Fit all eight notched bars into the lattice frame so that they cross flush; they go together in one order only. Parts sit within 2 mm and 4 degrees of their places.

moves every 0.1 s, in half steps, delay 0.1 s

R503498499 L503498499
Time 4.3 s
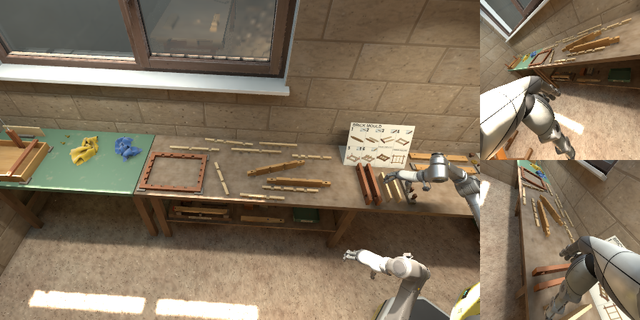C549 R724811467500600500428500569104t509490633i525612635m507613635r489613631e819801462 L639802356500600500572500431104t509510633i525388635m506387635r489387631e650815277

R503496499 L503496499
R503490499e496494501 L503490499e499494504
R501482498e496486501 L503482499e499486502
R501474498e496476501 L503474499e499476502
R503466499e497470501 L501466498e499470502
R503458499e497462501 L501458498e499462504
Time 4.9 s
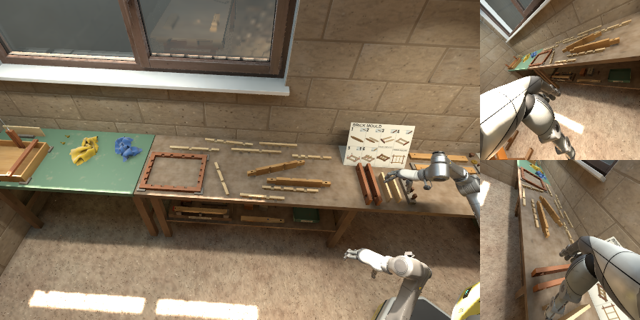C549 R724808467500600500428500569104t509490633i525612635m507613635r489613631e819798462 L639799356500600500572500431104t509510633i525388635m506387635r489387631e650812277

R503452499e496456501 L503452499e499456504
R501446498e494452498 L503446499e501450504
R501446498e494454498 L503444499e500452506
R503450499e494458500 L503448499e500456506
R503450499e496456501 L503450499e500456506
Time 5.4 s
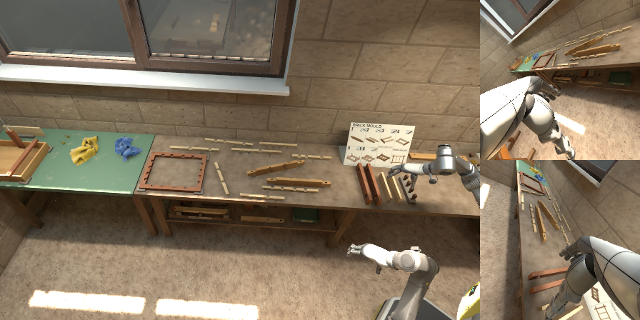C549 R724795467500600500428500569104t509490633i525612635m507613635r489613631e818785462 L639786356500600500572500431104t509510633i525388635m506387635r489387631e650800278

R503452499e496456501 L503454499e499458504
R503454499e497456501 L503456499e499458502
R503454499e497456501 L501456498e499458502
R503454499e496456501 L501454498e499456502
R501452498e496456501 L503452499e499456504
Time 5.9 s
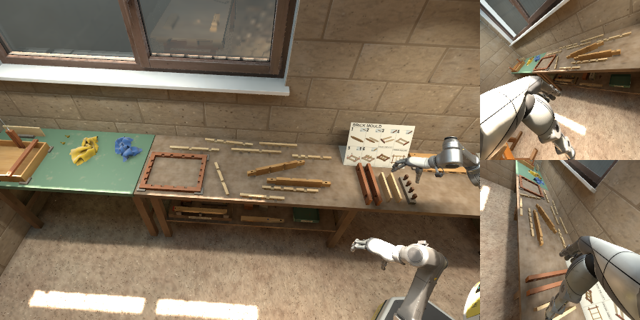C549 R724783467500600500428500569104t509490633i525612635m507613635r489613631e818773462 L639774356500600500572500431104t509510633i525388635m506387635r489387631e650788278

R501452498e496456501 L503450499e501456504
R503452499e496456501 L503452499e501456504
R503452499e496456501 L503452499e501456504
R503452499e496456501 L503452499e501456504
R503456499e496458501 L503456499e499458502
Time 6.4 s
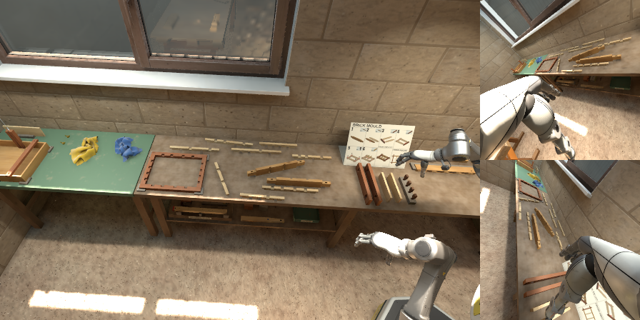C549 R724770467500600500428500569104t509490633i525612635m507613635r489613631e818761462 L639762356500600500572500431104t509510633i525388635m506387635r489387631e650775278

R503456499e496458501 L503456499e499458502
R501454498e496458501 L503454497e499458504
R501450498e494456500 L503450497e501456504
R503454497e496458501 L503456499e499458504
R503456497e497458501 L503456499e499458504
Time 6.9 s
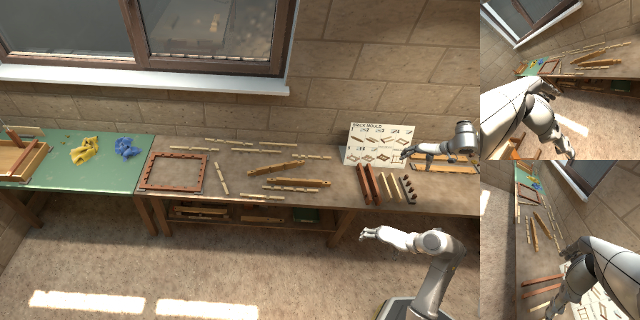C549 R724758467500600500428500569104t509490633i525612635m507613635r489613631e818749462 L639749356500600500572500431104t509510633i525388635m506387635r489387631e650763278

R503454499e496458501 L503454499e499458504
R503454499e496458501 L503452499e501456504
R503454499e496458501 L501452498e501458504
R503454499e496458501 L501454498e499458504
R503452499e496456501 L503454499e499458504
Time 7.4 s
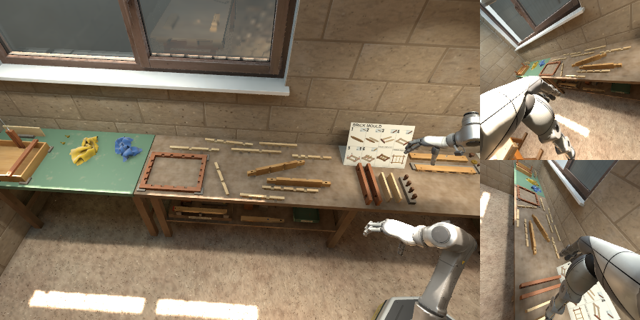C549 R724747467500600500428500569104t509490633i525612635m507613635r489613631e818737462 L639738356500600500572500431104t509510633i525388635m506387635r489387631e650751278

R503456499e496458501 L503456497e499458502
R503460499e497462501 L503460497e499462502
R503470499e497468501 L503470499e500470500
R501478498e497478501 L503478499e499478502
R501486498e496488501 L503486499e499488504
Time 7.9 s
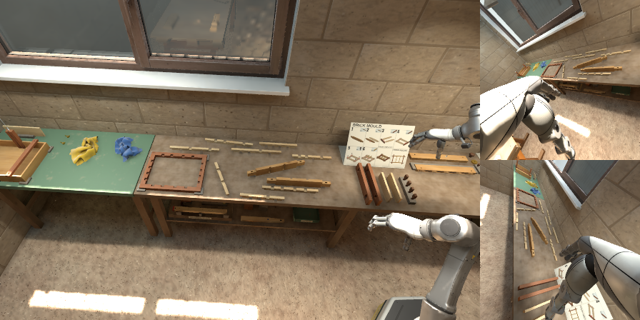C549 R724736467500600500428500569104t509490633i525612635m507613635r489613631e819726462 L639727356500600500572500431104t509510633i525388635m506387635r489387631e650740277

hold
hold
L503496499
B502501498
B506504495
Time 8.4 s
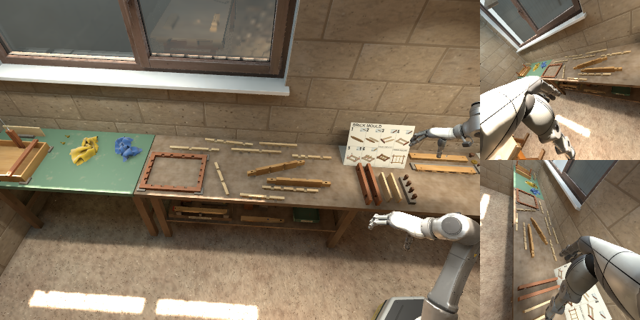C549 R724735467500600500428500569104t509490633i525612635m507613635r489613631e819724462 L639726356500600500572500431104t509510633i525388635m506387635r489387631e650739277

R503498499 B512507490
B519510485
B525513480
B530517475
B534519471
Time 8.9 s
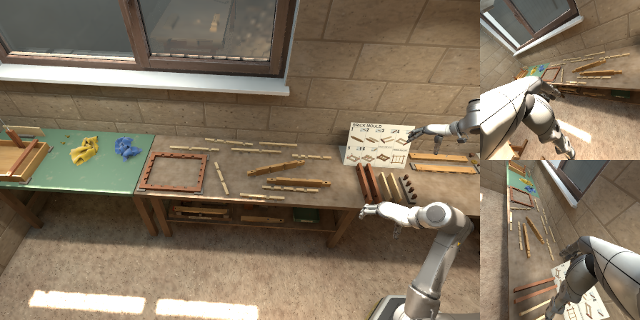C549 R723735474500600500431500573104t509490633i525612635m507613635r489613631e817724464 L631726368500600500569500427104t509510633i525388635m506387635r489387631e640739287

B539522467
B544524464
B547525461
B550526458
B553528456
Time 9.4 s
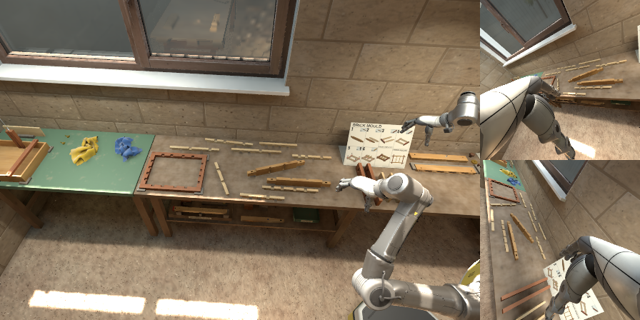C549 R720734490500600500441500581104t509490633i525612635m507613635r489613631e812724467 L615726396500600500559500419104t509510633i525388635m506387635r489387631e615739314

B555529455
B556530454
B556530454
B556529454
B555528455
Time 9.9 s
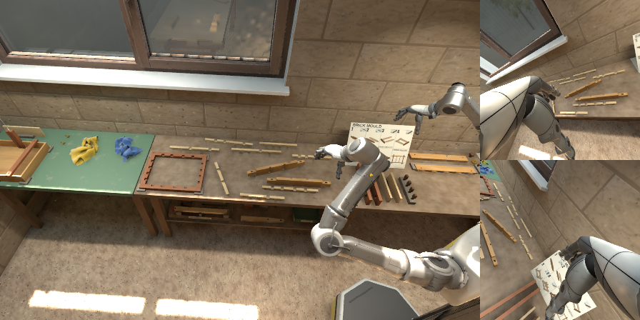C549 R719734512500600500456500590104t509490633i525612635m507613635r489613631e807724474 L600726437500600500544500410104t509510633i525388635m506387635r489387631e586739355

B553528456
B550527458
B547526461
B543524464
B539521468
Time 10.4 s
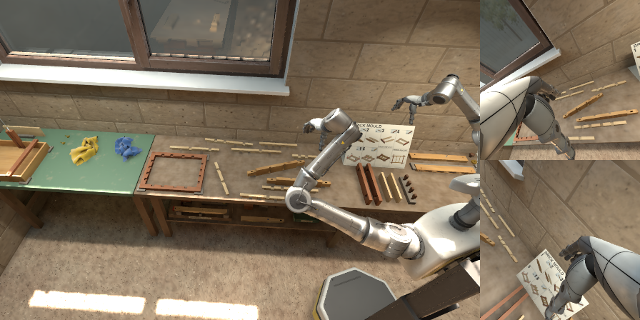C549 R722735532500600500471500596104t509490633i525612635m507613635r489613631e803724480 L593726477500600500530500404104t509510633i525388635m506387635r489387631e566739399

B535519471
B530516475
B524513480
B518510485
B512507489
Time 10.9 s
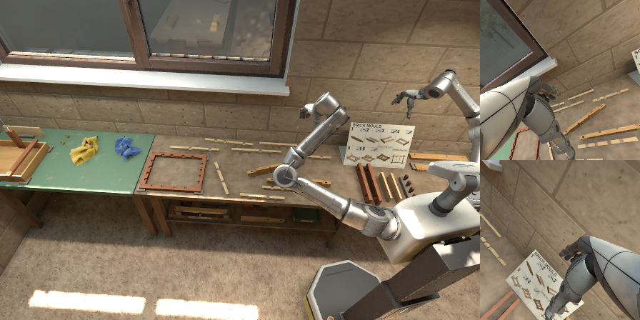C549 R725735543500600500480500598104t509490633i525612635m507613635r489613631e801724485 L592726501500600499520499402104t509510633i525388635m506387635r489387631e557739428

B506504495
B502502499
B501504500
B501508499
B502513498
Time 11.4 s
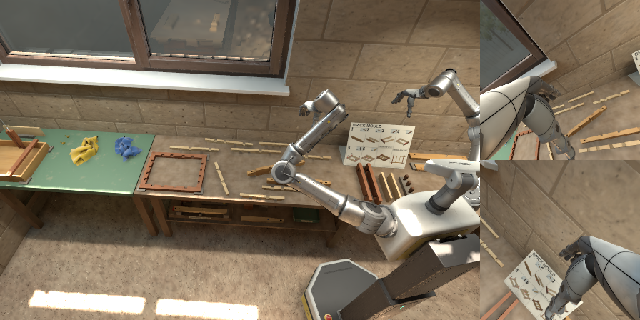C549 R726734544500600500481500598104t509490633i525612635m507613635r489613631e800724486 L592725503500600500519500402104t509510633i525388635m506387635r489387631e555739433

B502516498
B503520498
B504525498
B504529497
B505532497
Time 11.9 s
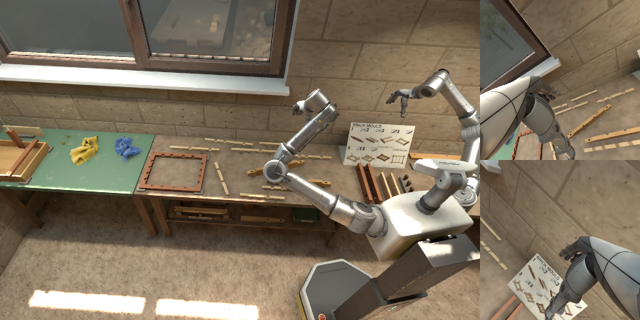C549 R716735544500600500482500598104t509490633i525612635m507613635r489613631e791724485 L582726504500600500518500402104t509510633i525388635m506387635r489387631e546739434

B506536497
B506540496
B506544495
B507547495
B508550495
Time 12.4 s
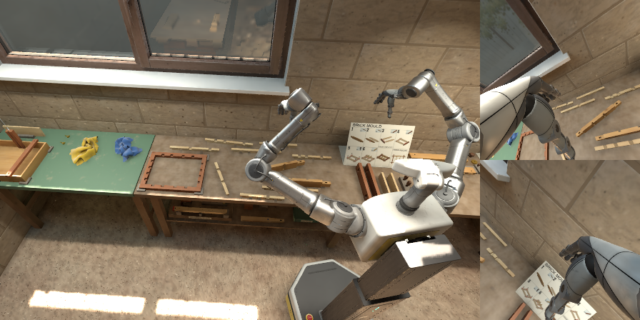C549 R698735543500600500483500599104t509490633i525612635m507613635r489613631e772724483 L563726505500600500517500401104t509510633i525388635m506387635r489387631e526739436

B509553495
B509556494
B509559494
B509561494
B510564494
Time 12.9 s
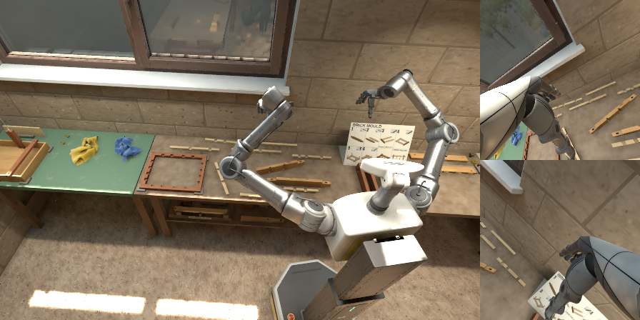C549 R671735542500600500485500599104t509490633i525612635m507613635r489613631e745724480 L535726507500600500515500401104t509510633i525388635m506387635r489387631e498739438

B511566493
B511568493
B511570493
B511572493
B511572493
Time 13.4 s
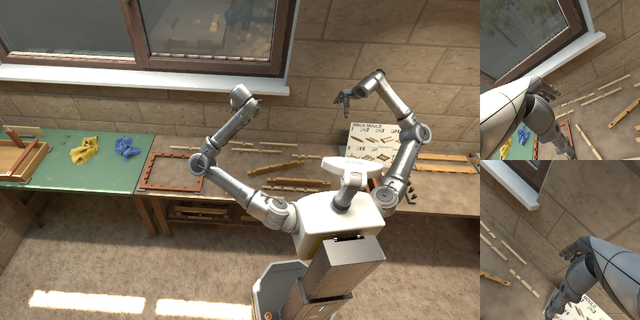C549 R639735542500600500488500599104t509490633i525612635m507613635r489613631e712724478 L502726511500600500512500401104t509510633i525388635m506387635r489387631e464739442

B512574493
B512575492
B512576492
B512576492
B512576493
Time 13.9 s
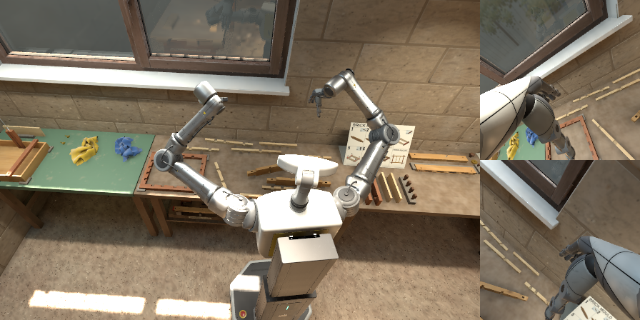C549 R603734542500600500491500600104t509490633i525612635m507613635r489613631e675724477 L465726515500600500509500400104t509510633i525388635m506387635r489387631e426739448

B512577492
B512575492
B512575492
B512575493
B512574493
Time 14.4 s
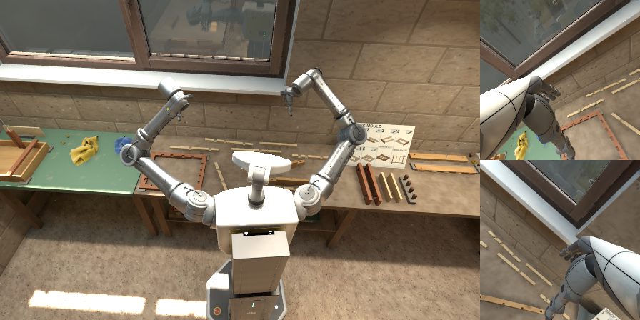C549 R567734544500600500494500600104t509490633i525612635m507613635r489613631e637724476 L429726520500600500506500400104t509510633i525388635m506387635r489387631e387739454

B512573493
B511572492
B511570493
B511568493
B510567493
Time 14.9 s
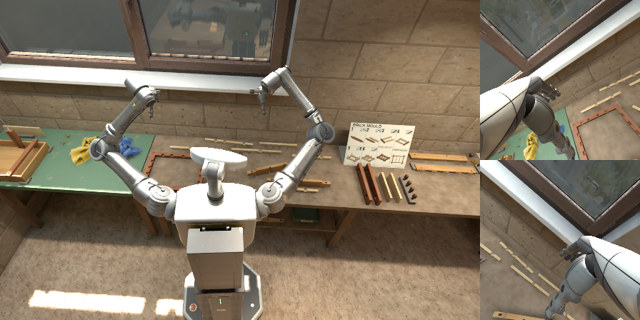C549 R532734546500600500496500600104t509490633i525612635m507613635r489613631e600724477 L393726527500600500504500400104t509510633i525388635m506387635r489387631e350739462

B510564493
B510562494
B509559494
B509557494
B508554495
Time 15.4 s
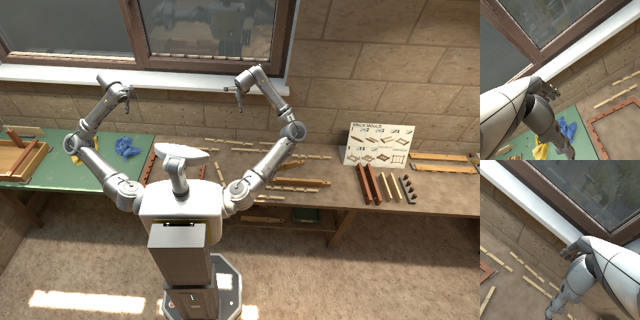C549 R503734549500600500499500600104t509490633i525612635m507613635r489613631e568724478 L363726533500600500501500400104t509510633i525388635m506387635r489387631e318739469

B508551495
B507547495
B507544496
B506540496
B506537496
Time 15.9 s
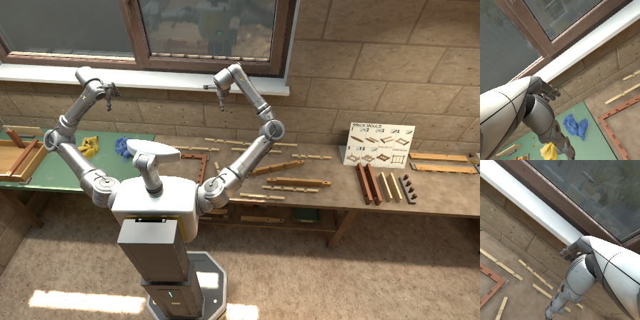C549 R480734552500600500500500600104t509490633i525612635m507613635r489613631e543724480 L340726538500600500500500400104t509510633i525388635m506387635r489387631e293739475

B505533497
B505529497
B504525497
B503521498
B502517498
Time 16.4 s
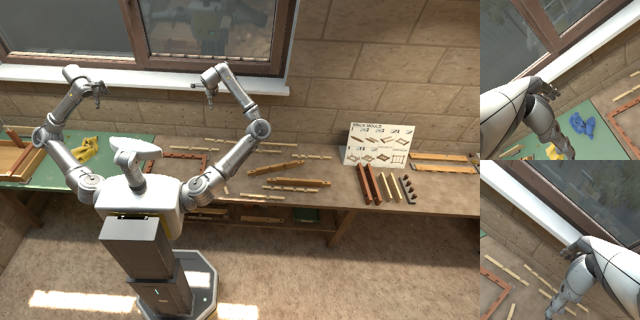C549 R466734554500600500502500600104t509490633i525612635m507613635r489613631e528724481 L326726542500600500498500400104t509510633i525388635m506387635r489387631e277739480

B502513499
B502509499
B501505499
hold
hold
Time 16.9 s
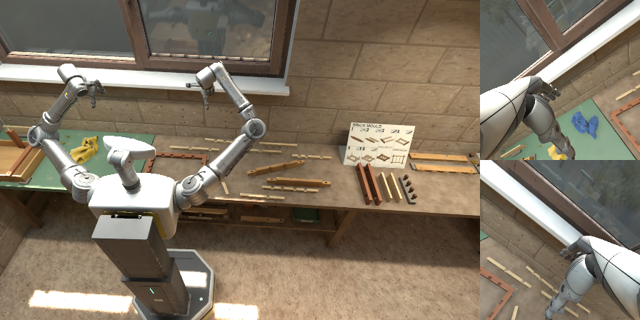C549 R461734555500600500502500600104t509490633i525612635m507613635r489613631e522724481 L321726543500600500498500400104t509510633i525388635m506387635r489387631e271739482

hold
hold
hold
hold
Rr500499500
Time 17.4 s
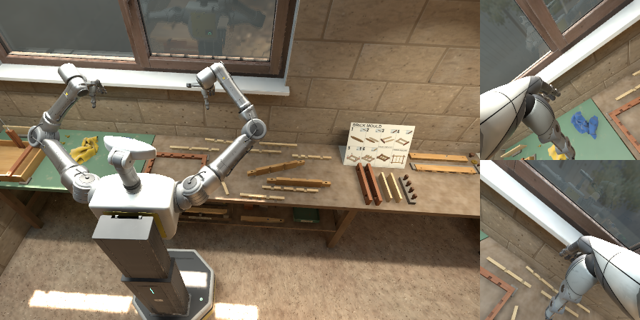C549 R461734554500600500502500600104t509490633i525612635m507613635r489613631e522724481 L322726543500600500498500400104t509510633i525388635m506387635r489387631e271739482

Rr499479500
Ri501500500r499445485
Rr500437458
Rr501457444
Rr502485458
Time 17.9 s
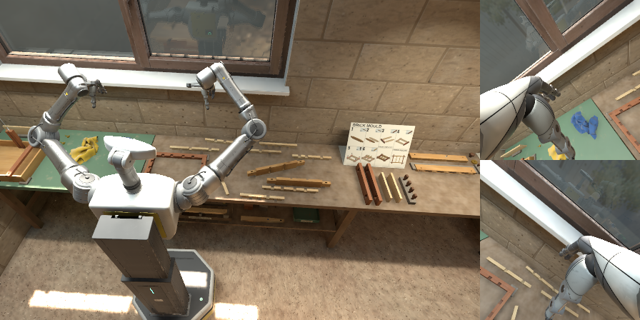C549 R462734554500600500502500600104t509490633i526612635m507613635r488549602e522724481 L322726543500600500498500400104t509510633i525388635m506387635r489387631e271739482

hold
Rr501500494
R504500495500502500500t501504501i500498501m500498500 L499500496
R514510490500510500500t501507501i500494501m500495500 L493516491502496501500e485504484
R530526483498522499500t501509500i500491500m500492500 L485534488502494501500e464502459
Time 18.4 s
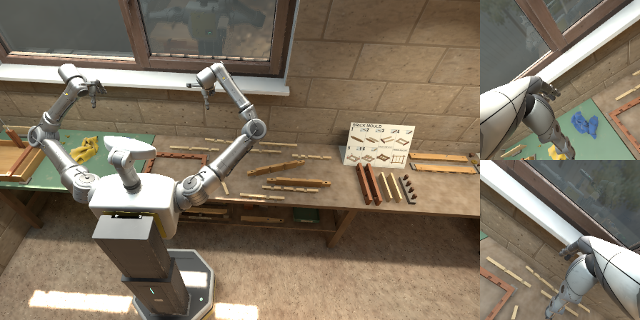C549 R462735554500600500503500600103t509492634i526611635m507612635r490543571e522724481 L322726543500600500498500400104t509510633i525388635m506387635r489387631e271739482

R549542475497536501500t502510500i500492499m500490500 L473556482503490499500e450508439
R565556468497546501500t502510500m500489500 L465574474504486499500e447526434
R578566462496556501500t502510500i500495499m500489500 L460594470504482499500e449542430
R587572461495562502500t502510500i500493500m500489500 L455602471504482499500
R591578461495564502500t502511500i500490500m500489500 L453608472504482499500
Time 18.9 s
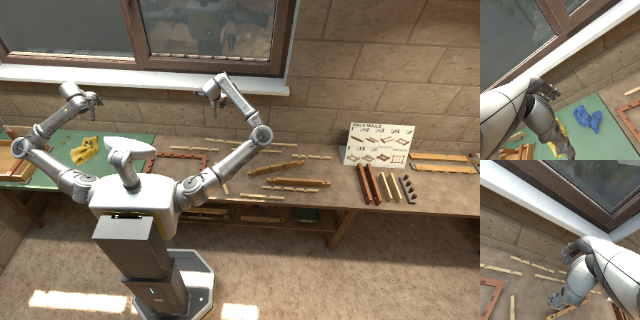C549 R478749547498600498542503590072t512508634i526598635m506595635r490543571e530727473 L313746537500600503511503401104t509510633i525388635m506387635r489387631e259743466

R590578458495564502500t502510500i500490500m500489500e530502458 L452608470504480501500
R590578458495564502500t502510500i500489500m500489500e528502459 L452608468504480501500
R592576457495564502500t501509500i500489500m500490500 L452608468504480501500
R592580459495564502500t501508500i500489500m500495500 L453608470504480501500
R592580459497564503500t500502500i500495500m500495500 L453608470504480501500e483536441
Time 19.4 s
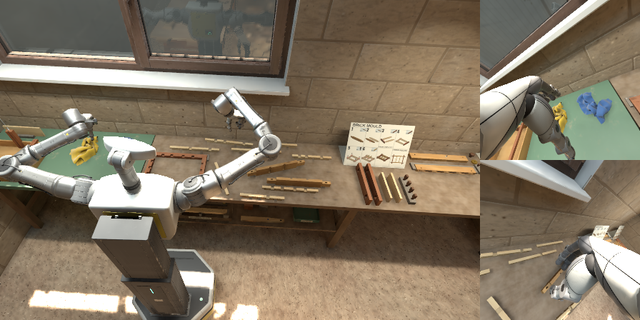C549 R502770536493600497586508551040t514523634i526581635m506578635r490543571e540730461 L300775530498600508528508404104t509510633i525388635m506387635r489387631e248751442

R590578458497564503500t500502500i500495500 L453608470503480503500
R590578458497564503500t500502500i500499500 L453606470505480504500
R590578458499564504500t501511498i499494499m500495498r500501498 L458596470505482504500
R590578456501564504500t500501500i500499500m500499500r500501500 L463586474504484501500
R590578456501564504500t500504499i500497499m500498499 L470570478502488501500
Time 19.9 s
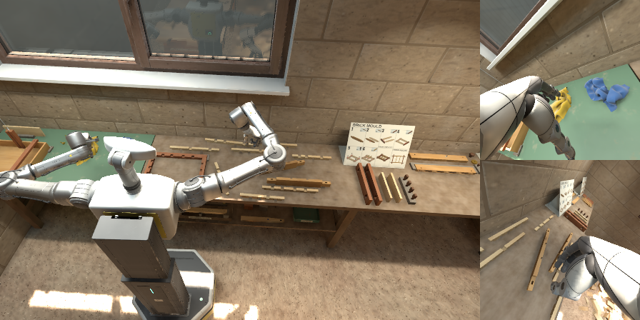C549 R526792526487599501599513494025t515531633i525573635m506572634r490544570e546737451 L288802523495599511544513411104t509510633i525388635m506387635r489387631e245761426

R590578458501564504500t499495501i501501501m500502501r500500501 L476556483501490503500
R588578458501564503500 L483540488501492503500
R589578456501564503500 L488526493
R589576456503564503500 L493512495
R589576456503564503500 L498502495
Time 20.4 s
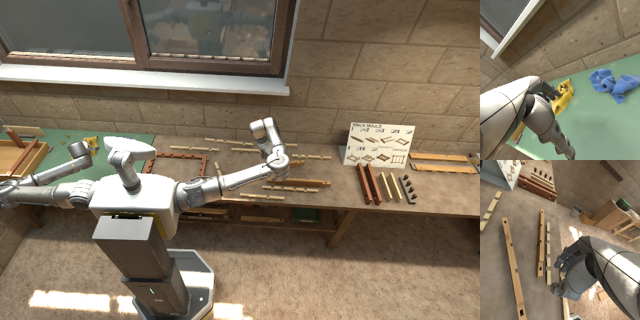C549 R550813516486599510578517439031t515527634i526574636m506574635r490544571e549742443 L283814520493599512550514414104t509510633i525388635m506387635r489387631e245770420

R589578456504564501500
R586578457504564501500 L499498497500498500500
R583576458504564501500
R583574458506562500500
R576570460504556499500
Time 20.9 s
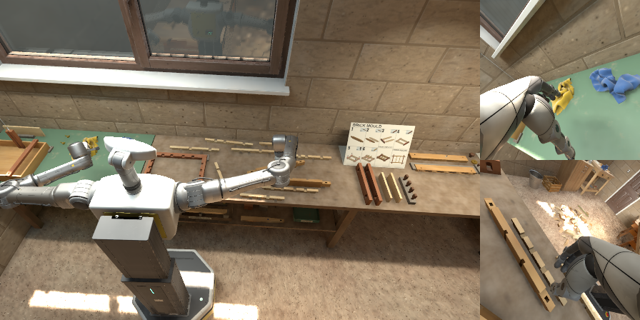C549 R574835505493598520529521407031t515527634i526574636m506574635r490544571e551752441 L283814520493599512551514415104t509510633i525388635m506387635r489387631e245770420

R566562465504548499500
R549556475505538498500
R534550483503526497500
R516536491501514498500
R504522495
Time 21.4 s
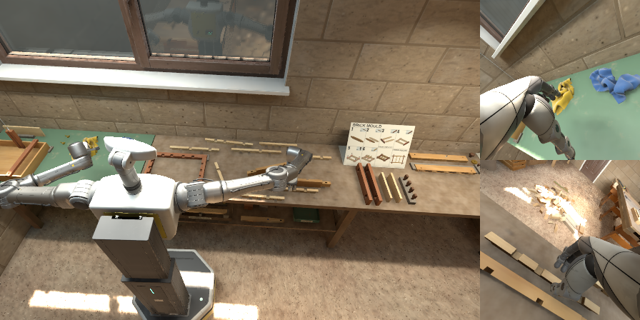C549 R589851498501597524494524403031t515527634i526574636m506574635r490544571e549764443 L283814520493599512551514415104t509510633i525388635m506387635r489387631e245770420

R499510497
R498504499
R498500499
hold
hold
hold
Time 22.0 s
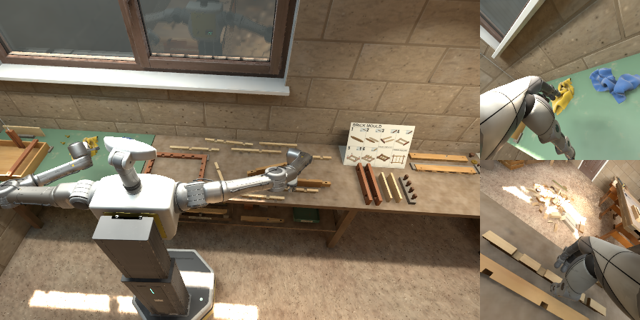C549 R589854498502597524494524403031t515527634i526574636m506574635r490544571e549767444 L283814520493599512551514415104t509510633i525388635m506387635r489387631e245770420

hold
R497496497 L497498497
R495494496
R497496497 L497500497
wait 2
R499478497
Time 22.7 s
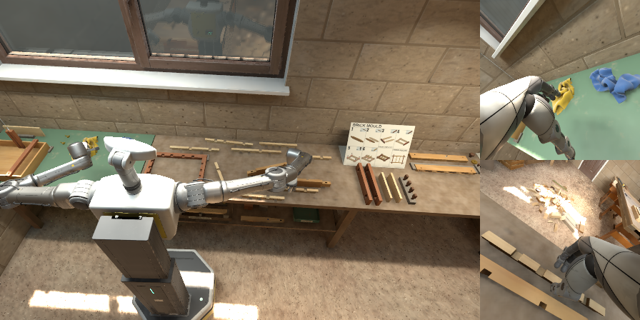C549 R589853498502597524494524403031t515527634i526574636m506574635r490544571e549766444 L283814520493599512551514415104t509510633i525388635m506387635r489387631e245770420

R499460497
R499458497
R498468499
R498482499
hold
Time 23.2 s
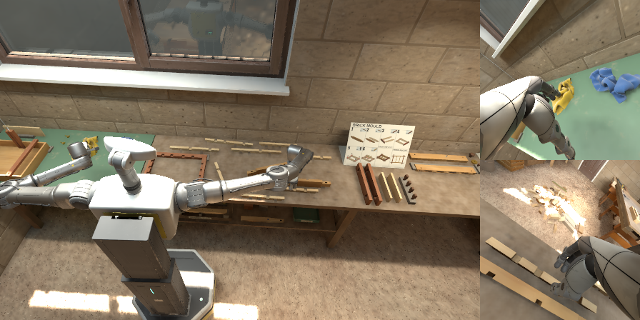C549 R589845498502597524494524403031t515527634i526574636m506574635r490544571e550762442 L283814520493599512551514415104t509510633i525388635m506387635r489387631e245770420

hold
R499498497
B500499500
B504491497
L499498497 B509477492
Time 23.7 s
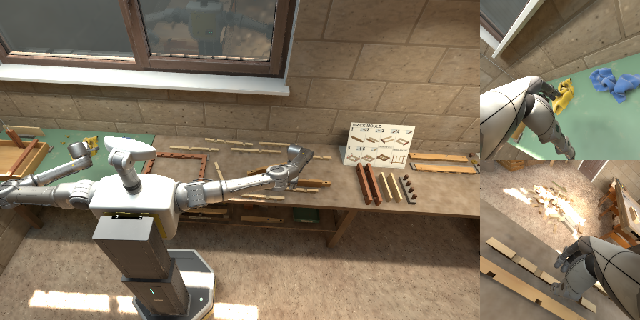C549 R589845498502597524494524403031t515527634i526574636m506574635r490544571e550762442 L283814520493599512551514415104t509510633i525388635m506387635r489387631e245770420

B514464489
B515460488
B514464488
B509476492
hold
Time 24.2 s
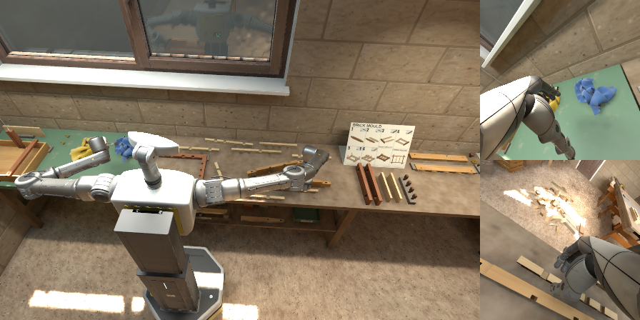C549 R612847497502597523489523403031t515527634i526574636m506574635r490544571e568762443 L308814532493599512547514413104t509510633i525388635m506387635r489387631e263770432

hold
hold
hold
hold
R506506500
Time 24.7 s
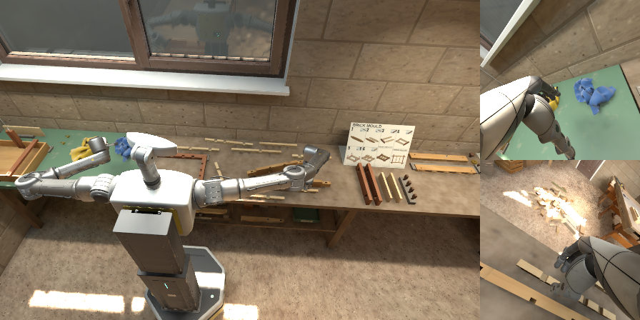C549 R611845497503597524490524403031t515527634i526574636m506574635r490544571e571761442 L307814531494599512547514413104t509510633i525388635m506387635r489387631e265770433

hold
hold
hold
hold
R483500500
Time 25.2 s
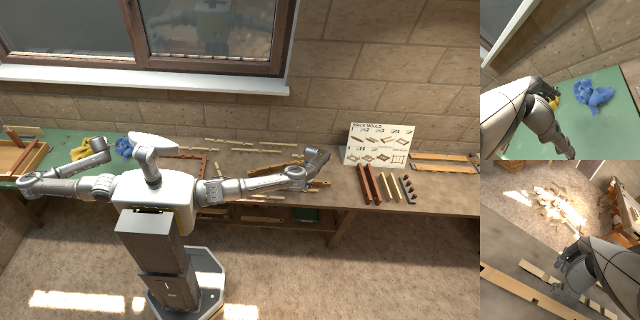C549 R612845497503597524489524403031t515527634i526574636m506574635r490544571e571761442 L307814531494599512547514413104t509510633i525388635m506387635r489387631e265770433

R465502502498500499500
R446504502496498501500
R431504502493498502500
R426506505491496501500
R429510508490496503500
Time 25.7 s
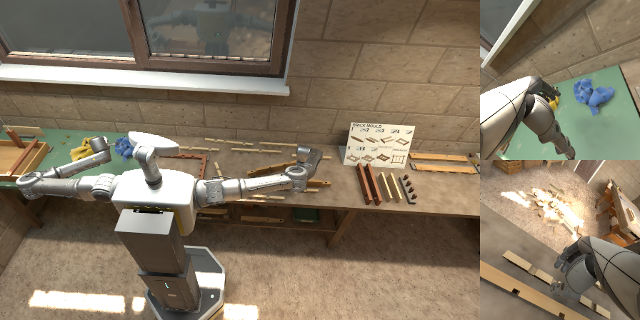C549 R599847497502598520491520402031t515527634i526574636m506574635r490544571e572760441 L308814531494599512547514413104t509510633i525388635m506387635r489387631e265770433

R445518505490496503500
R463524501493498502500
R481524499
R492518499
hold
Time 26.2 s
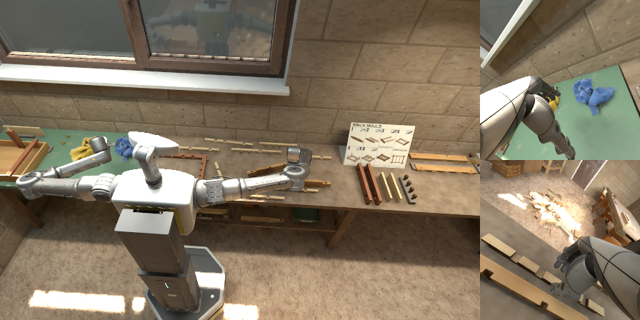C549 R589852498501599514493514401031t515527634i526574636m506574635r490544571e571763443 L308814531494599512547514413104t509510633i525388635m506387635r489387631e265770433

R499504497
hold
hold
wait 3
R501498498
hold
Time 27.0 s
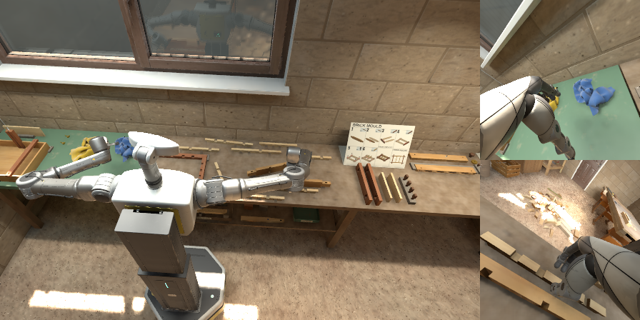C549 R589854498501599514493514401031t515527634i526574636m506574635r490544571e570764444 L308814531494599512547514413104t509510633i525388635m506387635r489387631e265770433

hold
hold
R499510497
R499522497498498499500
R498530499
R500530500500500500500
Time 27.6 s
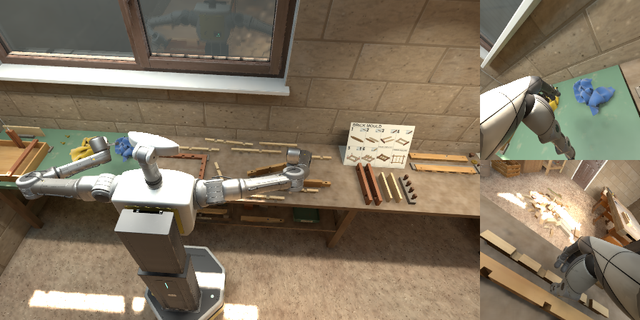C549 R589856498501599514493514401031t515527634i526574636m506574635r490544571e570766445 L308814531494599512547514413104t509510633i525388635m506387635r489387631e265770433

R498524499
R499514497
R499506497
hold
R498498499
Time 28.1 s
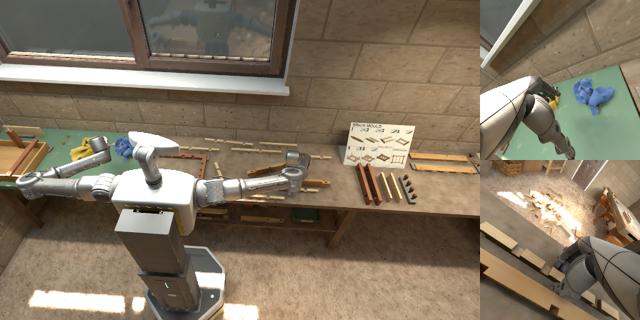C549 R589862498501599514493514401031t515527634i526574636m506574635r490544571e569770446 L308814531494599512547514413104t509510633i525388635m506387635r489387631e265770433

hold
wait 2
Rt501504500i500495500m500497500
R500498500t501505500i500493500m500495500
Rt501505500i500493500
Rt501504500i499493499m500495500
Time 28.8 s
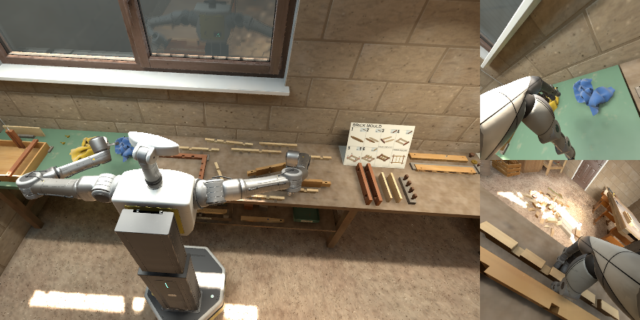C549 R589862499501599514493514401024t515530634i526570636m506571635r490544571e569770446 L308814531494599512547514413104t509510633i525388635m506387635r489387631e265770433

Rt501503500i499493499m500495500
Rt501503500i500498500m500495500
Rt500499500m500495500
Rt500501500i500498500m500499500
Rt501515496i498491497m500494497r500500499
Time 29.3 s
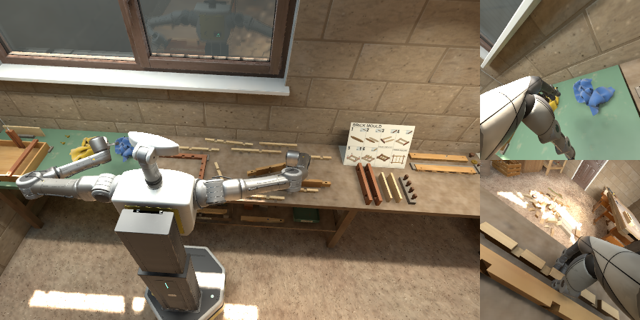C549 R589862499501599514493514401017t515532635i526565636m506564636r490544571e569770446 L308814531494599512547514413104t509510633i525388635m506387635r489387631e265770433

R498498499t503530489i497485494m500489493r500500497
Rt505538483i496481492m499483491
Rt504537483r500500497
Ri497480492r499495500
hold
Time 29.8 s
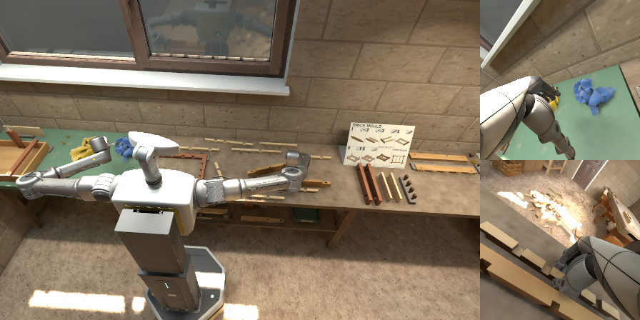C549 R589862499501599513493514401012t516536634i524564636m506564635r490544568e569770446 L308814531494599512547514413104t509510633i525388635m506387635r489387631e265770433

hold
Rr500497502
Ri495480491r501497503
Rr501497503
hold
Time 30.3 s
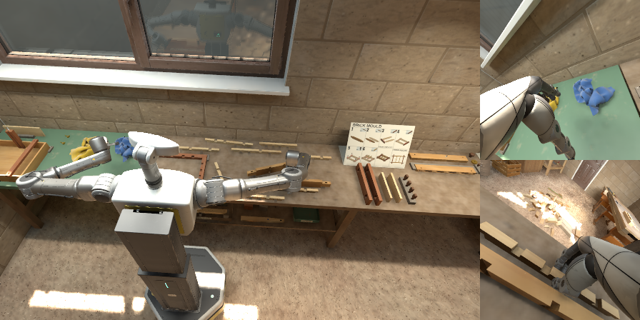C549 R589862499501599513493514401012t516536634i525564636m506564635r489537571e569770446 L308814531494599512547514413104t509510633i525388635m506387635r489387631e265770433

hold
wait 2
R499478497
R499456497
R501434498
R499422497
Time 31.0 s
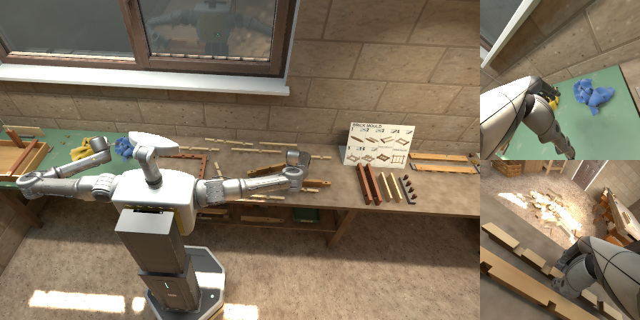C549 R589858499501599514493514401012t516536634i524564636m506564635r490535572e570767445 L308814531494599512547514413104t509510633i525388635m506387635r489387631e265770433

R499424497
R499436497
R500454500
R498470499
R498484499
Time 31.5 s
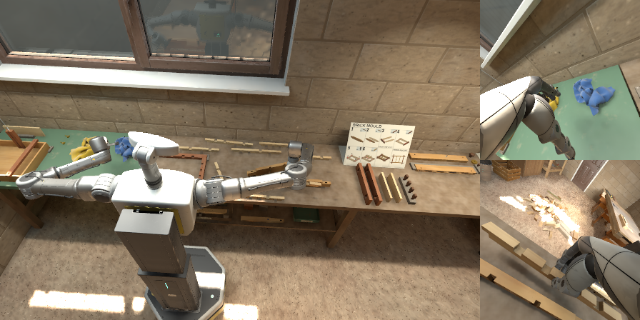C549 R589841499501599514493514401012t516536634i524564636m506564635r490535572e571757442 L307814531494599512547514413104t509510633i525388635m506387635r489387631e265770433

hold
hold
R499498497
B500500501
B500500510
B501500527
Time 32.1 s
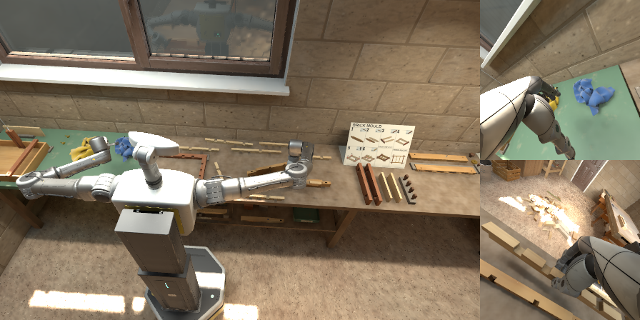C549 R589839499501599514493514401012t516536634i524564636m506564635r490535572e572757442 L307814531494599512547514413104t509510633i525388635m506387635r489387631e265770433

B502501544
B502501556
B502502560
B502502557
B501501546
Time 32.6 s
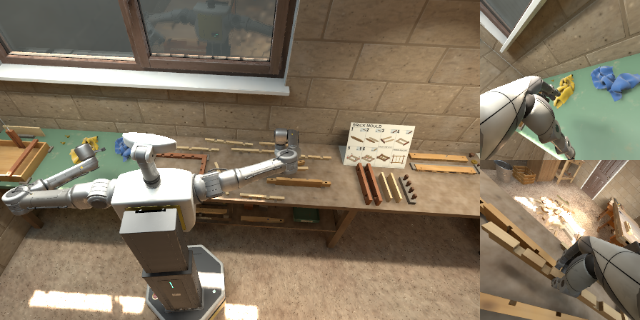C549 R570839526499599513509514401012t516536634i524564636m506564635r490535572e562757467 L287814513492599511561514422104t509510633i525388635m506387635r489387631e262770409

B501500530
hold
hold
hold
hold
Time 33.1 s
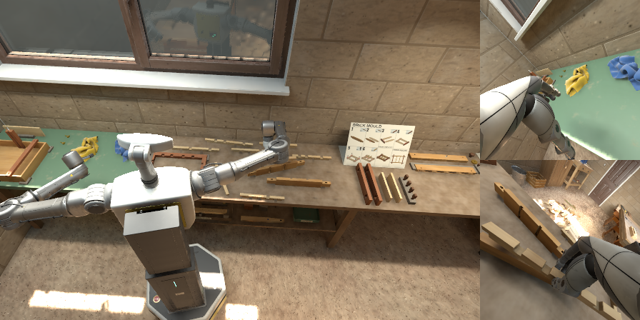C549 R558839540498599513518513403012t516536634i524564636m506564635r490535572e555757480 L277814500491599510567514428104t509510633i525388635m506387635r489387631e261770395

hold
R478498496
R455500496500502500500
R427502497498504499500
R405502497498504499500
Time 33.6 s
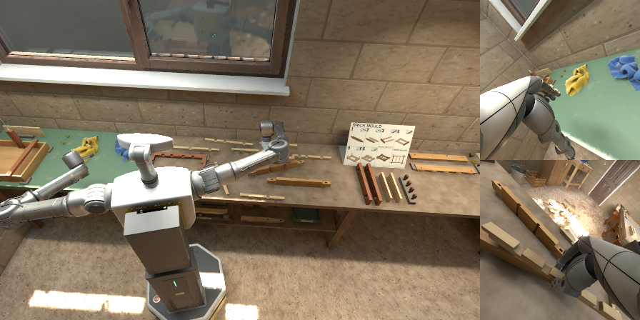C549 R553839540498599513518514403012t516536634i524564636m506564635r490535572e555757480 L277814500491599510567514428104t509510633i525388635m506387635r489387631e261770395

R386504497500504500500
R376504495499506502500
R372504494497506501500
R372504496497506501500
R372506496497506501500
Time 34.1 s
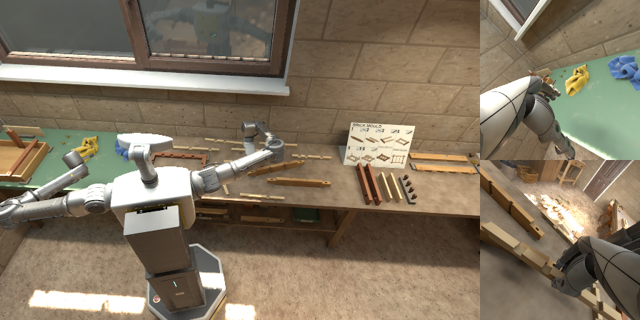C549 R524841539499599513513513402012t516536634i524564636m506564635r490535572e551762487 L277814500491599510567514428104t509510633i525388635m506387635r489387631e261770395

R372506496497506501500
R372504496497506501500
R372504496497506501500
R372504496
R372504496499504502500
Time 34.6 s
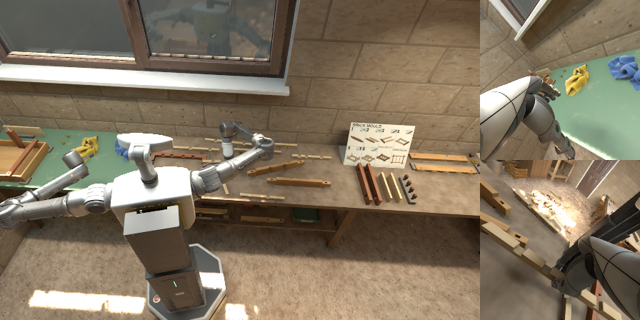C549 R489843538500599510508510401012t516536634i524564636m506564635r490535572e539772499 L277814500491599510567514428104t509510633i525388635m506387635r489387631e261770395

R374506495499506502500
R374506495499506502500
R374504496499506502500
R374504496497506501500
R374504496499506502500
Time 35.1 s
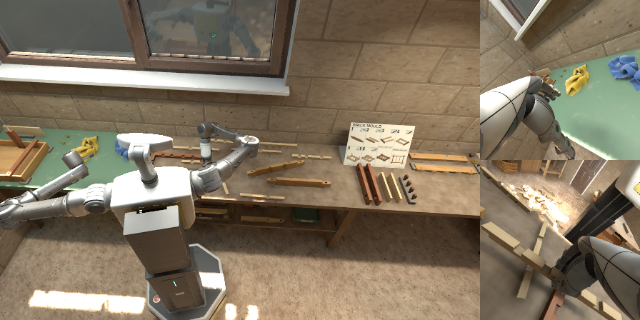C549 R455845538501600509503509400012t516536634i524564636m506564635r490535572e518782512 L277814500491599510567514428104t509510633i525388635m506387635r489387631e261770395

R374504495499506502500
R374504495499506502500
R378506496499506502500
R387506495
R400506495501504503500
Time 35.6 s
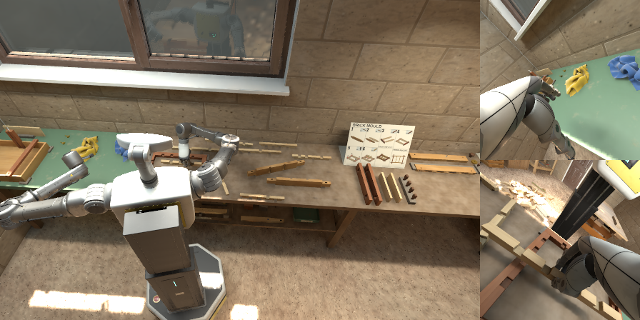C549 R421846537501600507498507400012t516536634i524564636m506564635r490535572e491788521 L277814500491599510567514428104t509510633i525388635m506387635r489387631e261770395

R420512498501504503500
R443522498
R470522500501502503500
R490518498
R498512499
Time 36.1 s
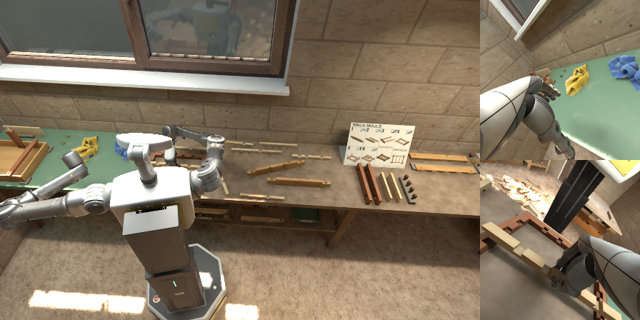C549 R401851536501600506495506400012t516536634i524564636m506564635r490535572e473790522 L277814500491599510567514428104t509510633i525388635m506387635r489387631e261770395

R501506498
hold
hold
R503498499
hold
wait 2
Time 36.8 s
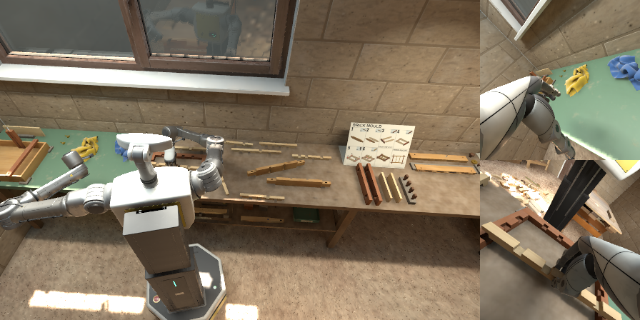C549 R401853536500600507495507400012t516536634i524564636m506564635r490535572e472791522 L277814500491599510567514428104t509510633i525388635m506387635r489387631e261770395

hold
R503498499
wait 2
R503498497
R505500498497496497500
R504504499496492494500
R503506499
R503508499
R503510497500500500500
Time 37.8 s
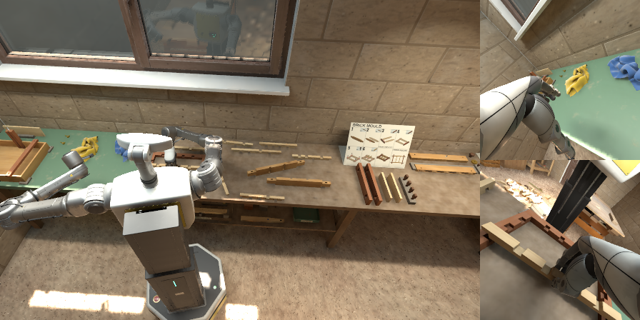C549 R401854536503600505498505400012t516536634i524564636m506564635r490535572e470791522 L277814500491599510567514428104t509510633i525388635m506387635r489387631e261770395

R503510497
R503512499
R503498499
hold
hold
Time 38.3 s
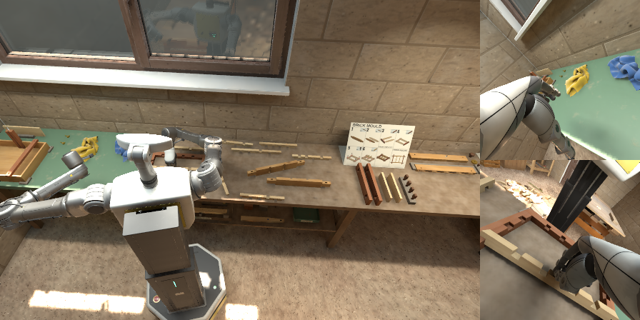C549 R401855536503600505498505400000t519552628i524560634m506549628r490535572e469791522 L277814500491599510567514428104t509510633i525388635m506387635r489387631e261770395

hold
hold
R501492496508502503500t502511495i499493497m501507504r500505500
R502488494516504504500t497483506i502507502m501518508r500506501
R502490490518504502500t496479505i502511501m501518506r500505501
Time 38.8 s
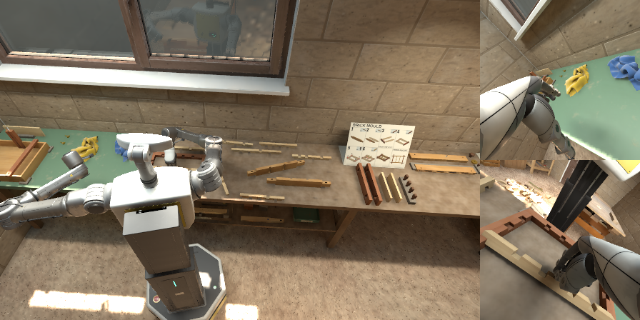C549 R401855536502600507498507400000t519551629i524560634m506550628r490537572e470791522 L277814500491599510567514427104t509510633i525388635m506387635r489387631e261770395

R501494485516504504500t496477505i502513501m501517504r500504499
R500498489510502502500m500510501
R501498496504500501500
hold
hold
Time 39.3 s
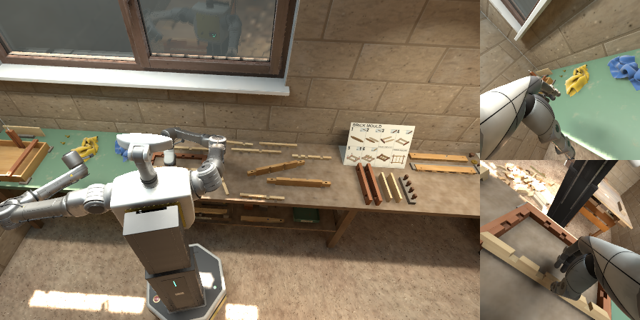C549 R401854535501598518495518402030t515528634i526574635m507573635r490544571e475790522 L277814500491599510567514428104t509510633i525388635m506387635r489387631e261770395

hold
hold
R502502494511500500500
R501506492520502499500
R501506492524502498500
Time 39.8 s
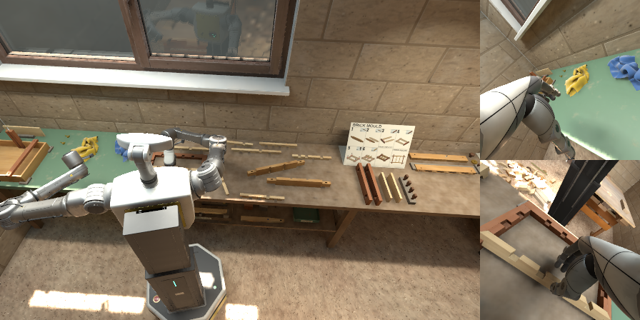C549 R401854534501597523495523403031t515527634i526574635m507574635r490544571e476790522 L277814500491599510567514427104t509510633i525388635m506387635r489387631e261770395

R500508494526502499500
R501514498525500501500
R503520503522500499500
R504520508
R503518510
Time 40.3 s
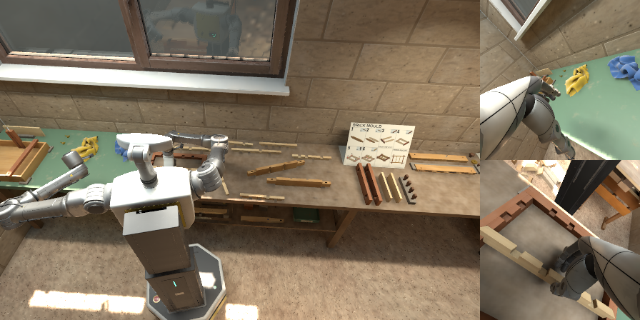C549 R401858535503590543494543410031t515527634i526574635m507574635r490544571e478789522 L277814500491599510567514428104t509510633i525388635m506387635r489387631e261770395

R502510507500500500500
hold
hold
hold
Rt501505500i500496500m500496500
Rt501507500i500495500m500495500
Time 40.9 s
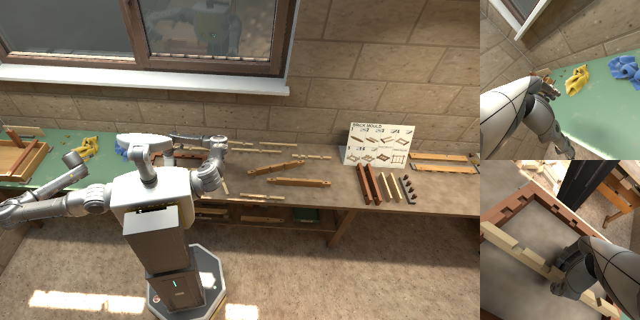C549 R400860537503590543495543410031t515527634i526574635m507574635r490544571e478790522 L277814500491599510567514428104t509510633i525388635m506387635r489387631e261770395

Ri500495500m500495500
Rt501505500i500494500m500495500
Rt501505500i500495500m500495500
Rt501505500i500494500m500495500
Rt501507498i499496499m500497499
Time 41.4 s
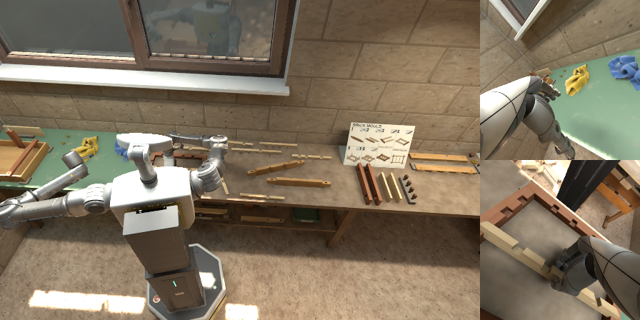C549 R400860537503590543495543410016t516535635i526567636m507567636r490544571e478790522 L277814500491599510567514428104t509510633i525388635m506387635r489387631e261770395

Rt502521492i498490496m500491495r499500497
Rt504534484i497483493m499484491
Rt504536482i497482492m499483491r500500497
Rt504536482i496481492m499482491r500500497
Rt504535483r500500497
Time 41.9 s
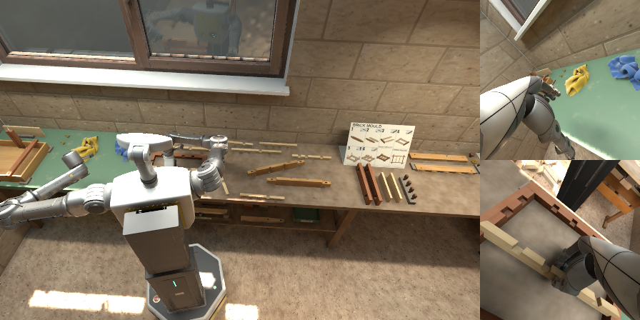C549 R400860537503590543495543410012t516538634i526566635m507566635r489544568e478790522 L277814500491599510567514428104t509510633i525388635m506387635r489387631e261770395

Rt504535483r500500497
Rt504535483r500501497
Rt504535483r500501497
Rr500497502
hold
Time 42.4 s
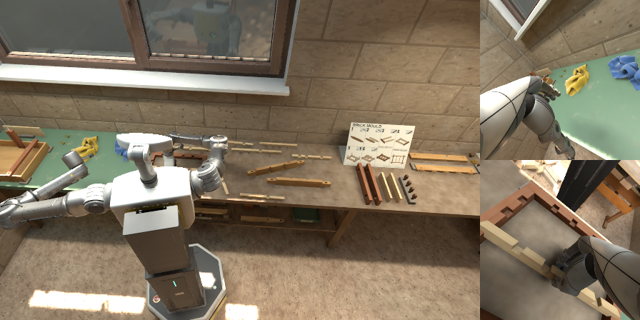C549 R400860537503590543495543410012t516538634i525566635m508566635r489544563e478790522 L277814500491599510567514427104t509510633i525388635m506387635r489387631e261770395

Rr500497503
Rr500497503
Rr500497503
Rr500497503
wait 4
R503490499497500501500
R503480499491500501500
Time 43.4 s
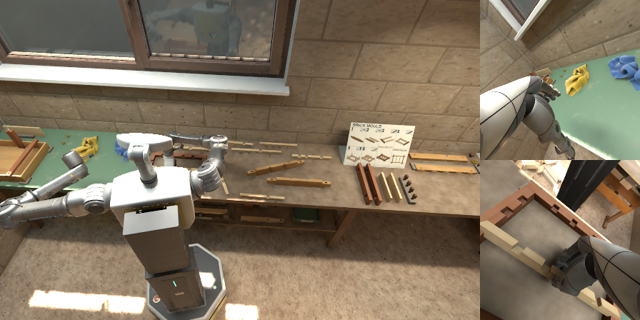C549 R400860537503590543495543410012t516538634i525566635m508566635r489537570e478790522 L277814500491599510567514427104t509510633i525388635m506387635r489387631e261770395

R503476503480500501500
R502480505471500502500
R502486505465500502500
R503490503463500503500
R502492505463500503500
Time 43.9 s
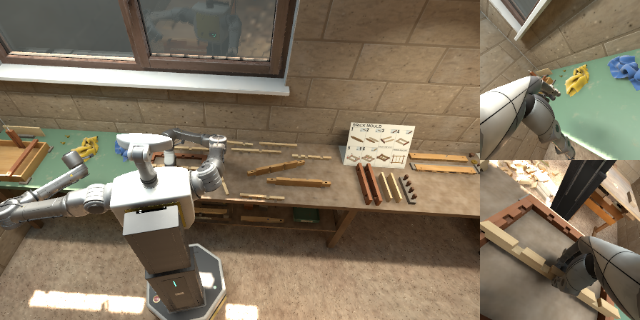C549 R401856537501597524494524403012t516538634i525566635m508565635r489537570e476790522 L277814500491599510567514428104t509510633i525388635m506387635r489387631e261770395

R502494505465500502500
R501496503468500501500
R501498503471500502500
R501498503480500501500
R502498501489500500500
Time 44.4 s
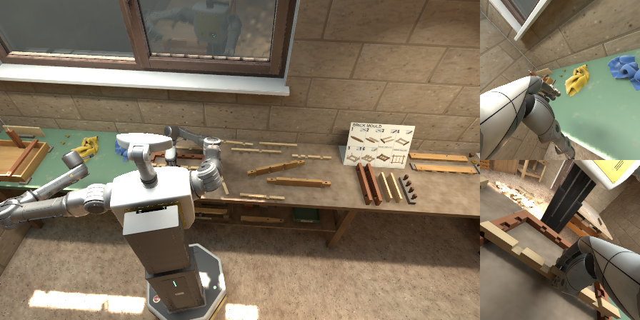C549 R400855537499600491494491401012t516537634i525566635m508565635r489537570e467793521 L277814500491599510567514428104t509510633i525388635m506387635r489387631e261770395

hold
hold
hold
R503500499503500499500
R503502497504498495500
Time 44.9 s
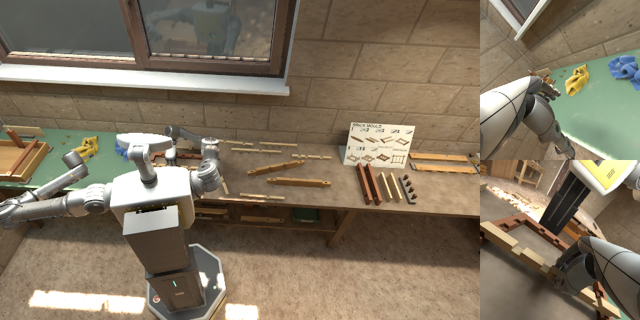C549 R400855537499599487494486401012t516537634i525566635m508565635r489537570e464793521 L277814500491599510567514427104t509510633i525388635m506387635r489387631e261770395

R501504496
R501506496
R503508499
R503508499
R501508496
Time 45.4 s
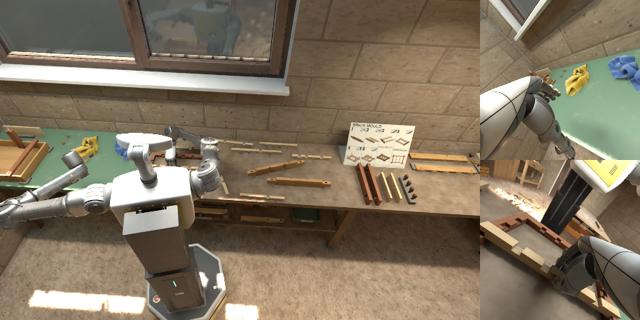C549 R401857537501599488495488401012t516537634i525566635m508565635r489537570e463793521 L277814500491599510567514428104t509510633i525388635m506387635r489387631e261770395

R501508496
R503508499
R503508499
R503508499
R503508499
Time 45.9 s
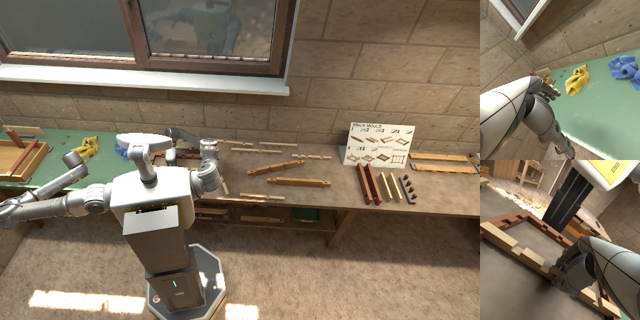C549 R400860537501599488495488401012t516537634i525566635m508565635r489537570e462794520 L277814500491599510567514428104t509510633i525388635m506387635r489387631e261770395

R503508497
R503508497
R503506499
hold
hold
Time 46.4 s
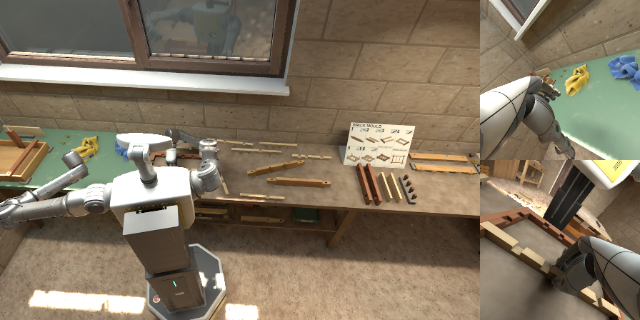C549 R400862537501599488495488401012t516538634i525566635m508566635r489537570e462795519 L277814500491599510567514428104t509510633i525388635m506387635r489387631e261770395

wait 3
Rt504518493i499490496m499491496r500499501
R503498499t500501500i500499500m500499500r500500499
Rt500499500i500501500m500501500r500500499
Rr500501500
Rt500500499i499501500m500500499
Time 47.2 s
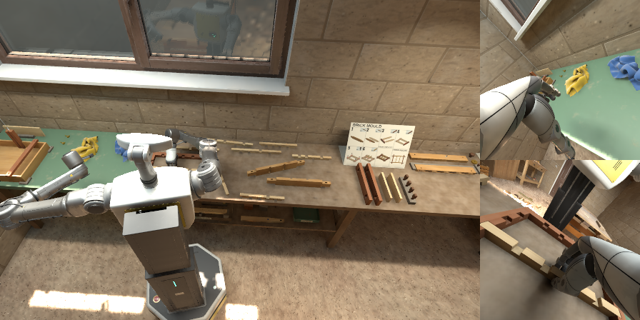C549 R400862537501599488495488401016t516535634i525567636m508567635r489537569e462795519 L277814500491599510567514428104t509510633i525388635m506387635r489387631e261770395

Rt500499500m500501500
R501494498t499495500i500504500m500504500
R501490498t499491500i500509499m499509500r500503501
R503482497t499493500i501507500m499507500r500504501
R503474497i501503500m499502500r500504501
R503458499i501499500r500503500
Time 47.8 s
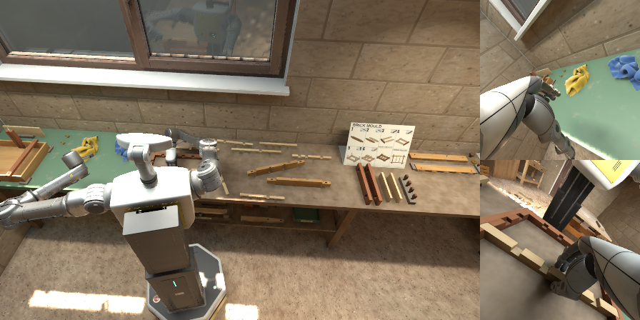C549 R400860537501599488495488401031t515528634i525575635m508575635r489540571e462795520 L277814500491599510567514427104t509510633i525388635m506387635r489387631e261770395

R503446499r500502500
R501446496i500499500
R503456497
R503466499
R503476499
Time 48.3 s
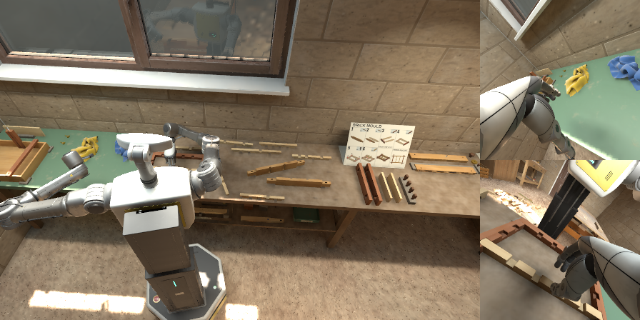C549 R400849537501599489495489401031t515527634i526574635m507574635r489543571e466790522 L277814500491599510567514427104t509510633i525388635m506387635r489387631e261770395

hold
hold
hold
hold
hold
B499496500
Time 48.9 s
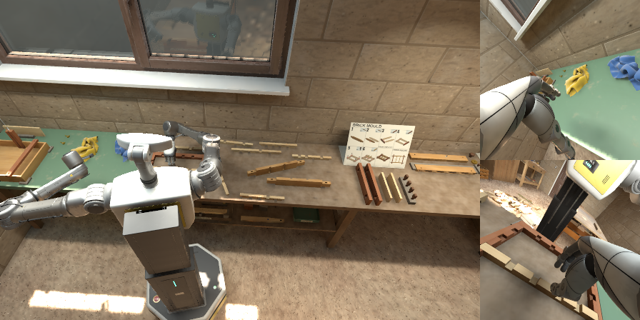C549 R401846537501599488495488401031t515527634i526574635m507574635r489543571e466789523 L277814500491599510567514427104t509510633i525388635m506387635r489387631e261770395

B497488500
B494480500
R510496497500500500500 B492472500
B490463500
R503498499 B488456500
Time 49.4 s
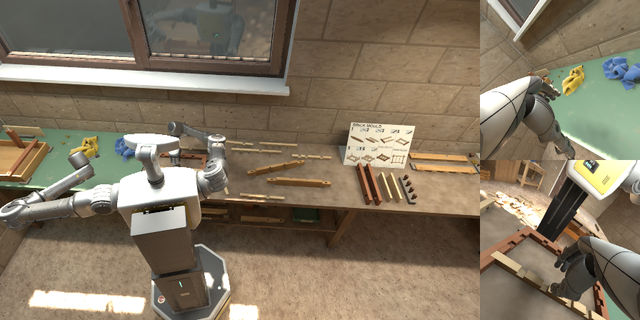C549 R411846536502599488495488401031t515527634i526574635m507574635r489543571e475789522 L287814499491599510567514427104t509510633i525388635m506387635r489387631e269770394

B487450500
B485445500
B484440500
B483436500
B482433500
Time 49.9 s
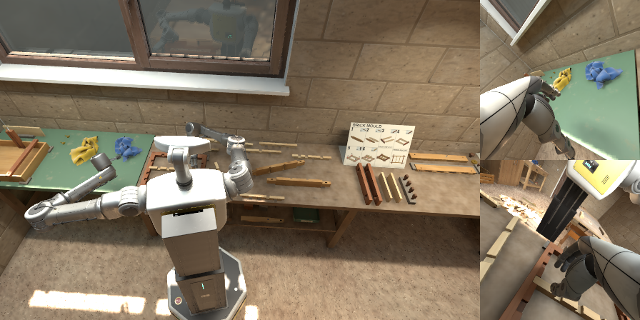C549 R440846534502599488495488401031t515527634i526574635m507574635r489543571e502789520 L316814497491599510567514427104t509510633i525388635m506387635r489387631e297770392

B481431500
B481430500
B481431500
B482433500
B483436500
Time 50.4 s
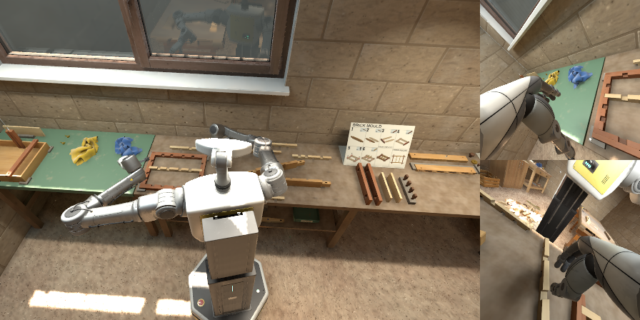C549 R478846531501599488495488401031t515527634i526574635m507574635r489543571e540789517 L355814495491599510567514427104t509510633i525388635m506387635r489387631e335770389

B484440500
B485444500
B486449500
B488456500
B490463500
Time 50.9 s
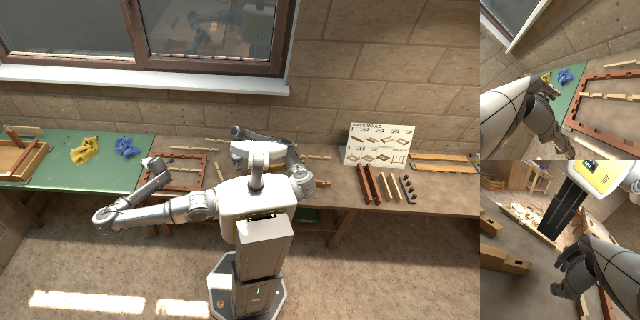C549 R509846529501599488495488401031t515527634i526574635m507574635r489543571e572789515 L386814493491599510567514428104t509510633i525388635m506387635r489387631e367770387

B492471500
B494479500
B497487500
hold
hold
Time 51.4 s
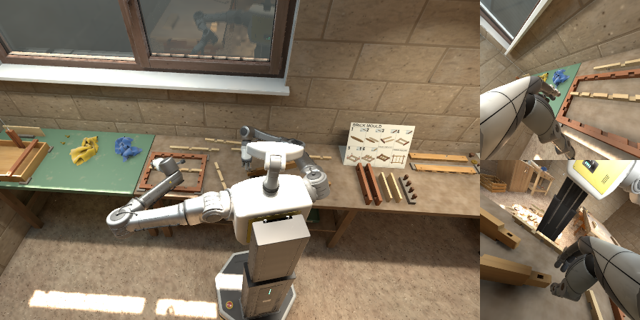C549 R522846528501599488495488401031t515527634i526574635m507574635r489543571e587789514 L398814492491599510567514428104t509510633i525388635m506387635r489387631e382770386

hold
hold
hold
hold
hold
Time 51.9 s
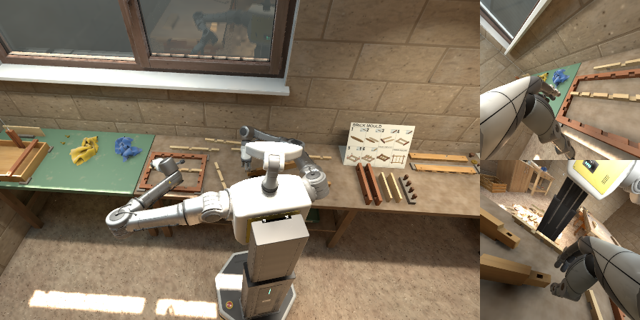C549 R522846528501599488495488401031t515527634i526574635m507574635r489543571e587789514 L398814492491599510567514428104t509510633i525388635m506387635r489387631e382770386

hold
hold
hold
R516490502500490500500e498484506
R533482508500478500500e502464513
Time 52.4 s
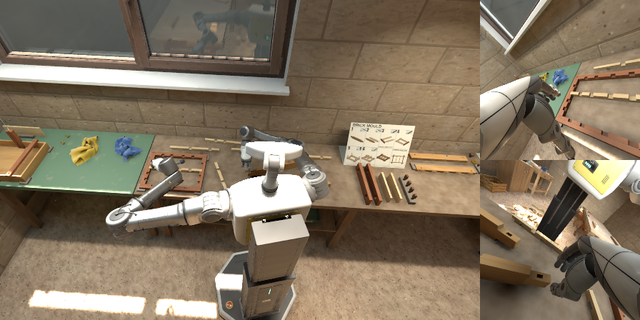C549 R522846528502599488495488401031t515527634i526574635m507574635r489543571e587789514 L398814492491599510568514428104t509510633i525388635m506387635r489387631e382770386

R558484517500460500500e504448518
R577490522500446500500e504434523
R592494527500434500500e509422522
R602496531498428499500e510418519
R606498530498424499500e513418516
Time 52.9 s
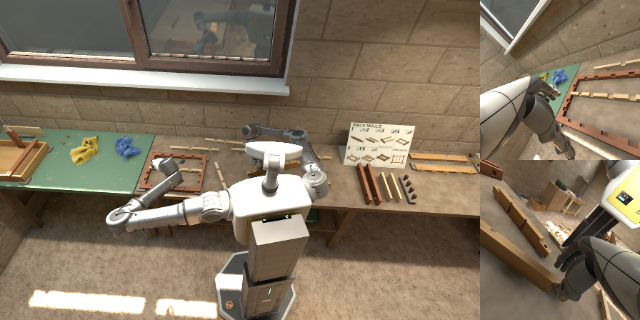C549 R540843534506599490540489409031t515527634i526574635m507574635r489543571e590774519 L398814492491599510567514428104t509510633i525388635m506387635r489387631e382770386

R606496530498424499500e517416511
R608496531499424497500e526424505
R608496531501424498500
R608498531501424498500
R606498530501424498500
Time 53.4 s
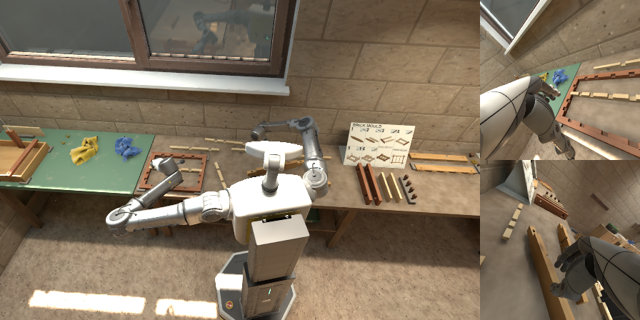C549 R568843543511599496589488456031t515527634i526574635m507574635r489543571e599753522 L398814492491599510567514428104t509510633i525388635m506387635r489387631e382769386

R604498530499424497500
R606498530499424497500
R608498531501424498500e586462474
R608498531503424499500
R608498531502424501500
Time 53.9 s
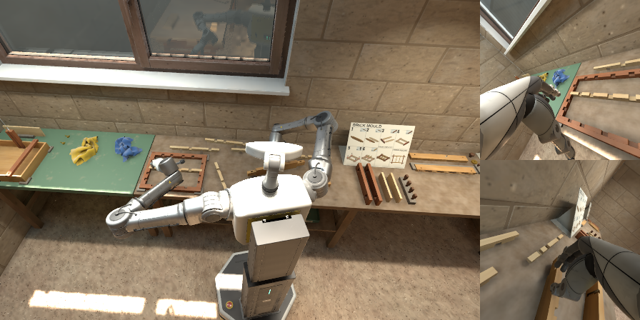C549 R596843552513599503596487524031t515527634i526574635m507574635r489543571e619741517 L398814492491599510567514427104t509510633i525388635m506387635r489387631e382770386

R606496530500424500500
R607498528501424498500
R606498530503424499500
R606498530502426501500
R606500530501426503500e600496413
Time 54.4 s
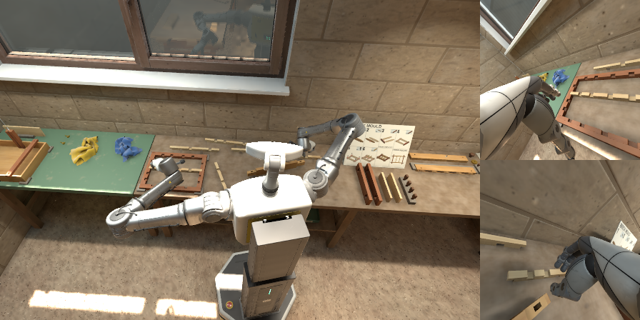C549 R624843561508599510558487580031t515527634i526574635m507574635r489543571e646731502 L398814492491599510567514428104t509510633i525388635m506387635r489387631e382770386

R601502526501430503500e590516416
R592508523504436501500e570526430
R566526518504454501500e536532466
R541542511504472501500e513538494
R517538506504486501500e505538504
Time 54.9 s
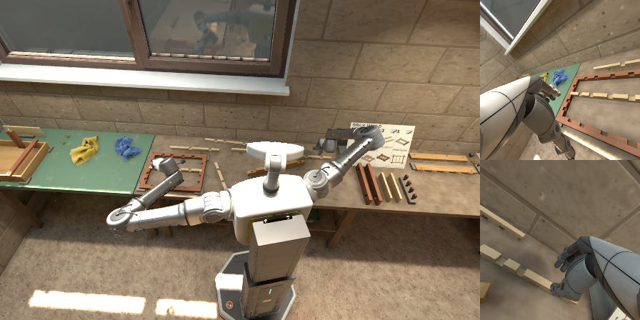C549 R645848568502599513510487599031t515527634i526574635m507574635r489543571e665734485 L398814492491599510567514428104t509510633i525388635m506387635r489387631e382770386

R506526502e506534500
R501514498
R501508496
hold
hold
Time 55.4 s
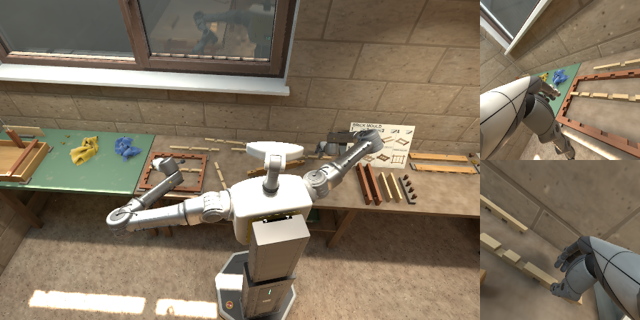C549 R647854568501599514506486599031t515527634i526574635m507574635r489543571e667740485 L398814492491599510567514428104t509510633i525388635m506387635r489387631e382770386

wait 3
R498496499
hold
R499498497
hold
hold
R499510497
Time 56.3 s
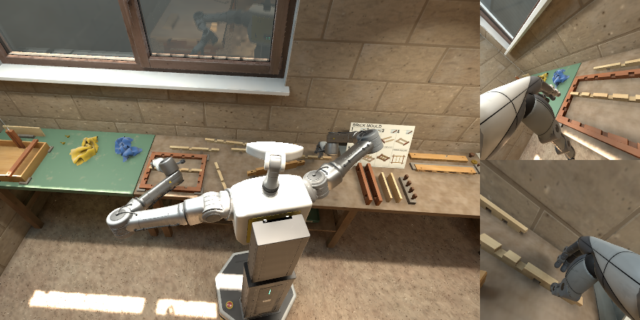C549 R646853568501599514506486599031t515527634i526574635m507574635r489543571e667741485 L398814492491599510567514428104t509510633i525388635m506387635r489387631e382770386

R499524496
R499532496
R501532498e502534501
R501526498e506536496
R501516496
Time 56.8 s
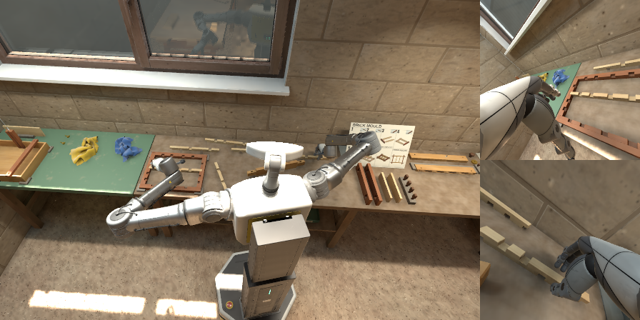C549 R646860568501599514506486599031t515527634i526574635m507574635r489543571e667746486 L398814492491599510567514428104t509510633i525388635m506387635r489387631e382770386

R501506496
hold
hold
Rt500501500i500499500m500499500
Rt501504500i500495500m500496500
hold
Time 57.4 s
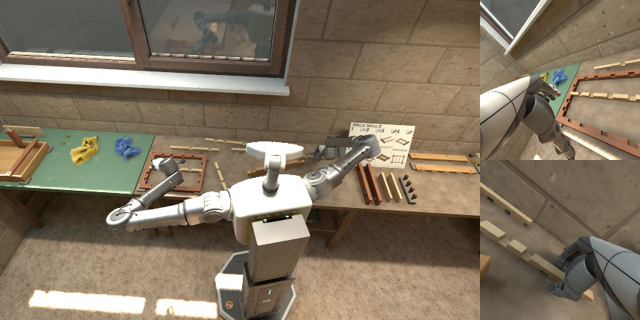C549 R646862568501599514506486599031t515527634i526574635m507574635r489543571e668749485 L398814492491599510567514428104t509510633i525388635m506387635r489387631e382770386

Rt501504500i500495500m500496500
Rt500503500i500495500m500496500
Rt500503500i500495500m500496500
Rt500503500i500495500m500495500
Rt500503500i500495500m500495500
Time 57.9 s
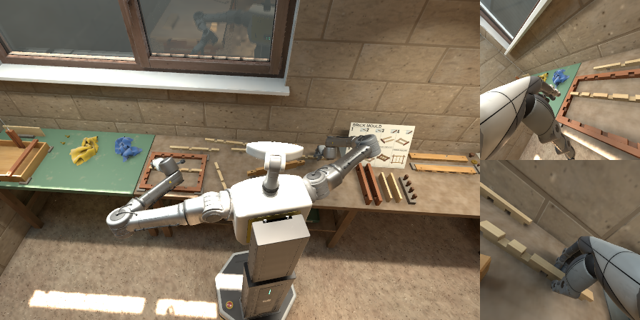C549 R646862568501599514506486599018t516533634i526566635m507567635r489543571e668749485 L398814492491599510567514428104t509510633i525388635m506387635r489387631e382770386

Rt500499500i499500500m500495500
Rt501507498i499496498m499498498
R499500497t502522493i498489496m499492496r500501497
Rt504535486i497483494m499487493r500500497
Rt504536484i497482493m499484492r500500497
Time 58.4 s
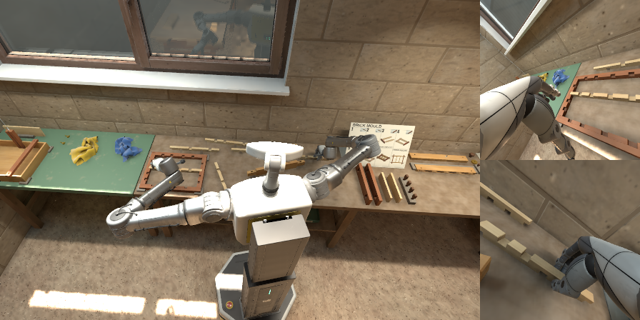C549 R646862568501599514506486599014t516534634i526564635m507564635r489544570e668749485 L398814492491599510567514428104t509510633i525388635m506387635r489387631e382770386

Rr500495500
hold
Ri496482492r500496501
Rr500497502
Rr500497503
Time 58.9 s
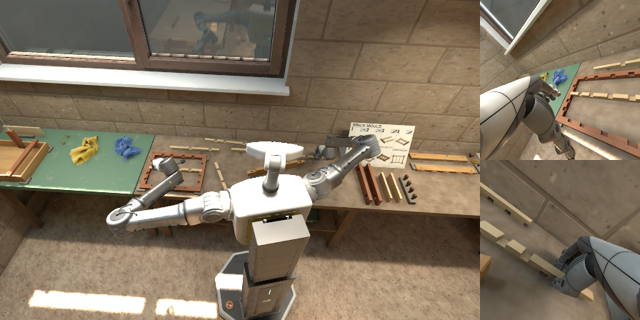C549 R646862568501599514506486599012t516536634i527563635m507564635r489539569e668749485 L398814492491599510567514428104t509510633i525388635m506387635r489387631e382770386

Rr500497503
hold
hold
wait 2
R501484498
R501468498
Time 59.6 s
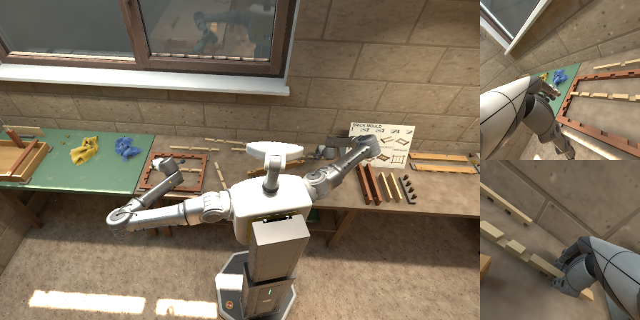C549 R646862568501599514506486599012t516536634i527563635m507564635r489535572e668749485 L398814492491599510567514428104t509510633i525388635m506387635r489387631e382770386

R500450500
R499442497
R499444497
R499454497
R501468498
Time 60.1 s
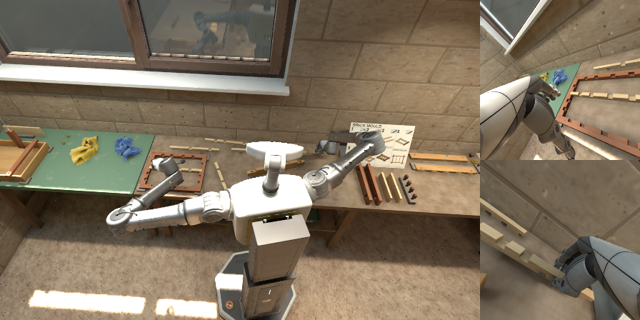C549 R646849568501599514506486599012t516536634i527563635m507564635r489535572e669741482 L398814492491599510567514428104t509510633i525388635m506387635r489387631e382770386

R501478498
hold
R499494497
hold
hold
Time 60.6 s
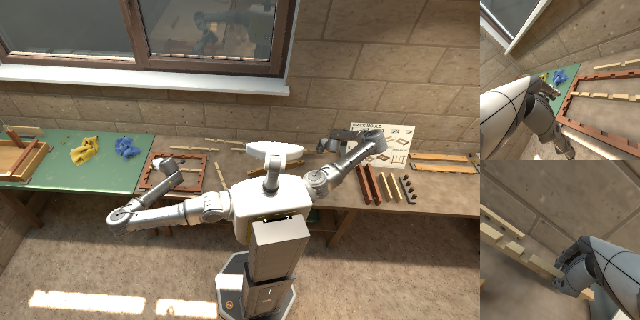C549 R646846568501599514506486599012t516536634i527563635m507564635r489535572e669737481 L398814492491599510567514428104t509510633i525388635m506387635r489387631e382770386

hold
B501504500
B502510500
B504517500
B506524500
B508531500
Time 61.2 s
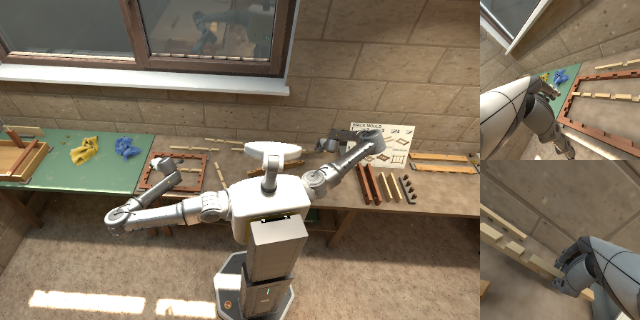C549 R643846568501599514506486599012t516536634i527563635m507564635r489535572e665737481 L395814492490599510567514428104t509510633i525388635m506387635r489387631e378770386

B510538500
B512544500
B513550500
B514555500
B514558500
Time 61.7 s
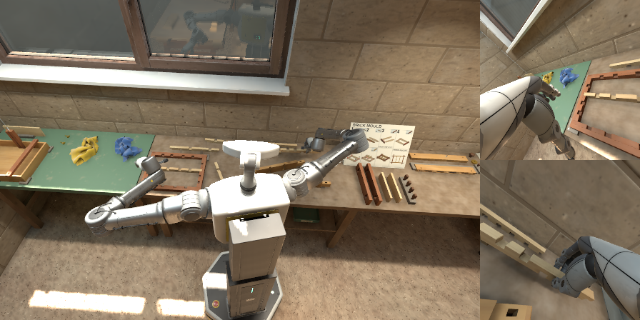C549 R621846569501599514506486599012t516536634i527563635m507564635r489535572e643737482 L373814493490599510567514428104t509510633i525388635m506387635r489387631e356770388

B515562500
B517566500
B518568500
B518570500
B518571500
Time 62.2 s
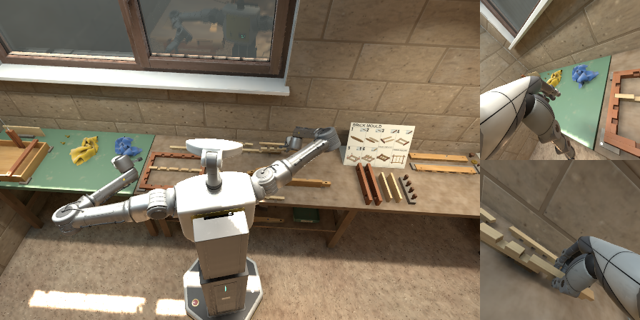C549 R586846571501599514506486599012t516536634i527563635m507564635r489535572e609737484 L338814495491599510567514428104t509510633i525388635m506387635r489387631e322770390

R499496497 B518572500
B518571500
B517569500
B517567500
B516565500
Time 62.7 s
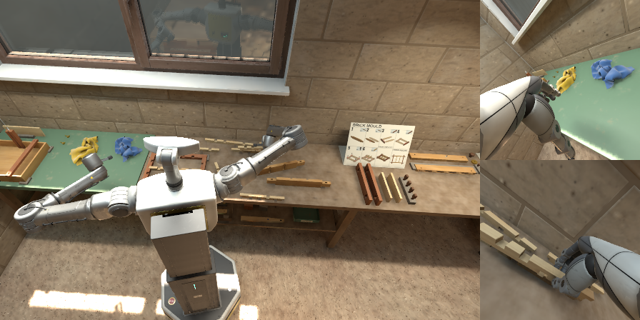C549 R547845573501599514506486599012t516536634i527563635m507564635r489535572e570737486 L299814497491599510567514427104t509510633i525388635m506387635r489387631e283770392

B515560500
B514556500
B514552500
B512547500
B510541500
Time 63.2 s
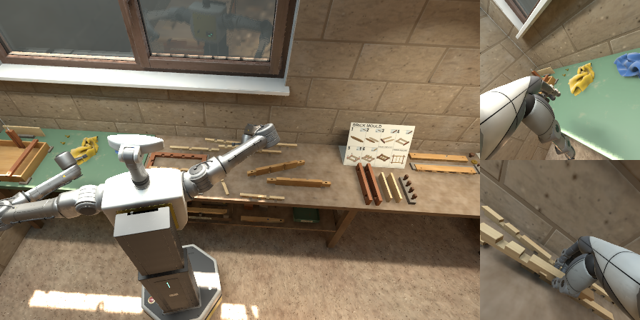C549 R514845575501599514506486599012t516536634i527563635m507564635r489535572e537737488 L266814499491599510567514427104t509510633i525388635m506387635r489387631e250770393

B509534500
B507527500
B505521500
B503514500
B502506500
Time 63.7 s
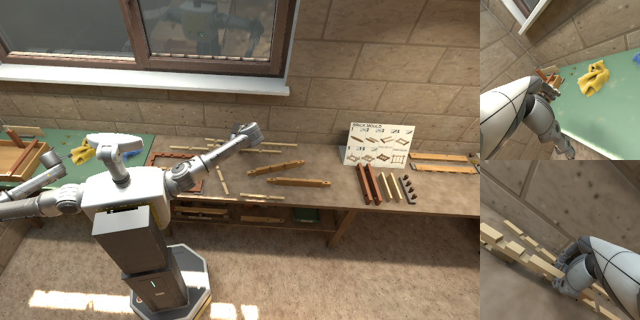C549 R496846576501599514506486599012t516536634i527563635m507564635r489535572e520737489 L248814500491599510567514427104t509510633i525388635m506387635r489387631e233770394

hold
hold
hold
hold
hold
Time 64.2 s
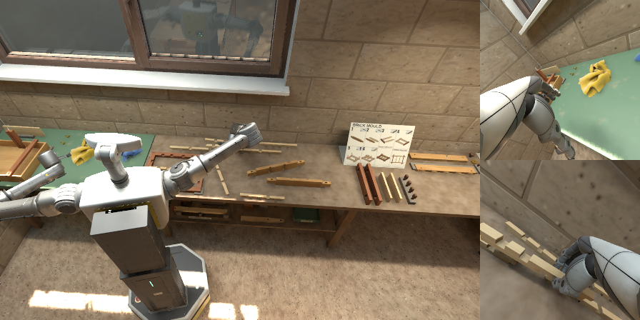C549 R495846576501599514506486599012t516536634i527563635m507564635r489535572e518737489 L247814500491599510567514427104t509510633i525388635m506387635r489387631e231770395

R479498492500492500500
R461498486500482500500
R435500479500472500500
R416500474499464502500
R396500469499458502500
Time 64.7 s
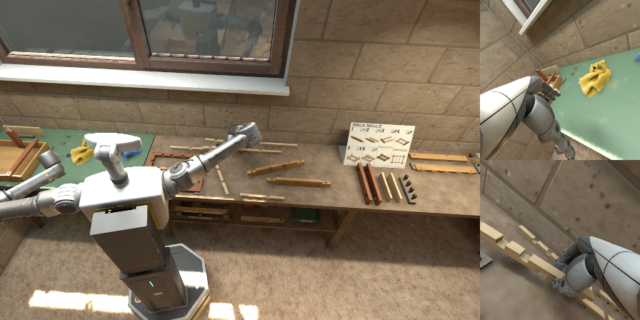C549 R487846574500599514494486599012t516536634i527563635m507564635r489535572e518737489 L247814500491599510567514428104t509510633i525388635m506387635r489387631e231770395

R387500465499452502500
R381500463499450502500
R381500463497450501500
R381502463497450501500
R383500466497450501500
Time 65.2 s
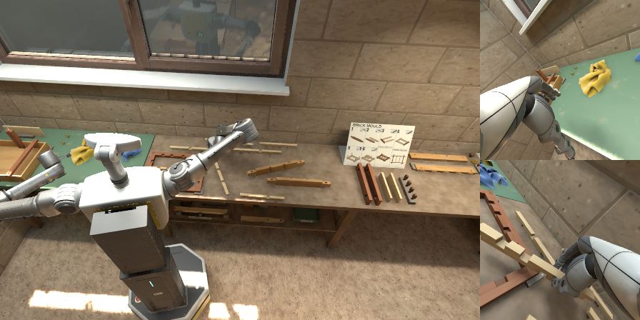C549 R457846565494599512453487587012t516536634i527563635m507564635r489535572e512735496 L247814500491599510567514428104t509510633i525388635m506387635r489387631e231770395

R381500465497450503500
R383500466497450501500
R383502464497450501500
R383500464497450501500
R383500466497450501500
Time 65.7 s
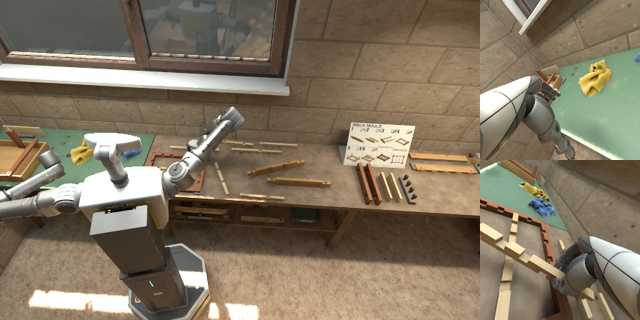C549 R425847556489599506419488557012t516536634i527563635m507564635r489535572e493731512 L247814500491599510567514428104t509510633i525388635m506387635r489387631e231770395

R385500466498452499500
R395500468498456499500
R406502472500460500500
R427510478499468502500
R447520481499476502500
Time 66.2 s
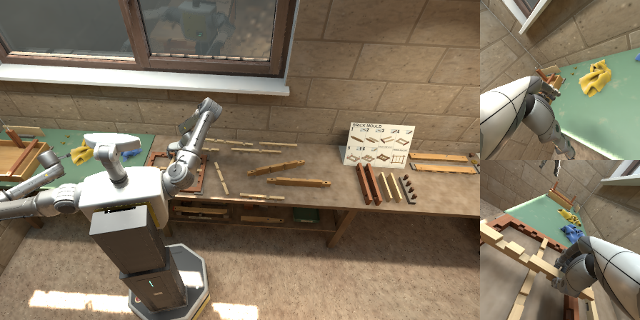C549 R396848547488599500402489519012t516536634i527563635m507564635r489535572e466727524 L247814500491599510567514428104t509510633i525388635m506387635r489387631e231770395

R473522488
R491518497500496500500
R499510497
R501506498
hold
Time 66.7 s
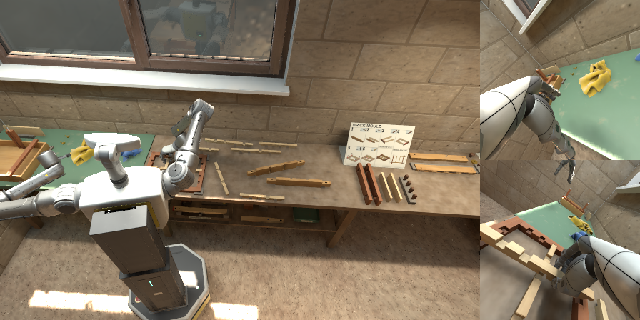C549 R388853545488599498401489507012t516536634i527563635m507564635r489535572e457732527 L247814500491599510567514427104t509510633i525388635m506387635r489387631e231770394

hold
hold
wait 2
R505498498
hold
hold
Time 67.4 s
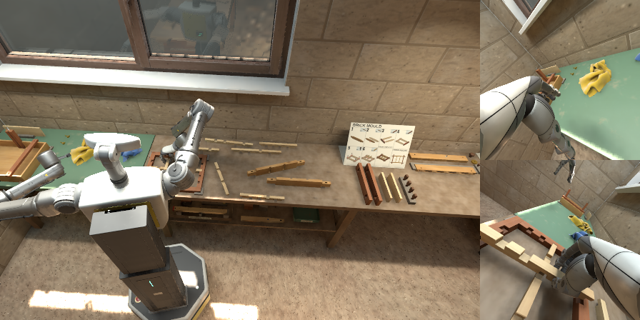C549 R388853545488599498401488508012t516536634i527563635m507564635r489535572e457732527 L247814500491599510567514427104t509510633i525388635m506387635r489387631e231770394

hold
R503500499
R503504497499500497500
R504506495
R501508496
R501508498
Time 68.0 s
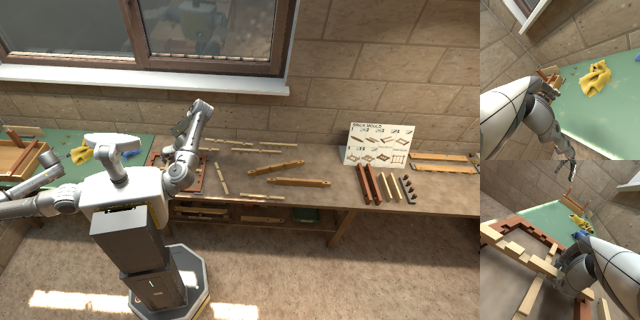C549 R389854545489599497401490508012t516536634i527563635m507564635r489535572e456732527 L247814500491599510567514427104t509510633i525388635m506387635r489387631e231770394

R503510499
R503510499
R501508498
R501508498
R503508497
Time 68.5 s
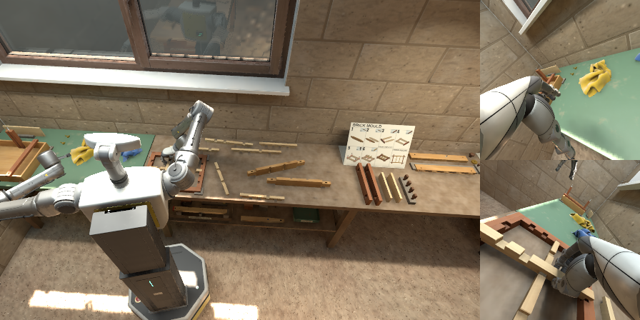C549 R389857545489599497401490508012t516536634i527563635m507564635r489535572e456735528 L247814500491599510567514427104t509510633i525388635m506387635r489387631e231770394

R503510497
R503508499
R501508498e486508503
R501508498e482506504
R503508499e486508503
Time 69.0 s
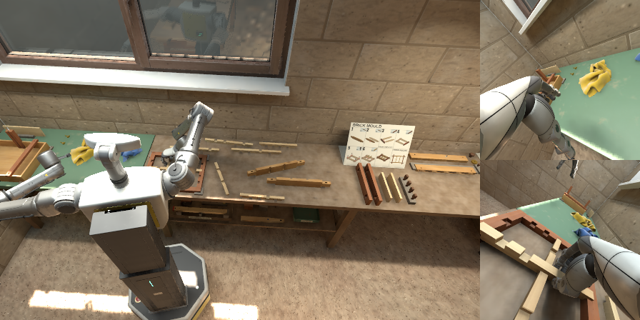C549 R389860545489599497401490508012t516536634i527563635m507564635r489535572e456738528 L247814500491599510567514427104t509510633i525388635m506387635r489387631e231770394

R503508499e495512502
R503508499
hold
hold
hold
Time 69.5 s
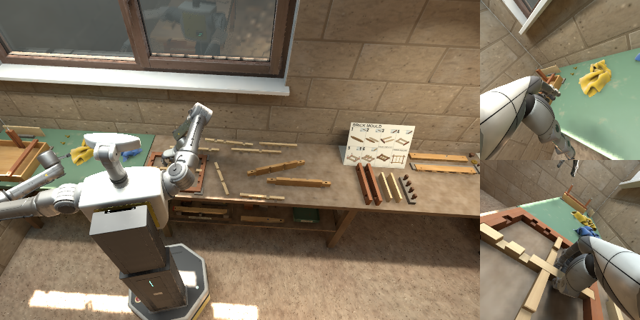C549 R389862545489599497401490508012t516536634i527563635m507564635r489535572e455739529 L247814500491599510567514427104t509510633i525388635m506387635r489387631e231770394

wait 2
Rt504521493i498489496m499490496
Rt501504499i500498499m500498499
R503498497t500499500i500501500m500501500
hold
Rt500500499i499500500
R505498498t500499500i500501500m500501500
R505496498t499497500i500504500m500504500
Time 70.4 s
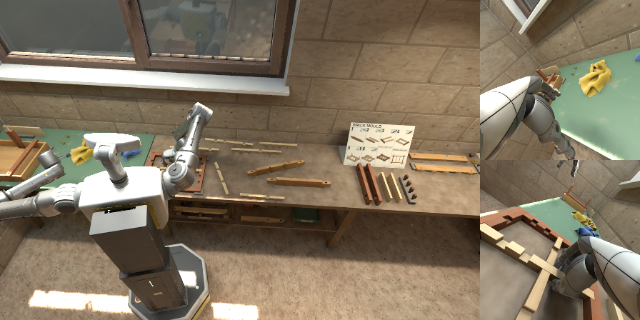C549 R389862544489599497401490508016t516533634i527566636m507566635r489535572e455739529 L247814500491599510567514427104t509510633i525388635m506387635r489387631e231770394

R503490499t499493500i500509499m500508499r500503500
R503478499t499494500i499509499m500509500r500505500
R506464500500502500500i499505500m500505500r500505501
R526448505500512500500m499501501r500504500
R554438509502526501500r500503499
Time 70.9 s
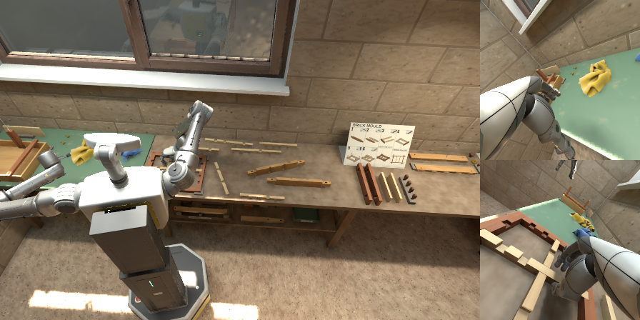C549 R390856545489599497401490509032t515527634i526575635m507576635r489540573e456735528 L247814500491599510567514427104t509510633i525388635m506387635r489387631e231770394

R587452517503542503500
R613474522502552505500i500499500r500501499
R625492524502556507500r500501500
R625498526502558505500
R624500528503558503500
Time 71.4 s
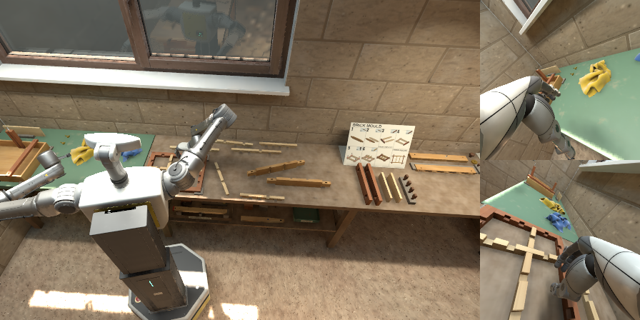C549 R416848551487599505414486549032t515526634i526574635m506575635r489543571e486732516 L247814500491599510567514427104t509510633i525388635m506387635r489387631e231770394

R622500532505558504500
R617500547506554502500
R610498561506550502500
R599498574506546502500
R595500579506546500500
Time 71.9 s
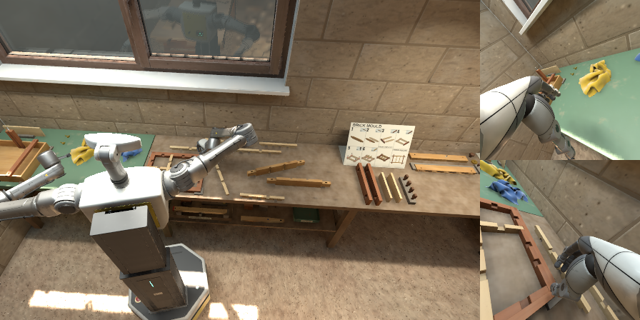C549 R447848564489598514449482584032t515526634i526574635m506575635r489543572e514744496 L247814500491599510567514428104t509510633i525388635m506387635r489387631e231770394

R593500583506544500500
R593498583506544500500
R591498584506544500500
R587498583506542500500e482520525
R581500576505538498500e476516530
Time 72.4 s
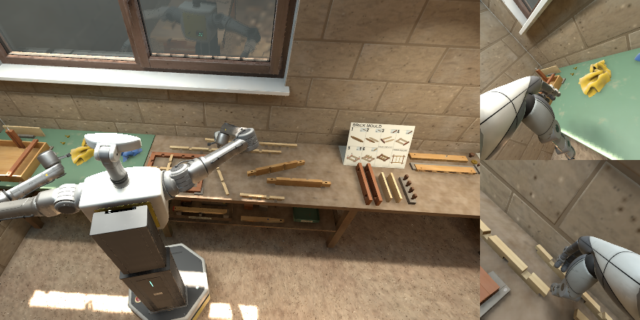C549 R472848586496598521486479597032t515526634i526574635m506575635r489543572e516750494 L247814500491599510567514427104t509510633i525388635m506387635r489387631e231770395

R570500570505534498500
R554510556505528498500
R541518540504522499500
R523520523503512499500
R507520511503506499500
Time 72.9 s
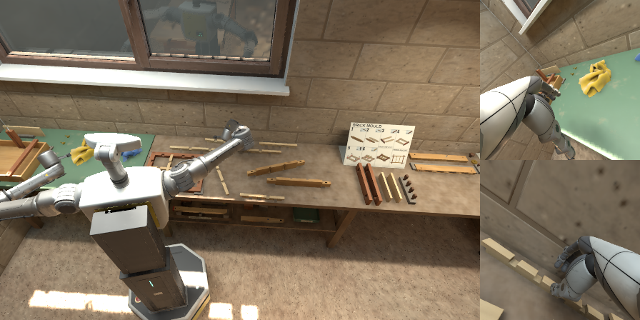C549 R489851601502597523512477596032t515526634i526574635m506575635r489543572e511755500 L247814500491599510567514427104t509510633i525388635m506387635r489387631e231770395

R499512504
R497506501
hold
hold
hold
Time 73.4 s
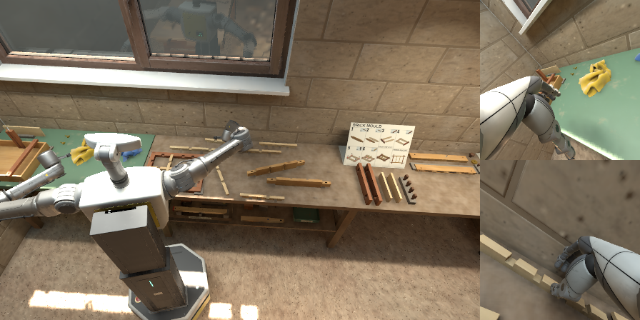C549 R489854603503597524513476596032t515526634i526574635m506575635r489543572e509758501 L247814500491599510567514427104t509510633i525388635m506387635r489387631e231770394

hold
hold
R497498497
hold
R497498497
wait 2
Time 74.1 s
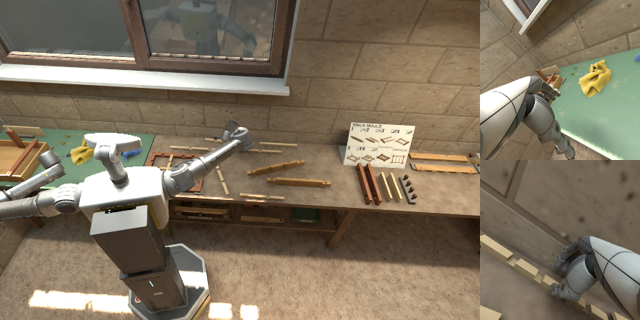C549 R488854602503597524513476596032t515526634i526574635m506575635r489543572e509758501 L247814500491599510567514427104t509510633i525388635m506387635r489387631e231770395

R501510498
R501522496
R501530496
R501530498
R501526498
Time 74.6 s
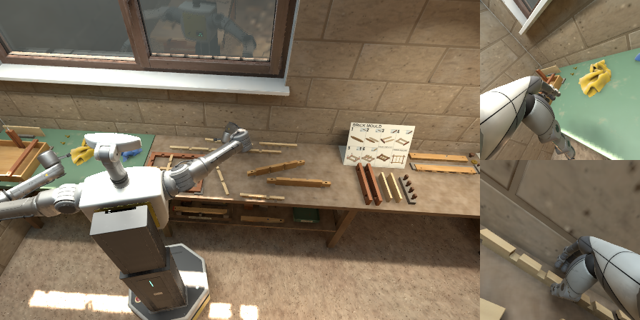C549 R489859602503597524513476596032t515526634i526574635m506575635r489543572e508761502 L247814500491599510567514427104t509510633i525388635m506387635r489387631e231770395

R501516498
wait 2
R499500497
hold
R499500497498500499500i500499500m500498500
Rt500503501i500495500m500495500
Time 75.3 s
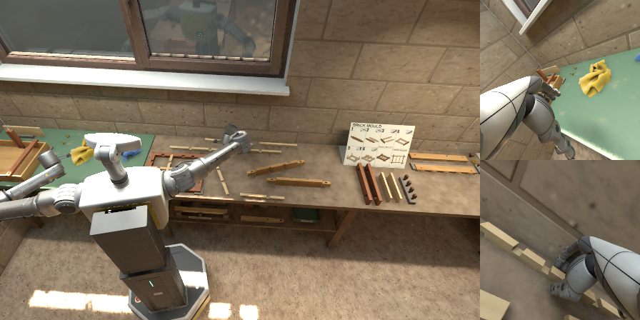C549 R489862602503597524513476596031t515527634i526574635m506575635r489543572e507764502 L247814500491599510567514427104t509510633i525388635m506387635r489387631e231770395

Rm500495500
Rt501504500i500495500m500495500
Rt501505500i500495500m500495500
Rt501505500i500495500m500495500
Ri500495500m500494500
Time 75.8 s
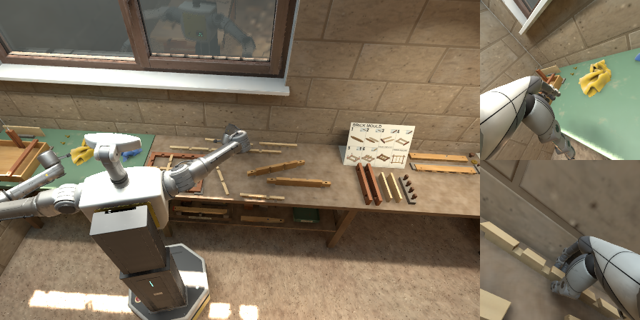C549 R489862602503597523513477596020t515531634i526568635m506568636r489543572e507764503 L247814500491599510567514427104t509510633i525388635m506387635r489387631e231770395

R501498498t500500499i499499500m500497500
Rt501514496i498494498m500494497r500500498
Rt503528489i497487495m500488493r500500497
Rt505538483i497482492m499483490r500500497
Rt504536484r500500497
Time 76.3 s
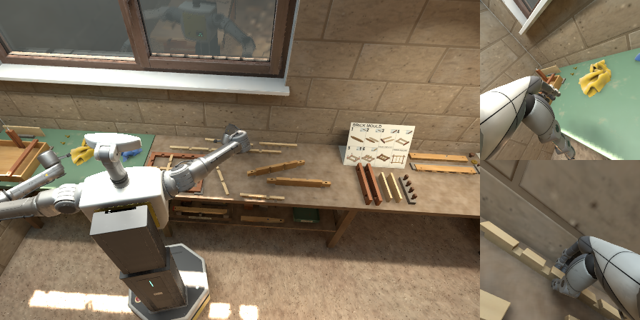C549 R489862602503597523513477596013t516535634i525564635m507564635r489544569e507764503 L247814500491599510567514427104t509510633i525388635m506387635r489387631e231770394

Rt504535484r500500497
Rt504536484m500484492r500500497
Rt504536483r500500497
Rr500496502
Rr500496502
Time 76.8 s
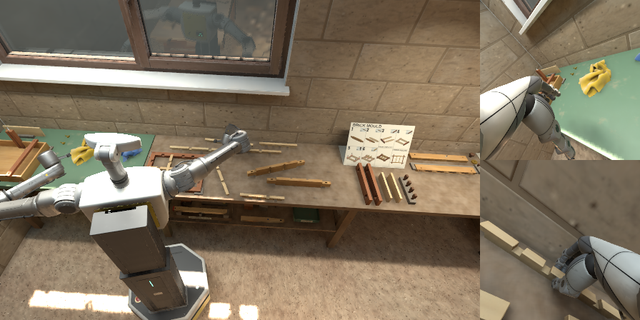C549 R489862602503597523513476596012t516535634i525563635m509563634r489543565e507764503 L247814500491599510567514427104t509510633i525388635m506387635r489387631e231770394

Rm497484492r500497503
Rr500497503
Rr500497503
Rt508535484r500497503
hold
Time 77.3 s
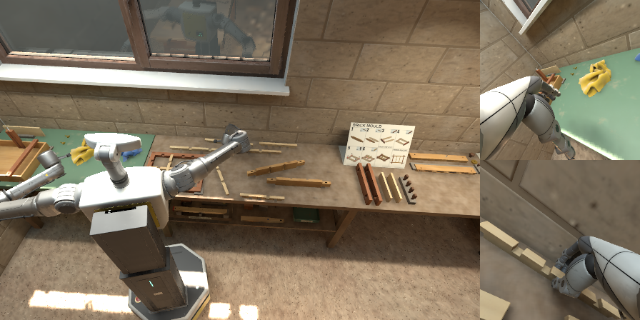C549 R489862602503597523513476596012t516535634i525563635m507564635r489537571e507764503 L247814500491599510567514427104t509510633i525388635m506387635r489387631e231770394

hold
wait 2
R501478498
R498458495500504500500
R485440477500516500500
R467436456500528500500
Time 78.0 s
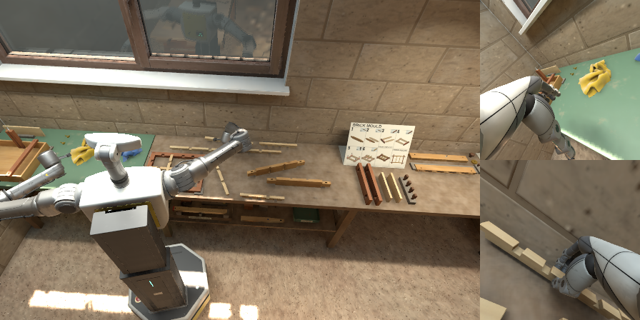C549 R488857602504597523515476596012t516535634i525564635m507563635r489536572e508761502 L247814500491599510567514427104t509510633i525388635m506387635r489387631e231770395

R446452431498546499500
R432474411497562501500
R425490402497570501500e467516533
R423496402496570501500
R421498401496572501500
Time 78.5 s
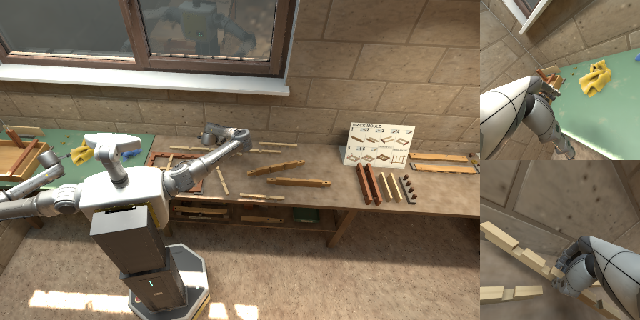C549 R473848581512597519560478577012t516535634i525564635m507563634r489536572e509759501 L247814500491599510567514428104t509510633i525388635m506387635r489387631e231770395

R424500400496572501500
R424500400496572501500e423538555
R426500400496570501500e412514560
R425500402496570501500e409500558
R426498405496572501500e409496552
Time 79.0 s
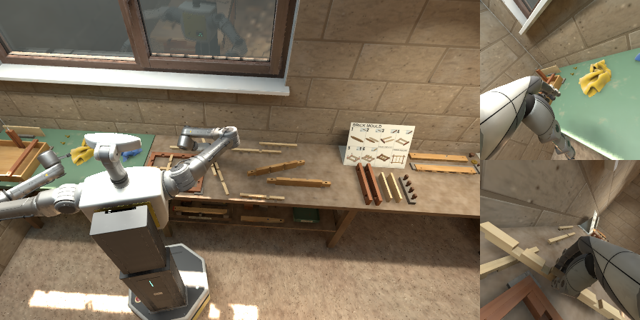C549 R454848554518598507595481526012t516535634i525564635m507563634r489536572e493766514 L247814500491599510567514428104t509510633i525388635m506387635r489387631e231770395

R426498416495572502500e414498543
R429498427497572503500e426494535
R430498440497574503500e435496527
R431498449497574503500e441492523
R432500454499572504500e446490519
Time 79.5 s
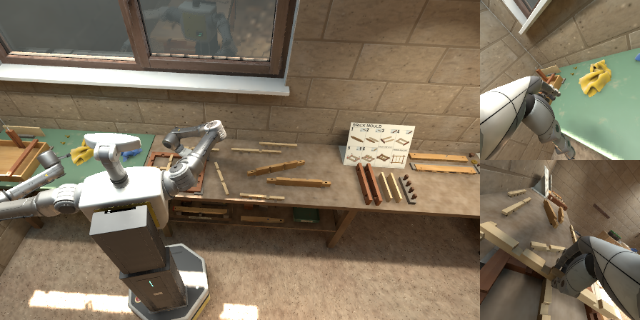C549 R434848534516598494591483463012t516535634i525564635m507563634r489536572e473764524 L247814500491599510567514427104t509510633i525388635m506387635r489387631e231770395

R432498454499572504500e461486513
R432498454501574504500e478496507
R433498456501574503500e494516500
R433500456501572503500e507528494
R435500455501570504500e516530491
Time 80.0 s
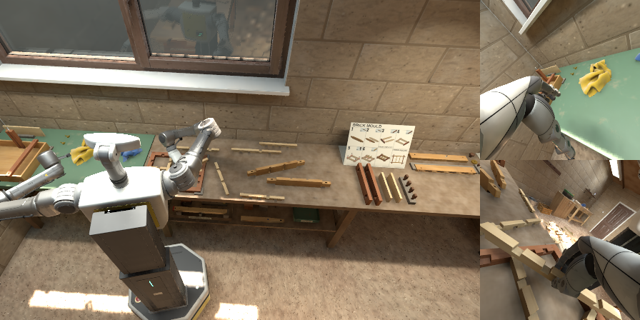C549 R416848522509599487549485414012t516535634i525564635m507563634r489536572e465763526 L247814500491599510567514427104t509510633i525388635m506387635r489387631e231769394

R440500459501566504500e526530488
R448502462501560503500e526534486
R456510469501548503500
R467518475501536504500
R482522485501522503500
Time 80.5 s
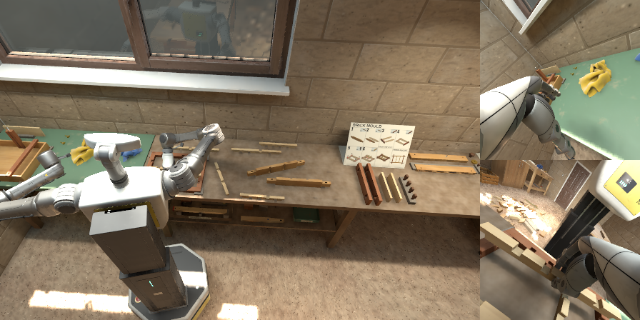C549 R401850513501599487501487401012t516535634i525564635m507563634r489536572e470770524 L247814500491599510567514427104t509510633i525388635m506387635r489387631e231769394

R494520493
R499512497499504502500
R499506497
R501502498
hold
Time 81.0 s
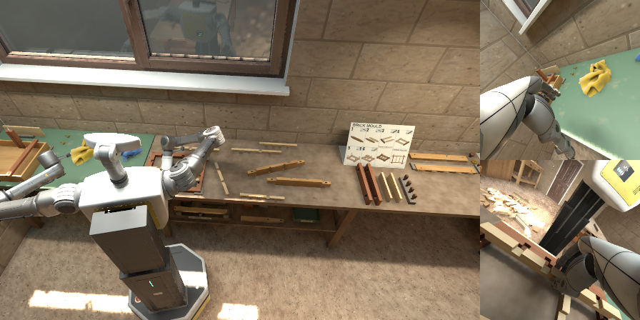C549 R399854512499599487494487401012t516535634i525564635m507563634r489536572e471774522 L247814500491599510567514427104t509510633i525388635m506387635r489387631e231770394

hold
hold
hold
R503498499
R504498499
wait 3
R501500496503500499500
R501502496507498498500
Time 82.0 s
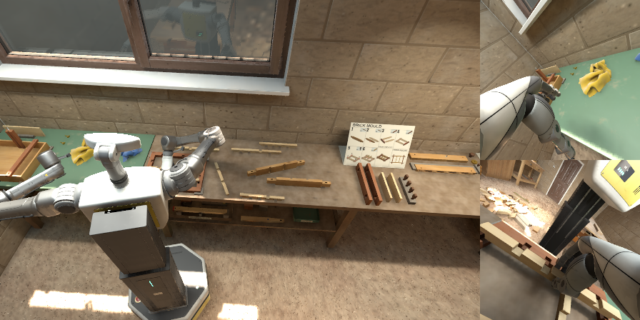C549 R399854512499599487494487401012t516535634i525564635m507563635r489536572e471774522 L247814500491599510567514427104t509510633i525388635m506387635r489387631e231770394

R501506496507496498500
R501508496504498499500
R501510496
R503510497
R503510499
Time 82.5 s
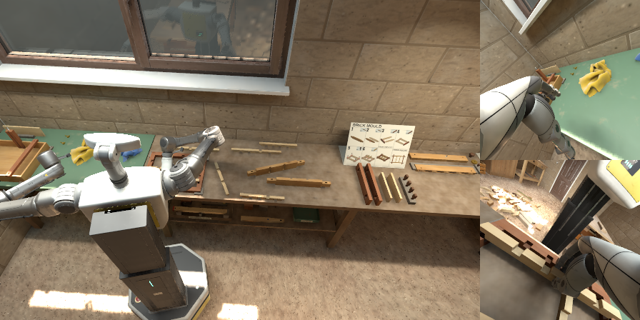C549 R399856511501600491495491401012t516535634i525564635m507563635r489536572e471774523 L247814500491599510567514427104t509510633i525388635m506387635r489387631e231770394

R503508499
R503508499
R503508499
R501508498
R501508498
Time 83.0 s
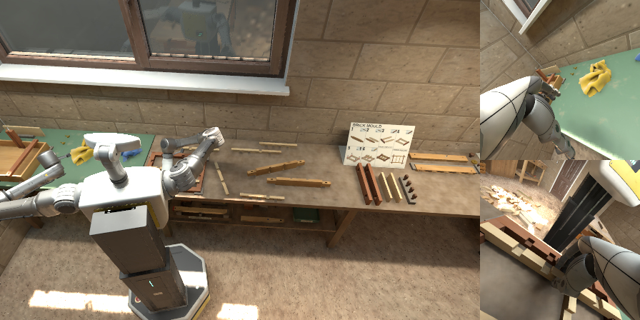C549 R399859511501600491495491401012t516535634i525564635m507563634r489536572e470776522 L247814500491599510567514427104t509510633i525388635m506387635r489387631e231770394

R503508499
R503510499
R503510499
R503508499
R503504499
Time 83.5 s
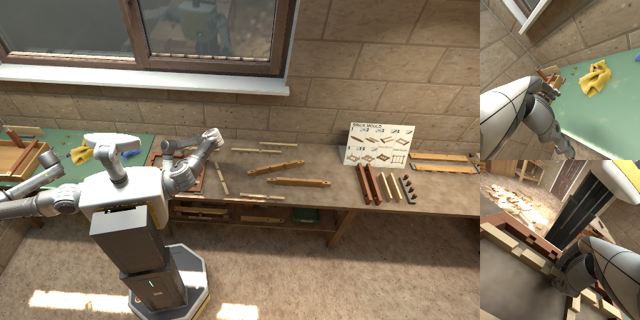C549 R399862511500600491495491401012t516536634i525564635m507564635r489536572e469778522 L247814500491599510567514427104t509510633i525388635m506387635r489387631e231770394

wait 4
Rt505524491i498489496m499489495r500500501
Rt501506498i500497499m500497499r500500501
R503498499t500499500i500501500m500501500r500500499
R502498501r500500499
Ri500501500m500501500
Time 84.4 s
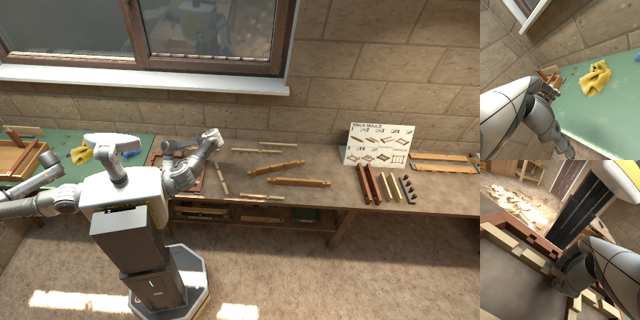C549 R399862511501600491495491401015t516534634i525565635m507565635r489536572e469778522 L247814500491599510567514427104t509510633i525388635m506387635r489387631e231770395

R502498501t500500499
R502496501t500497500i500503500m500503500
R502490501t499493500i500508500m500508500r500503500
R503478499i500510500m500509500r500505500
R508462496500496500500i500506500m500505500r500505501
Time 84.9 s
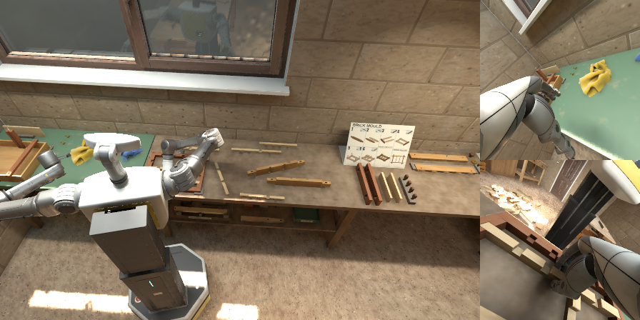C549 R399861512501600491495491401023t515531634i525570635m507569635r489537571e469777522 L247814500491599510567514427104t509510633i525388635m506387635r489387631e231770395

R529444498500480500500i500501500r500504500
R554436498498462499500
R582454502498444499500
R600480505498430499500r500501500
R609494506496424499500
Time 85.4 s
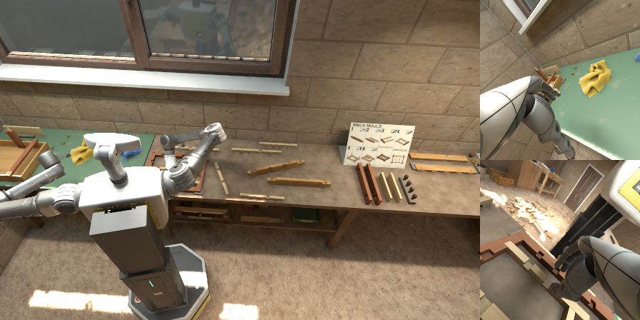C549 R410849512502600491520491402032t515527634i525575635m507575635r489543571e474767523 L247814500491599510567514427104t509510633i525388635m506387635r489387631e231769394

R609498506497424497500
R609498506499424497500
R609498506499422496500e529458491
R609498506499422496500e530458488
R609500504499424496500e538456482
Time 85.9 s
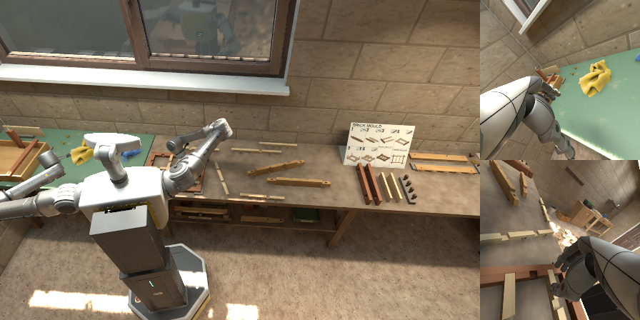C549 R438848514508600494578490438032t515526634i525575635m507575635r489543571e482758521 L247814500491599510567514427104t509510633i525388635m506387635r489387631e231770394

R611500504499424496500
R609500504499424496500
R600498505499428496500
R590500503499436496500
R576508502501448496500
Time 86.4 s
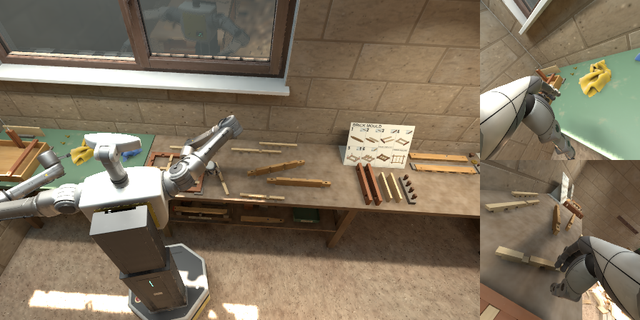C549 R466848516512599500599488502032t515526634i525575635m507575635r489543571e496746512 L247814500491599510567514427104t509510633i525388635m506387635r489387631e231770394

R559518500501460498500
R536522500501476498500
R515520499501490498500
R504514499501496498500
R501508498
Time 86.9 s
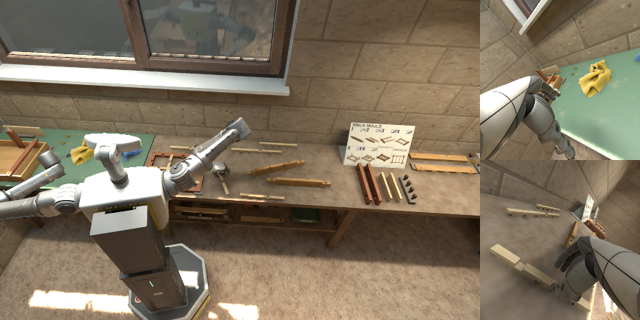C549 R479852517513599504594487532032t515526634i525575635m507575635r489543571e505743505 L247814500491599510567514428104t509510633i525388635m506387635r489387631e231770395

hold
hold
hold
R503512497
R502524494502500501500
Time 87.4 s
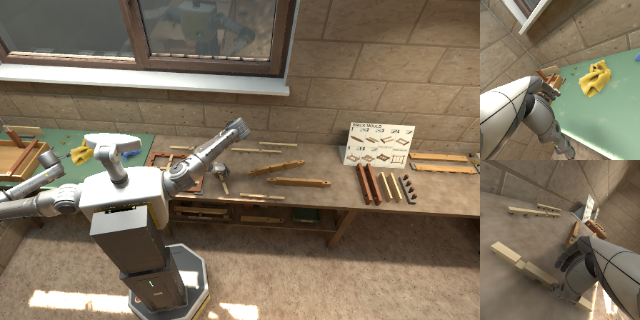C549 R479854517513599504594486533032t515526634i525575635m507575635r489543571e504744506 L247814500491599510567514427104t509510633i525388635m506387635r489387631e231770395

R501532496
R501532496
R501524498
R501516498
R501508498
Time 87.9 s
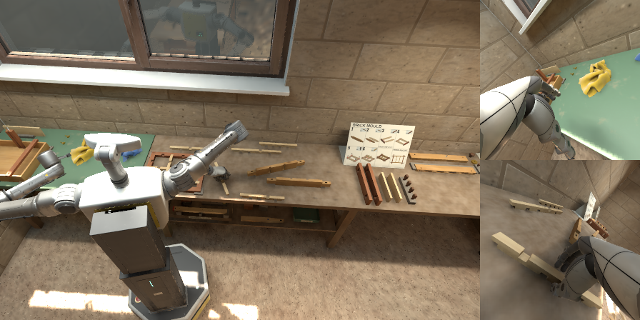C549 R479861517513599505594486533032t515526634i525575635m507575635r489543571e502750508 L247814500491599510567514427104t509510633i525388635m506387635r489387631e231770395

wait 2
Ri500499500m500499500
Rt501504500i500496500m500495500
hold
Ri500496500m500495500
Rt500503500i500496500m500495500
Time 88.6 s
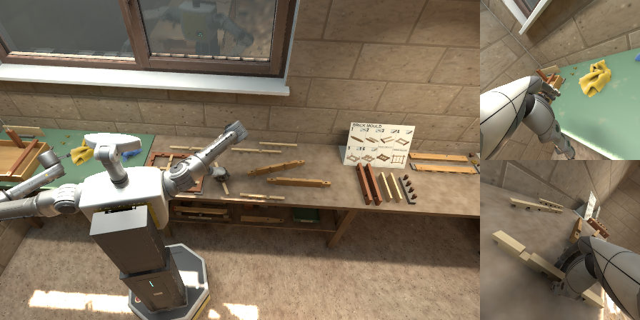C549 R479862517513599505594486533024t515530634i525571635m507570635r489543571e502751508 L247814500491599510567514427104t509510633i525388635m506387635r489387631e231770395

Ri500496500m500495500
Rt500503500i500496500m500495500
Rt500503500i500496500m500495500
Ri500496500m500499500
Rt500498500i500495500
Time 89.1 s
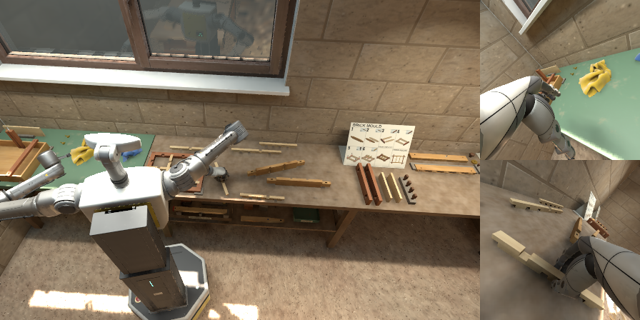C549 R479862517513599505594486533016t516532634i525565635m507564636r489543571e502751508 L247814500491599510567514427104t509510633i525388635m506387635r489387631e231770395

Rt500505499i500498499m500496498
Rt502520494i499492497m499489495r500500498
Rt504534487i497486494m499484492r500500497
Rt504537483i497484493m499482491r500500497
Rt504536484i497483493r500500497
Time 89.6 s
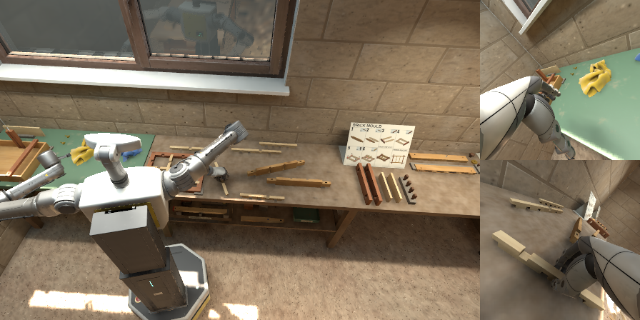C549 R479862517513599505594486533012t516535634i525563635m507563635r489543569e502751508 L247814500491599510567514427104t509510633i525388635m506387635r489387631e231770395

Rm497481491r500495500
Ri497483493
hold
Rr500497503
R501500498
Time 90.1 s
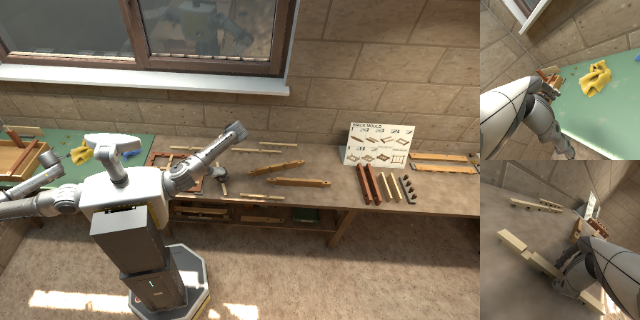C549 R479862517513599505594486533011t516534634i525563635m500561635r489539569e502751508 L247814500491599510567514427104t509510633i525388635m506387635r489387631e231770395

Rr500497503
hold
hold
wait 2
R501478498
R494456500e498466499
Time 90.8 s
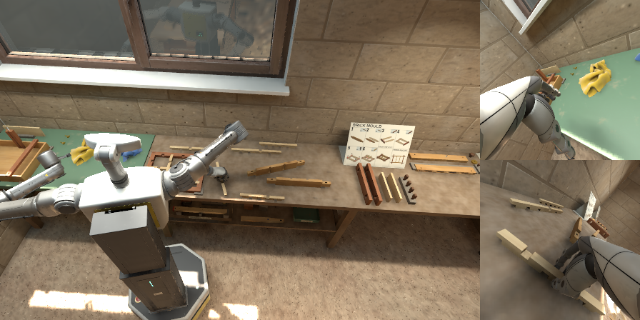C549 R479862517513599505594486533011t516534634i525563635m500561635r489535572e502751508 L247814500491599510567514427104t509510633i525388635m506387635r489387631e231770395

R468440505500506500500e488462509
R438438513499512502500e468474523
R404456523501516504500
R381476529501520504500
R372492530499522504500
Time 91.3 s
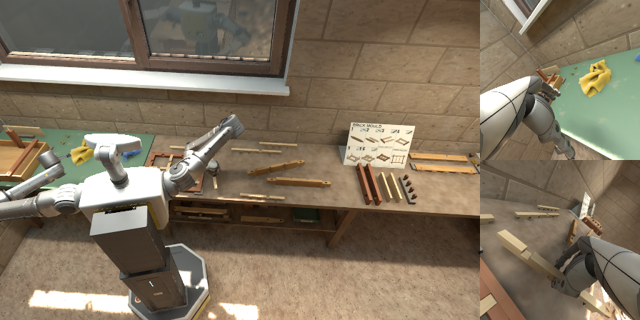C549 R464849520511599504596488524011t516534634i525563635m500561635r489535572e496744512 L247814500491599510567514428104t509510633i525388635m506387635r489387631e231770395

R373498528499522504500
R382500525500520506500
R394502521502516507500
R417510517502514505500
R438518513501510504500
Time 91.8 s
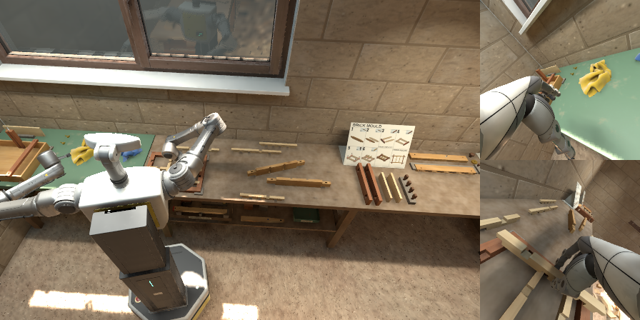C549 R432849527508600502599491506011t516534634i525563635m500561635r489535572e472753525 L247814500491599510567514427104t509510633i525388635m506387635r489387631e231770395

R465522509501506504500
R489520502
R500514500
R501506498
hold
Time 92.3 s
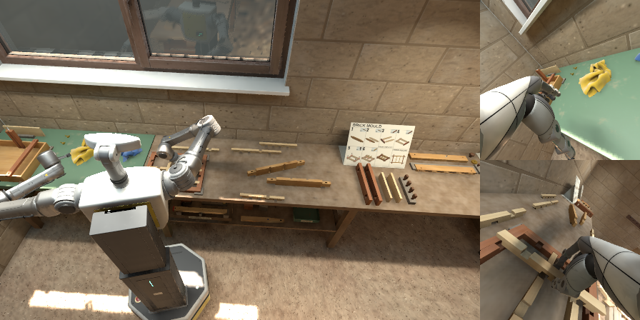C549 R425854529507600502600493502011t516534634i525563635m500561635r489535572e465759527 L247814500491599510567514427104t509510633i525388635m506387635r489387631e231770395

hold
hold
hold
R503500499
R504502499502500501500
R504504499501500503500
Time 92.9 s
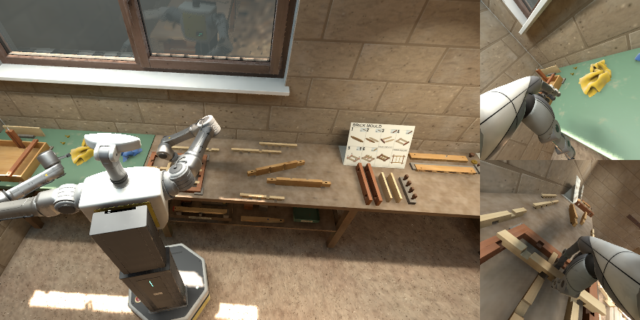C549 R425854529507600502600493502011t516534634i525563635m500561635r489535572e465759527 L247814500491599510567514427104t509510633i525388635m506387635r489387631e231770394

R505508498501500503500
R503510497
R501510498
R501510498
R503510499
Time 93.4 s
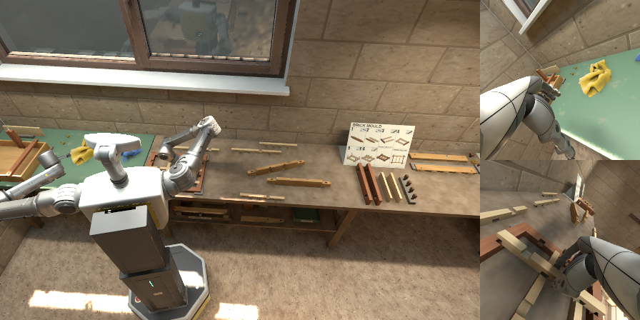C549 R425856529506600503600494502011t516534634i525563635m500561635r489535572e465760527 L247814500491599510567514427104t509510633i525388635m506387635r489387631e231770394

R503510499
R503508499
R503508499
R503508499
R503510499
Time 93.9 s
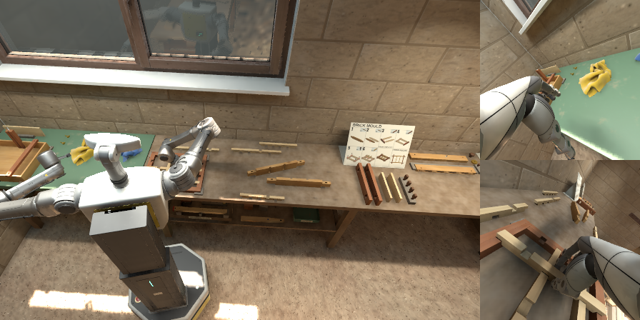C549 R425859529506600503600494502011t516534634i525563635m500561635r489535572e464762527 L247814500491599510567514427104t509510633i525388635m506387635r489387631e231770395

R502512501
R502512501
R502510501
R503510499
hold
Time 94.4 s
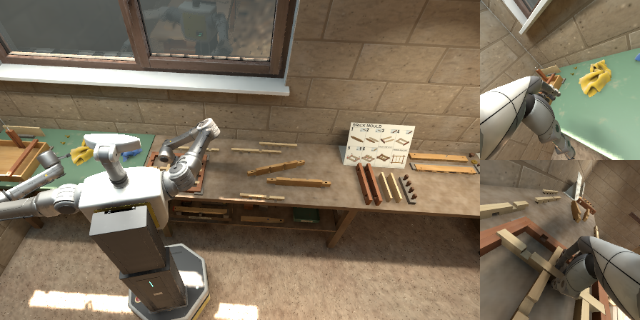C549 R425861529506600503600494502011t516534634i525563635m500561635r489535572e464764527 L247814500491599510567514428104t509510633i525388635m506387635r489387631e231770395

hold
hold
hold
hold
R502502501
R502500501
R502502501
R502504501
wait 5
R502504501497500501500t504519494i499491497m502491496
R502502501t500499500i500499500m500499500
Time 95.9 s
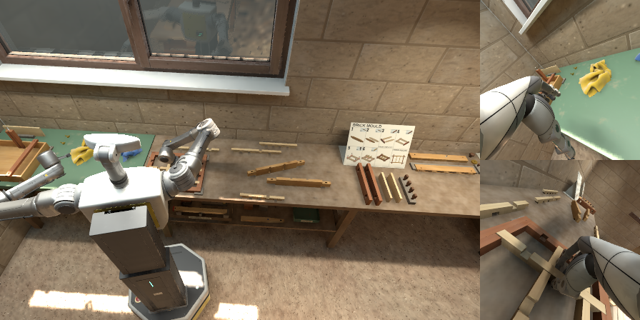C549 R425862529506600503600494502011t516534634i525563635m500561635r489535572e464764527 L247814500491599510567514428104t509510633i525388635m506387635r489387631e231770395

Ri500501500m500501500
R500502500499498502500
R498502499t500501500i500502500m500501500
R498500499t500500499i500502500m500502500
R498498499t500497500i501506500m500506500r500502500
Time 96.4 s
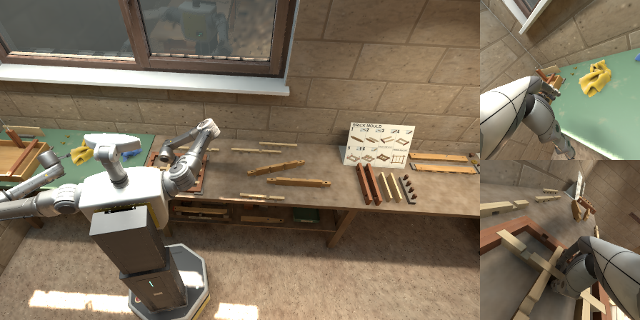C549 R425862529505600502600495502016t515532634i525564635m500563635r489535572e464764527 L247814500491599510567514427104t509510633i525388635m506387635r489387631e231770395

R500492500t499494500i501511500m504511500r500505500
R502480501t499495500i501512500m505510500r500505501
R503466503500498500500t500498500i501511501m504505500r500505500
R506448519500486500500i501508501m503501500
R507436539501470498500r500502499e508436503
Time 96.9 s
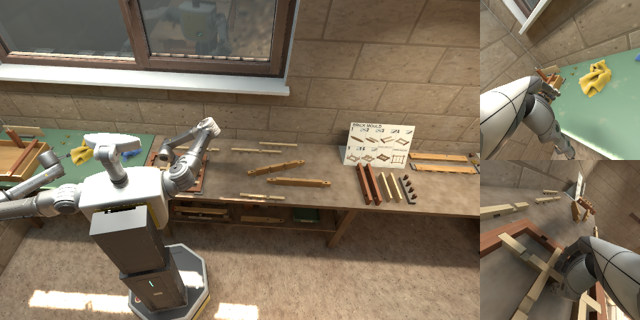C549 R425858529505600502600495502032t515527634i525576635m504574635r489541572e464762527 L247814500491599510567514427104t509510633i525388635m506387635r489387631e231770395

R507450562499450497500i500498500r500501499e501434503
R505472579499436496500i500495500m501500500
R505488587501430496500i500495500r500501500
R505494591503430497500
R508498590503430497500
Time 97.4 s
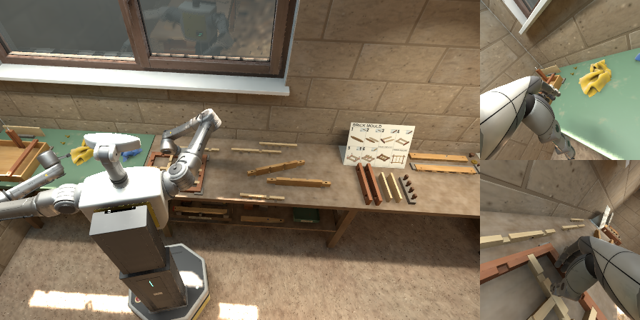C549 R426848547506600504588493547032t515527634i526575635m507574635r489543571e466747527 L247814500491599510567514428104t509510633i525388635m506387635r489387631e231770395

R506498589503430497500
R506498587505430498500
R507498586505430498500
R508498577504436499500
R509500569504446499500
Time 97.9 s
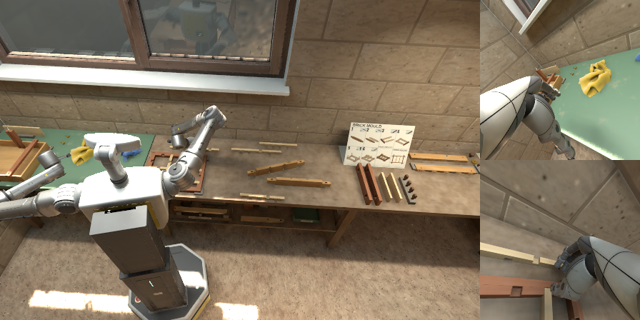C549 R427848571505599510542489590031t515527634i526574635m507574635r489544571e473740524 L247814500491599510567514427104t509510633i525388635m506387635r489387631e231770394

R505510557506456502500e512504496
R504520542504466501500
R503522522504480501500
R504520508501492503500
R502514501501498503500
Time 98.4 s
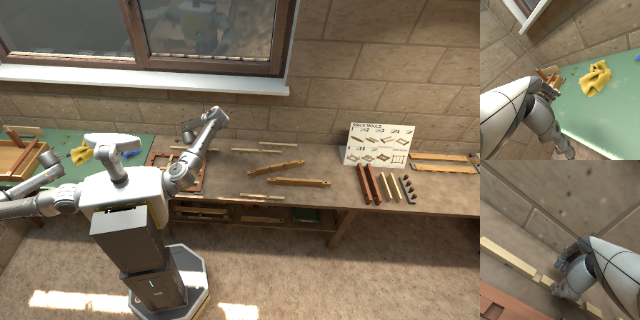C549 R428852585502599513507487599031t515527634i526574635m507574635r489544571e476741523 L247814500491599510567514427104t509510633i525388635m506387635r489387631e231769394

hold
R501502498
hold
hold
hold
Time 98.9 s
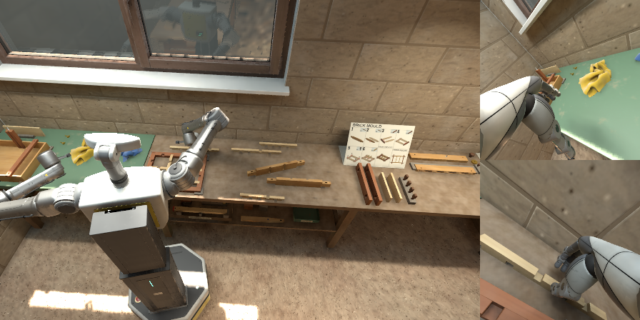C549 R428854585501599514506486599031t515527634i526574635m507574635r489544571e476743523 L247814500491599510567514427104t509510633i525388635m506387635r489387631e231769394

R503512497
R503524497
R501532496
R501530498
R501526496
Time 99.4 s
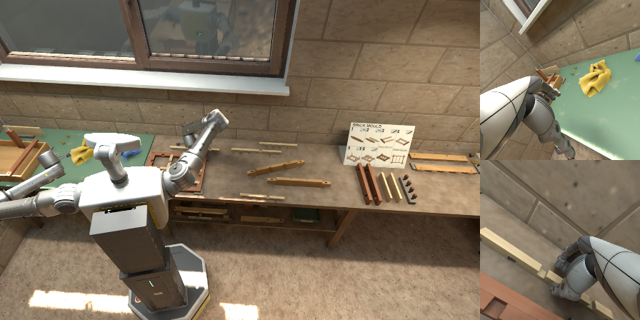C549 R428859585501599514506486599031t515527634i526574635m507574635r489544571e475746524 L247814500491599510567514427104t509510633i525388635m506387635r489387631e231769394

R501516498
hold
R503500497500498500500
hold
hold
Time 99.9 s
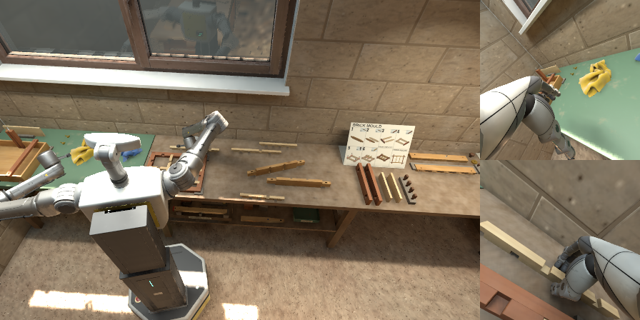C549 R428862585501599514506486599031t515527634i526574635m507574635r489544571e475749524 L247814500491599510567514427104t509510633i525388635m506387635r489387631e231769394

Rt500501500i500498500m500498500
Rt501504500i500495500m500495500
Ri500495500
R501500498t501504500i500495500m500495500
Rt501504500i500495500m500495500
Ri500495500m500495500
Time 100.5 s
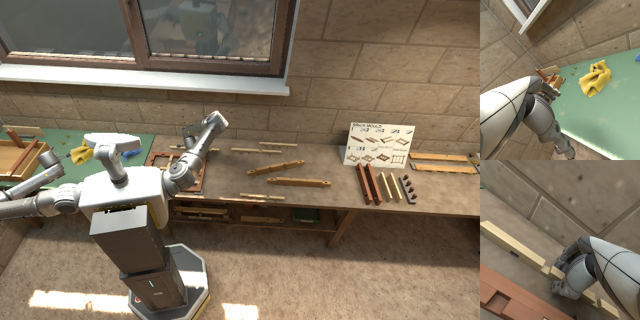C549 R428862585501599514505486599022t515531634i526569636m507569635r489544571e475749524 L247814500491599510567514427104t509510633i525388635m506387635r489387631e231769394

Rt501503500i500494500m500495500
Rt500499500i500496500m500499500
Rt501513496i499494497m500494497r500500499
Rt503527490i497488495m499488494r500500497
Rt505537483i497483492m499484491
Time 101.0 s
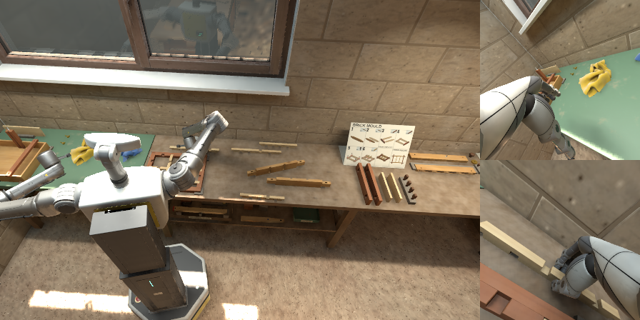C549 R428862585501599514506486599015t516533634i526564636m507564635r489544571e475749524 L247814500491599510567514427104t509510633i525388635m506387635r489387631e231769394

Rt504535484i497483493r500500497
Rt504535484i497482493m499484492r500500497
Rt504535484m498483492r500500497
Rt504535484r500500497
Rr500496501
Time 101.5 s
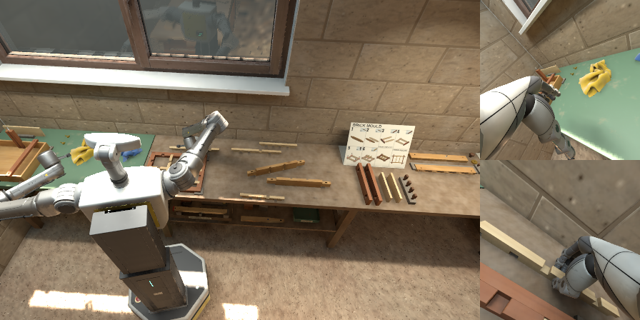C549 R428862585501599514505486599012t516536633i527563635m508564635r489544566e475749524 L247814500491599510567514427104t509510633i525388635m506387635r489387631e231769394

hold
Rr500497503
Rr500497503
Rr500497503
Rr500497503
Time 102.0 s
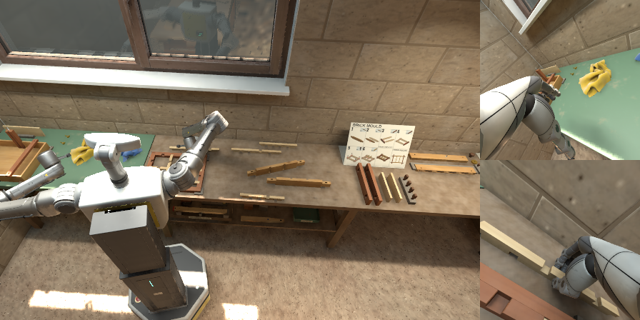C549 R428862585501599514505486599012t516536633i527563635m508564635r489539568e475749524 L247814500491599510567514427104t509510633i525388635m506387635r489387631e231769394

hold
hold
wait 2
R503478499
R501456498499504502500
R496440492499520502500
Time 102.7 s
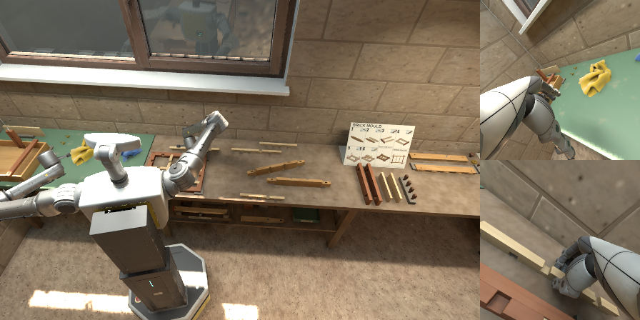C549 R428861585501599514505486599012t516535633i527563635m508564635r489536571e475748524 L247814500491599510567514427104t509510633i525388635m506387635r489387631e231769394

R489436483500536500500
R483452477500554500500e457480514
R479474475500566500500
R477490475498572499500
R478496473498572499500
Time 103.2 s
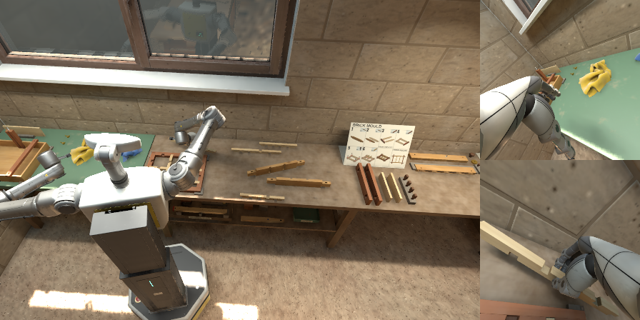C549 R425848581504599513541486590012t516535633i527563635m508564635r489536571e469742525 L247814500491599510567514428104t509510633i525388635m506387635r489387631e231770394

R479500471498572499500
R479500471498572499500
R479500471498574499500
R479500471498574499500
R481500472498572499500
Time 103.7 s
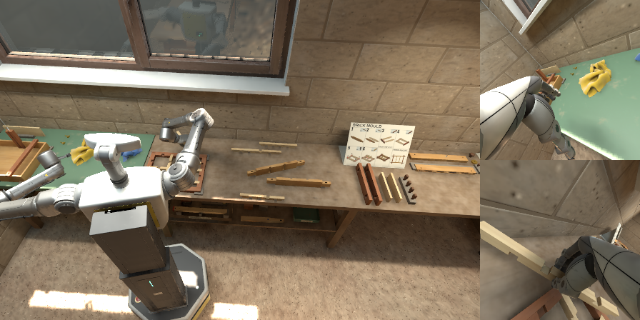C549 R419848574511599506588488545012t516535633i527563635m508564635r489536571e454750529 L247814500491599510567514427104t509510633i525388635m506387635r489387631e231770394

R482500472500572500500
R482500472500572500500
R481500472499572502500
R481500472499572502500e460528498
R482500472499572502500e462516499
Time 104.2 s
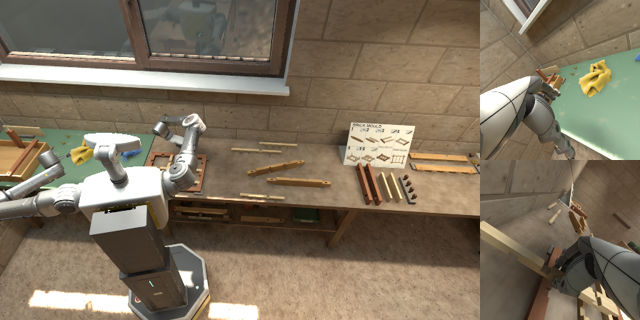C549 R413848566512599498597488481012t516535633i527563635m508564635r489536571e443761530 L247814500491599510567514427104t509510633i525388635m506387635r489387631e231770394

R482498472500572500500e474518497
R484500473500572500500
R484498473499570502500
R484500473501572503500
R485500471501572503500
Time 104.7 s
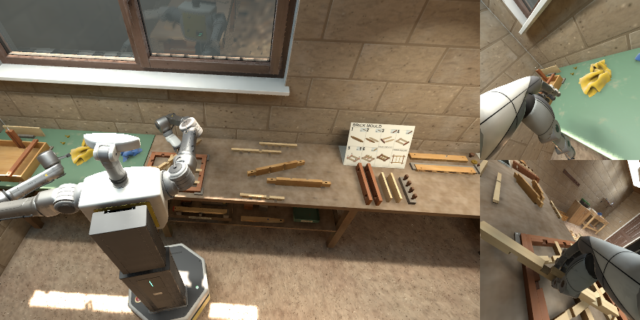C549 R408848559508599492565488425012t516535633i527563635m508564635r489536571e440766529 L247814500491599510567514427104t509510633i525388635m506387635r489387631e231769394

R485500471499570502500
R486498474499564502500
R489502477501558503500
R490510479501548503500
R493518485499538502500
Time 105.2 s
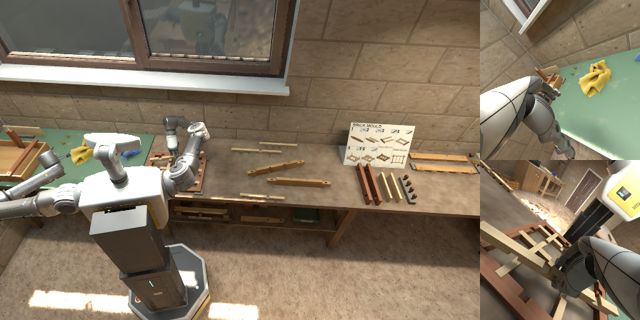C549 R403848553502599490511490401012t516535633i527563635m508564635r489536571e451772527 L247814500491599510567514427104t509510633i525388635m506387635r489387631e231769394

R497522490499524502500
R500520494
R501514496
R501506496502502501500
hold
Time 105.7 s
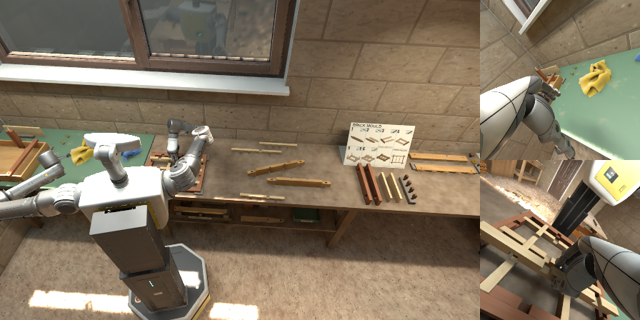C549 R402853551499599489492489401012t516535633i527563635m508564635r489536571e455777526 L247814500491599510567514427104t509510633i525388635m506387635r489387631e231769394

R503498497500500500500
hold
hold
hold
R501500498
R501504498501500503500
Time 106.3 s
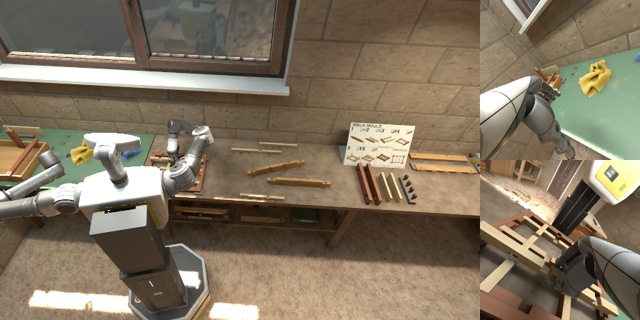C549 R402854551499599490491490401012t516535633i527563635m508564635r489536571e455777526 L247814500491599510567514427104t509510633i525388635m506387635r489387631e231769394

R503508497
R503510497
R503510499
R501510498
R503508499
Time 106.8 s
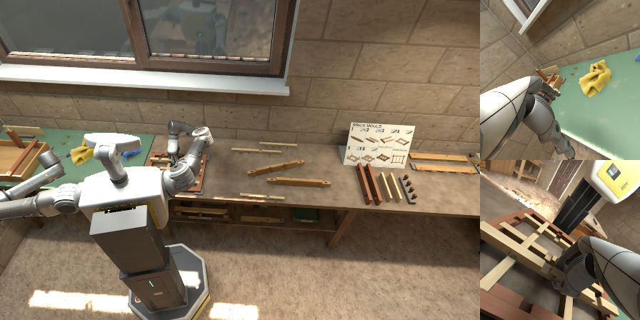C549 R401856550498599490491490401012t516535633i527563635m508564635r489536571e454779525 L247814500491599510567514427104t509510633i525388635m506387635r489387631e231769394

R503508499
R503508499
R501508496
R501508496
R503508499
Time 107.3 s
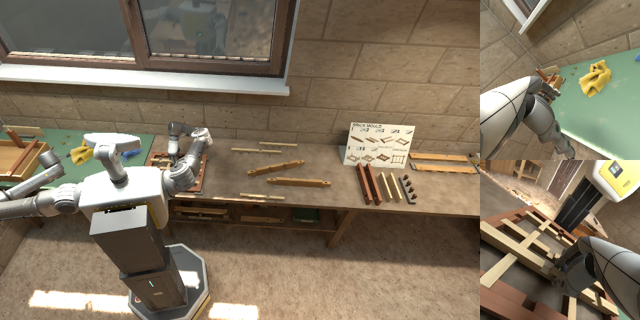C549 R401859550498599490491490401012t516535633i527563635m508564635r489536571e454780525 L247814500491599510567514427104t509510633i525388635m506387635r489387631e231769394

R503508499
R501508498
R501508498
R503508499
hold
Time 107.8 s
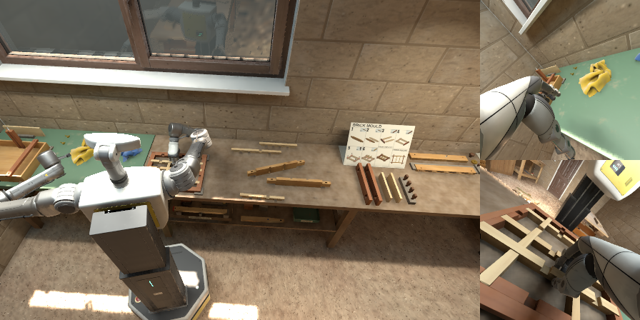C549 R401862551498599490491490401012t516536633i527563635m508564635r489536571e452782525 L247814500491599510567514427104t509510633i525388635m506387635r489387631e231769394

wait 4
Rt504518494i498491497m499491496
R503498499t500499500i500499500m500499500
Ri500501500m500501500
hold
Rt500500499i500501500m500501500
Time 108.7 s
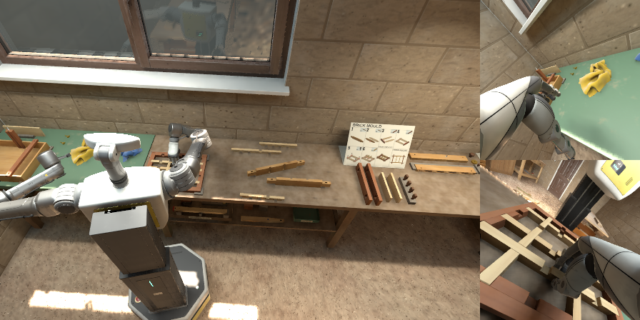C549 R401862551498599490491490401015t516533634i527565636m508565636r489536571e452782525 L247814500491599510567514428104t509510633i525388635m506387635r489387631e231770394

R502498501
R502494501t499496500i500505500m500505500
R503490499t499492501i500510499m499509499r500504500
R503484499t499494501i499509499m499509499r500505501
R503476497i499504500m499504500r500505501
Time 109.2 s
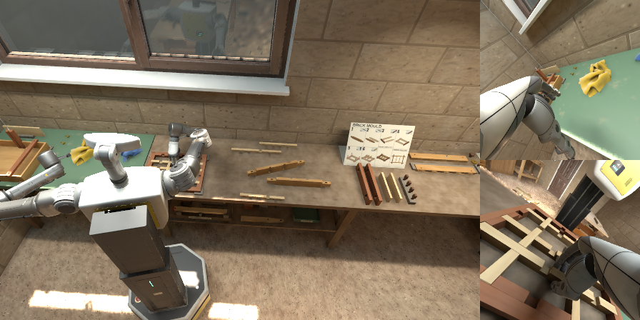C549 R401861551498599490491490401028t515528634i527573635m508573635r489538571e452782525 L247814500491599510567514427104t509510633i525388635m506387635r489387631e231769394

R501458496r500503500
R502446494r500502499
R501446496m500499500
R501454496r500501500
R503466499
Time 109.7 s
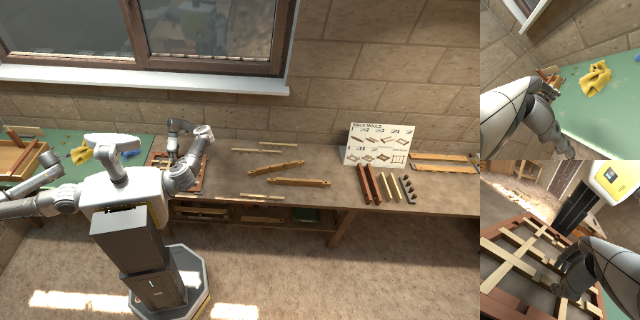C549 R401850551498600491491490401032t515527634i526575635m507575635r489543571e457775526 L247814500491599510567514427104t509510633i525388635m506387635r489387631e231769394

R503478499
R501488496
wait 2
R503500499
B500500499
B501502489
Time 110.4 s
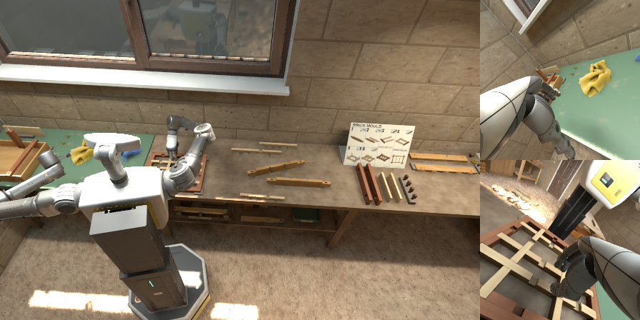C549 R401846550498599490491490401032t515527634i526575635m507575635r489543571e458773526 L247814500491599510567514427104t509510633i525388635m506387635r489387631e231769394

B502506473
B503510455
B504511444
B505512441
B505511446
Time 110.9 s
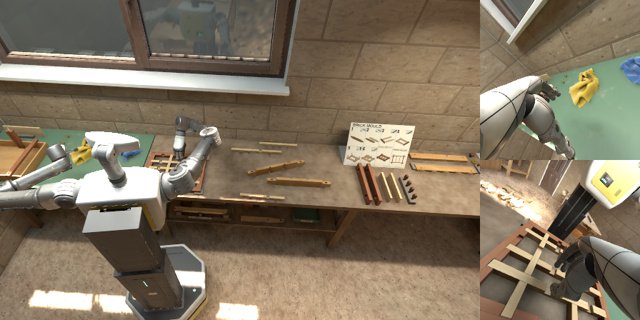C549 R415846548497599490480490403032t515527634i526575635m507575635r489543571e468773518 L256814517492599511558514420104t509510633i525388635m506387635r489387631e228770414

B504509457
B502505474
hold
hold
hold
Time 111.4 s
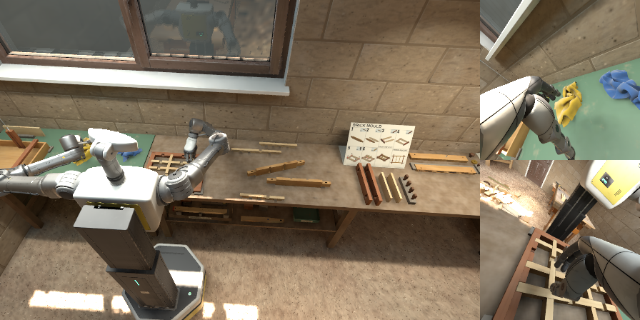C549 R430846545496599491467490406032t515527634i526575635m507575635r489543571e479773507 L268814534494599512548514413104t509510633i525388635m506387635r489387631e227769435

hold
hold
R519498488
R541498475500498500500
R568500459500496500500
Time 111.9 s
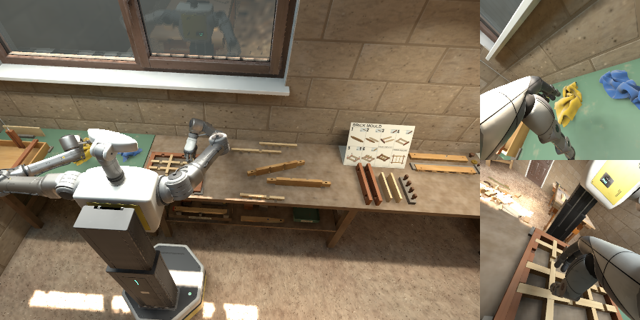C549 R431846544496599491467490406032t515527634i526574635m507575635r489543571e480772507 L268814534494599512548514413104t509510633i525388635m506387635r489387631e227769435

R587502449499494502500
R602500442497492501500
R609500435496492499500
R612502432498492499500
R614502433497492501500
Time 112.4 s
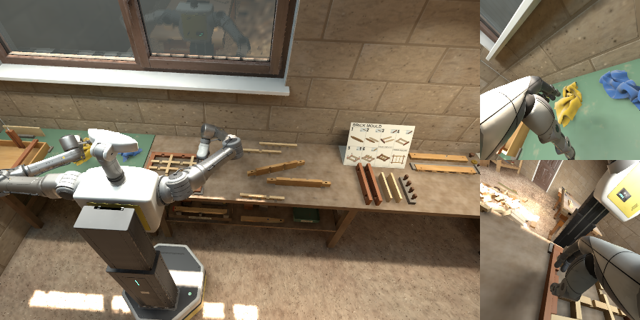C549 R454846531496599490473490404032t515527634i526574635m507575635r489543571e500769495 L268814534494599512548514413104t509510633i525388635m506387635r489387631e227769435

R616500434496492501500
R616502434496492499500
R614502433498492499500
R614502433498492499500
R614500433498492499500
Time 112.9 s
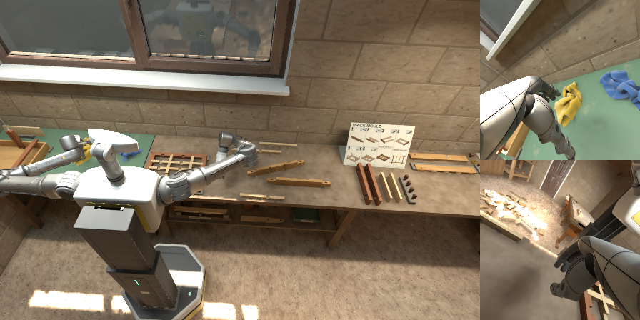C549 R484847513497599489480488403032t515527634i526574635m507575635r489543571e518763477 L268814534494599512548514413104t509510633i525388635m506387635r489387631e227770435

R614500433496492499500
R612500432496492499500e529474449
R609502435498494499500e526472448
R603502440499494497500
R592504446499494497500
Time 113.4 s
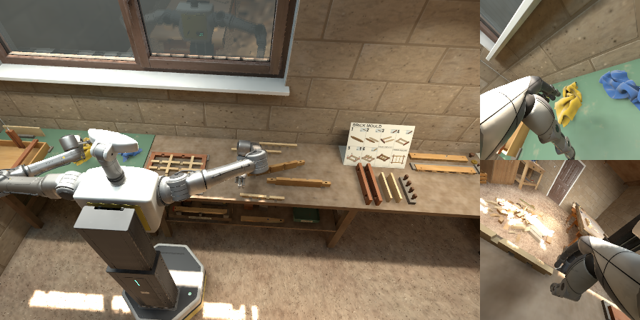C549 R515848496497599487487487402032t515527634i526574635m507575635r489543571e528755460 L268814533494599512548514413104t509510633i525388635m506387635r489387631e227770435

R576510455499494497500
R555518467498496499500
R531522479
R512518491501498498500
R503512497
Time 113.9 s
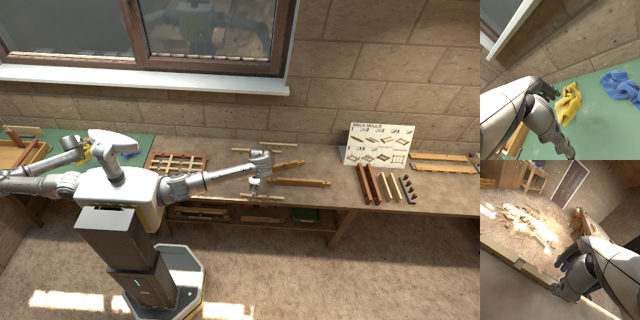C549 R533852486498599486490486402032t515527634i526574635m507575635r489543571e531755453 L268814533493599512548514413104t509510633i525388635m506387635r489387631e227770435

R501506498
R499502497
hold
hold
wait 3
R496496499
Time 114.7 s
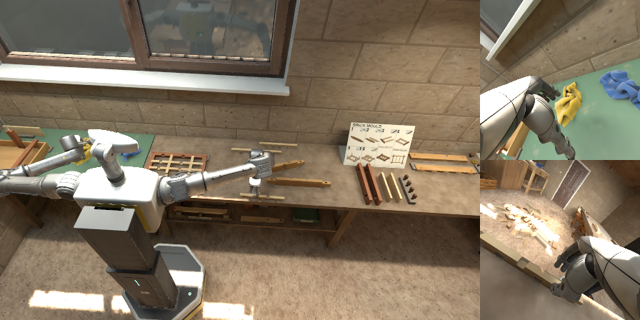C549 R533854486499599486491486401032t515527634i526574635m507575635r489543571e530755454 L268814534493599512548514413104t509510633i525388635m506387635r489387631e227770435

hold
R499498497
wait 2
R501512498
R501524496
R499530496
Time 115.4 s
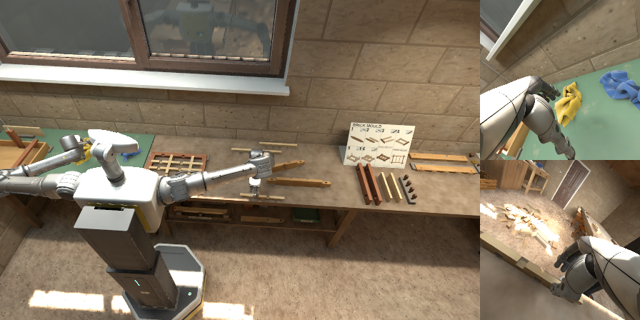C549 R533855486499599486491486401032t515527634i526574635m507575635r489543571e530756454 L268814533493599512548514413104t509510633i525388635m506387635r489387631e227770435

R499530496
R499526497500500500500
R498518499
hold
R499500497
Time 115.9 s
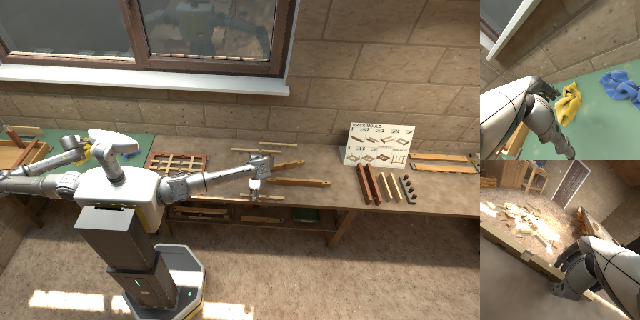C549 R533862485499599486491486401032t515527634i526574635m507575635r489543571e529761456 L268814534493599512548514413104t509510633i525388635m506387635r489387631e227770435

hold
hold
Rt500503500i500496500m500497500
Rt501504500i500495500m500495500
Rt501504500i500495500m500495500
Rt501504500i500495500m500495500
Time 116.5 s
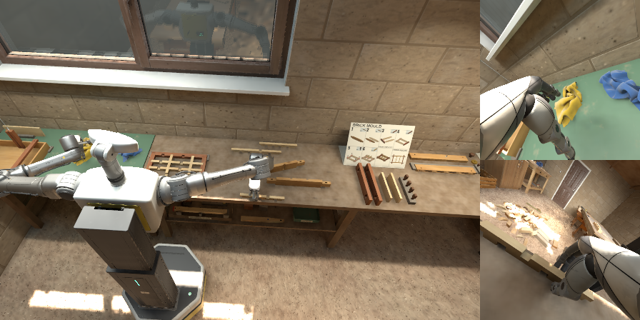C549 R533862485499599486491486401026t515529634i526571636m507572635r489543571e529761456 L268814533493599512548514413104t509510633i525388635m506387635r489387631e227770435

Ri500495500m500495500
Rt500503500i500494500m500495500
Rt501503500i499494500m500495500
Rt500499500i499499500m500495500
Rt501507498i499496498m500497498r500500499
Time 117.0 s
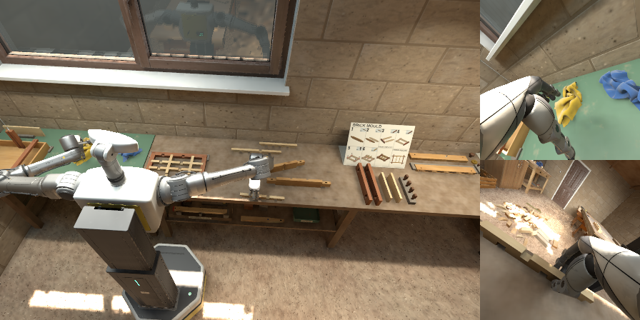C549 R533862485499599486491486401016t516533634i526565636m507565636r489543571e529761456 L268814533493599512548514413104t509510633i525388635m506387635r489387631e227770435

Rt502522492i498489495m499492495r500500497
Rt504535485i497484493m499486492
Rt504536484i497483493m499485492r500500497
Rt504535484r500500497
Rt507534485i497482493m498484492r500495500
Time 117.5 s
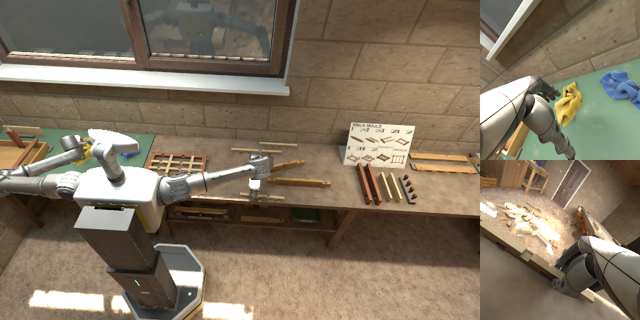C549 R533862485499599486491486401012t516535633i525563635m508563634r489543568e529761456 L268814534493599512548514413104t509510633i525388635m506387635r489387631e227770435

Rr500496501
Rr500496502
Rr500497503
Rr500497503
Rr500497503
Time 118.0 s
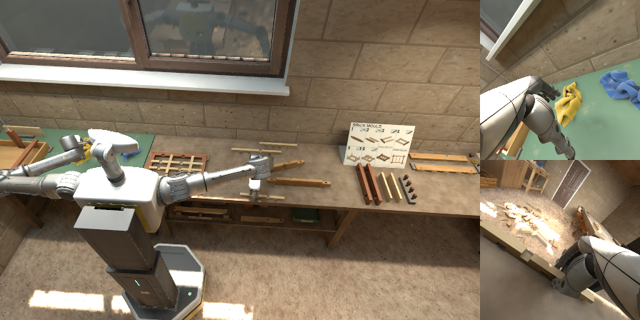C549 R533862485499599486491486401012t516535633i525563635m507563634r489537570e529761456 L268814534493599512548514413104t509510633i525388635m506387635r489387631e227770435

hold
hold
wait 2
R501478498
R498454499
R489428500500492500500
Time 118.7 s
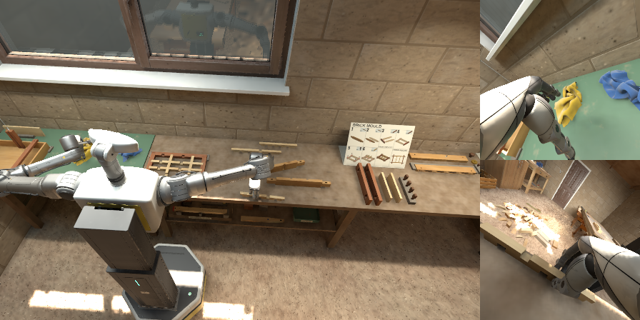C549 R533859485499599486491486401012t516535633i525563635m507563634r489535573e530760455 L268814534493599512548514413104t509510633i525388635m506387635r489387631e227770435

R473414503500478500500
R447428506500456500500
R422456510500438500500
R410480512498428499500e488486534
R409494511498428499500e484496545
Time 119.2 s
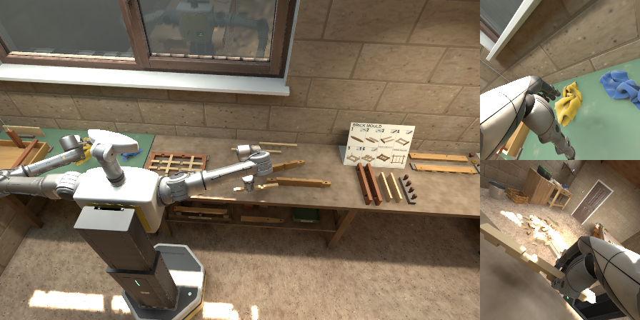C549 R520844487504599488527487405012t516535633i525563635m507563634r489535572e531749453 L268814533493599512548514413104t509510633i525388635m506387635r489387631e227770435

R410498512500428500500
R410498512500426500500
R411498510500426500500
R411498510500428500500
R411500510500428500500
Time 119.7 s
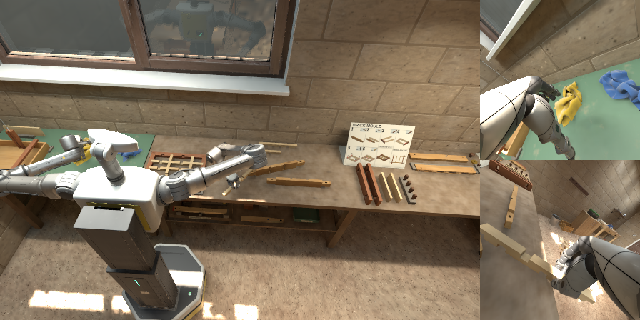C549 R497843491511599493581487443012t516535633i525563635m507563634r489535572e525750466 L268814533493599512548514413104t509510633i525388635m506387635r489387631e227769435

R411500510499428502500e451504576
R411498510499428502500e442492583
R413498511500428500500e430482587 Le499502502
R414498509502428501500e418480589
R416498510501428503500e412478583
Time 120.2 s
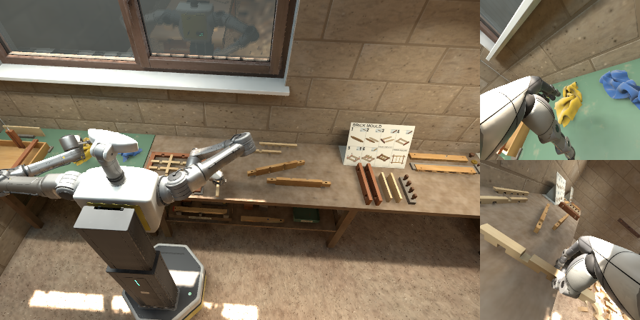C549 R473844495513599502599487507012t516535633i525563635m507563634r489535572e512750486 L268814534493599512548514413104t509510633i525388635m506387635r489387631e227769435

R415496512499428502500
R415498512500428500500
R416500520499428502500
R419500530499426502500
R420498539501426503500
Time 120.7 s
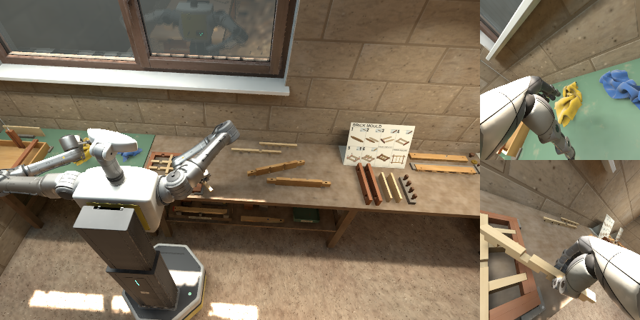C549 R450843500508599509572488568012t516535633i525563635m507563634r489535572e491747504 L268814534494599512548514413104t509510633i525388635m506387635r489387631e227769435

R418498545501426503500
R419498547501428503500
R418496549501428503500e479454505
R419496552499426504500
R419496552499426504500
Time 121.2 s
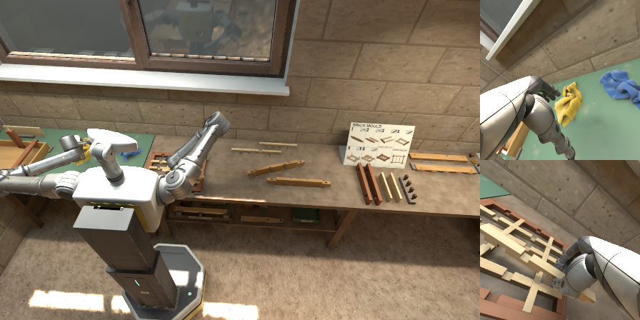C549 R427844512501599511513489598012t516535633i525563635m507563634r489535572e479738509 L268814534494599512548514413104t509510633i525388635m506387635r489387631e227769435

R421496552499426504500e496460492
R419496552499426504500e515482488
R421496552499426504500e521498489
R420496556501426504500e508502496
R420496556501428504500e487500506
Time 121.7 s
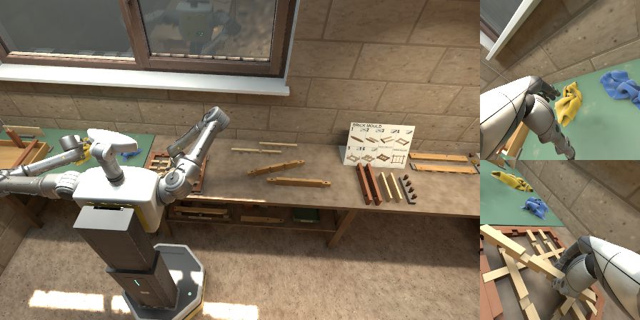C549 R405844525494600507447491585012t516535633i525563635m507563634r489535572e477730508 L268814533494599512548514413104t509510633i525388635m506387635r489387631e227769435

R418494555499428504500e453492517
R418494555499428504500e421482524
R418494555499428504500
R424498551499432504500e363482525
R433506544499442502500e365502519
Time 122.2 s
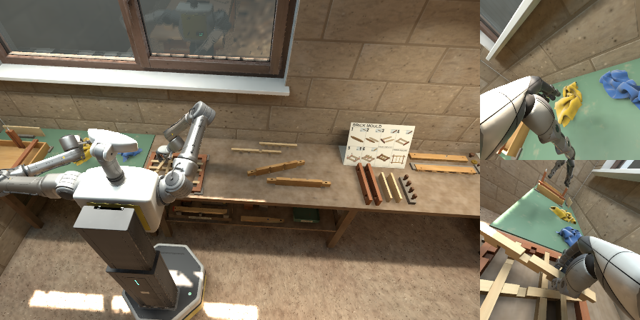C549 R382844539491600501406491533012t516535633i525563635m507563634r489535572e459726513 L268814534493599512548514413104t509510633i525388635m506387635r489387631e227769435

R452524533499458504500e401532515
R472540519499474502500
R488538509
R499526502501498503500
R503514499e490518503
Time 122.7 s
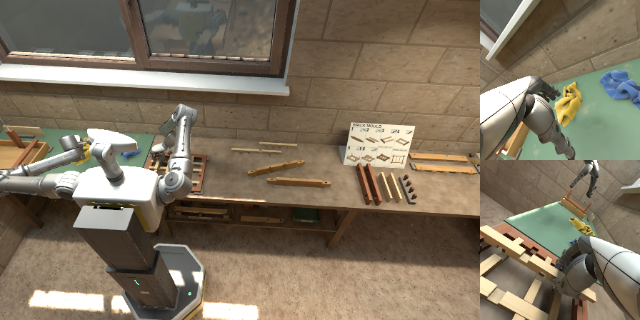C549 R373852545490599497401490505012t516535633i525563635m507563634r489535572e437732517 L268814534494599512548514413104t509510633i525388635m506387635r489387631e227769435

R501506498
hold
R501498498500500500500
hold
R503498497
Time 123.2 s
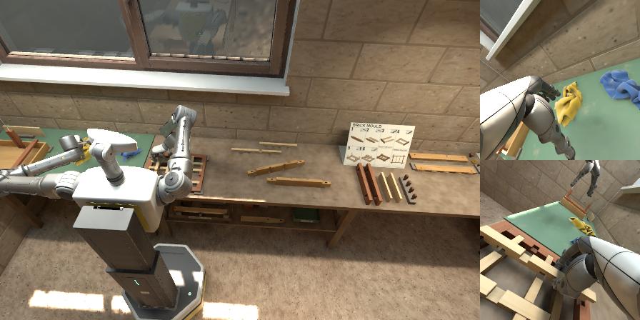C549 R372854545489599497401490505012t516535633i525563635m507563634r489535572e436734517 L268814534494599512548514413104t509510633i525388635m506387635r489387631e227769435

hold
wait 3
R503498499
R505498498
hold
hold
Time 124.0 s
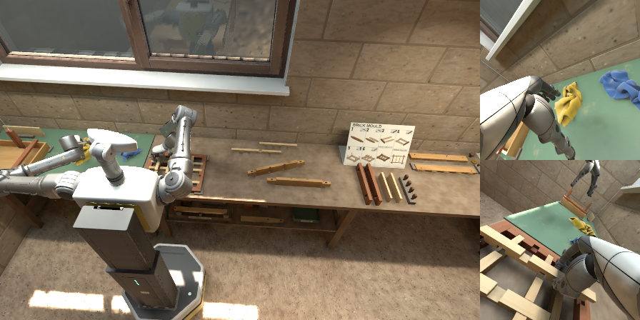C549 R373854545489599497401490505012t516535633i525563635m507563634r489535572e436734517 L268814534494599512548514413104t509510633i525388635m506387635r489387631e227769435

hold
R501500498496498499500
R500504500491498495500
R499508502491498495500
R500510500497498497500
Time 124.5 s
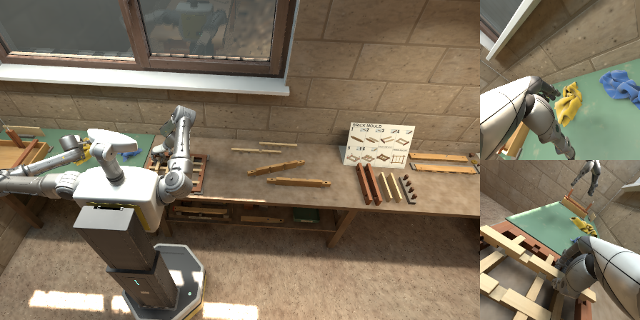C549 R373854545491599494400491505012t516535633i525563635m507563634r489535572e434734517 L268814533494599512548514413104t509510633i525388635m506387635r489387631e227769435

R503510499
R503510497
R501508496
R501508496
R501508498
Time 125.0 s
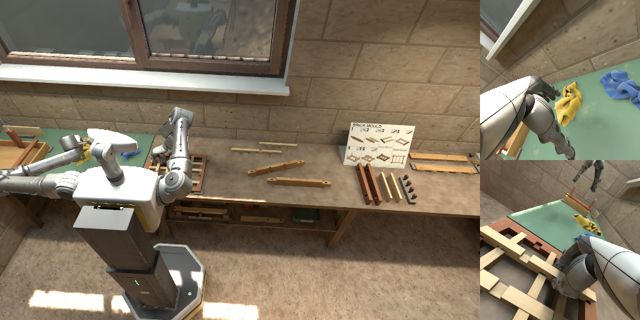C549 R373858546493599493400493504012t516535633i525563635m507563634r489535572e431737517 L268814534494599512548514413104t509510633i525388635m506387635r489387631e227769435

R503508499
R503508499
R503508499
R501508496
R501508496
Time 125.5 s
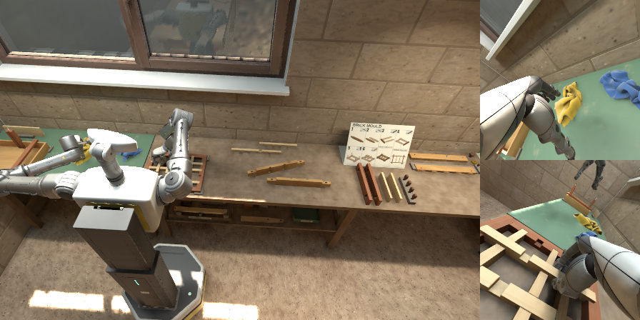C549 R373860546493599493400493504012t516535633i525563635m507563634r489535572e431740518 L268814534494599512548514413104t509510633i525388635m506387635r489387631e227769435

R501508498
R501506498
hold
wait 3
R503500497t505525491i498487495m499489495
R503498497t501507498i499496499m500497499
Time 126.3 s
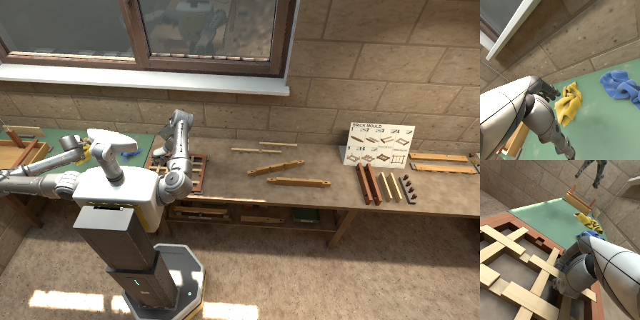C549 R373862546492599493400493504012t516535633i525563635m506563634r489535572e431741518 L268814533494599512548514413104t509510633i525388635m506387635r489387631e227769435

Rt500499500i500501500m501500500
Rm500501500
Ri500501500
R505498498t500500499m500501500
R503494499t500497500i500503500m500503500
R503490499t499493500i500509499m500508500r500503500
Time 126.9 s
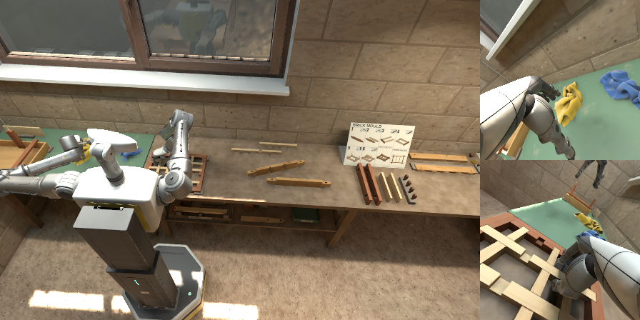C549 R373862545493599493400493504016t516533634i525565636m507565635r489535572e431741518 L268814534494599512548514413104t509510633i525388635m506387635r489387631e227769435

R501478498i500510499m500509500r500505499
R501466496t499497501i500506500r500506499
R501444498m500502500r500504500
R501424498r500503500
R501424498
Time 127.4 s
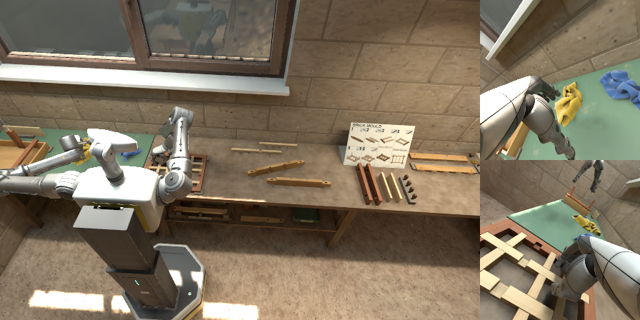C549 R373855546493599493400493504032t515526634i525575635m507575635r489541571e432734517 L268814534494599512548514413104t509510633i525388635m506387635r489387631e227769435

R501436498
R501454498r500501500
R501470498
R503486497
R503494499
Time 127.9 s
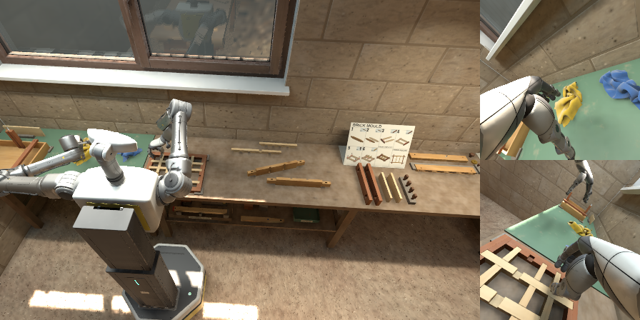C549 R373840545493599493400493504031t515527634i525575635m507574635r489543571e432721514 L268814533494599512548514413104t509510633i525388635m506387635r489387631e227769435

hold
hold
hold
B500497499
B500492499
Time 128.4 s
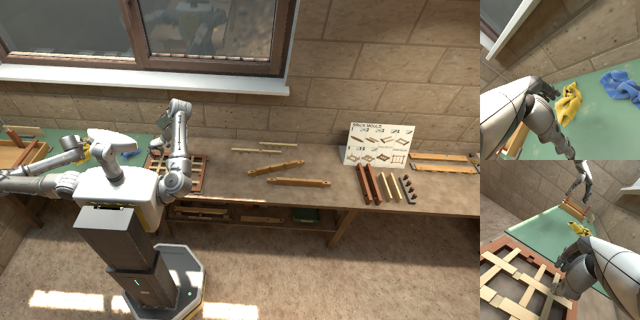C549 R373840546493599493400493504031t515527634i525575635m507574635r489543571e432721514 L268814534494599512548514413104t509510633i525388635m506387635r489387631e227769435

B500485500
B500479500
B500473500
B500467500
B500461500
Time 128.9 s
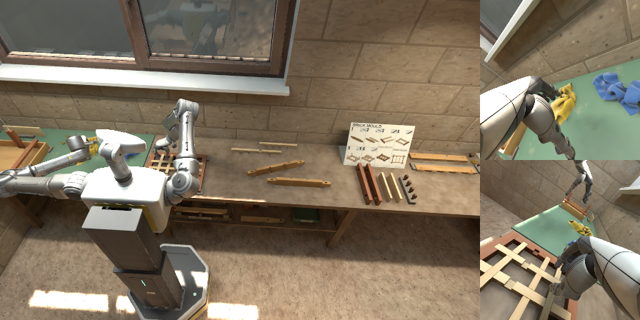C549 R384840545493599493400493504031t515527634i525575635m507574635r489543571e441721513 L279814533494599512548514413104t509510633i525388635m506387635r489387631e236769435

B500456499
B500451499
B500447500
B500442500
B500439499
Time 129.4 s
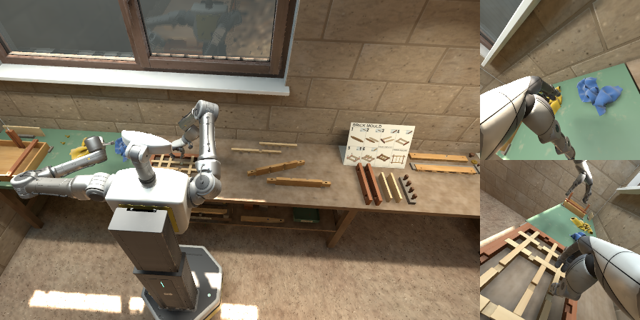C549 R409840544493599493400493504031t515527634i525575635m507574635r489543571e465721512 L304814532494599512547514413104t509510633i525388635m506387635r489387631e260769434

B500435499
B500432499
B501429499
B501428499
B500426500
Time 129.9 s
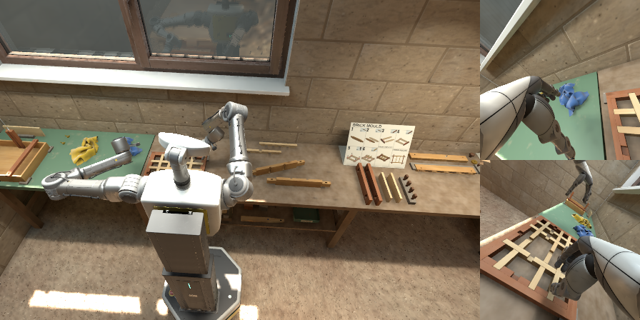C549 R446840542493599493400493505031t515527634i525575635m507574635r489543571e501721510 L340814530494599512547514413104t509510633i525388635m506387635r489387631e295769432

B500425499
B500425499
B500425499
B500426499
B500427499
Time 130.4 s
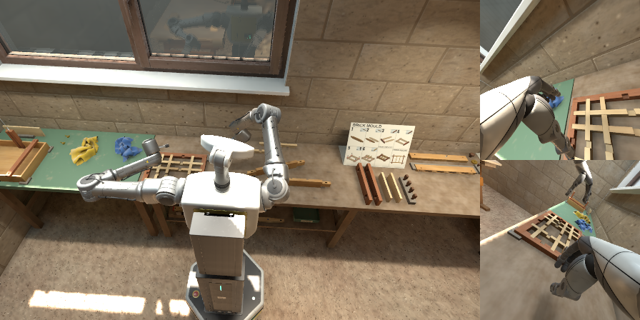C549 R486840539492599493400493505031t515527634i525575635m507574635r489543571e541721507 L381814528494599512547514413104t509510633i525388635m506387635r489387631e335769430

B500428500
B500431500
B500434499
B500436499
B500440499
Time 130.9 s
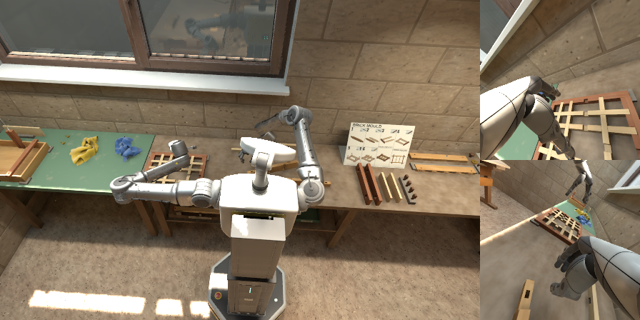C549 R523840537492599493400493505031t515527634i525575635m507574635r489543571e578721505 L418814526494599512547514413104t509510633i525388635m506387635r489387631e372769428

B500444500
B500449500
B500454499
B500459499
B500465500
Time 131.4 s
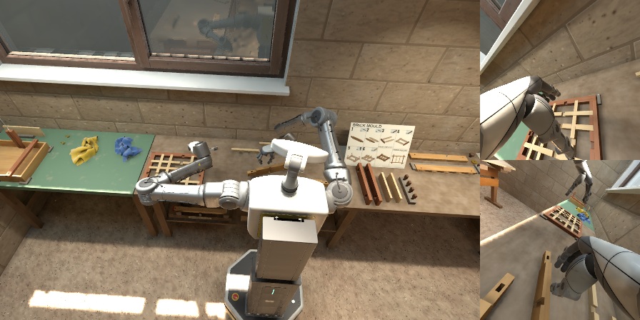C549 R551840535492599493400493506031t515527634i525575635m507574635r489543571e607721503 L446814525494599512546514413104t509510633i525388635m506387635r489387631e401769427

B500471500
B500476500
B500482500
B500488500
hold
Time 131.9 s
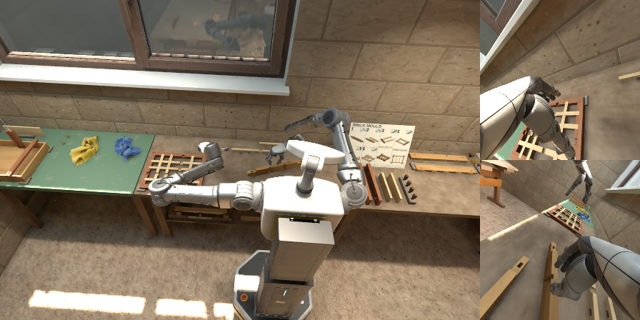C549 R565840534492599493400493505031t515527634i525575635m507574635r489543571e622721502 L459814524494599512546514413104t509510633i525388635m506387635r489387631e416769426

hold
hold
hold
hold
hold
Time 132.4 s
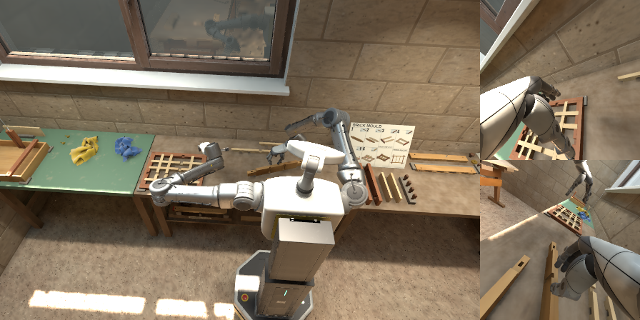C549 R565840534493599493400493505031t515527634i525575635m507574635r489543571e624721502 L460814524494599512547514413104t509510633i525388635m506387635r489387631e418769426

hold
hold
hold
hold
Lr500505501
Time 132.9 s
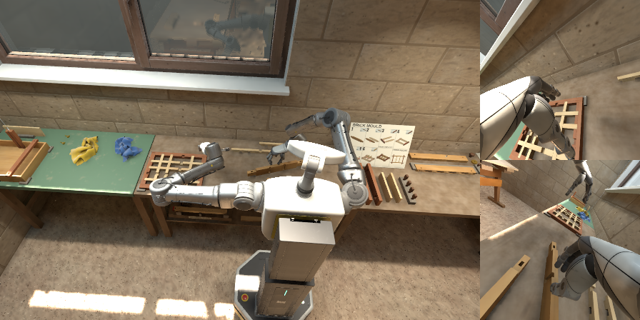C549 R565840534493599493400493505031t515527634i525575635m507574635r489543571e624721502 L460814524494599512546514413104t509510633i525388635m506387635r489387631e418769426

Lr499529498
Li501500500r499563474
Lr501561447
Lr505532448
Lr502506470
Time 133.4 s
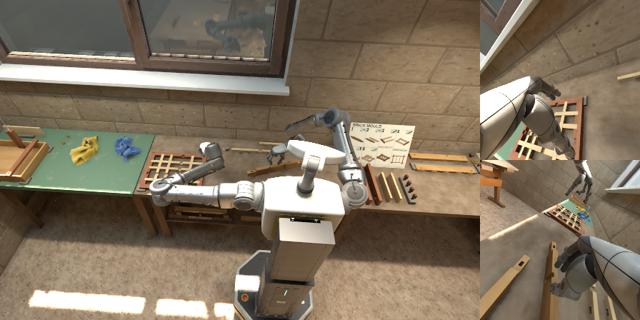C549 R565840534492599493400493505031t515527634i525575635m507574635r489543571e624721502 L460814524494599512547514413104t509510633i526388635m506387635r490455592e418769426

Lr500501491
Lr500501495
R510496495500504500500 L508500501t501495501i500503501m500503500
R529492491500512500500 L523506513502504501500t501492501i500507501m500506500
R553488488502524501500 L541514528502508501500t502490500i500510500m500509500
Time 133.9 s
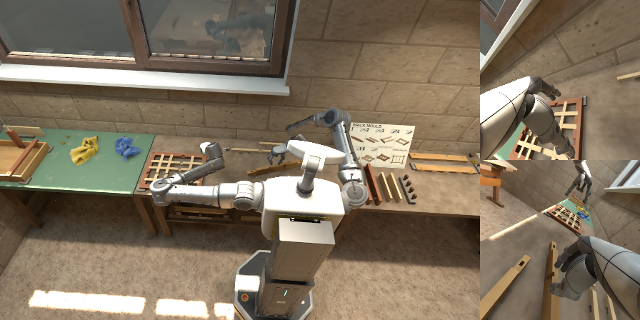C549 R566839534492599493401493508031t515527634i525575635m507574635r489543571e624721502 L461815524494599512546514412102t509507634i526389635m506389635r489457572e418770426

R582484481502536501500 L563522542502512501500t502490500i500510499m500510500
R604480476501546503500 L582530555504516501500t502490500i500509499m500511500
R620478474501554503500 L594536564504520501500t502490500i500509500m500511500
R625476471502556501500 L599538566504520501500t502490500i500510500m500511500
R627474468502558501500 L601540569504520501500t502490500i500510500m500511500
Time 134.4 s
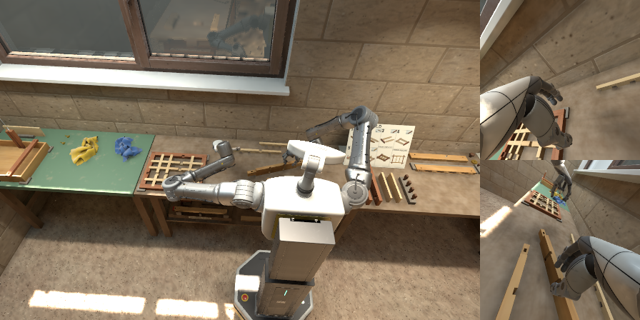C549 R591835529489599499412491546031t515527634i525575635m507574635r489543571e653715497 L480823539494599515534516407069t512491634i526406635m506406635r489457571e426787443

R625474467502558501500 L599540568506520500500t502490500i500511500m500511500e566558577
R626476469503558499500 L599540568506520500500t502491500i500511500m500511500e568548572
R626476469503560499500 L598542570506520500500t501491500i500511500m500511500e571544568
R625476471503560499500 L598542570504520499500t501493500i500505500m500505500
R624476471503558499500e581512395 L598542570504520499500t500498500i500504500m500504500
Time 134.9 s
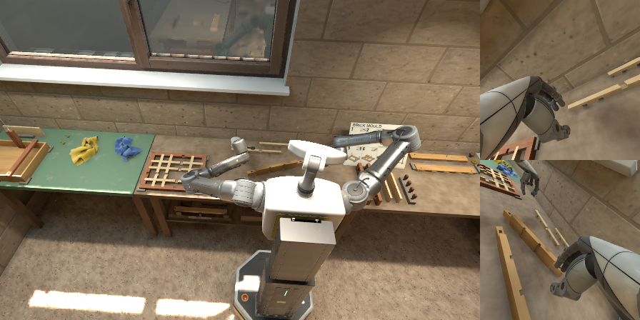C549 R625828522491599507448490585031t515527634i525575635m507574635r489543571e698723471 L506834558496598519516519403037t514476634i526423635m506423635r489457571e443801464

R623474472503558499500e562500401 L596542569507520498500t500498500
R623476472503558497500e549498405 L592540568507520498500t500497499i500503499m500503499r500500499
R623476472501560496500e539496412 L584538562505518498500t500501500i500501500m500501500r500500499
R621476472501560496500e529494419 L571538551505516498500t500501500r500500501
R622474474501560496500 L554538539505512498500t500495499i500502500m500503499r500500499
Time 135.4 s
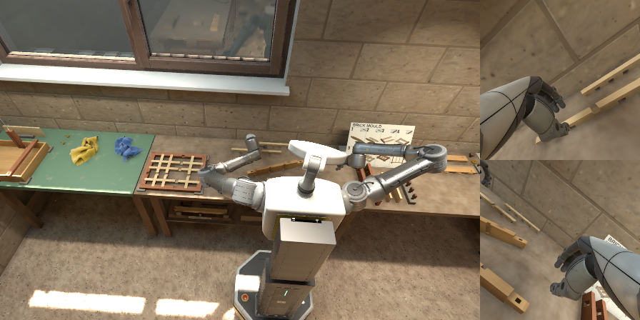C549 R659822515497599512500488599031t515527634i525575635m507574635r489543571e716724443 L531845576500597522499522403031t515474634i526426635m506426635r489457571e464808479

R618476475501558496500 L533536527503508499500t500501500i500499500m500499500r500500501
R608478478499552496500 L515532512t500500501
R594478481499546497500 L501522503r500500501
R578482486499538497500 L496512501
R559486490501530496500 L496506499503500499500
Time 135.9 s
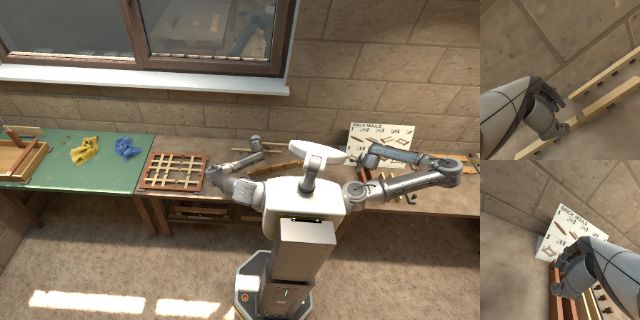C549 R688816509505599512546487588031t515527634i525575635m507574635r489543571e721723423 L538853582501597523494523403032t515473634i526425635m506425635r489457572e473811482

R541490494501522496500
R525492496501514498500
R510496497
hold
hold
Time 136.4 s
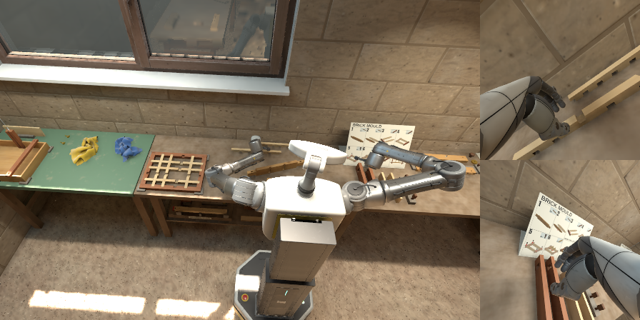C549 R697815507508599512558486580031t515527634i525575635m507574635r489543571e722723419 L538854582501597524494524403032t515473635i526425635m506425635r489457572e473812482

hold
hold
R496496499
R494496500
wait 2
L498500499
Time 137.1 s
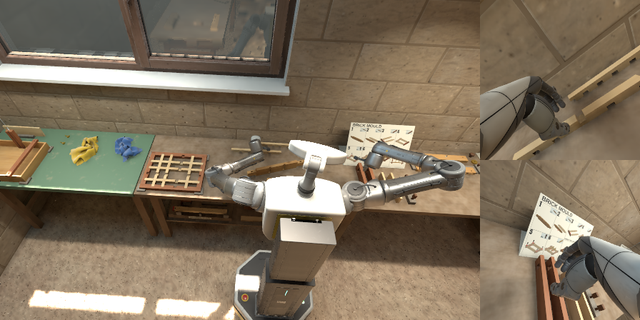C549 R696815508508599512557486581031t515527634i525575635m507574635r489543571e722723419 L538854582501597524494524403032t515473635i526425635m506425635r489457572e473812482

L498512499
L499524497
L497530497
L497530497499500497500
L497526497
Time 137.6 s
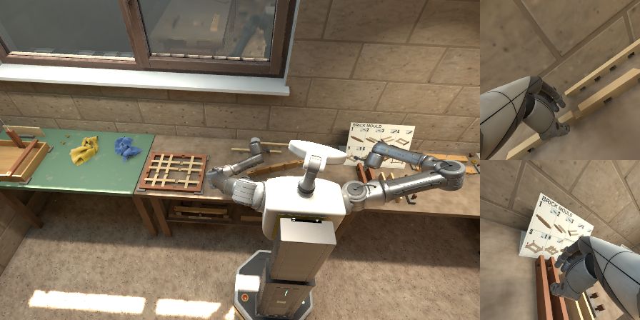C549 R696815508508599512557486581031t515527634i525575635m507574635r489543571e722723419 L538859582501597524494524403032t515473635i526425635m506425635r489457572e474814481

L496518499
hold
L499502497
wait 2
Lt501496500i500503500m500503500
Lt501494500i500504500m500505500
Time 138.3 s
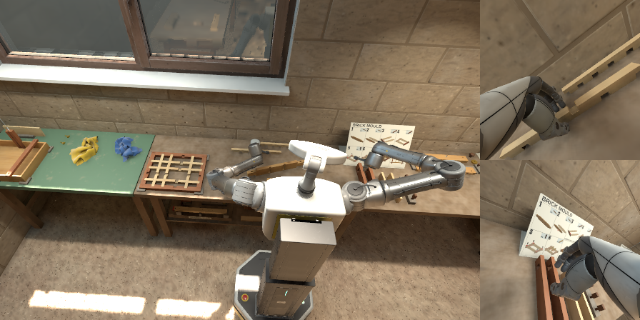C549 R696815508508599512557486581031t515527634i525575635m507574635r489543571e722723420 L538862581502597523494524403031t515473634i526425635m506425635r489457572e475815480

Li500504500
Lt501495500i500504500m500505500
Lt501496500i500504500m500505500
Lt501496500i500504500m500505500
Lt500501500i500504500m501500500
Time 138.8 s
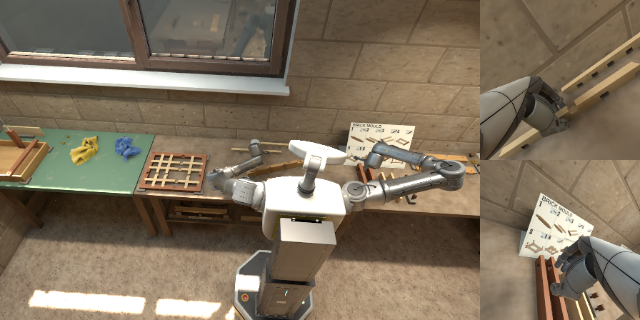C549 R696815508508599512557486581031t515527634i525575635m507574635r489543571e722723419 L538862581502597523494524403018t516466634i526431635m506432635r489457572e475816480

Lt500501500i500502500
Lt501485495i499506498m500507497r500500498
Lt503471489i498512496m499514494r500500497
Lt505462482i497517493m499518491r500500497
Lt504464483r500500497
Lt504465483i497517493r500500497
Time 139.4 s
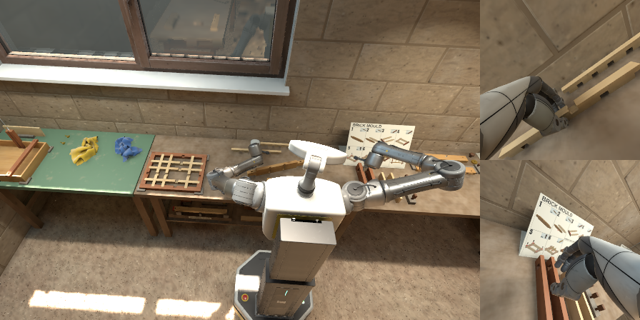C549 R696815508508599512557486581031t515527634i525575635m507574635r489543571e722723419 L538862581502597524494524403013t516463634i526434635m507434635r489457569e475816480

Lt504465483m497518492r500500497
Lt504465483r500500497
L498496499t504465483r500499497
Lt504465483r500499497
Lt504464483m501516492r500499497
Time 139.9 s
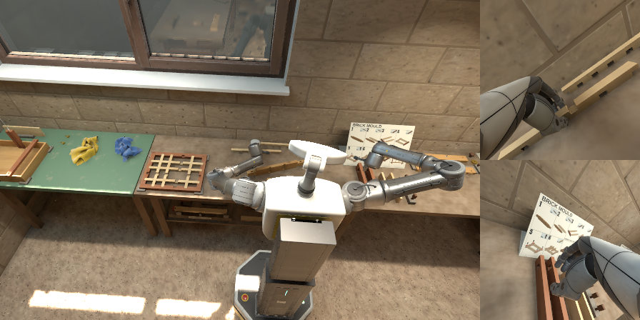C549 R696815508508599512557486581031t515527634i525575635m507574635r489543571e722723419 L538862582502597524494524403012t516463634i525434635m505435635r489456564e475816480

Lt504464483
Lt504464483r500499498
Lr499503504
Lr499503504
Lr500503504
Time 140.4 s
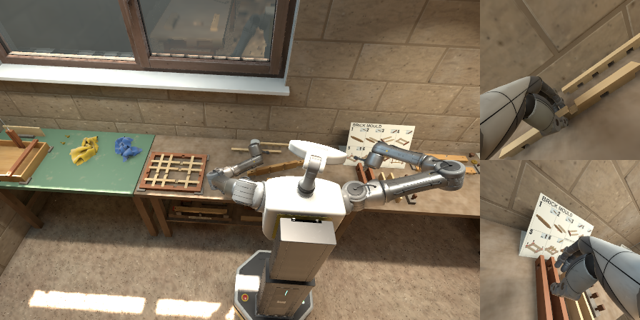C549 R696815508508599512557486581031t515527634i525575635m507574635r489543571e722723419 L538862582502597524494524403012t516463634i526435635m508435635r489456562e475816480

Lr500503503
Lr501503503
Lr500503503
Lr500503504
hold
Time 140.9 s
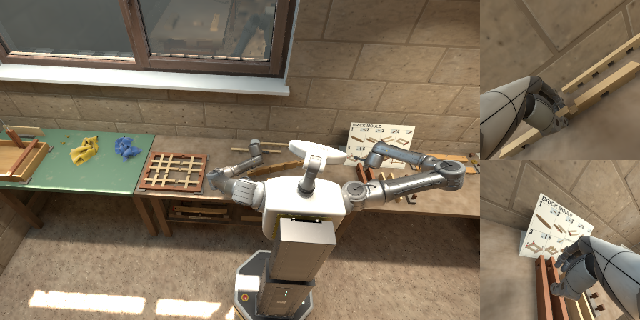C549 R696815508508599512557486581031t515527634i525575635m507574635r489543571e722723419 L538862582502597524494524403012t516463634i526435635m508435635r489461568e475816480

hold
hold
L499478497
L493456495e485480512
L469440486e460470505
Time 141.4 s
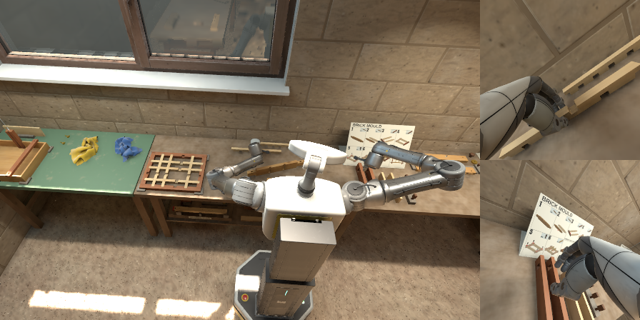C549 R696815508508599512557486581031t515527634i525575635m507574635r489543571e722723419 L538859582502597524494524403012t516463634i526435635m508435635r489464571e474815480

L439440474e436466489
L409452463498500499500
L389474455497500501500
L380488450497500501500
L378496449496500501500e411460435
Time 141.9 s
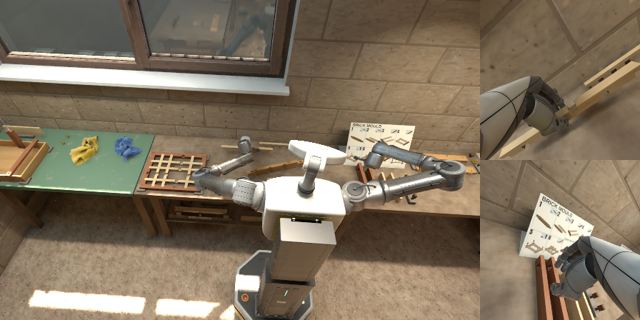C549 R696814508508599512557486581031t515527634i525575635m507574635r489543571e722724419 L518848573502597523494523403012t516463634i526435635m508435635r489464571e456807474

L378500449e414452432
L378498449
L378500449498500499500
L378498449496500501500
L378498449
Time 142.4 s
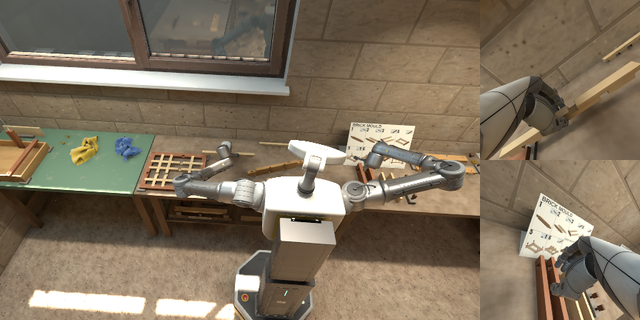C549 R696814508508599512557486581031t515527634i525575635m507574635r489543571e722724419 L486848560502598521494521402012t516463634i526435635m508435635r489464571e434796454

L380498450
L380500450498500499500e456428439
L380498450496500501500
L382498450
L382498450
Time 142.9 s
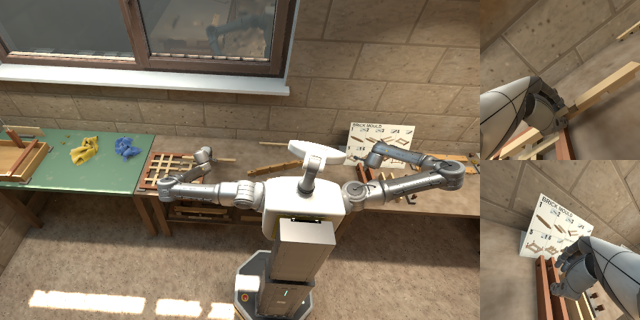C549 R696814508508599512557486581031t515527634i525575635m507574635r489543571e722723420 L454848547501598518494518402012t516463634i526435635m508435635r489464571e421777436

L381498448498498499500
L381498448497500501500
L382498449497500501500
L384498451497500501500
L393500455
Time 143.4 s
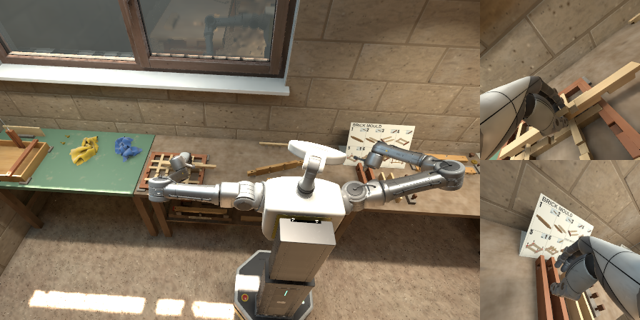C549 R696814508508599512557486581031t515527634i525575635m507574635r489543571e722723420 L422848533501599517494517402012t516463634i526435635m508435635r489464571e417761424

L404500459497498501500
L423508466
L441516474
L468520484497500501500
L488518491
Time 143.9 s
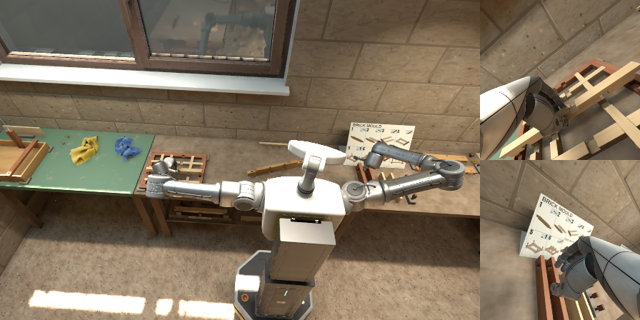C549 R696814508508599512557486581031t515527634i525575635m507574635r489543571e722723420 L401851524501599515494515401012t516463634i526435635m508435635r489464571e416755423

L498512495
L499506496
hold
hold
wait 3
L505496498
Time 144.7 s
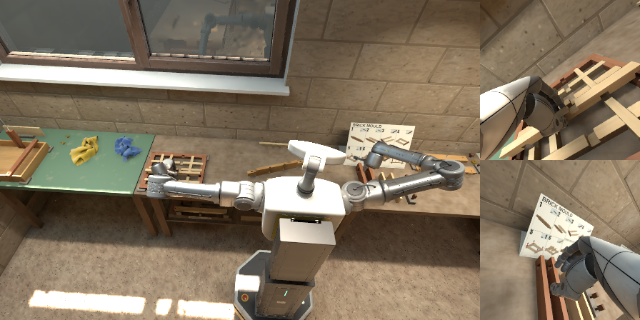C549 R696814508508599512557486581031t515527634i525575635m507574635r489543571e722723420 L400854524501599515494515401012t516463634i526435635m508435635r489464571e416757425

hold
hold
hold
L501498496
L502502494501500498500
L504506495
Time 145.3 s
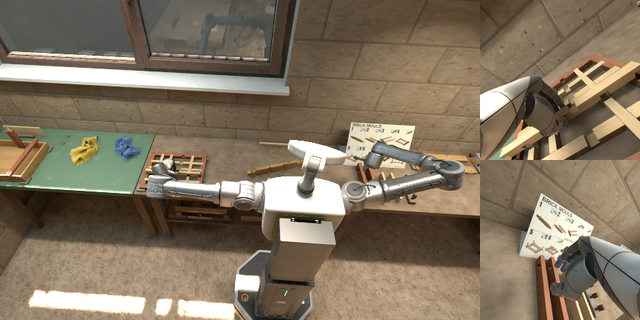C549 R696814508508599512557486581031t515527634i525575635m507574635r489543571e722723420 L400854524501599515494515401012t516463634i526435635m508435635r489464571e416757424

L503508497
L501508498
L501508498
L503508499
L503506499
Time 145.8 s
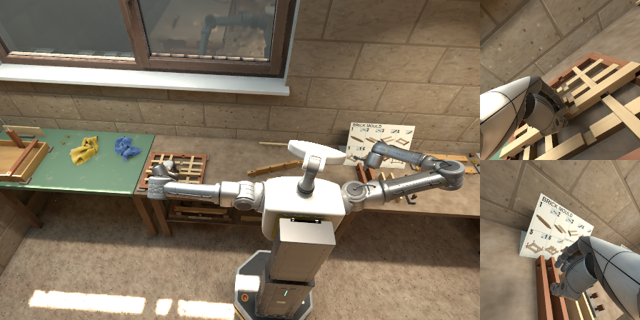C549 R696814508508599512557486581031t515527634i525575635m507574635r489543571e722723420 L400857524502599515494515401012t516463634i526435635m508435635r489464571e416759424

L501506496
L501508496
L501508498
L501508498
L501508496
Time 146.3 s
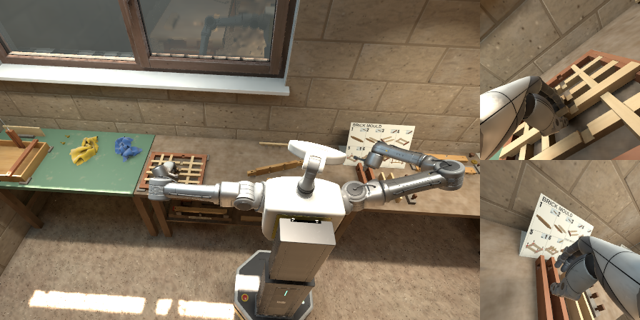C549 R696814508508599512557486581031t515527634i525575635m507574635r489543571e722723420 L400860524502599515494515401012t516463634i526435635m508435635r489464571e417761425

L503508499
L503506499
L503506497
hold
hold
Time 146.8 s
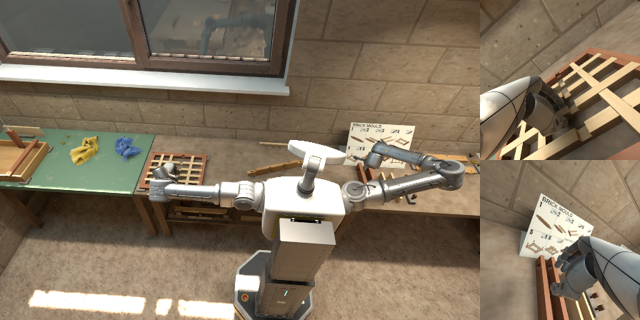C549 R696814508508599512557486581031t515527634i525575635m507574635r489543571e722723420 L400862524502599515494515401012t516463634i525435635m508435635r489464571e417764425

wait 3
R486504510500498500500 Lt505476491i498511496m499511495r500501501
R467510526501496498500 L501496498t501494498i500503499m500503499r500500501
R447516545503492499500e484500586 Lt500501500i500499500m499500500r500500499
R432522558503490497500e476500606 Lm499500500r500499499
R418524568505488498500e464508623 L503496499t500500499i500499500m500499500
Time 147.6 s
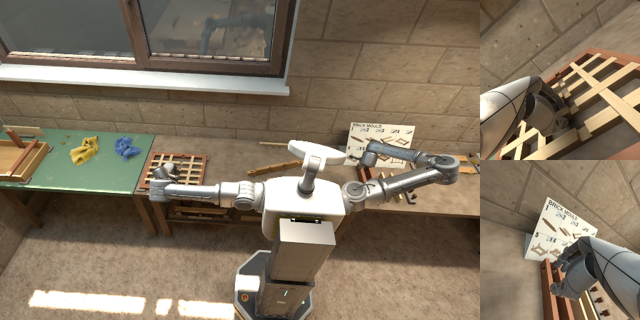C549 R689817513508599512555485582031t515527634i525575635m507574635r489543571e720724430 L400862524502599515494515401015t516464634i526433635m509434635r489464572e417764425

R407528575505486498500
R406528576505484498500 L501494498t500502500i500497500m501496500
R406528576505486498500 L501488498t499508500i500493500m500493500r500498500
R406528576507486498500 L503476499t498510500i500493500m499494500r500496501
R408528577507486498500e432530599 L505466498t499506500r500495501
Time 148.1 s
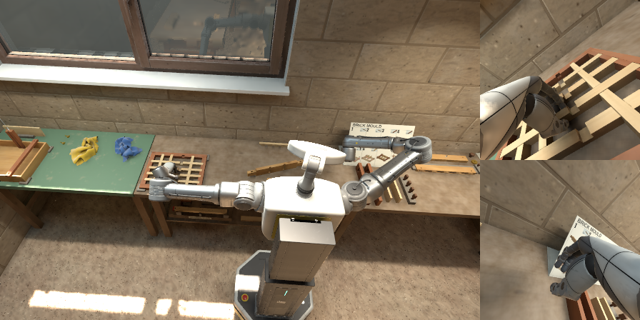C549 R665824534509598517544481588031t515527634i525575635m507574635r489543571e708728462 L400861524502599515494515401023t515468634i526430635m509429635r489463571e417763425

R408528577507486498500 L513444494500498500500t500501500i500499500m499499500
R408528577507484498500 L528426493498494499500r500498500
R414526573505486498500 L553420496498488499500r500499500
R416524572507486498500 L574422495500482500500
R414526573506486500500 L591430495500478500500
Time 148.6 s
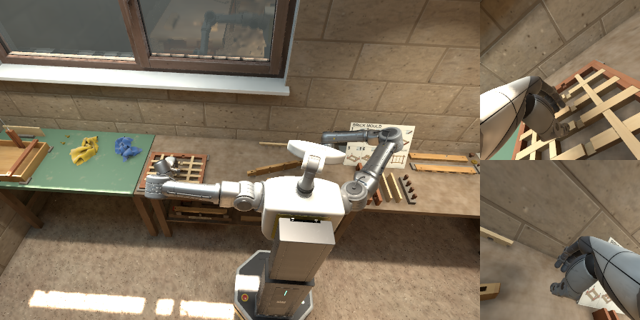C549 R640832555509597522532476592031t515527634i525575635m507574635r489543571e689737485 L406846524501599514499514401032t515473634i526426635m507426635r489457571e416752420

R411526574506486500500 L601436497500476500500r500499500
R407528579507486498500 L609440499500476500500e500496489
R409528580509484499500e407540545 L609442499500474500500e500494511
R410528578508484501500e407544539 L607444499500474500500e501496526
R410524578508486501500 L605444498500476500500
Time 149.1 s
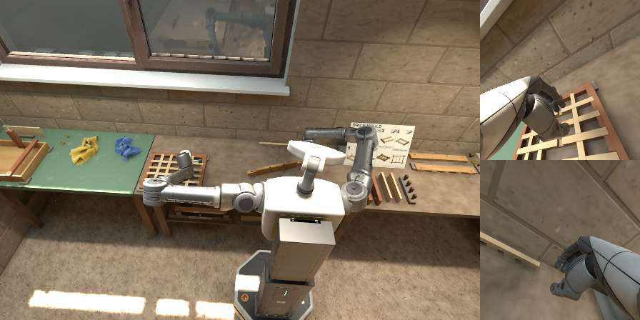C549 R615840576507596528519472594031t515527634i525575635m507574635r489543571e667748499 L432830524497599514521514403032t515473634i526426635m507426635r489456572e416750413

R417526570506486500500 L599450498500478500500
R425522564507488498500 L588454498500480500500
R442524553506490500500 L573462499498484499500
R458530540506492502500 L558470498498486499500
R477528523 L543478499498490499500
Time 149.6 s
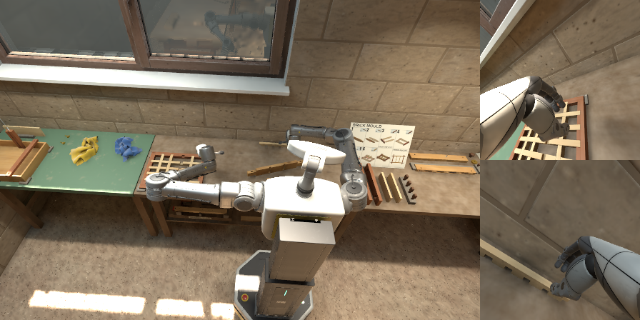C549 R593848594504595532508468594031t515527634i525575635m507574635r489543571e644759505 L455818524494599514541515410032t515473634i526426635m507426635r489456572e416755423

R492520510504498499500 L530484498500494500500
R502512501 L518490498
R505506498
R503502499
hold
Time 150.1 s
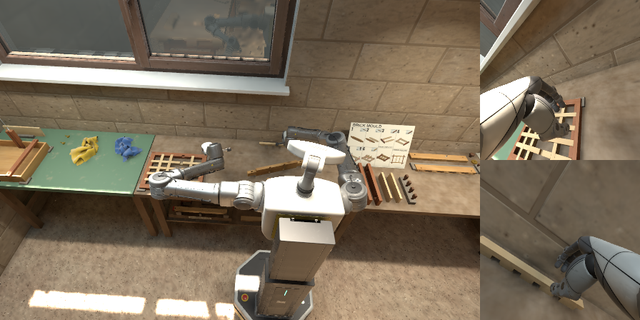C549 R589853598503594534506466594031t515527634i525575635m507574635r489543571e638765505 L462815524494599513545515412032t515473634i526426635m507426635r489456572e417760428

hold
hold
R503496497
hold
R503502497
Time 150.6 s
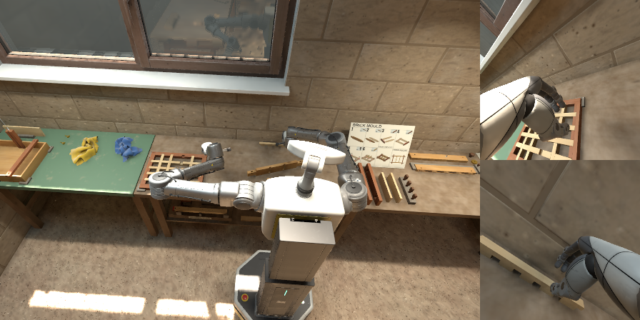C549 R589853598503594534506466594031t515527634i525575635m507574635r489543571e638765505 L462815524494599513545514412032t515473634i526426635m507426635r489456572e417760428

R503514497499498502500
R503524497
R505530498
R503530497502500501500
R503522497
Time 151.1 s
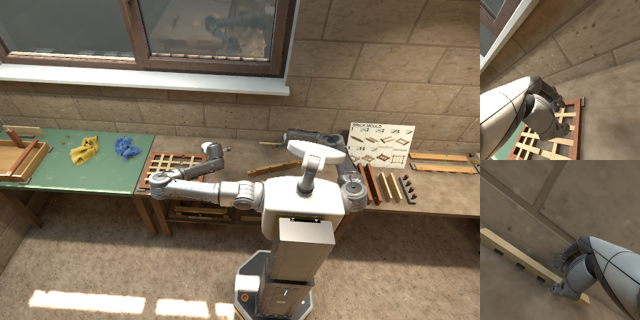C549 R589859598502594534505466594031t515527634i525575635m507574635r489543571e637769504 L462815524494599513545514412032t515473634i526426635m507426635r489456572e417760428

R501512496
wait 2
R501502498t500499500
hold
Rt500503500i500497500m500498500
Rt501504500i500495500m500496500
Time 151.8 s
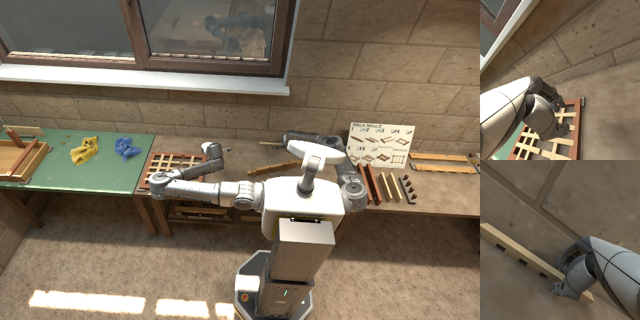C549 R589861598502594534506466594030t515528634i525575635m507574635r489543571e635772504 L462815524494599513545514412032t515473634i526426635m507426635r489456572e417760428

Rt501504500i500495500
Rt501504500i500495500m500496500
Ri500495500m500496500
Rt500503500i500495500m500496500
Rt500499500i500499500m500496500
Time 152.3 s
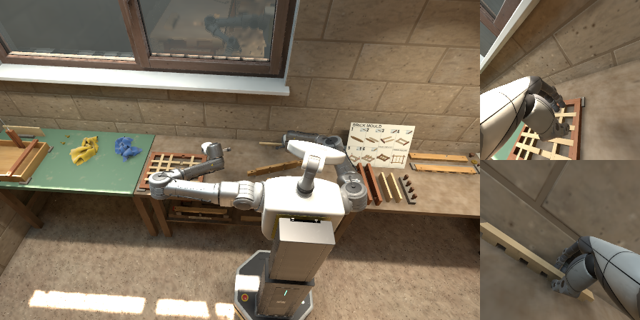C549 R589862598502594534506466594018t516533634i525568636m507569635r489543571e635772504 L462815524494599513545514412032t515473634i526426635m507426635r489456572e417760428

Rt500502499i500497499m500499499
Rt502517495i499491497m500493497r500500498
Rt503531488i498485494m499488494r500500497
Rt504536484i497482493m499484493r500500497
Rt504534484r500500497
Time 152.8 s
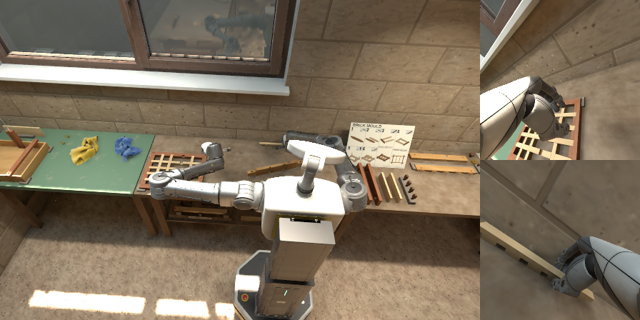C549 R589862598502594534506466594013t516536634i526565635m507566634r489544570e635772504 L462815524494599513545514412032t515473634i526426635m507426635r489456572e417760428

Rt504534484i496482493r500500497
Rt504534484r500500497
Rt504534485r500500497
Rt504534484i498481492r500501497
Rt504534484r500501497
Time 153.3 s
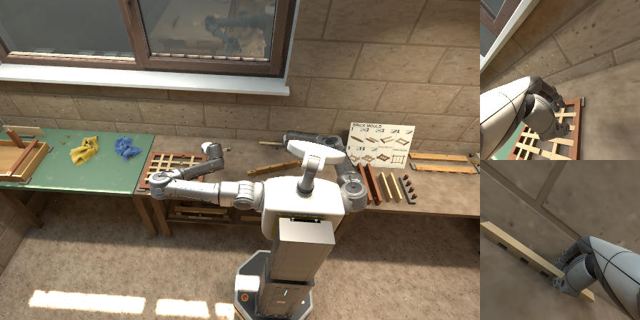C549 R589862598502594534506466594012t516537633i524565635m507565634r489544565e635772504 L462815524494599513545514412032t515473634i526426635m507426635r489456572e417760428

R506498496t503534484r500501497
Rt503534484i497481493
Rt503534484r500501498
R503498497t503534484i496482493r499502499
Rt503534484
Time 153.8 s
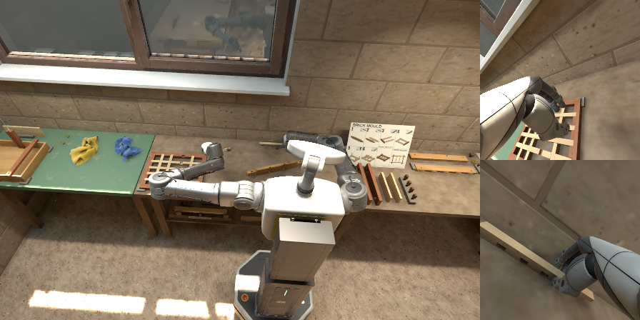C549 R590862598502594534506466594012t516536634i526564635m507565634r489545561e636772504 L462815524494599513545514412032t515473634i526426635m507426635r489456572e417760428

Rr500499501
Rr500497504
hold
Rr500497504
Rr500497503
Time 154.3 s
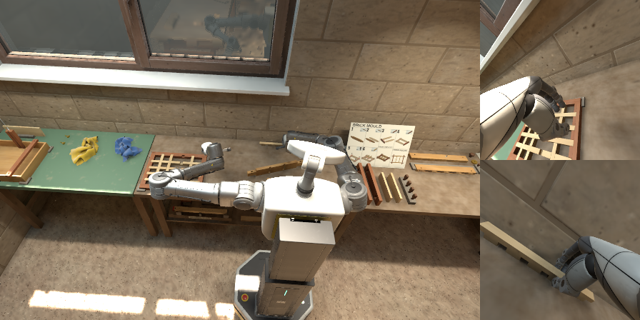C549 R590862598502594534506466594012t516537633i525565635m507565634r489544563e636772504 L462815524494599513545514412032t515473634i526426635m507426635r489456572e417760428

Rr500497503
Rr500497503
hold
hold
hold
R501480496
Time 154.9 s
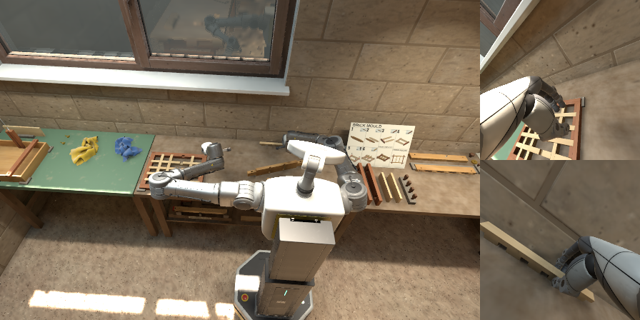C549 R590862598502594534506466594012t516536634i525565635m507565634r489539568e636772504 L462815524494599513545514412032t515473634i526426635m507426635r489456572e417760428

R501460496
R503436492
R502424484
R498438459
R498462435
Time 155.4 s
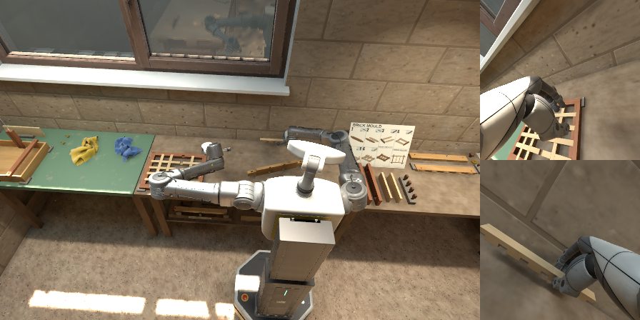C549 R590849595502594535506465594012t516536634i525565635m507565634r489539568e641763505 L462815524494599513545514412032t515473634i526426635m507426635r489456572e417760428

R498482431
R498494442
R499500457
R500500472
R501498485
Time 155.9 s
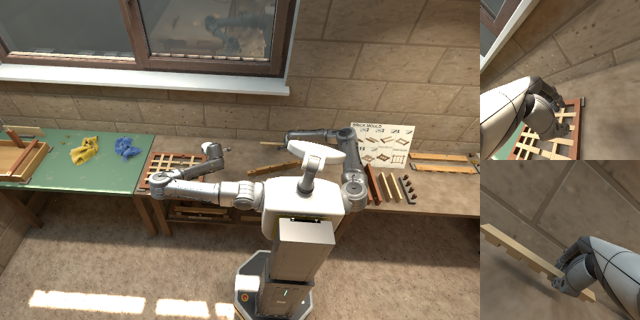C549 R589846581502594535506465594012t516536634i524565635m507565634r489539568e649756504 L462815524494599513545514412032t515473634i526426635m507426635r489456572e417760428

hold
R501498496
hold
B500501501
B501508509
B502521524
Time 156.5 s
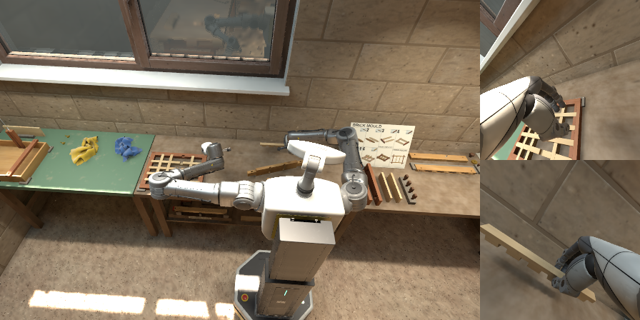C549 R588846580502594534505466594012t516536634i524565635m507565634r489539568e649756504 L462815524494599513546514412032t515473634i526426635m507426635r489456572e417760428

B503535541
B503546553
B503551558
B503550558
B502544552
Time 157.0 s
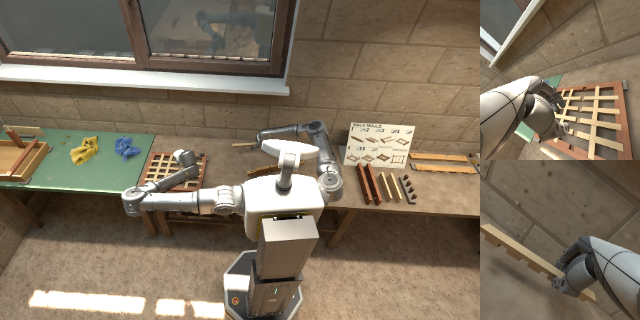C549 R533846583496594534489466593012t516536634i524565635m507565634r489539568e612756517 L418815506492599512560514421032t515473634i526426635m507426635r489456572e394760406

L512492496499500502500 B502533539
B502519522
B502510512
B505514519
B510527535
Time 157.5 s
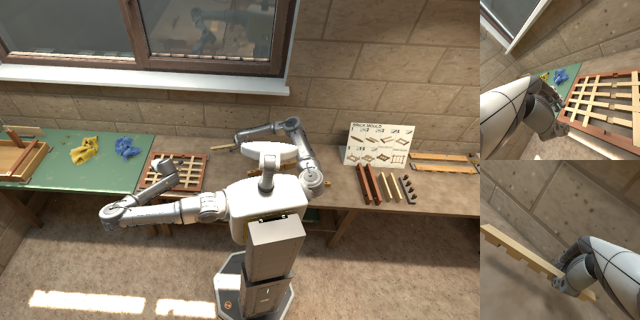C549 R502846580492594534480466592012t516536634i524565635m507565634r489539568e582756523 L395814491490599510568514428032t515473634i526426635m507426635r489456572e378761387

B514540549
B516548559
B517550561
B515545555
B512534542
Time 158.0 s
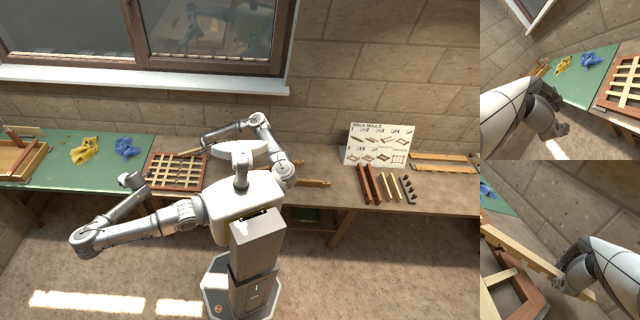C549 R440846571487594531462466586012t516536634i524565635m507565634r489539568e535756531 L353816463489599508581514443032t515473634i526426635m507426635r489456572e360760360

R517494500 B507520526
hold
hold
hold
hold
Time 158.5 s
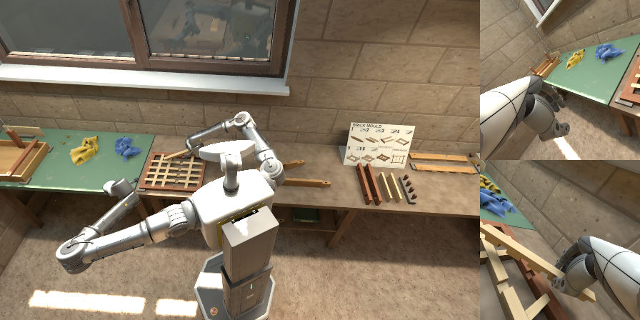C549 R424846566484594530457466583012t516536634i524565635m507565634r489539568e514755531 L344814452488599508584514448032t515473634i526426635m507426635r489456572e353760347

hold
hold
hold
hold
hold
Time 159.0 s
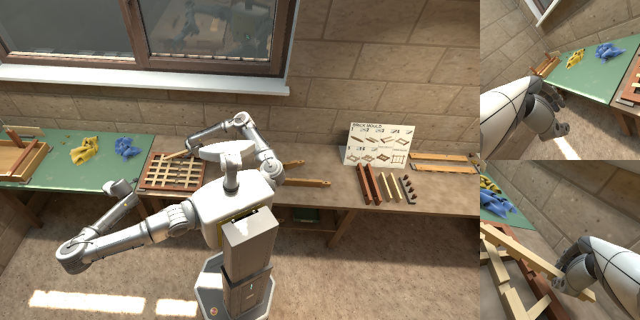C549 R422846565484594530456466583012t516536634i524565635m507565634r489539568e513756531 L343815452488599507584514448032t515473634i526426635m507426635r489456572e353760347

hold
R497498490498490499500
R494498483498478499500
R490500475496466499500
R484502469494456498500
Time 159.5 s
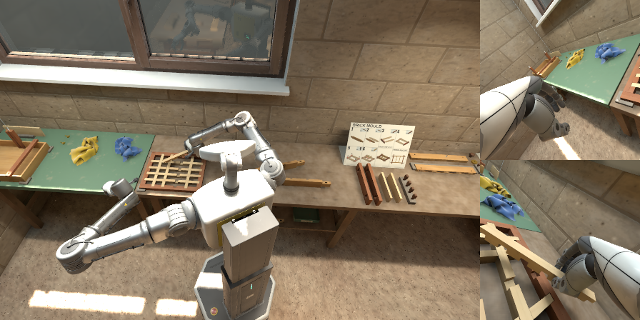C549 R421846563482594528448467578012t516536634i524565635m507565634r489539568e515755532 L343815452488599507584514448032t515473634i526426635m507426635r489456572e353760347

R480502463492444497500
R475502457491438495500
R474504454491436495500
R472502454491436495500
R475502459493442495500
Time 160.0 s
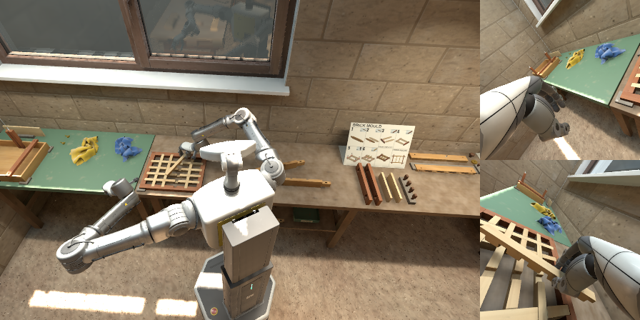C549 R414848551476597510413474543012t516537633i524565635m507565634r489539568e514749531 L343815452488599507584514448032t515473634i526426635m507426635r489456572e354760347

R479502465496450494500
R487512472496460494500
R490518479498470495500
R496520488499482497500
R500518494
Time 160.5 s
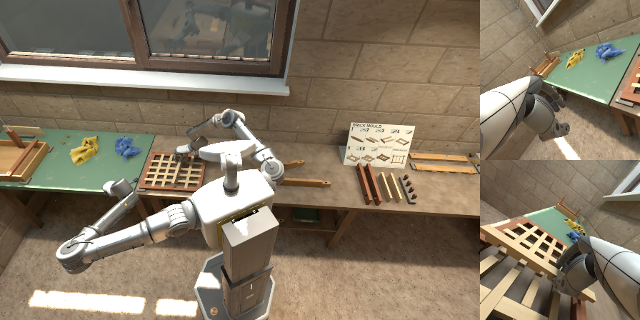C549 R409851543479598499402480508012t516537633i524565635m507565634r489539568e498743524 L343815452488599507584514448032t515473634i526426635m507426635r489456572e353760347

R503512497
hold
R503498499500500500500
hold
hold
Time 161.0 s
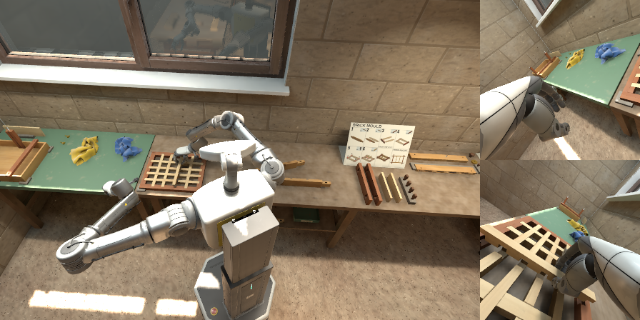C549 R409854543480598498402480506012t516537633i524565635m507565634r489539568e497745523 L343815452488599507584514448032t515473634i526426635m507426635r489456572e353760347

hold
R503498499
R503502499498498499500
R505504498496496499500
R503506497496496499500
R503508499
R503510499
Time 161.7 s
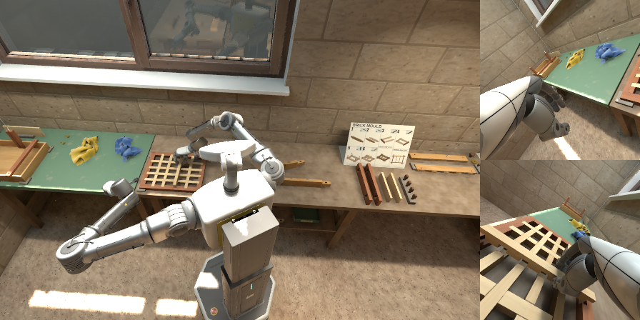C549 R409855543481598496402481505012t516537633i524565635m507565634r489539568e495746523 L343815452488599507584514448032t515473634i526426635m507426635r489456572e353760347

R504510499
R503508499
R503506499
R503504499
R503506499
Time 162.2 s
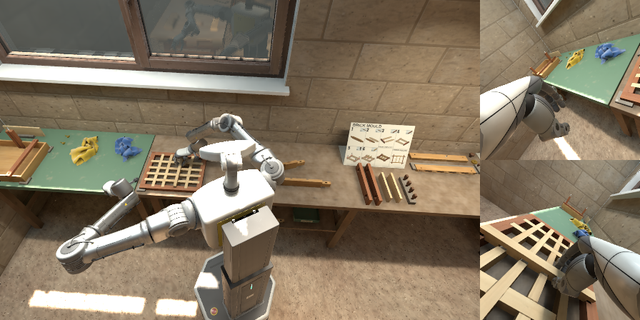C549 R409858543481598495402481504012t516537633i524565635m507565634r489539568e495749522 L343815452488599507584514448032t515473634i526426635m507426635r489456572e353760347

R503506499
R503506499
R503506499
R503504497
hold
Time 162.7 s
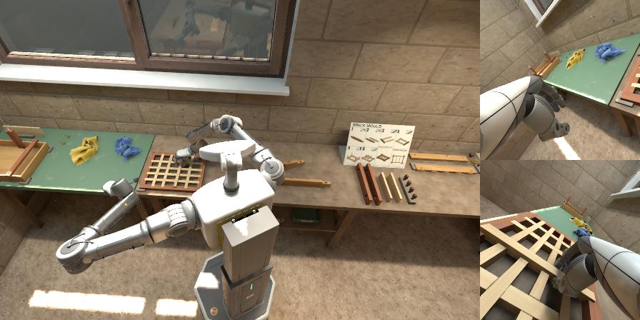C549 R409860543481598495402481504012t516537633i524565635m507565634r489539568e494751522 L343815452488599507584514448032t515473634i526426635m507426635r489456572e353760347

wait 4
R503498499
R503500499
R504504499
R504506499
R503506499
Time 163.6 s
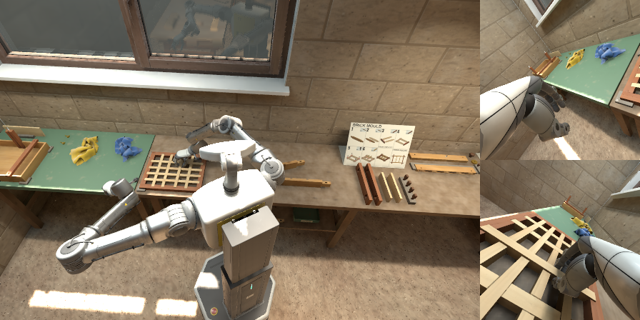C549 R409861543481598495402481504012t516537633i524565635m507565634r489539568e495752522 L343815452488599507584514448032t515473634i526426635m507426635r489456572e353760347

hold
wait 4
Rt503518494i499491497m500492497r500499502
R503498499t500499500i500499500m500499500r500501500
Ri500501500m500501500r500500499
R503498499r500500499
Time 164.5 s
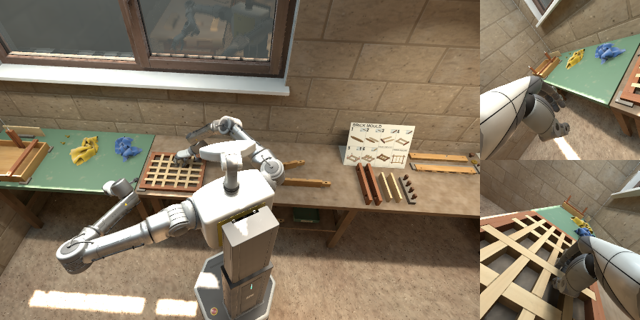C549 R409862543481598496402481504014t516535634i525565636m507565635r489538569e494753522 L343815452488599507584514448032t515473634i526426635m507426635r489456572e353760347

Rt500500499i500501500m500501500
Ri500501500m500501500
R503494499t499496500i500505500m500505500r500501500
R503488499t499492500i500507499m500508500r500503501
R503478499t499493501i501506500r500503502
R503464499t499497501m500503501r500503502
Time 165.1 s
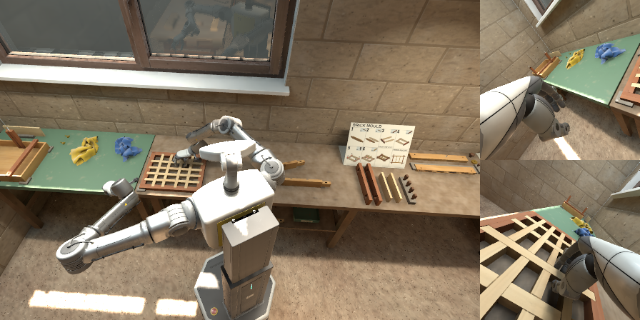C549 R409861543481598495402481504025t515530633i525571635m507571635r489540569e494752522 L343815452488599507584514448032t515473634i526426635m507426635r489456572e353760347

R504440495r500502502
R504416489
R503398475
R500392464
R499402455
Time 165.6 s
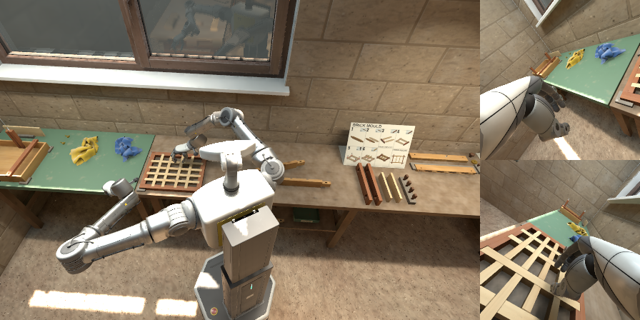C549 R409844541481598496402481505031t515527634i526574636m507574636r489543571e496735522 L343815452488599507584514448032t515473634i526426635m507426635r489456572e353760347

R500414453
R501432458
R501446468
R502462477
R502472484
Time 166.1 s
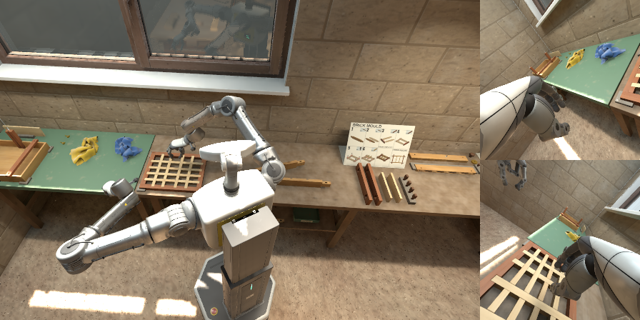C549 R408823530481598496402481505031t515527634i526574636m507574636r489543571e498715517 L343815452488599507584514448032t515473634i526426635m507426635r489456572e353760347

hold
hold
hold
hold
hold
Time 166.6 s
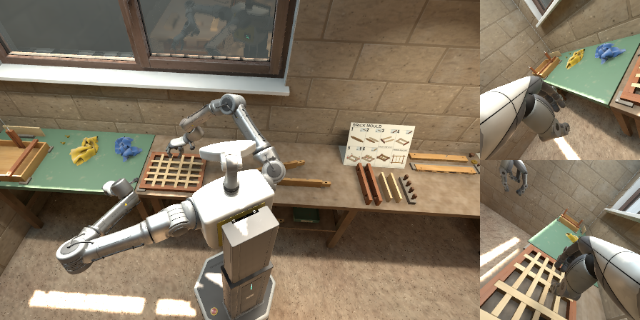C549 R408820528481598496402481504031t515527634i526574636m507574636r489543571e498712515 L343815452488599507584514448032t515473634i526426635m507426635r489456572e353760347

hold
hold
hold
hold
hold
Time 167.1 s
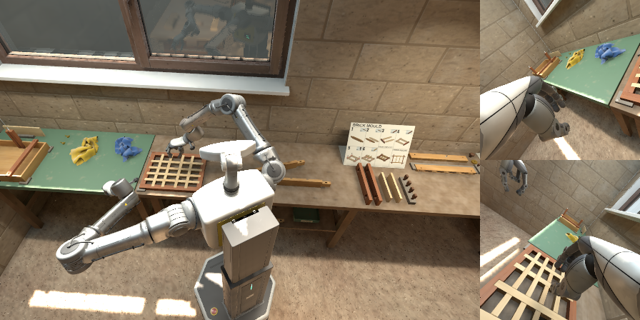C549 R408820528481598495402481504031t515527634i526574636m507574636r489543571e498712515 L343815452488599507584514448032t515473634i526426635m507426635r489456572e353760347

hold
hold
hold
hold
hold
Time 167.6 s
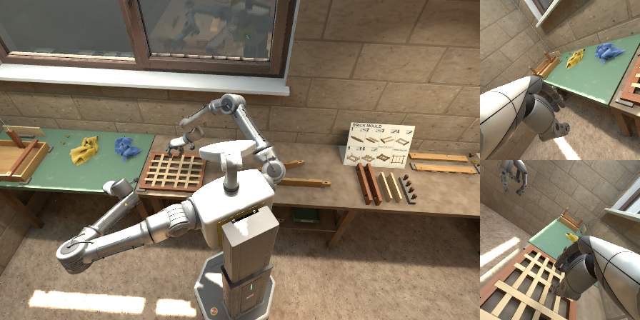C549 R408820528481598495402481504031t515527634i526574636m507574636r489543571e498712515 L343815452488599507584514448032t515473634i526426635m507426635r489456572e353760347

done
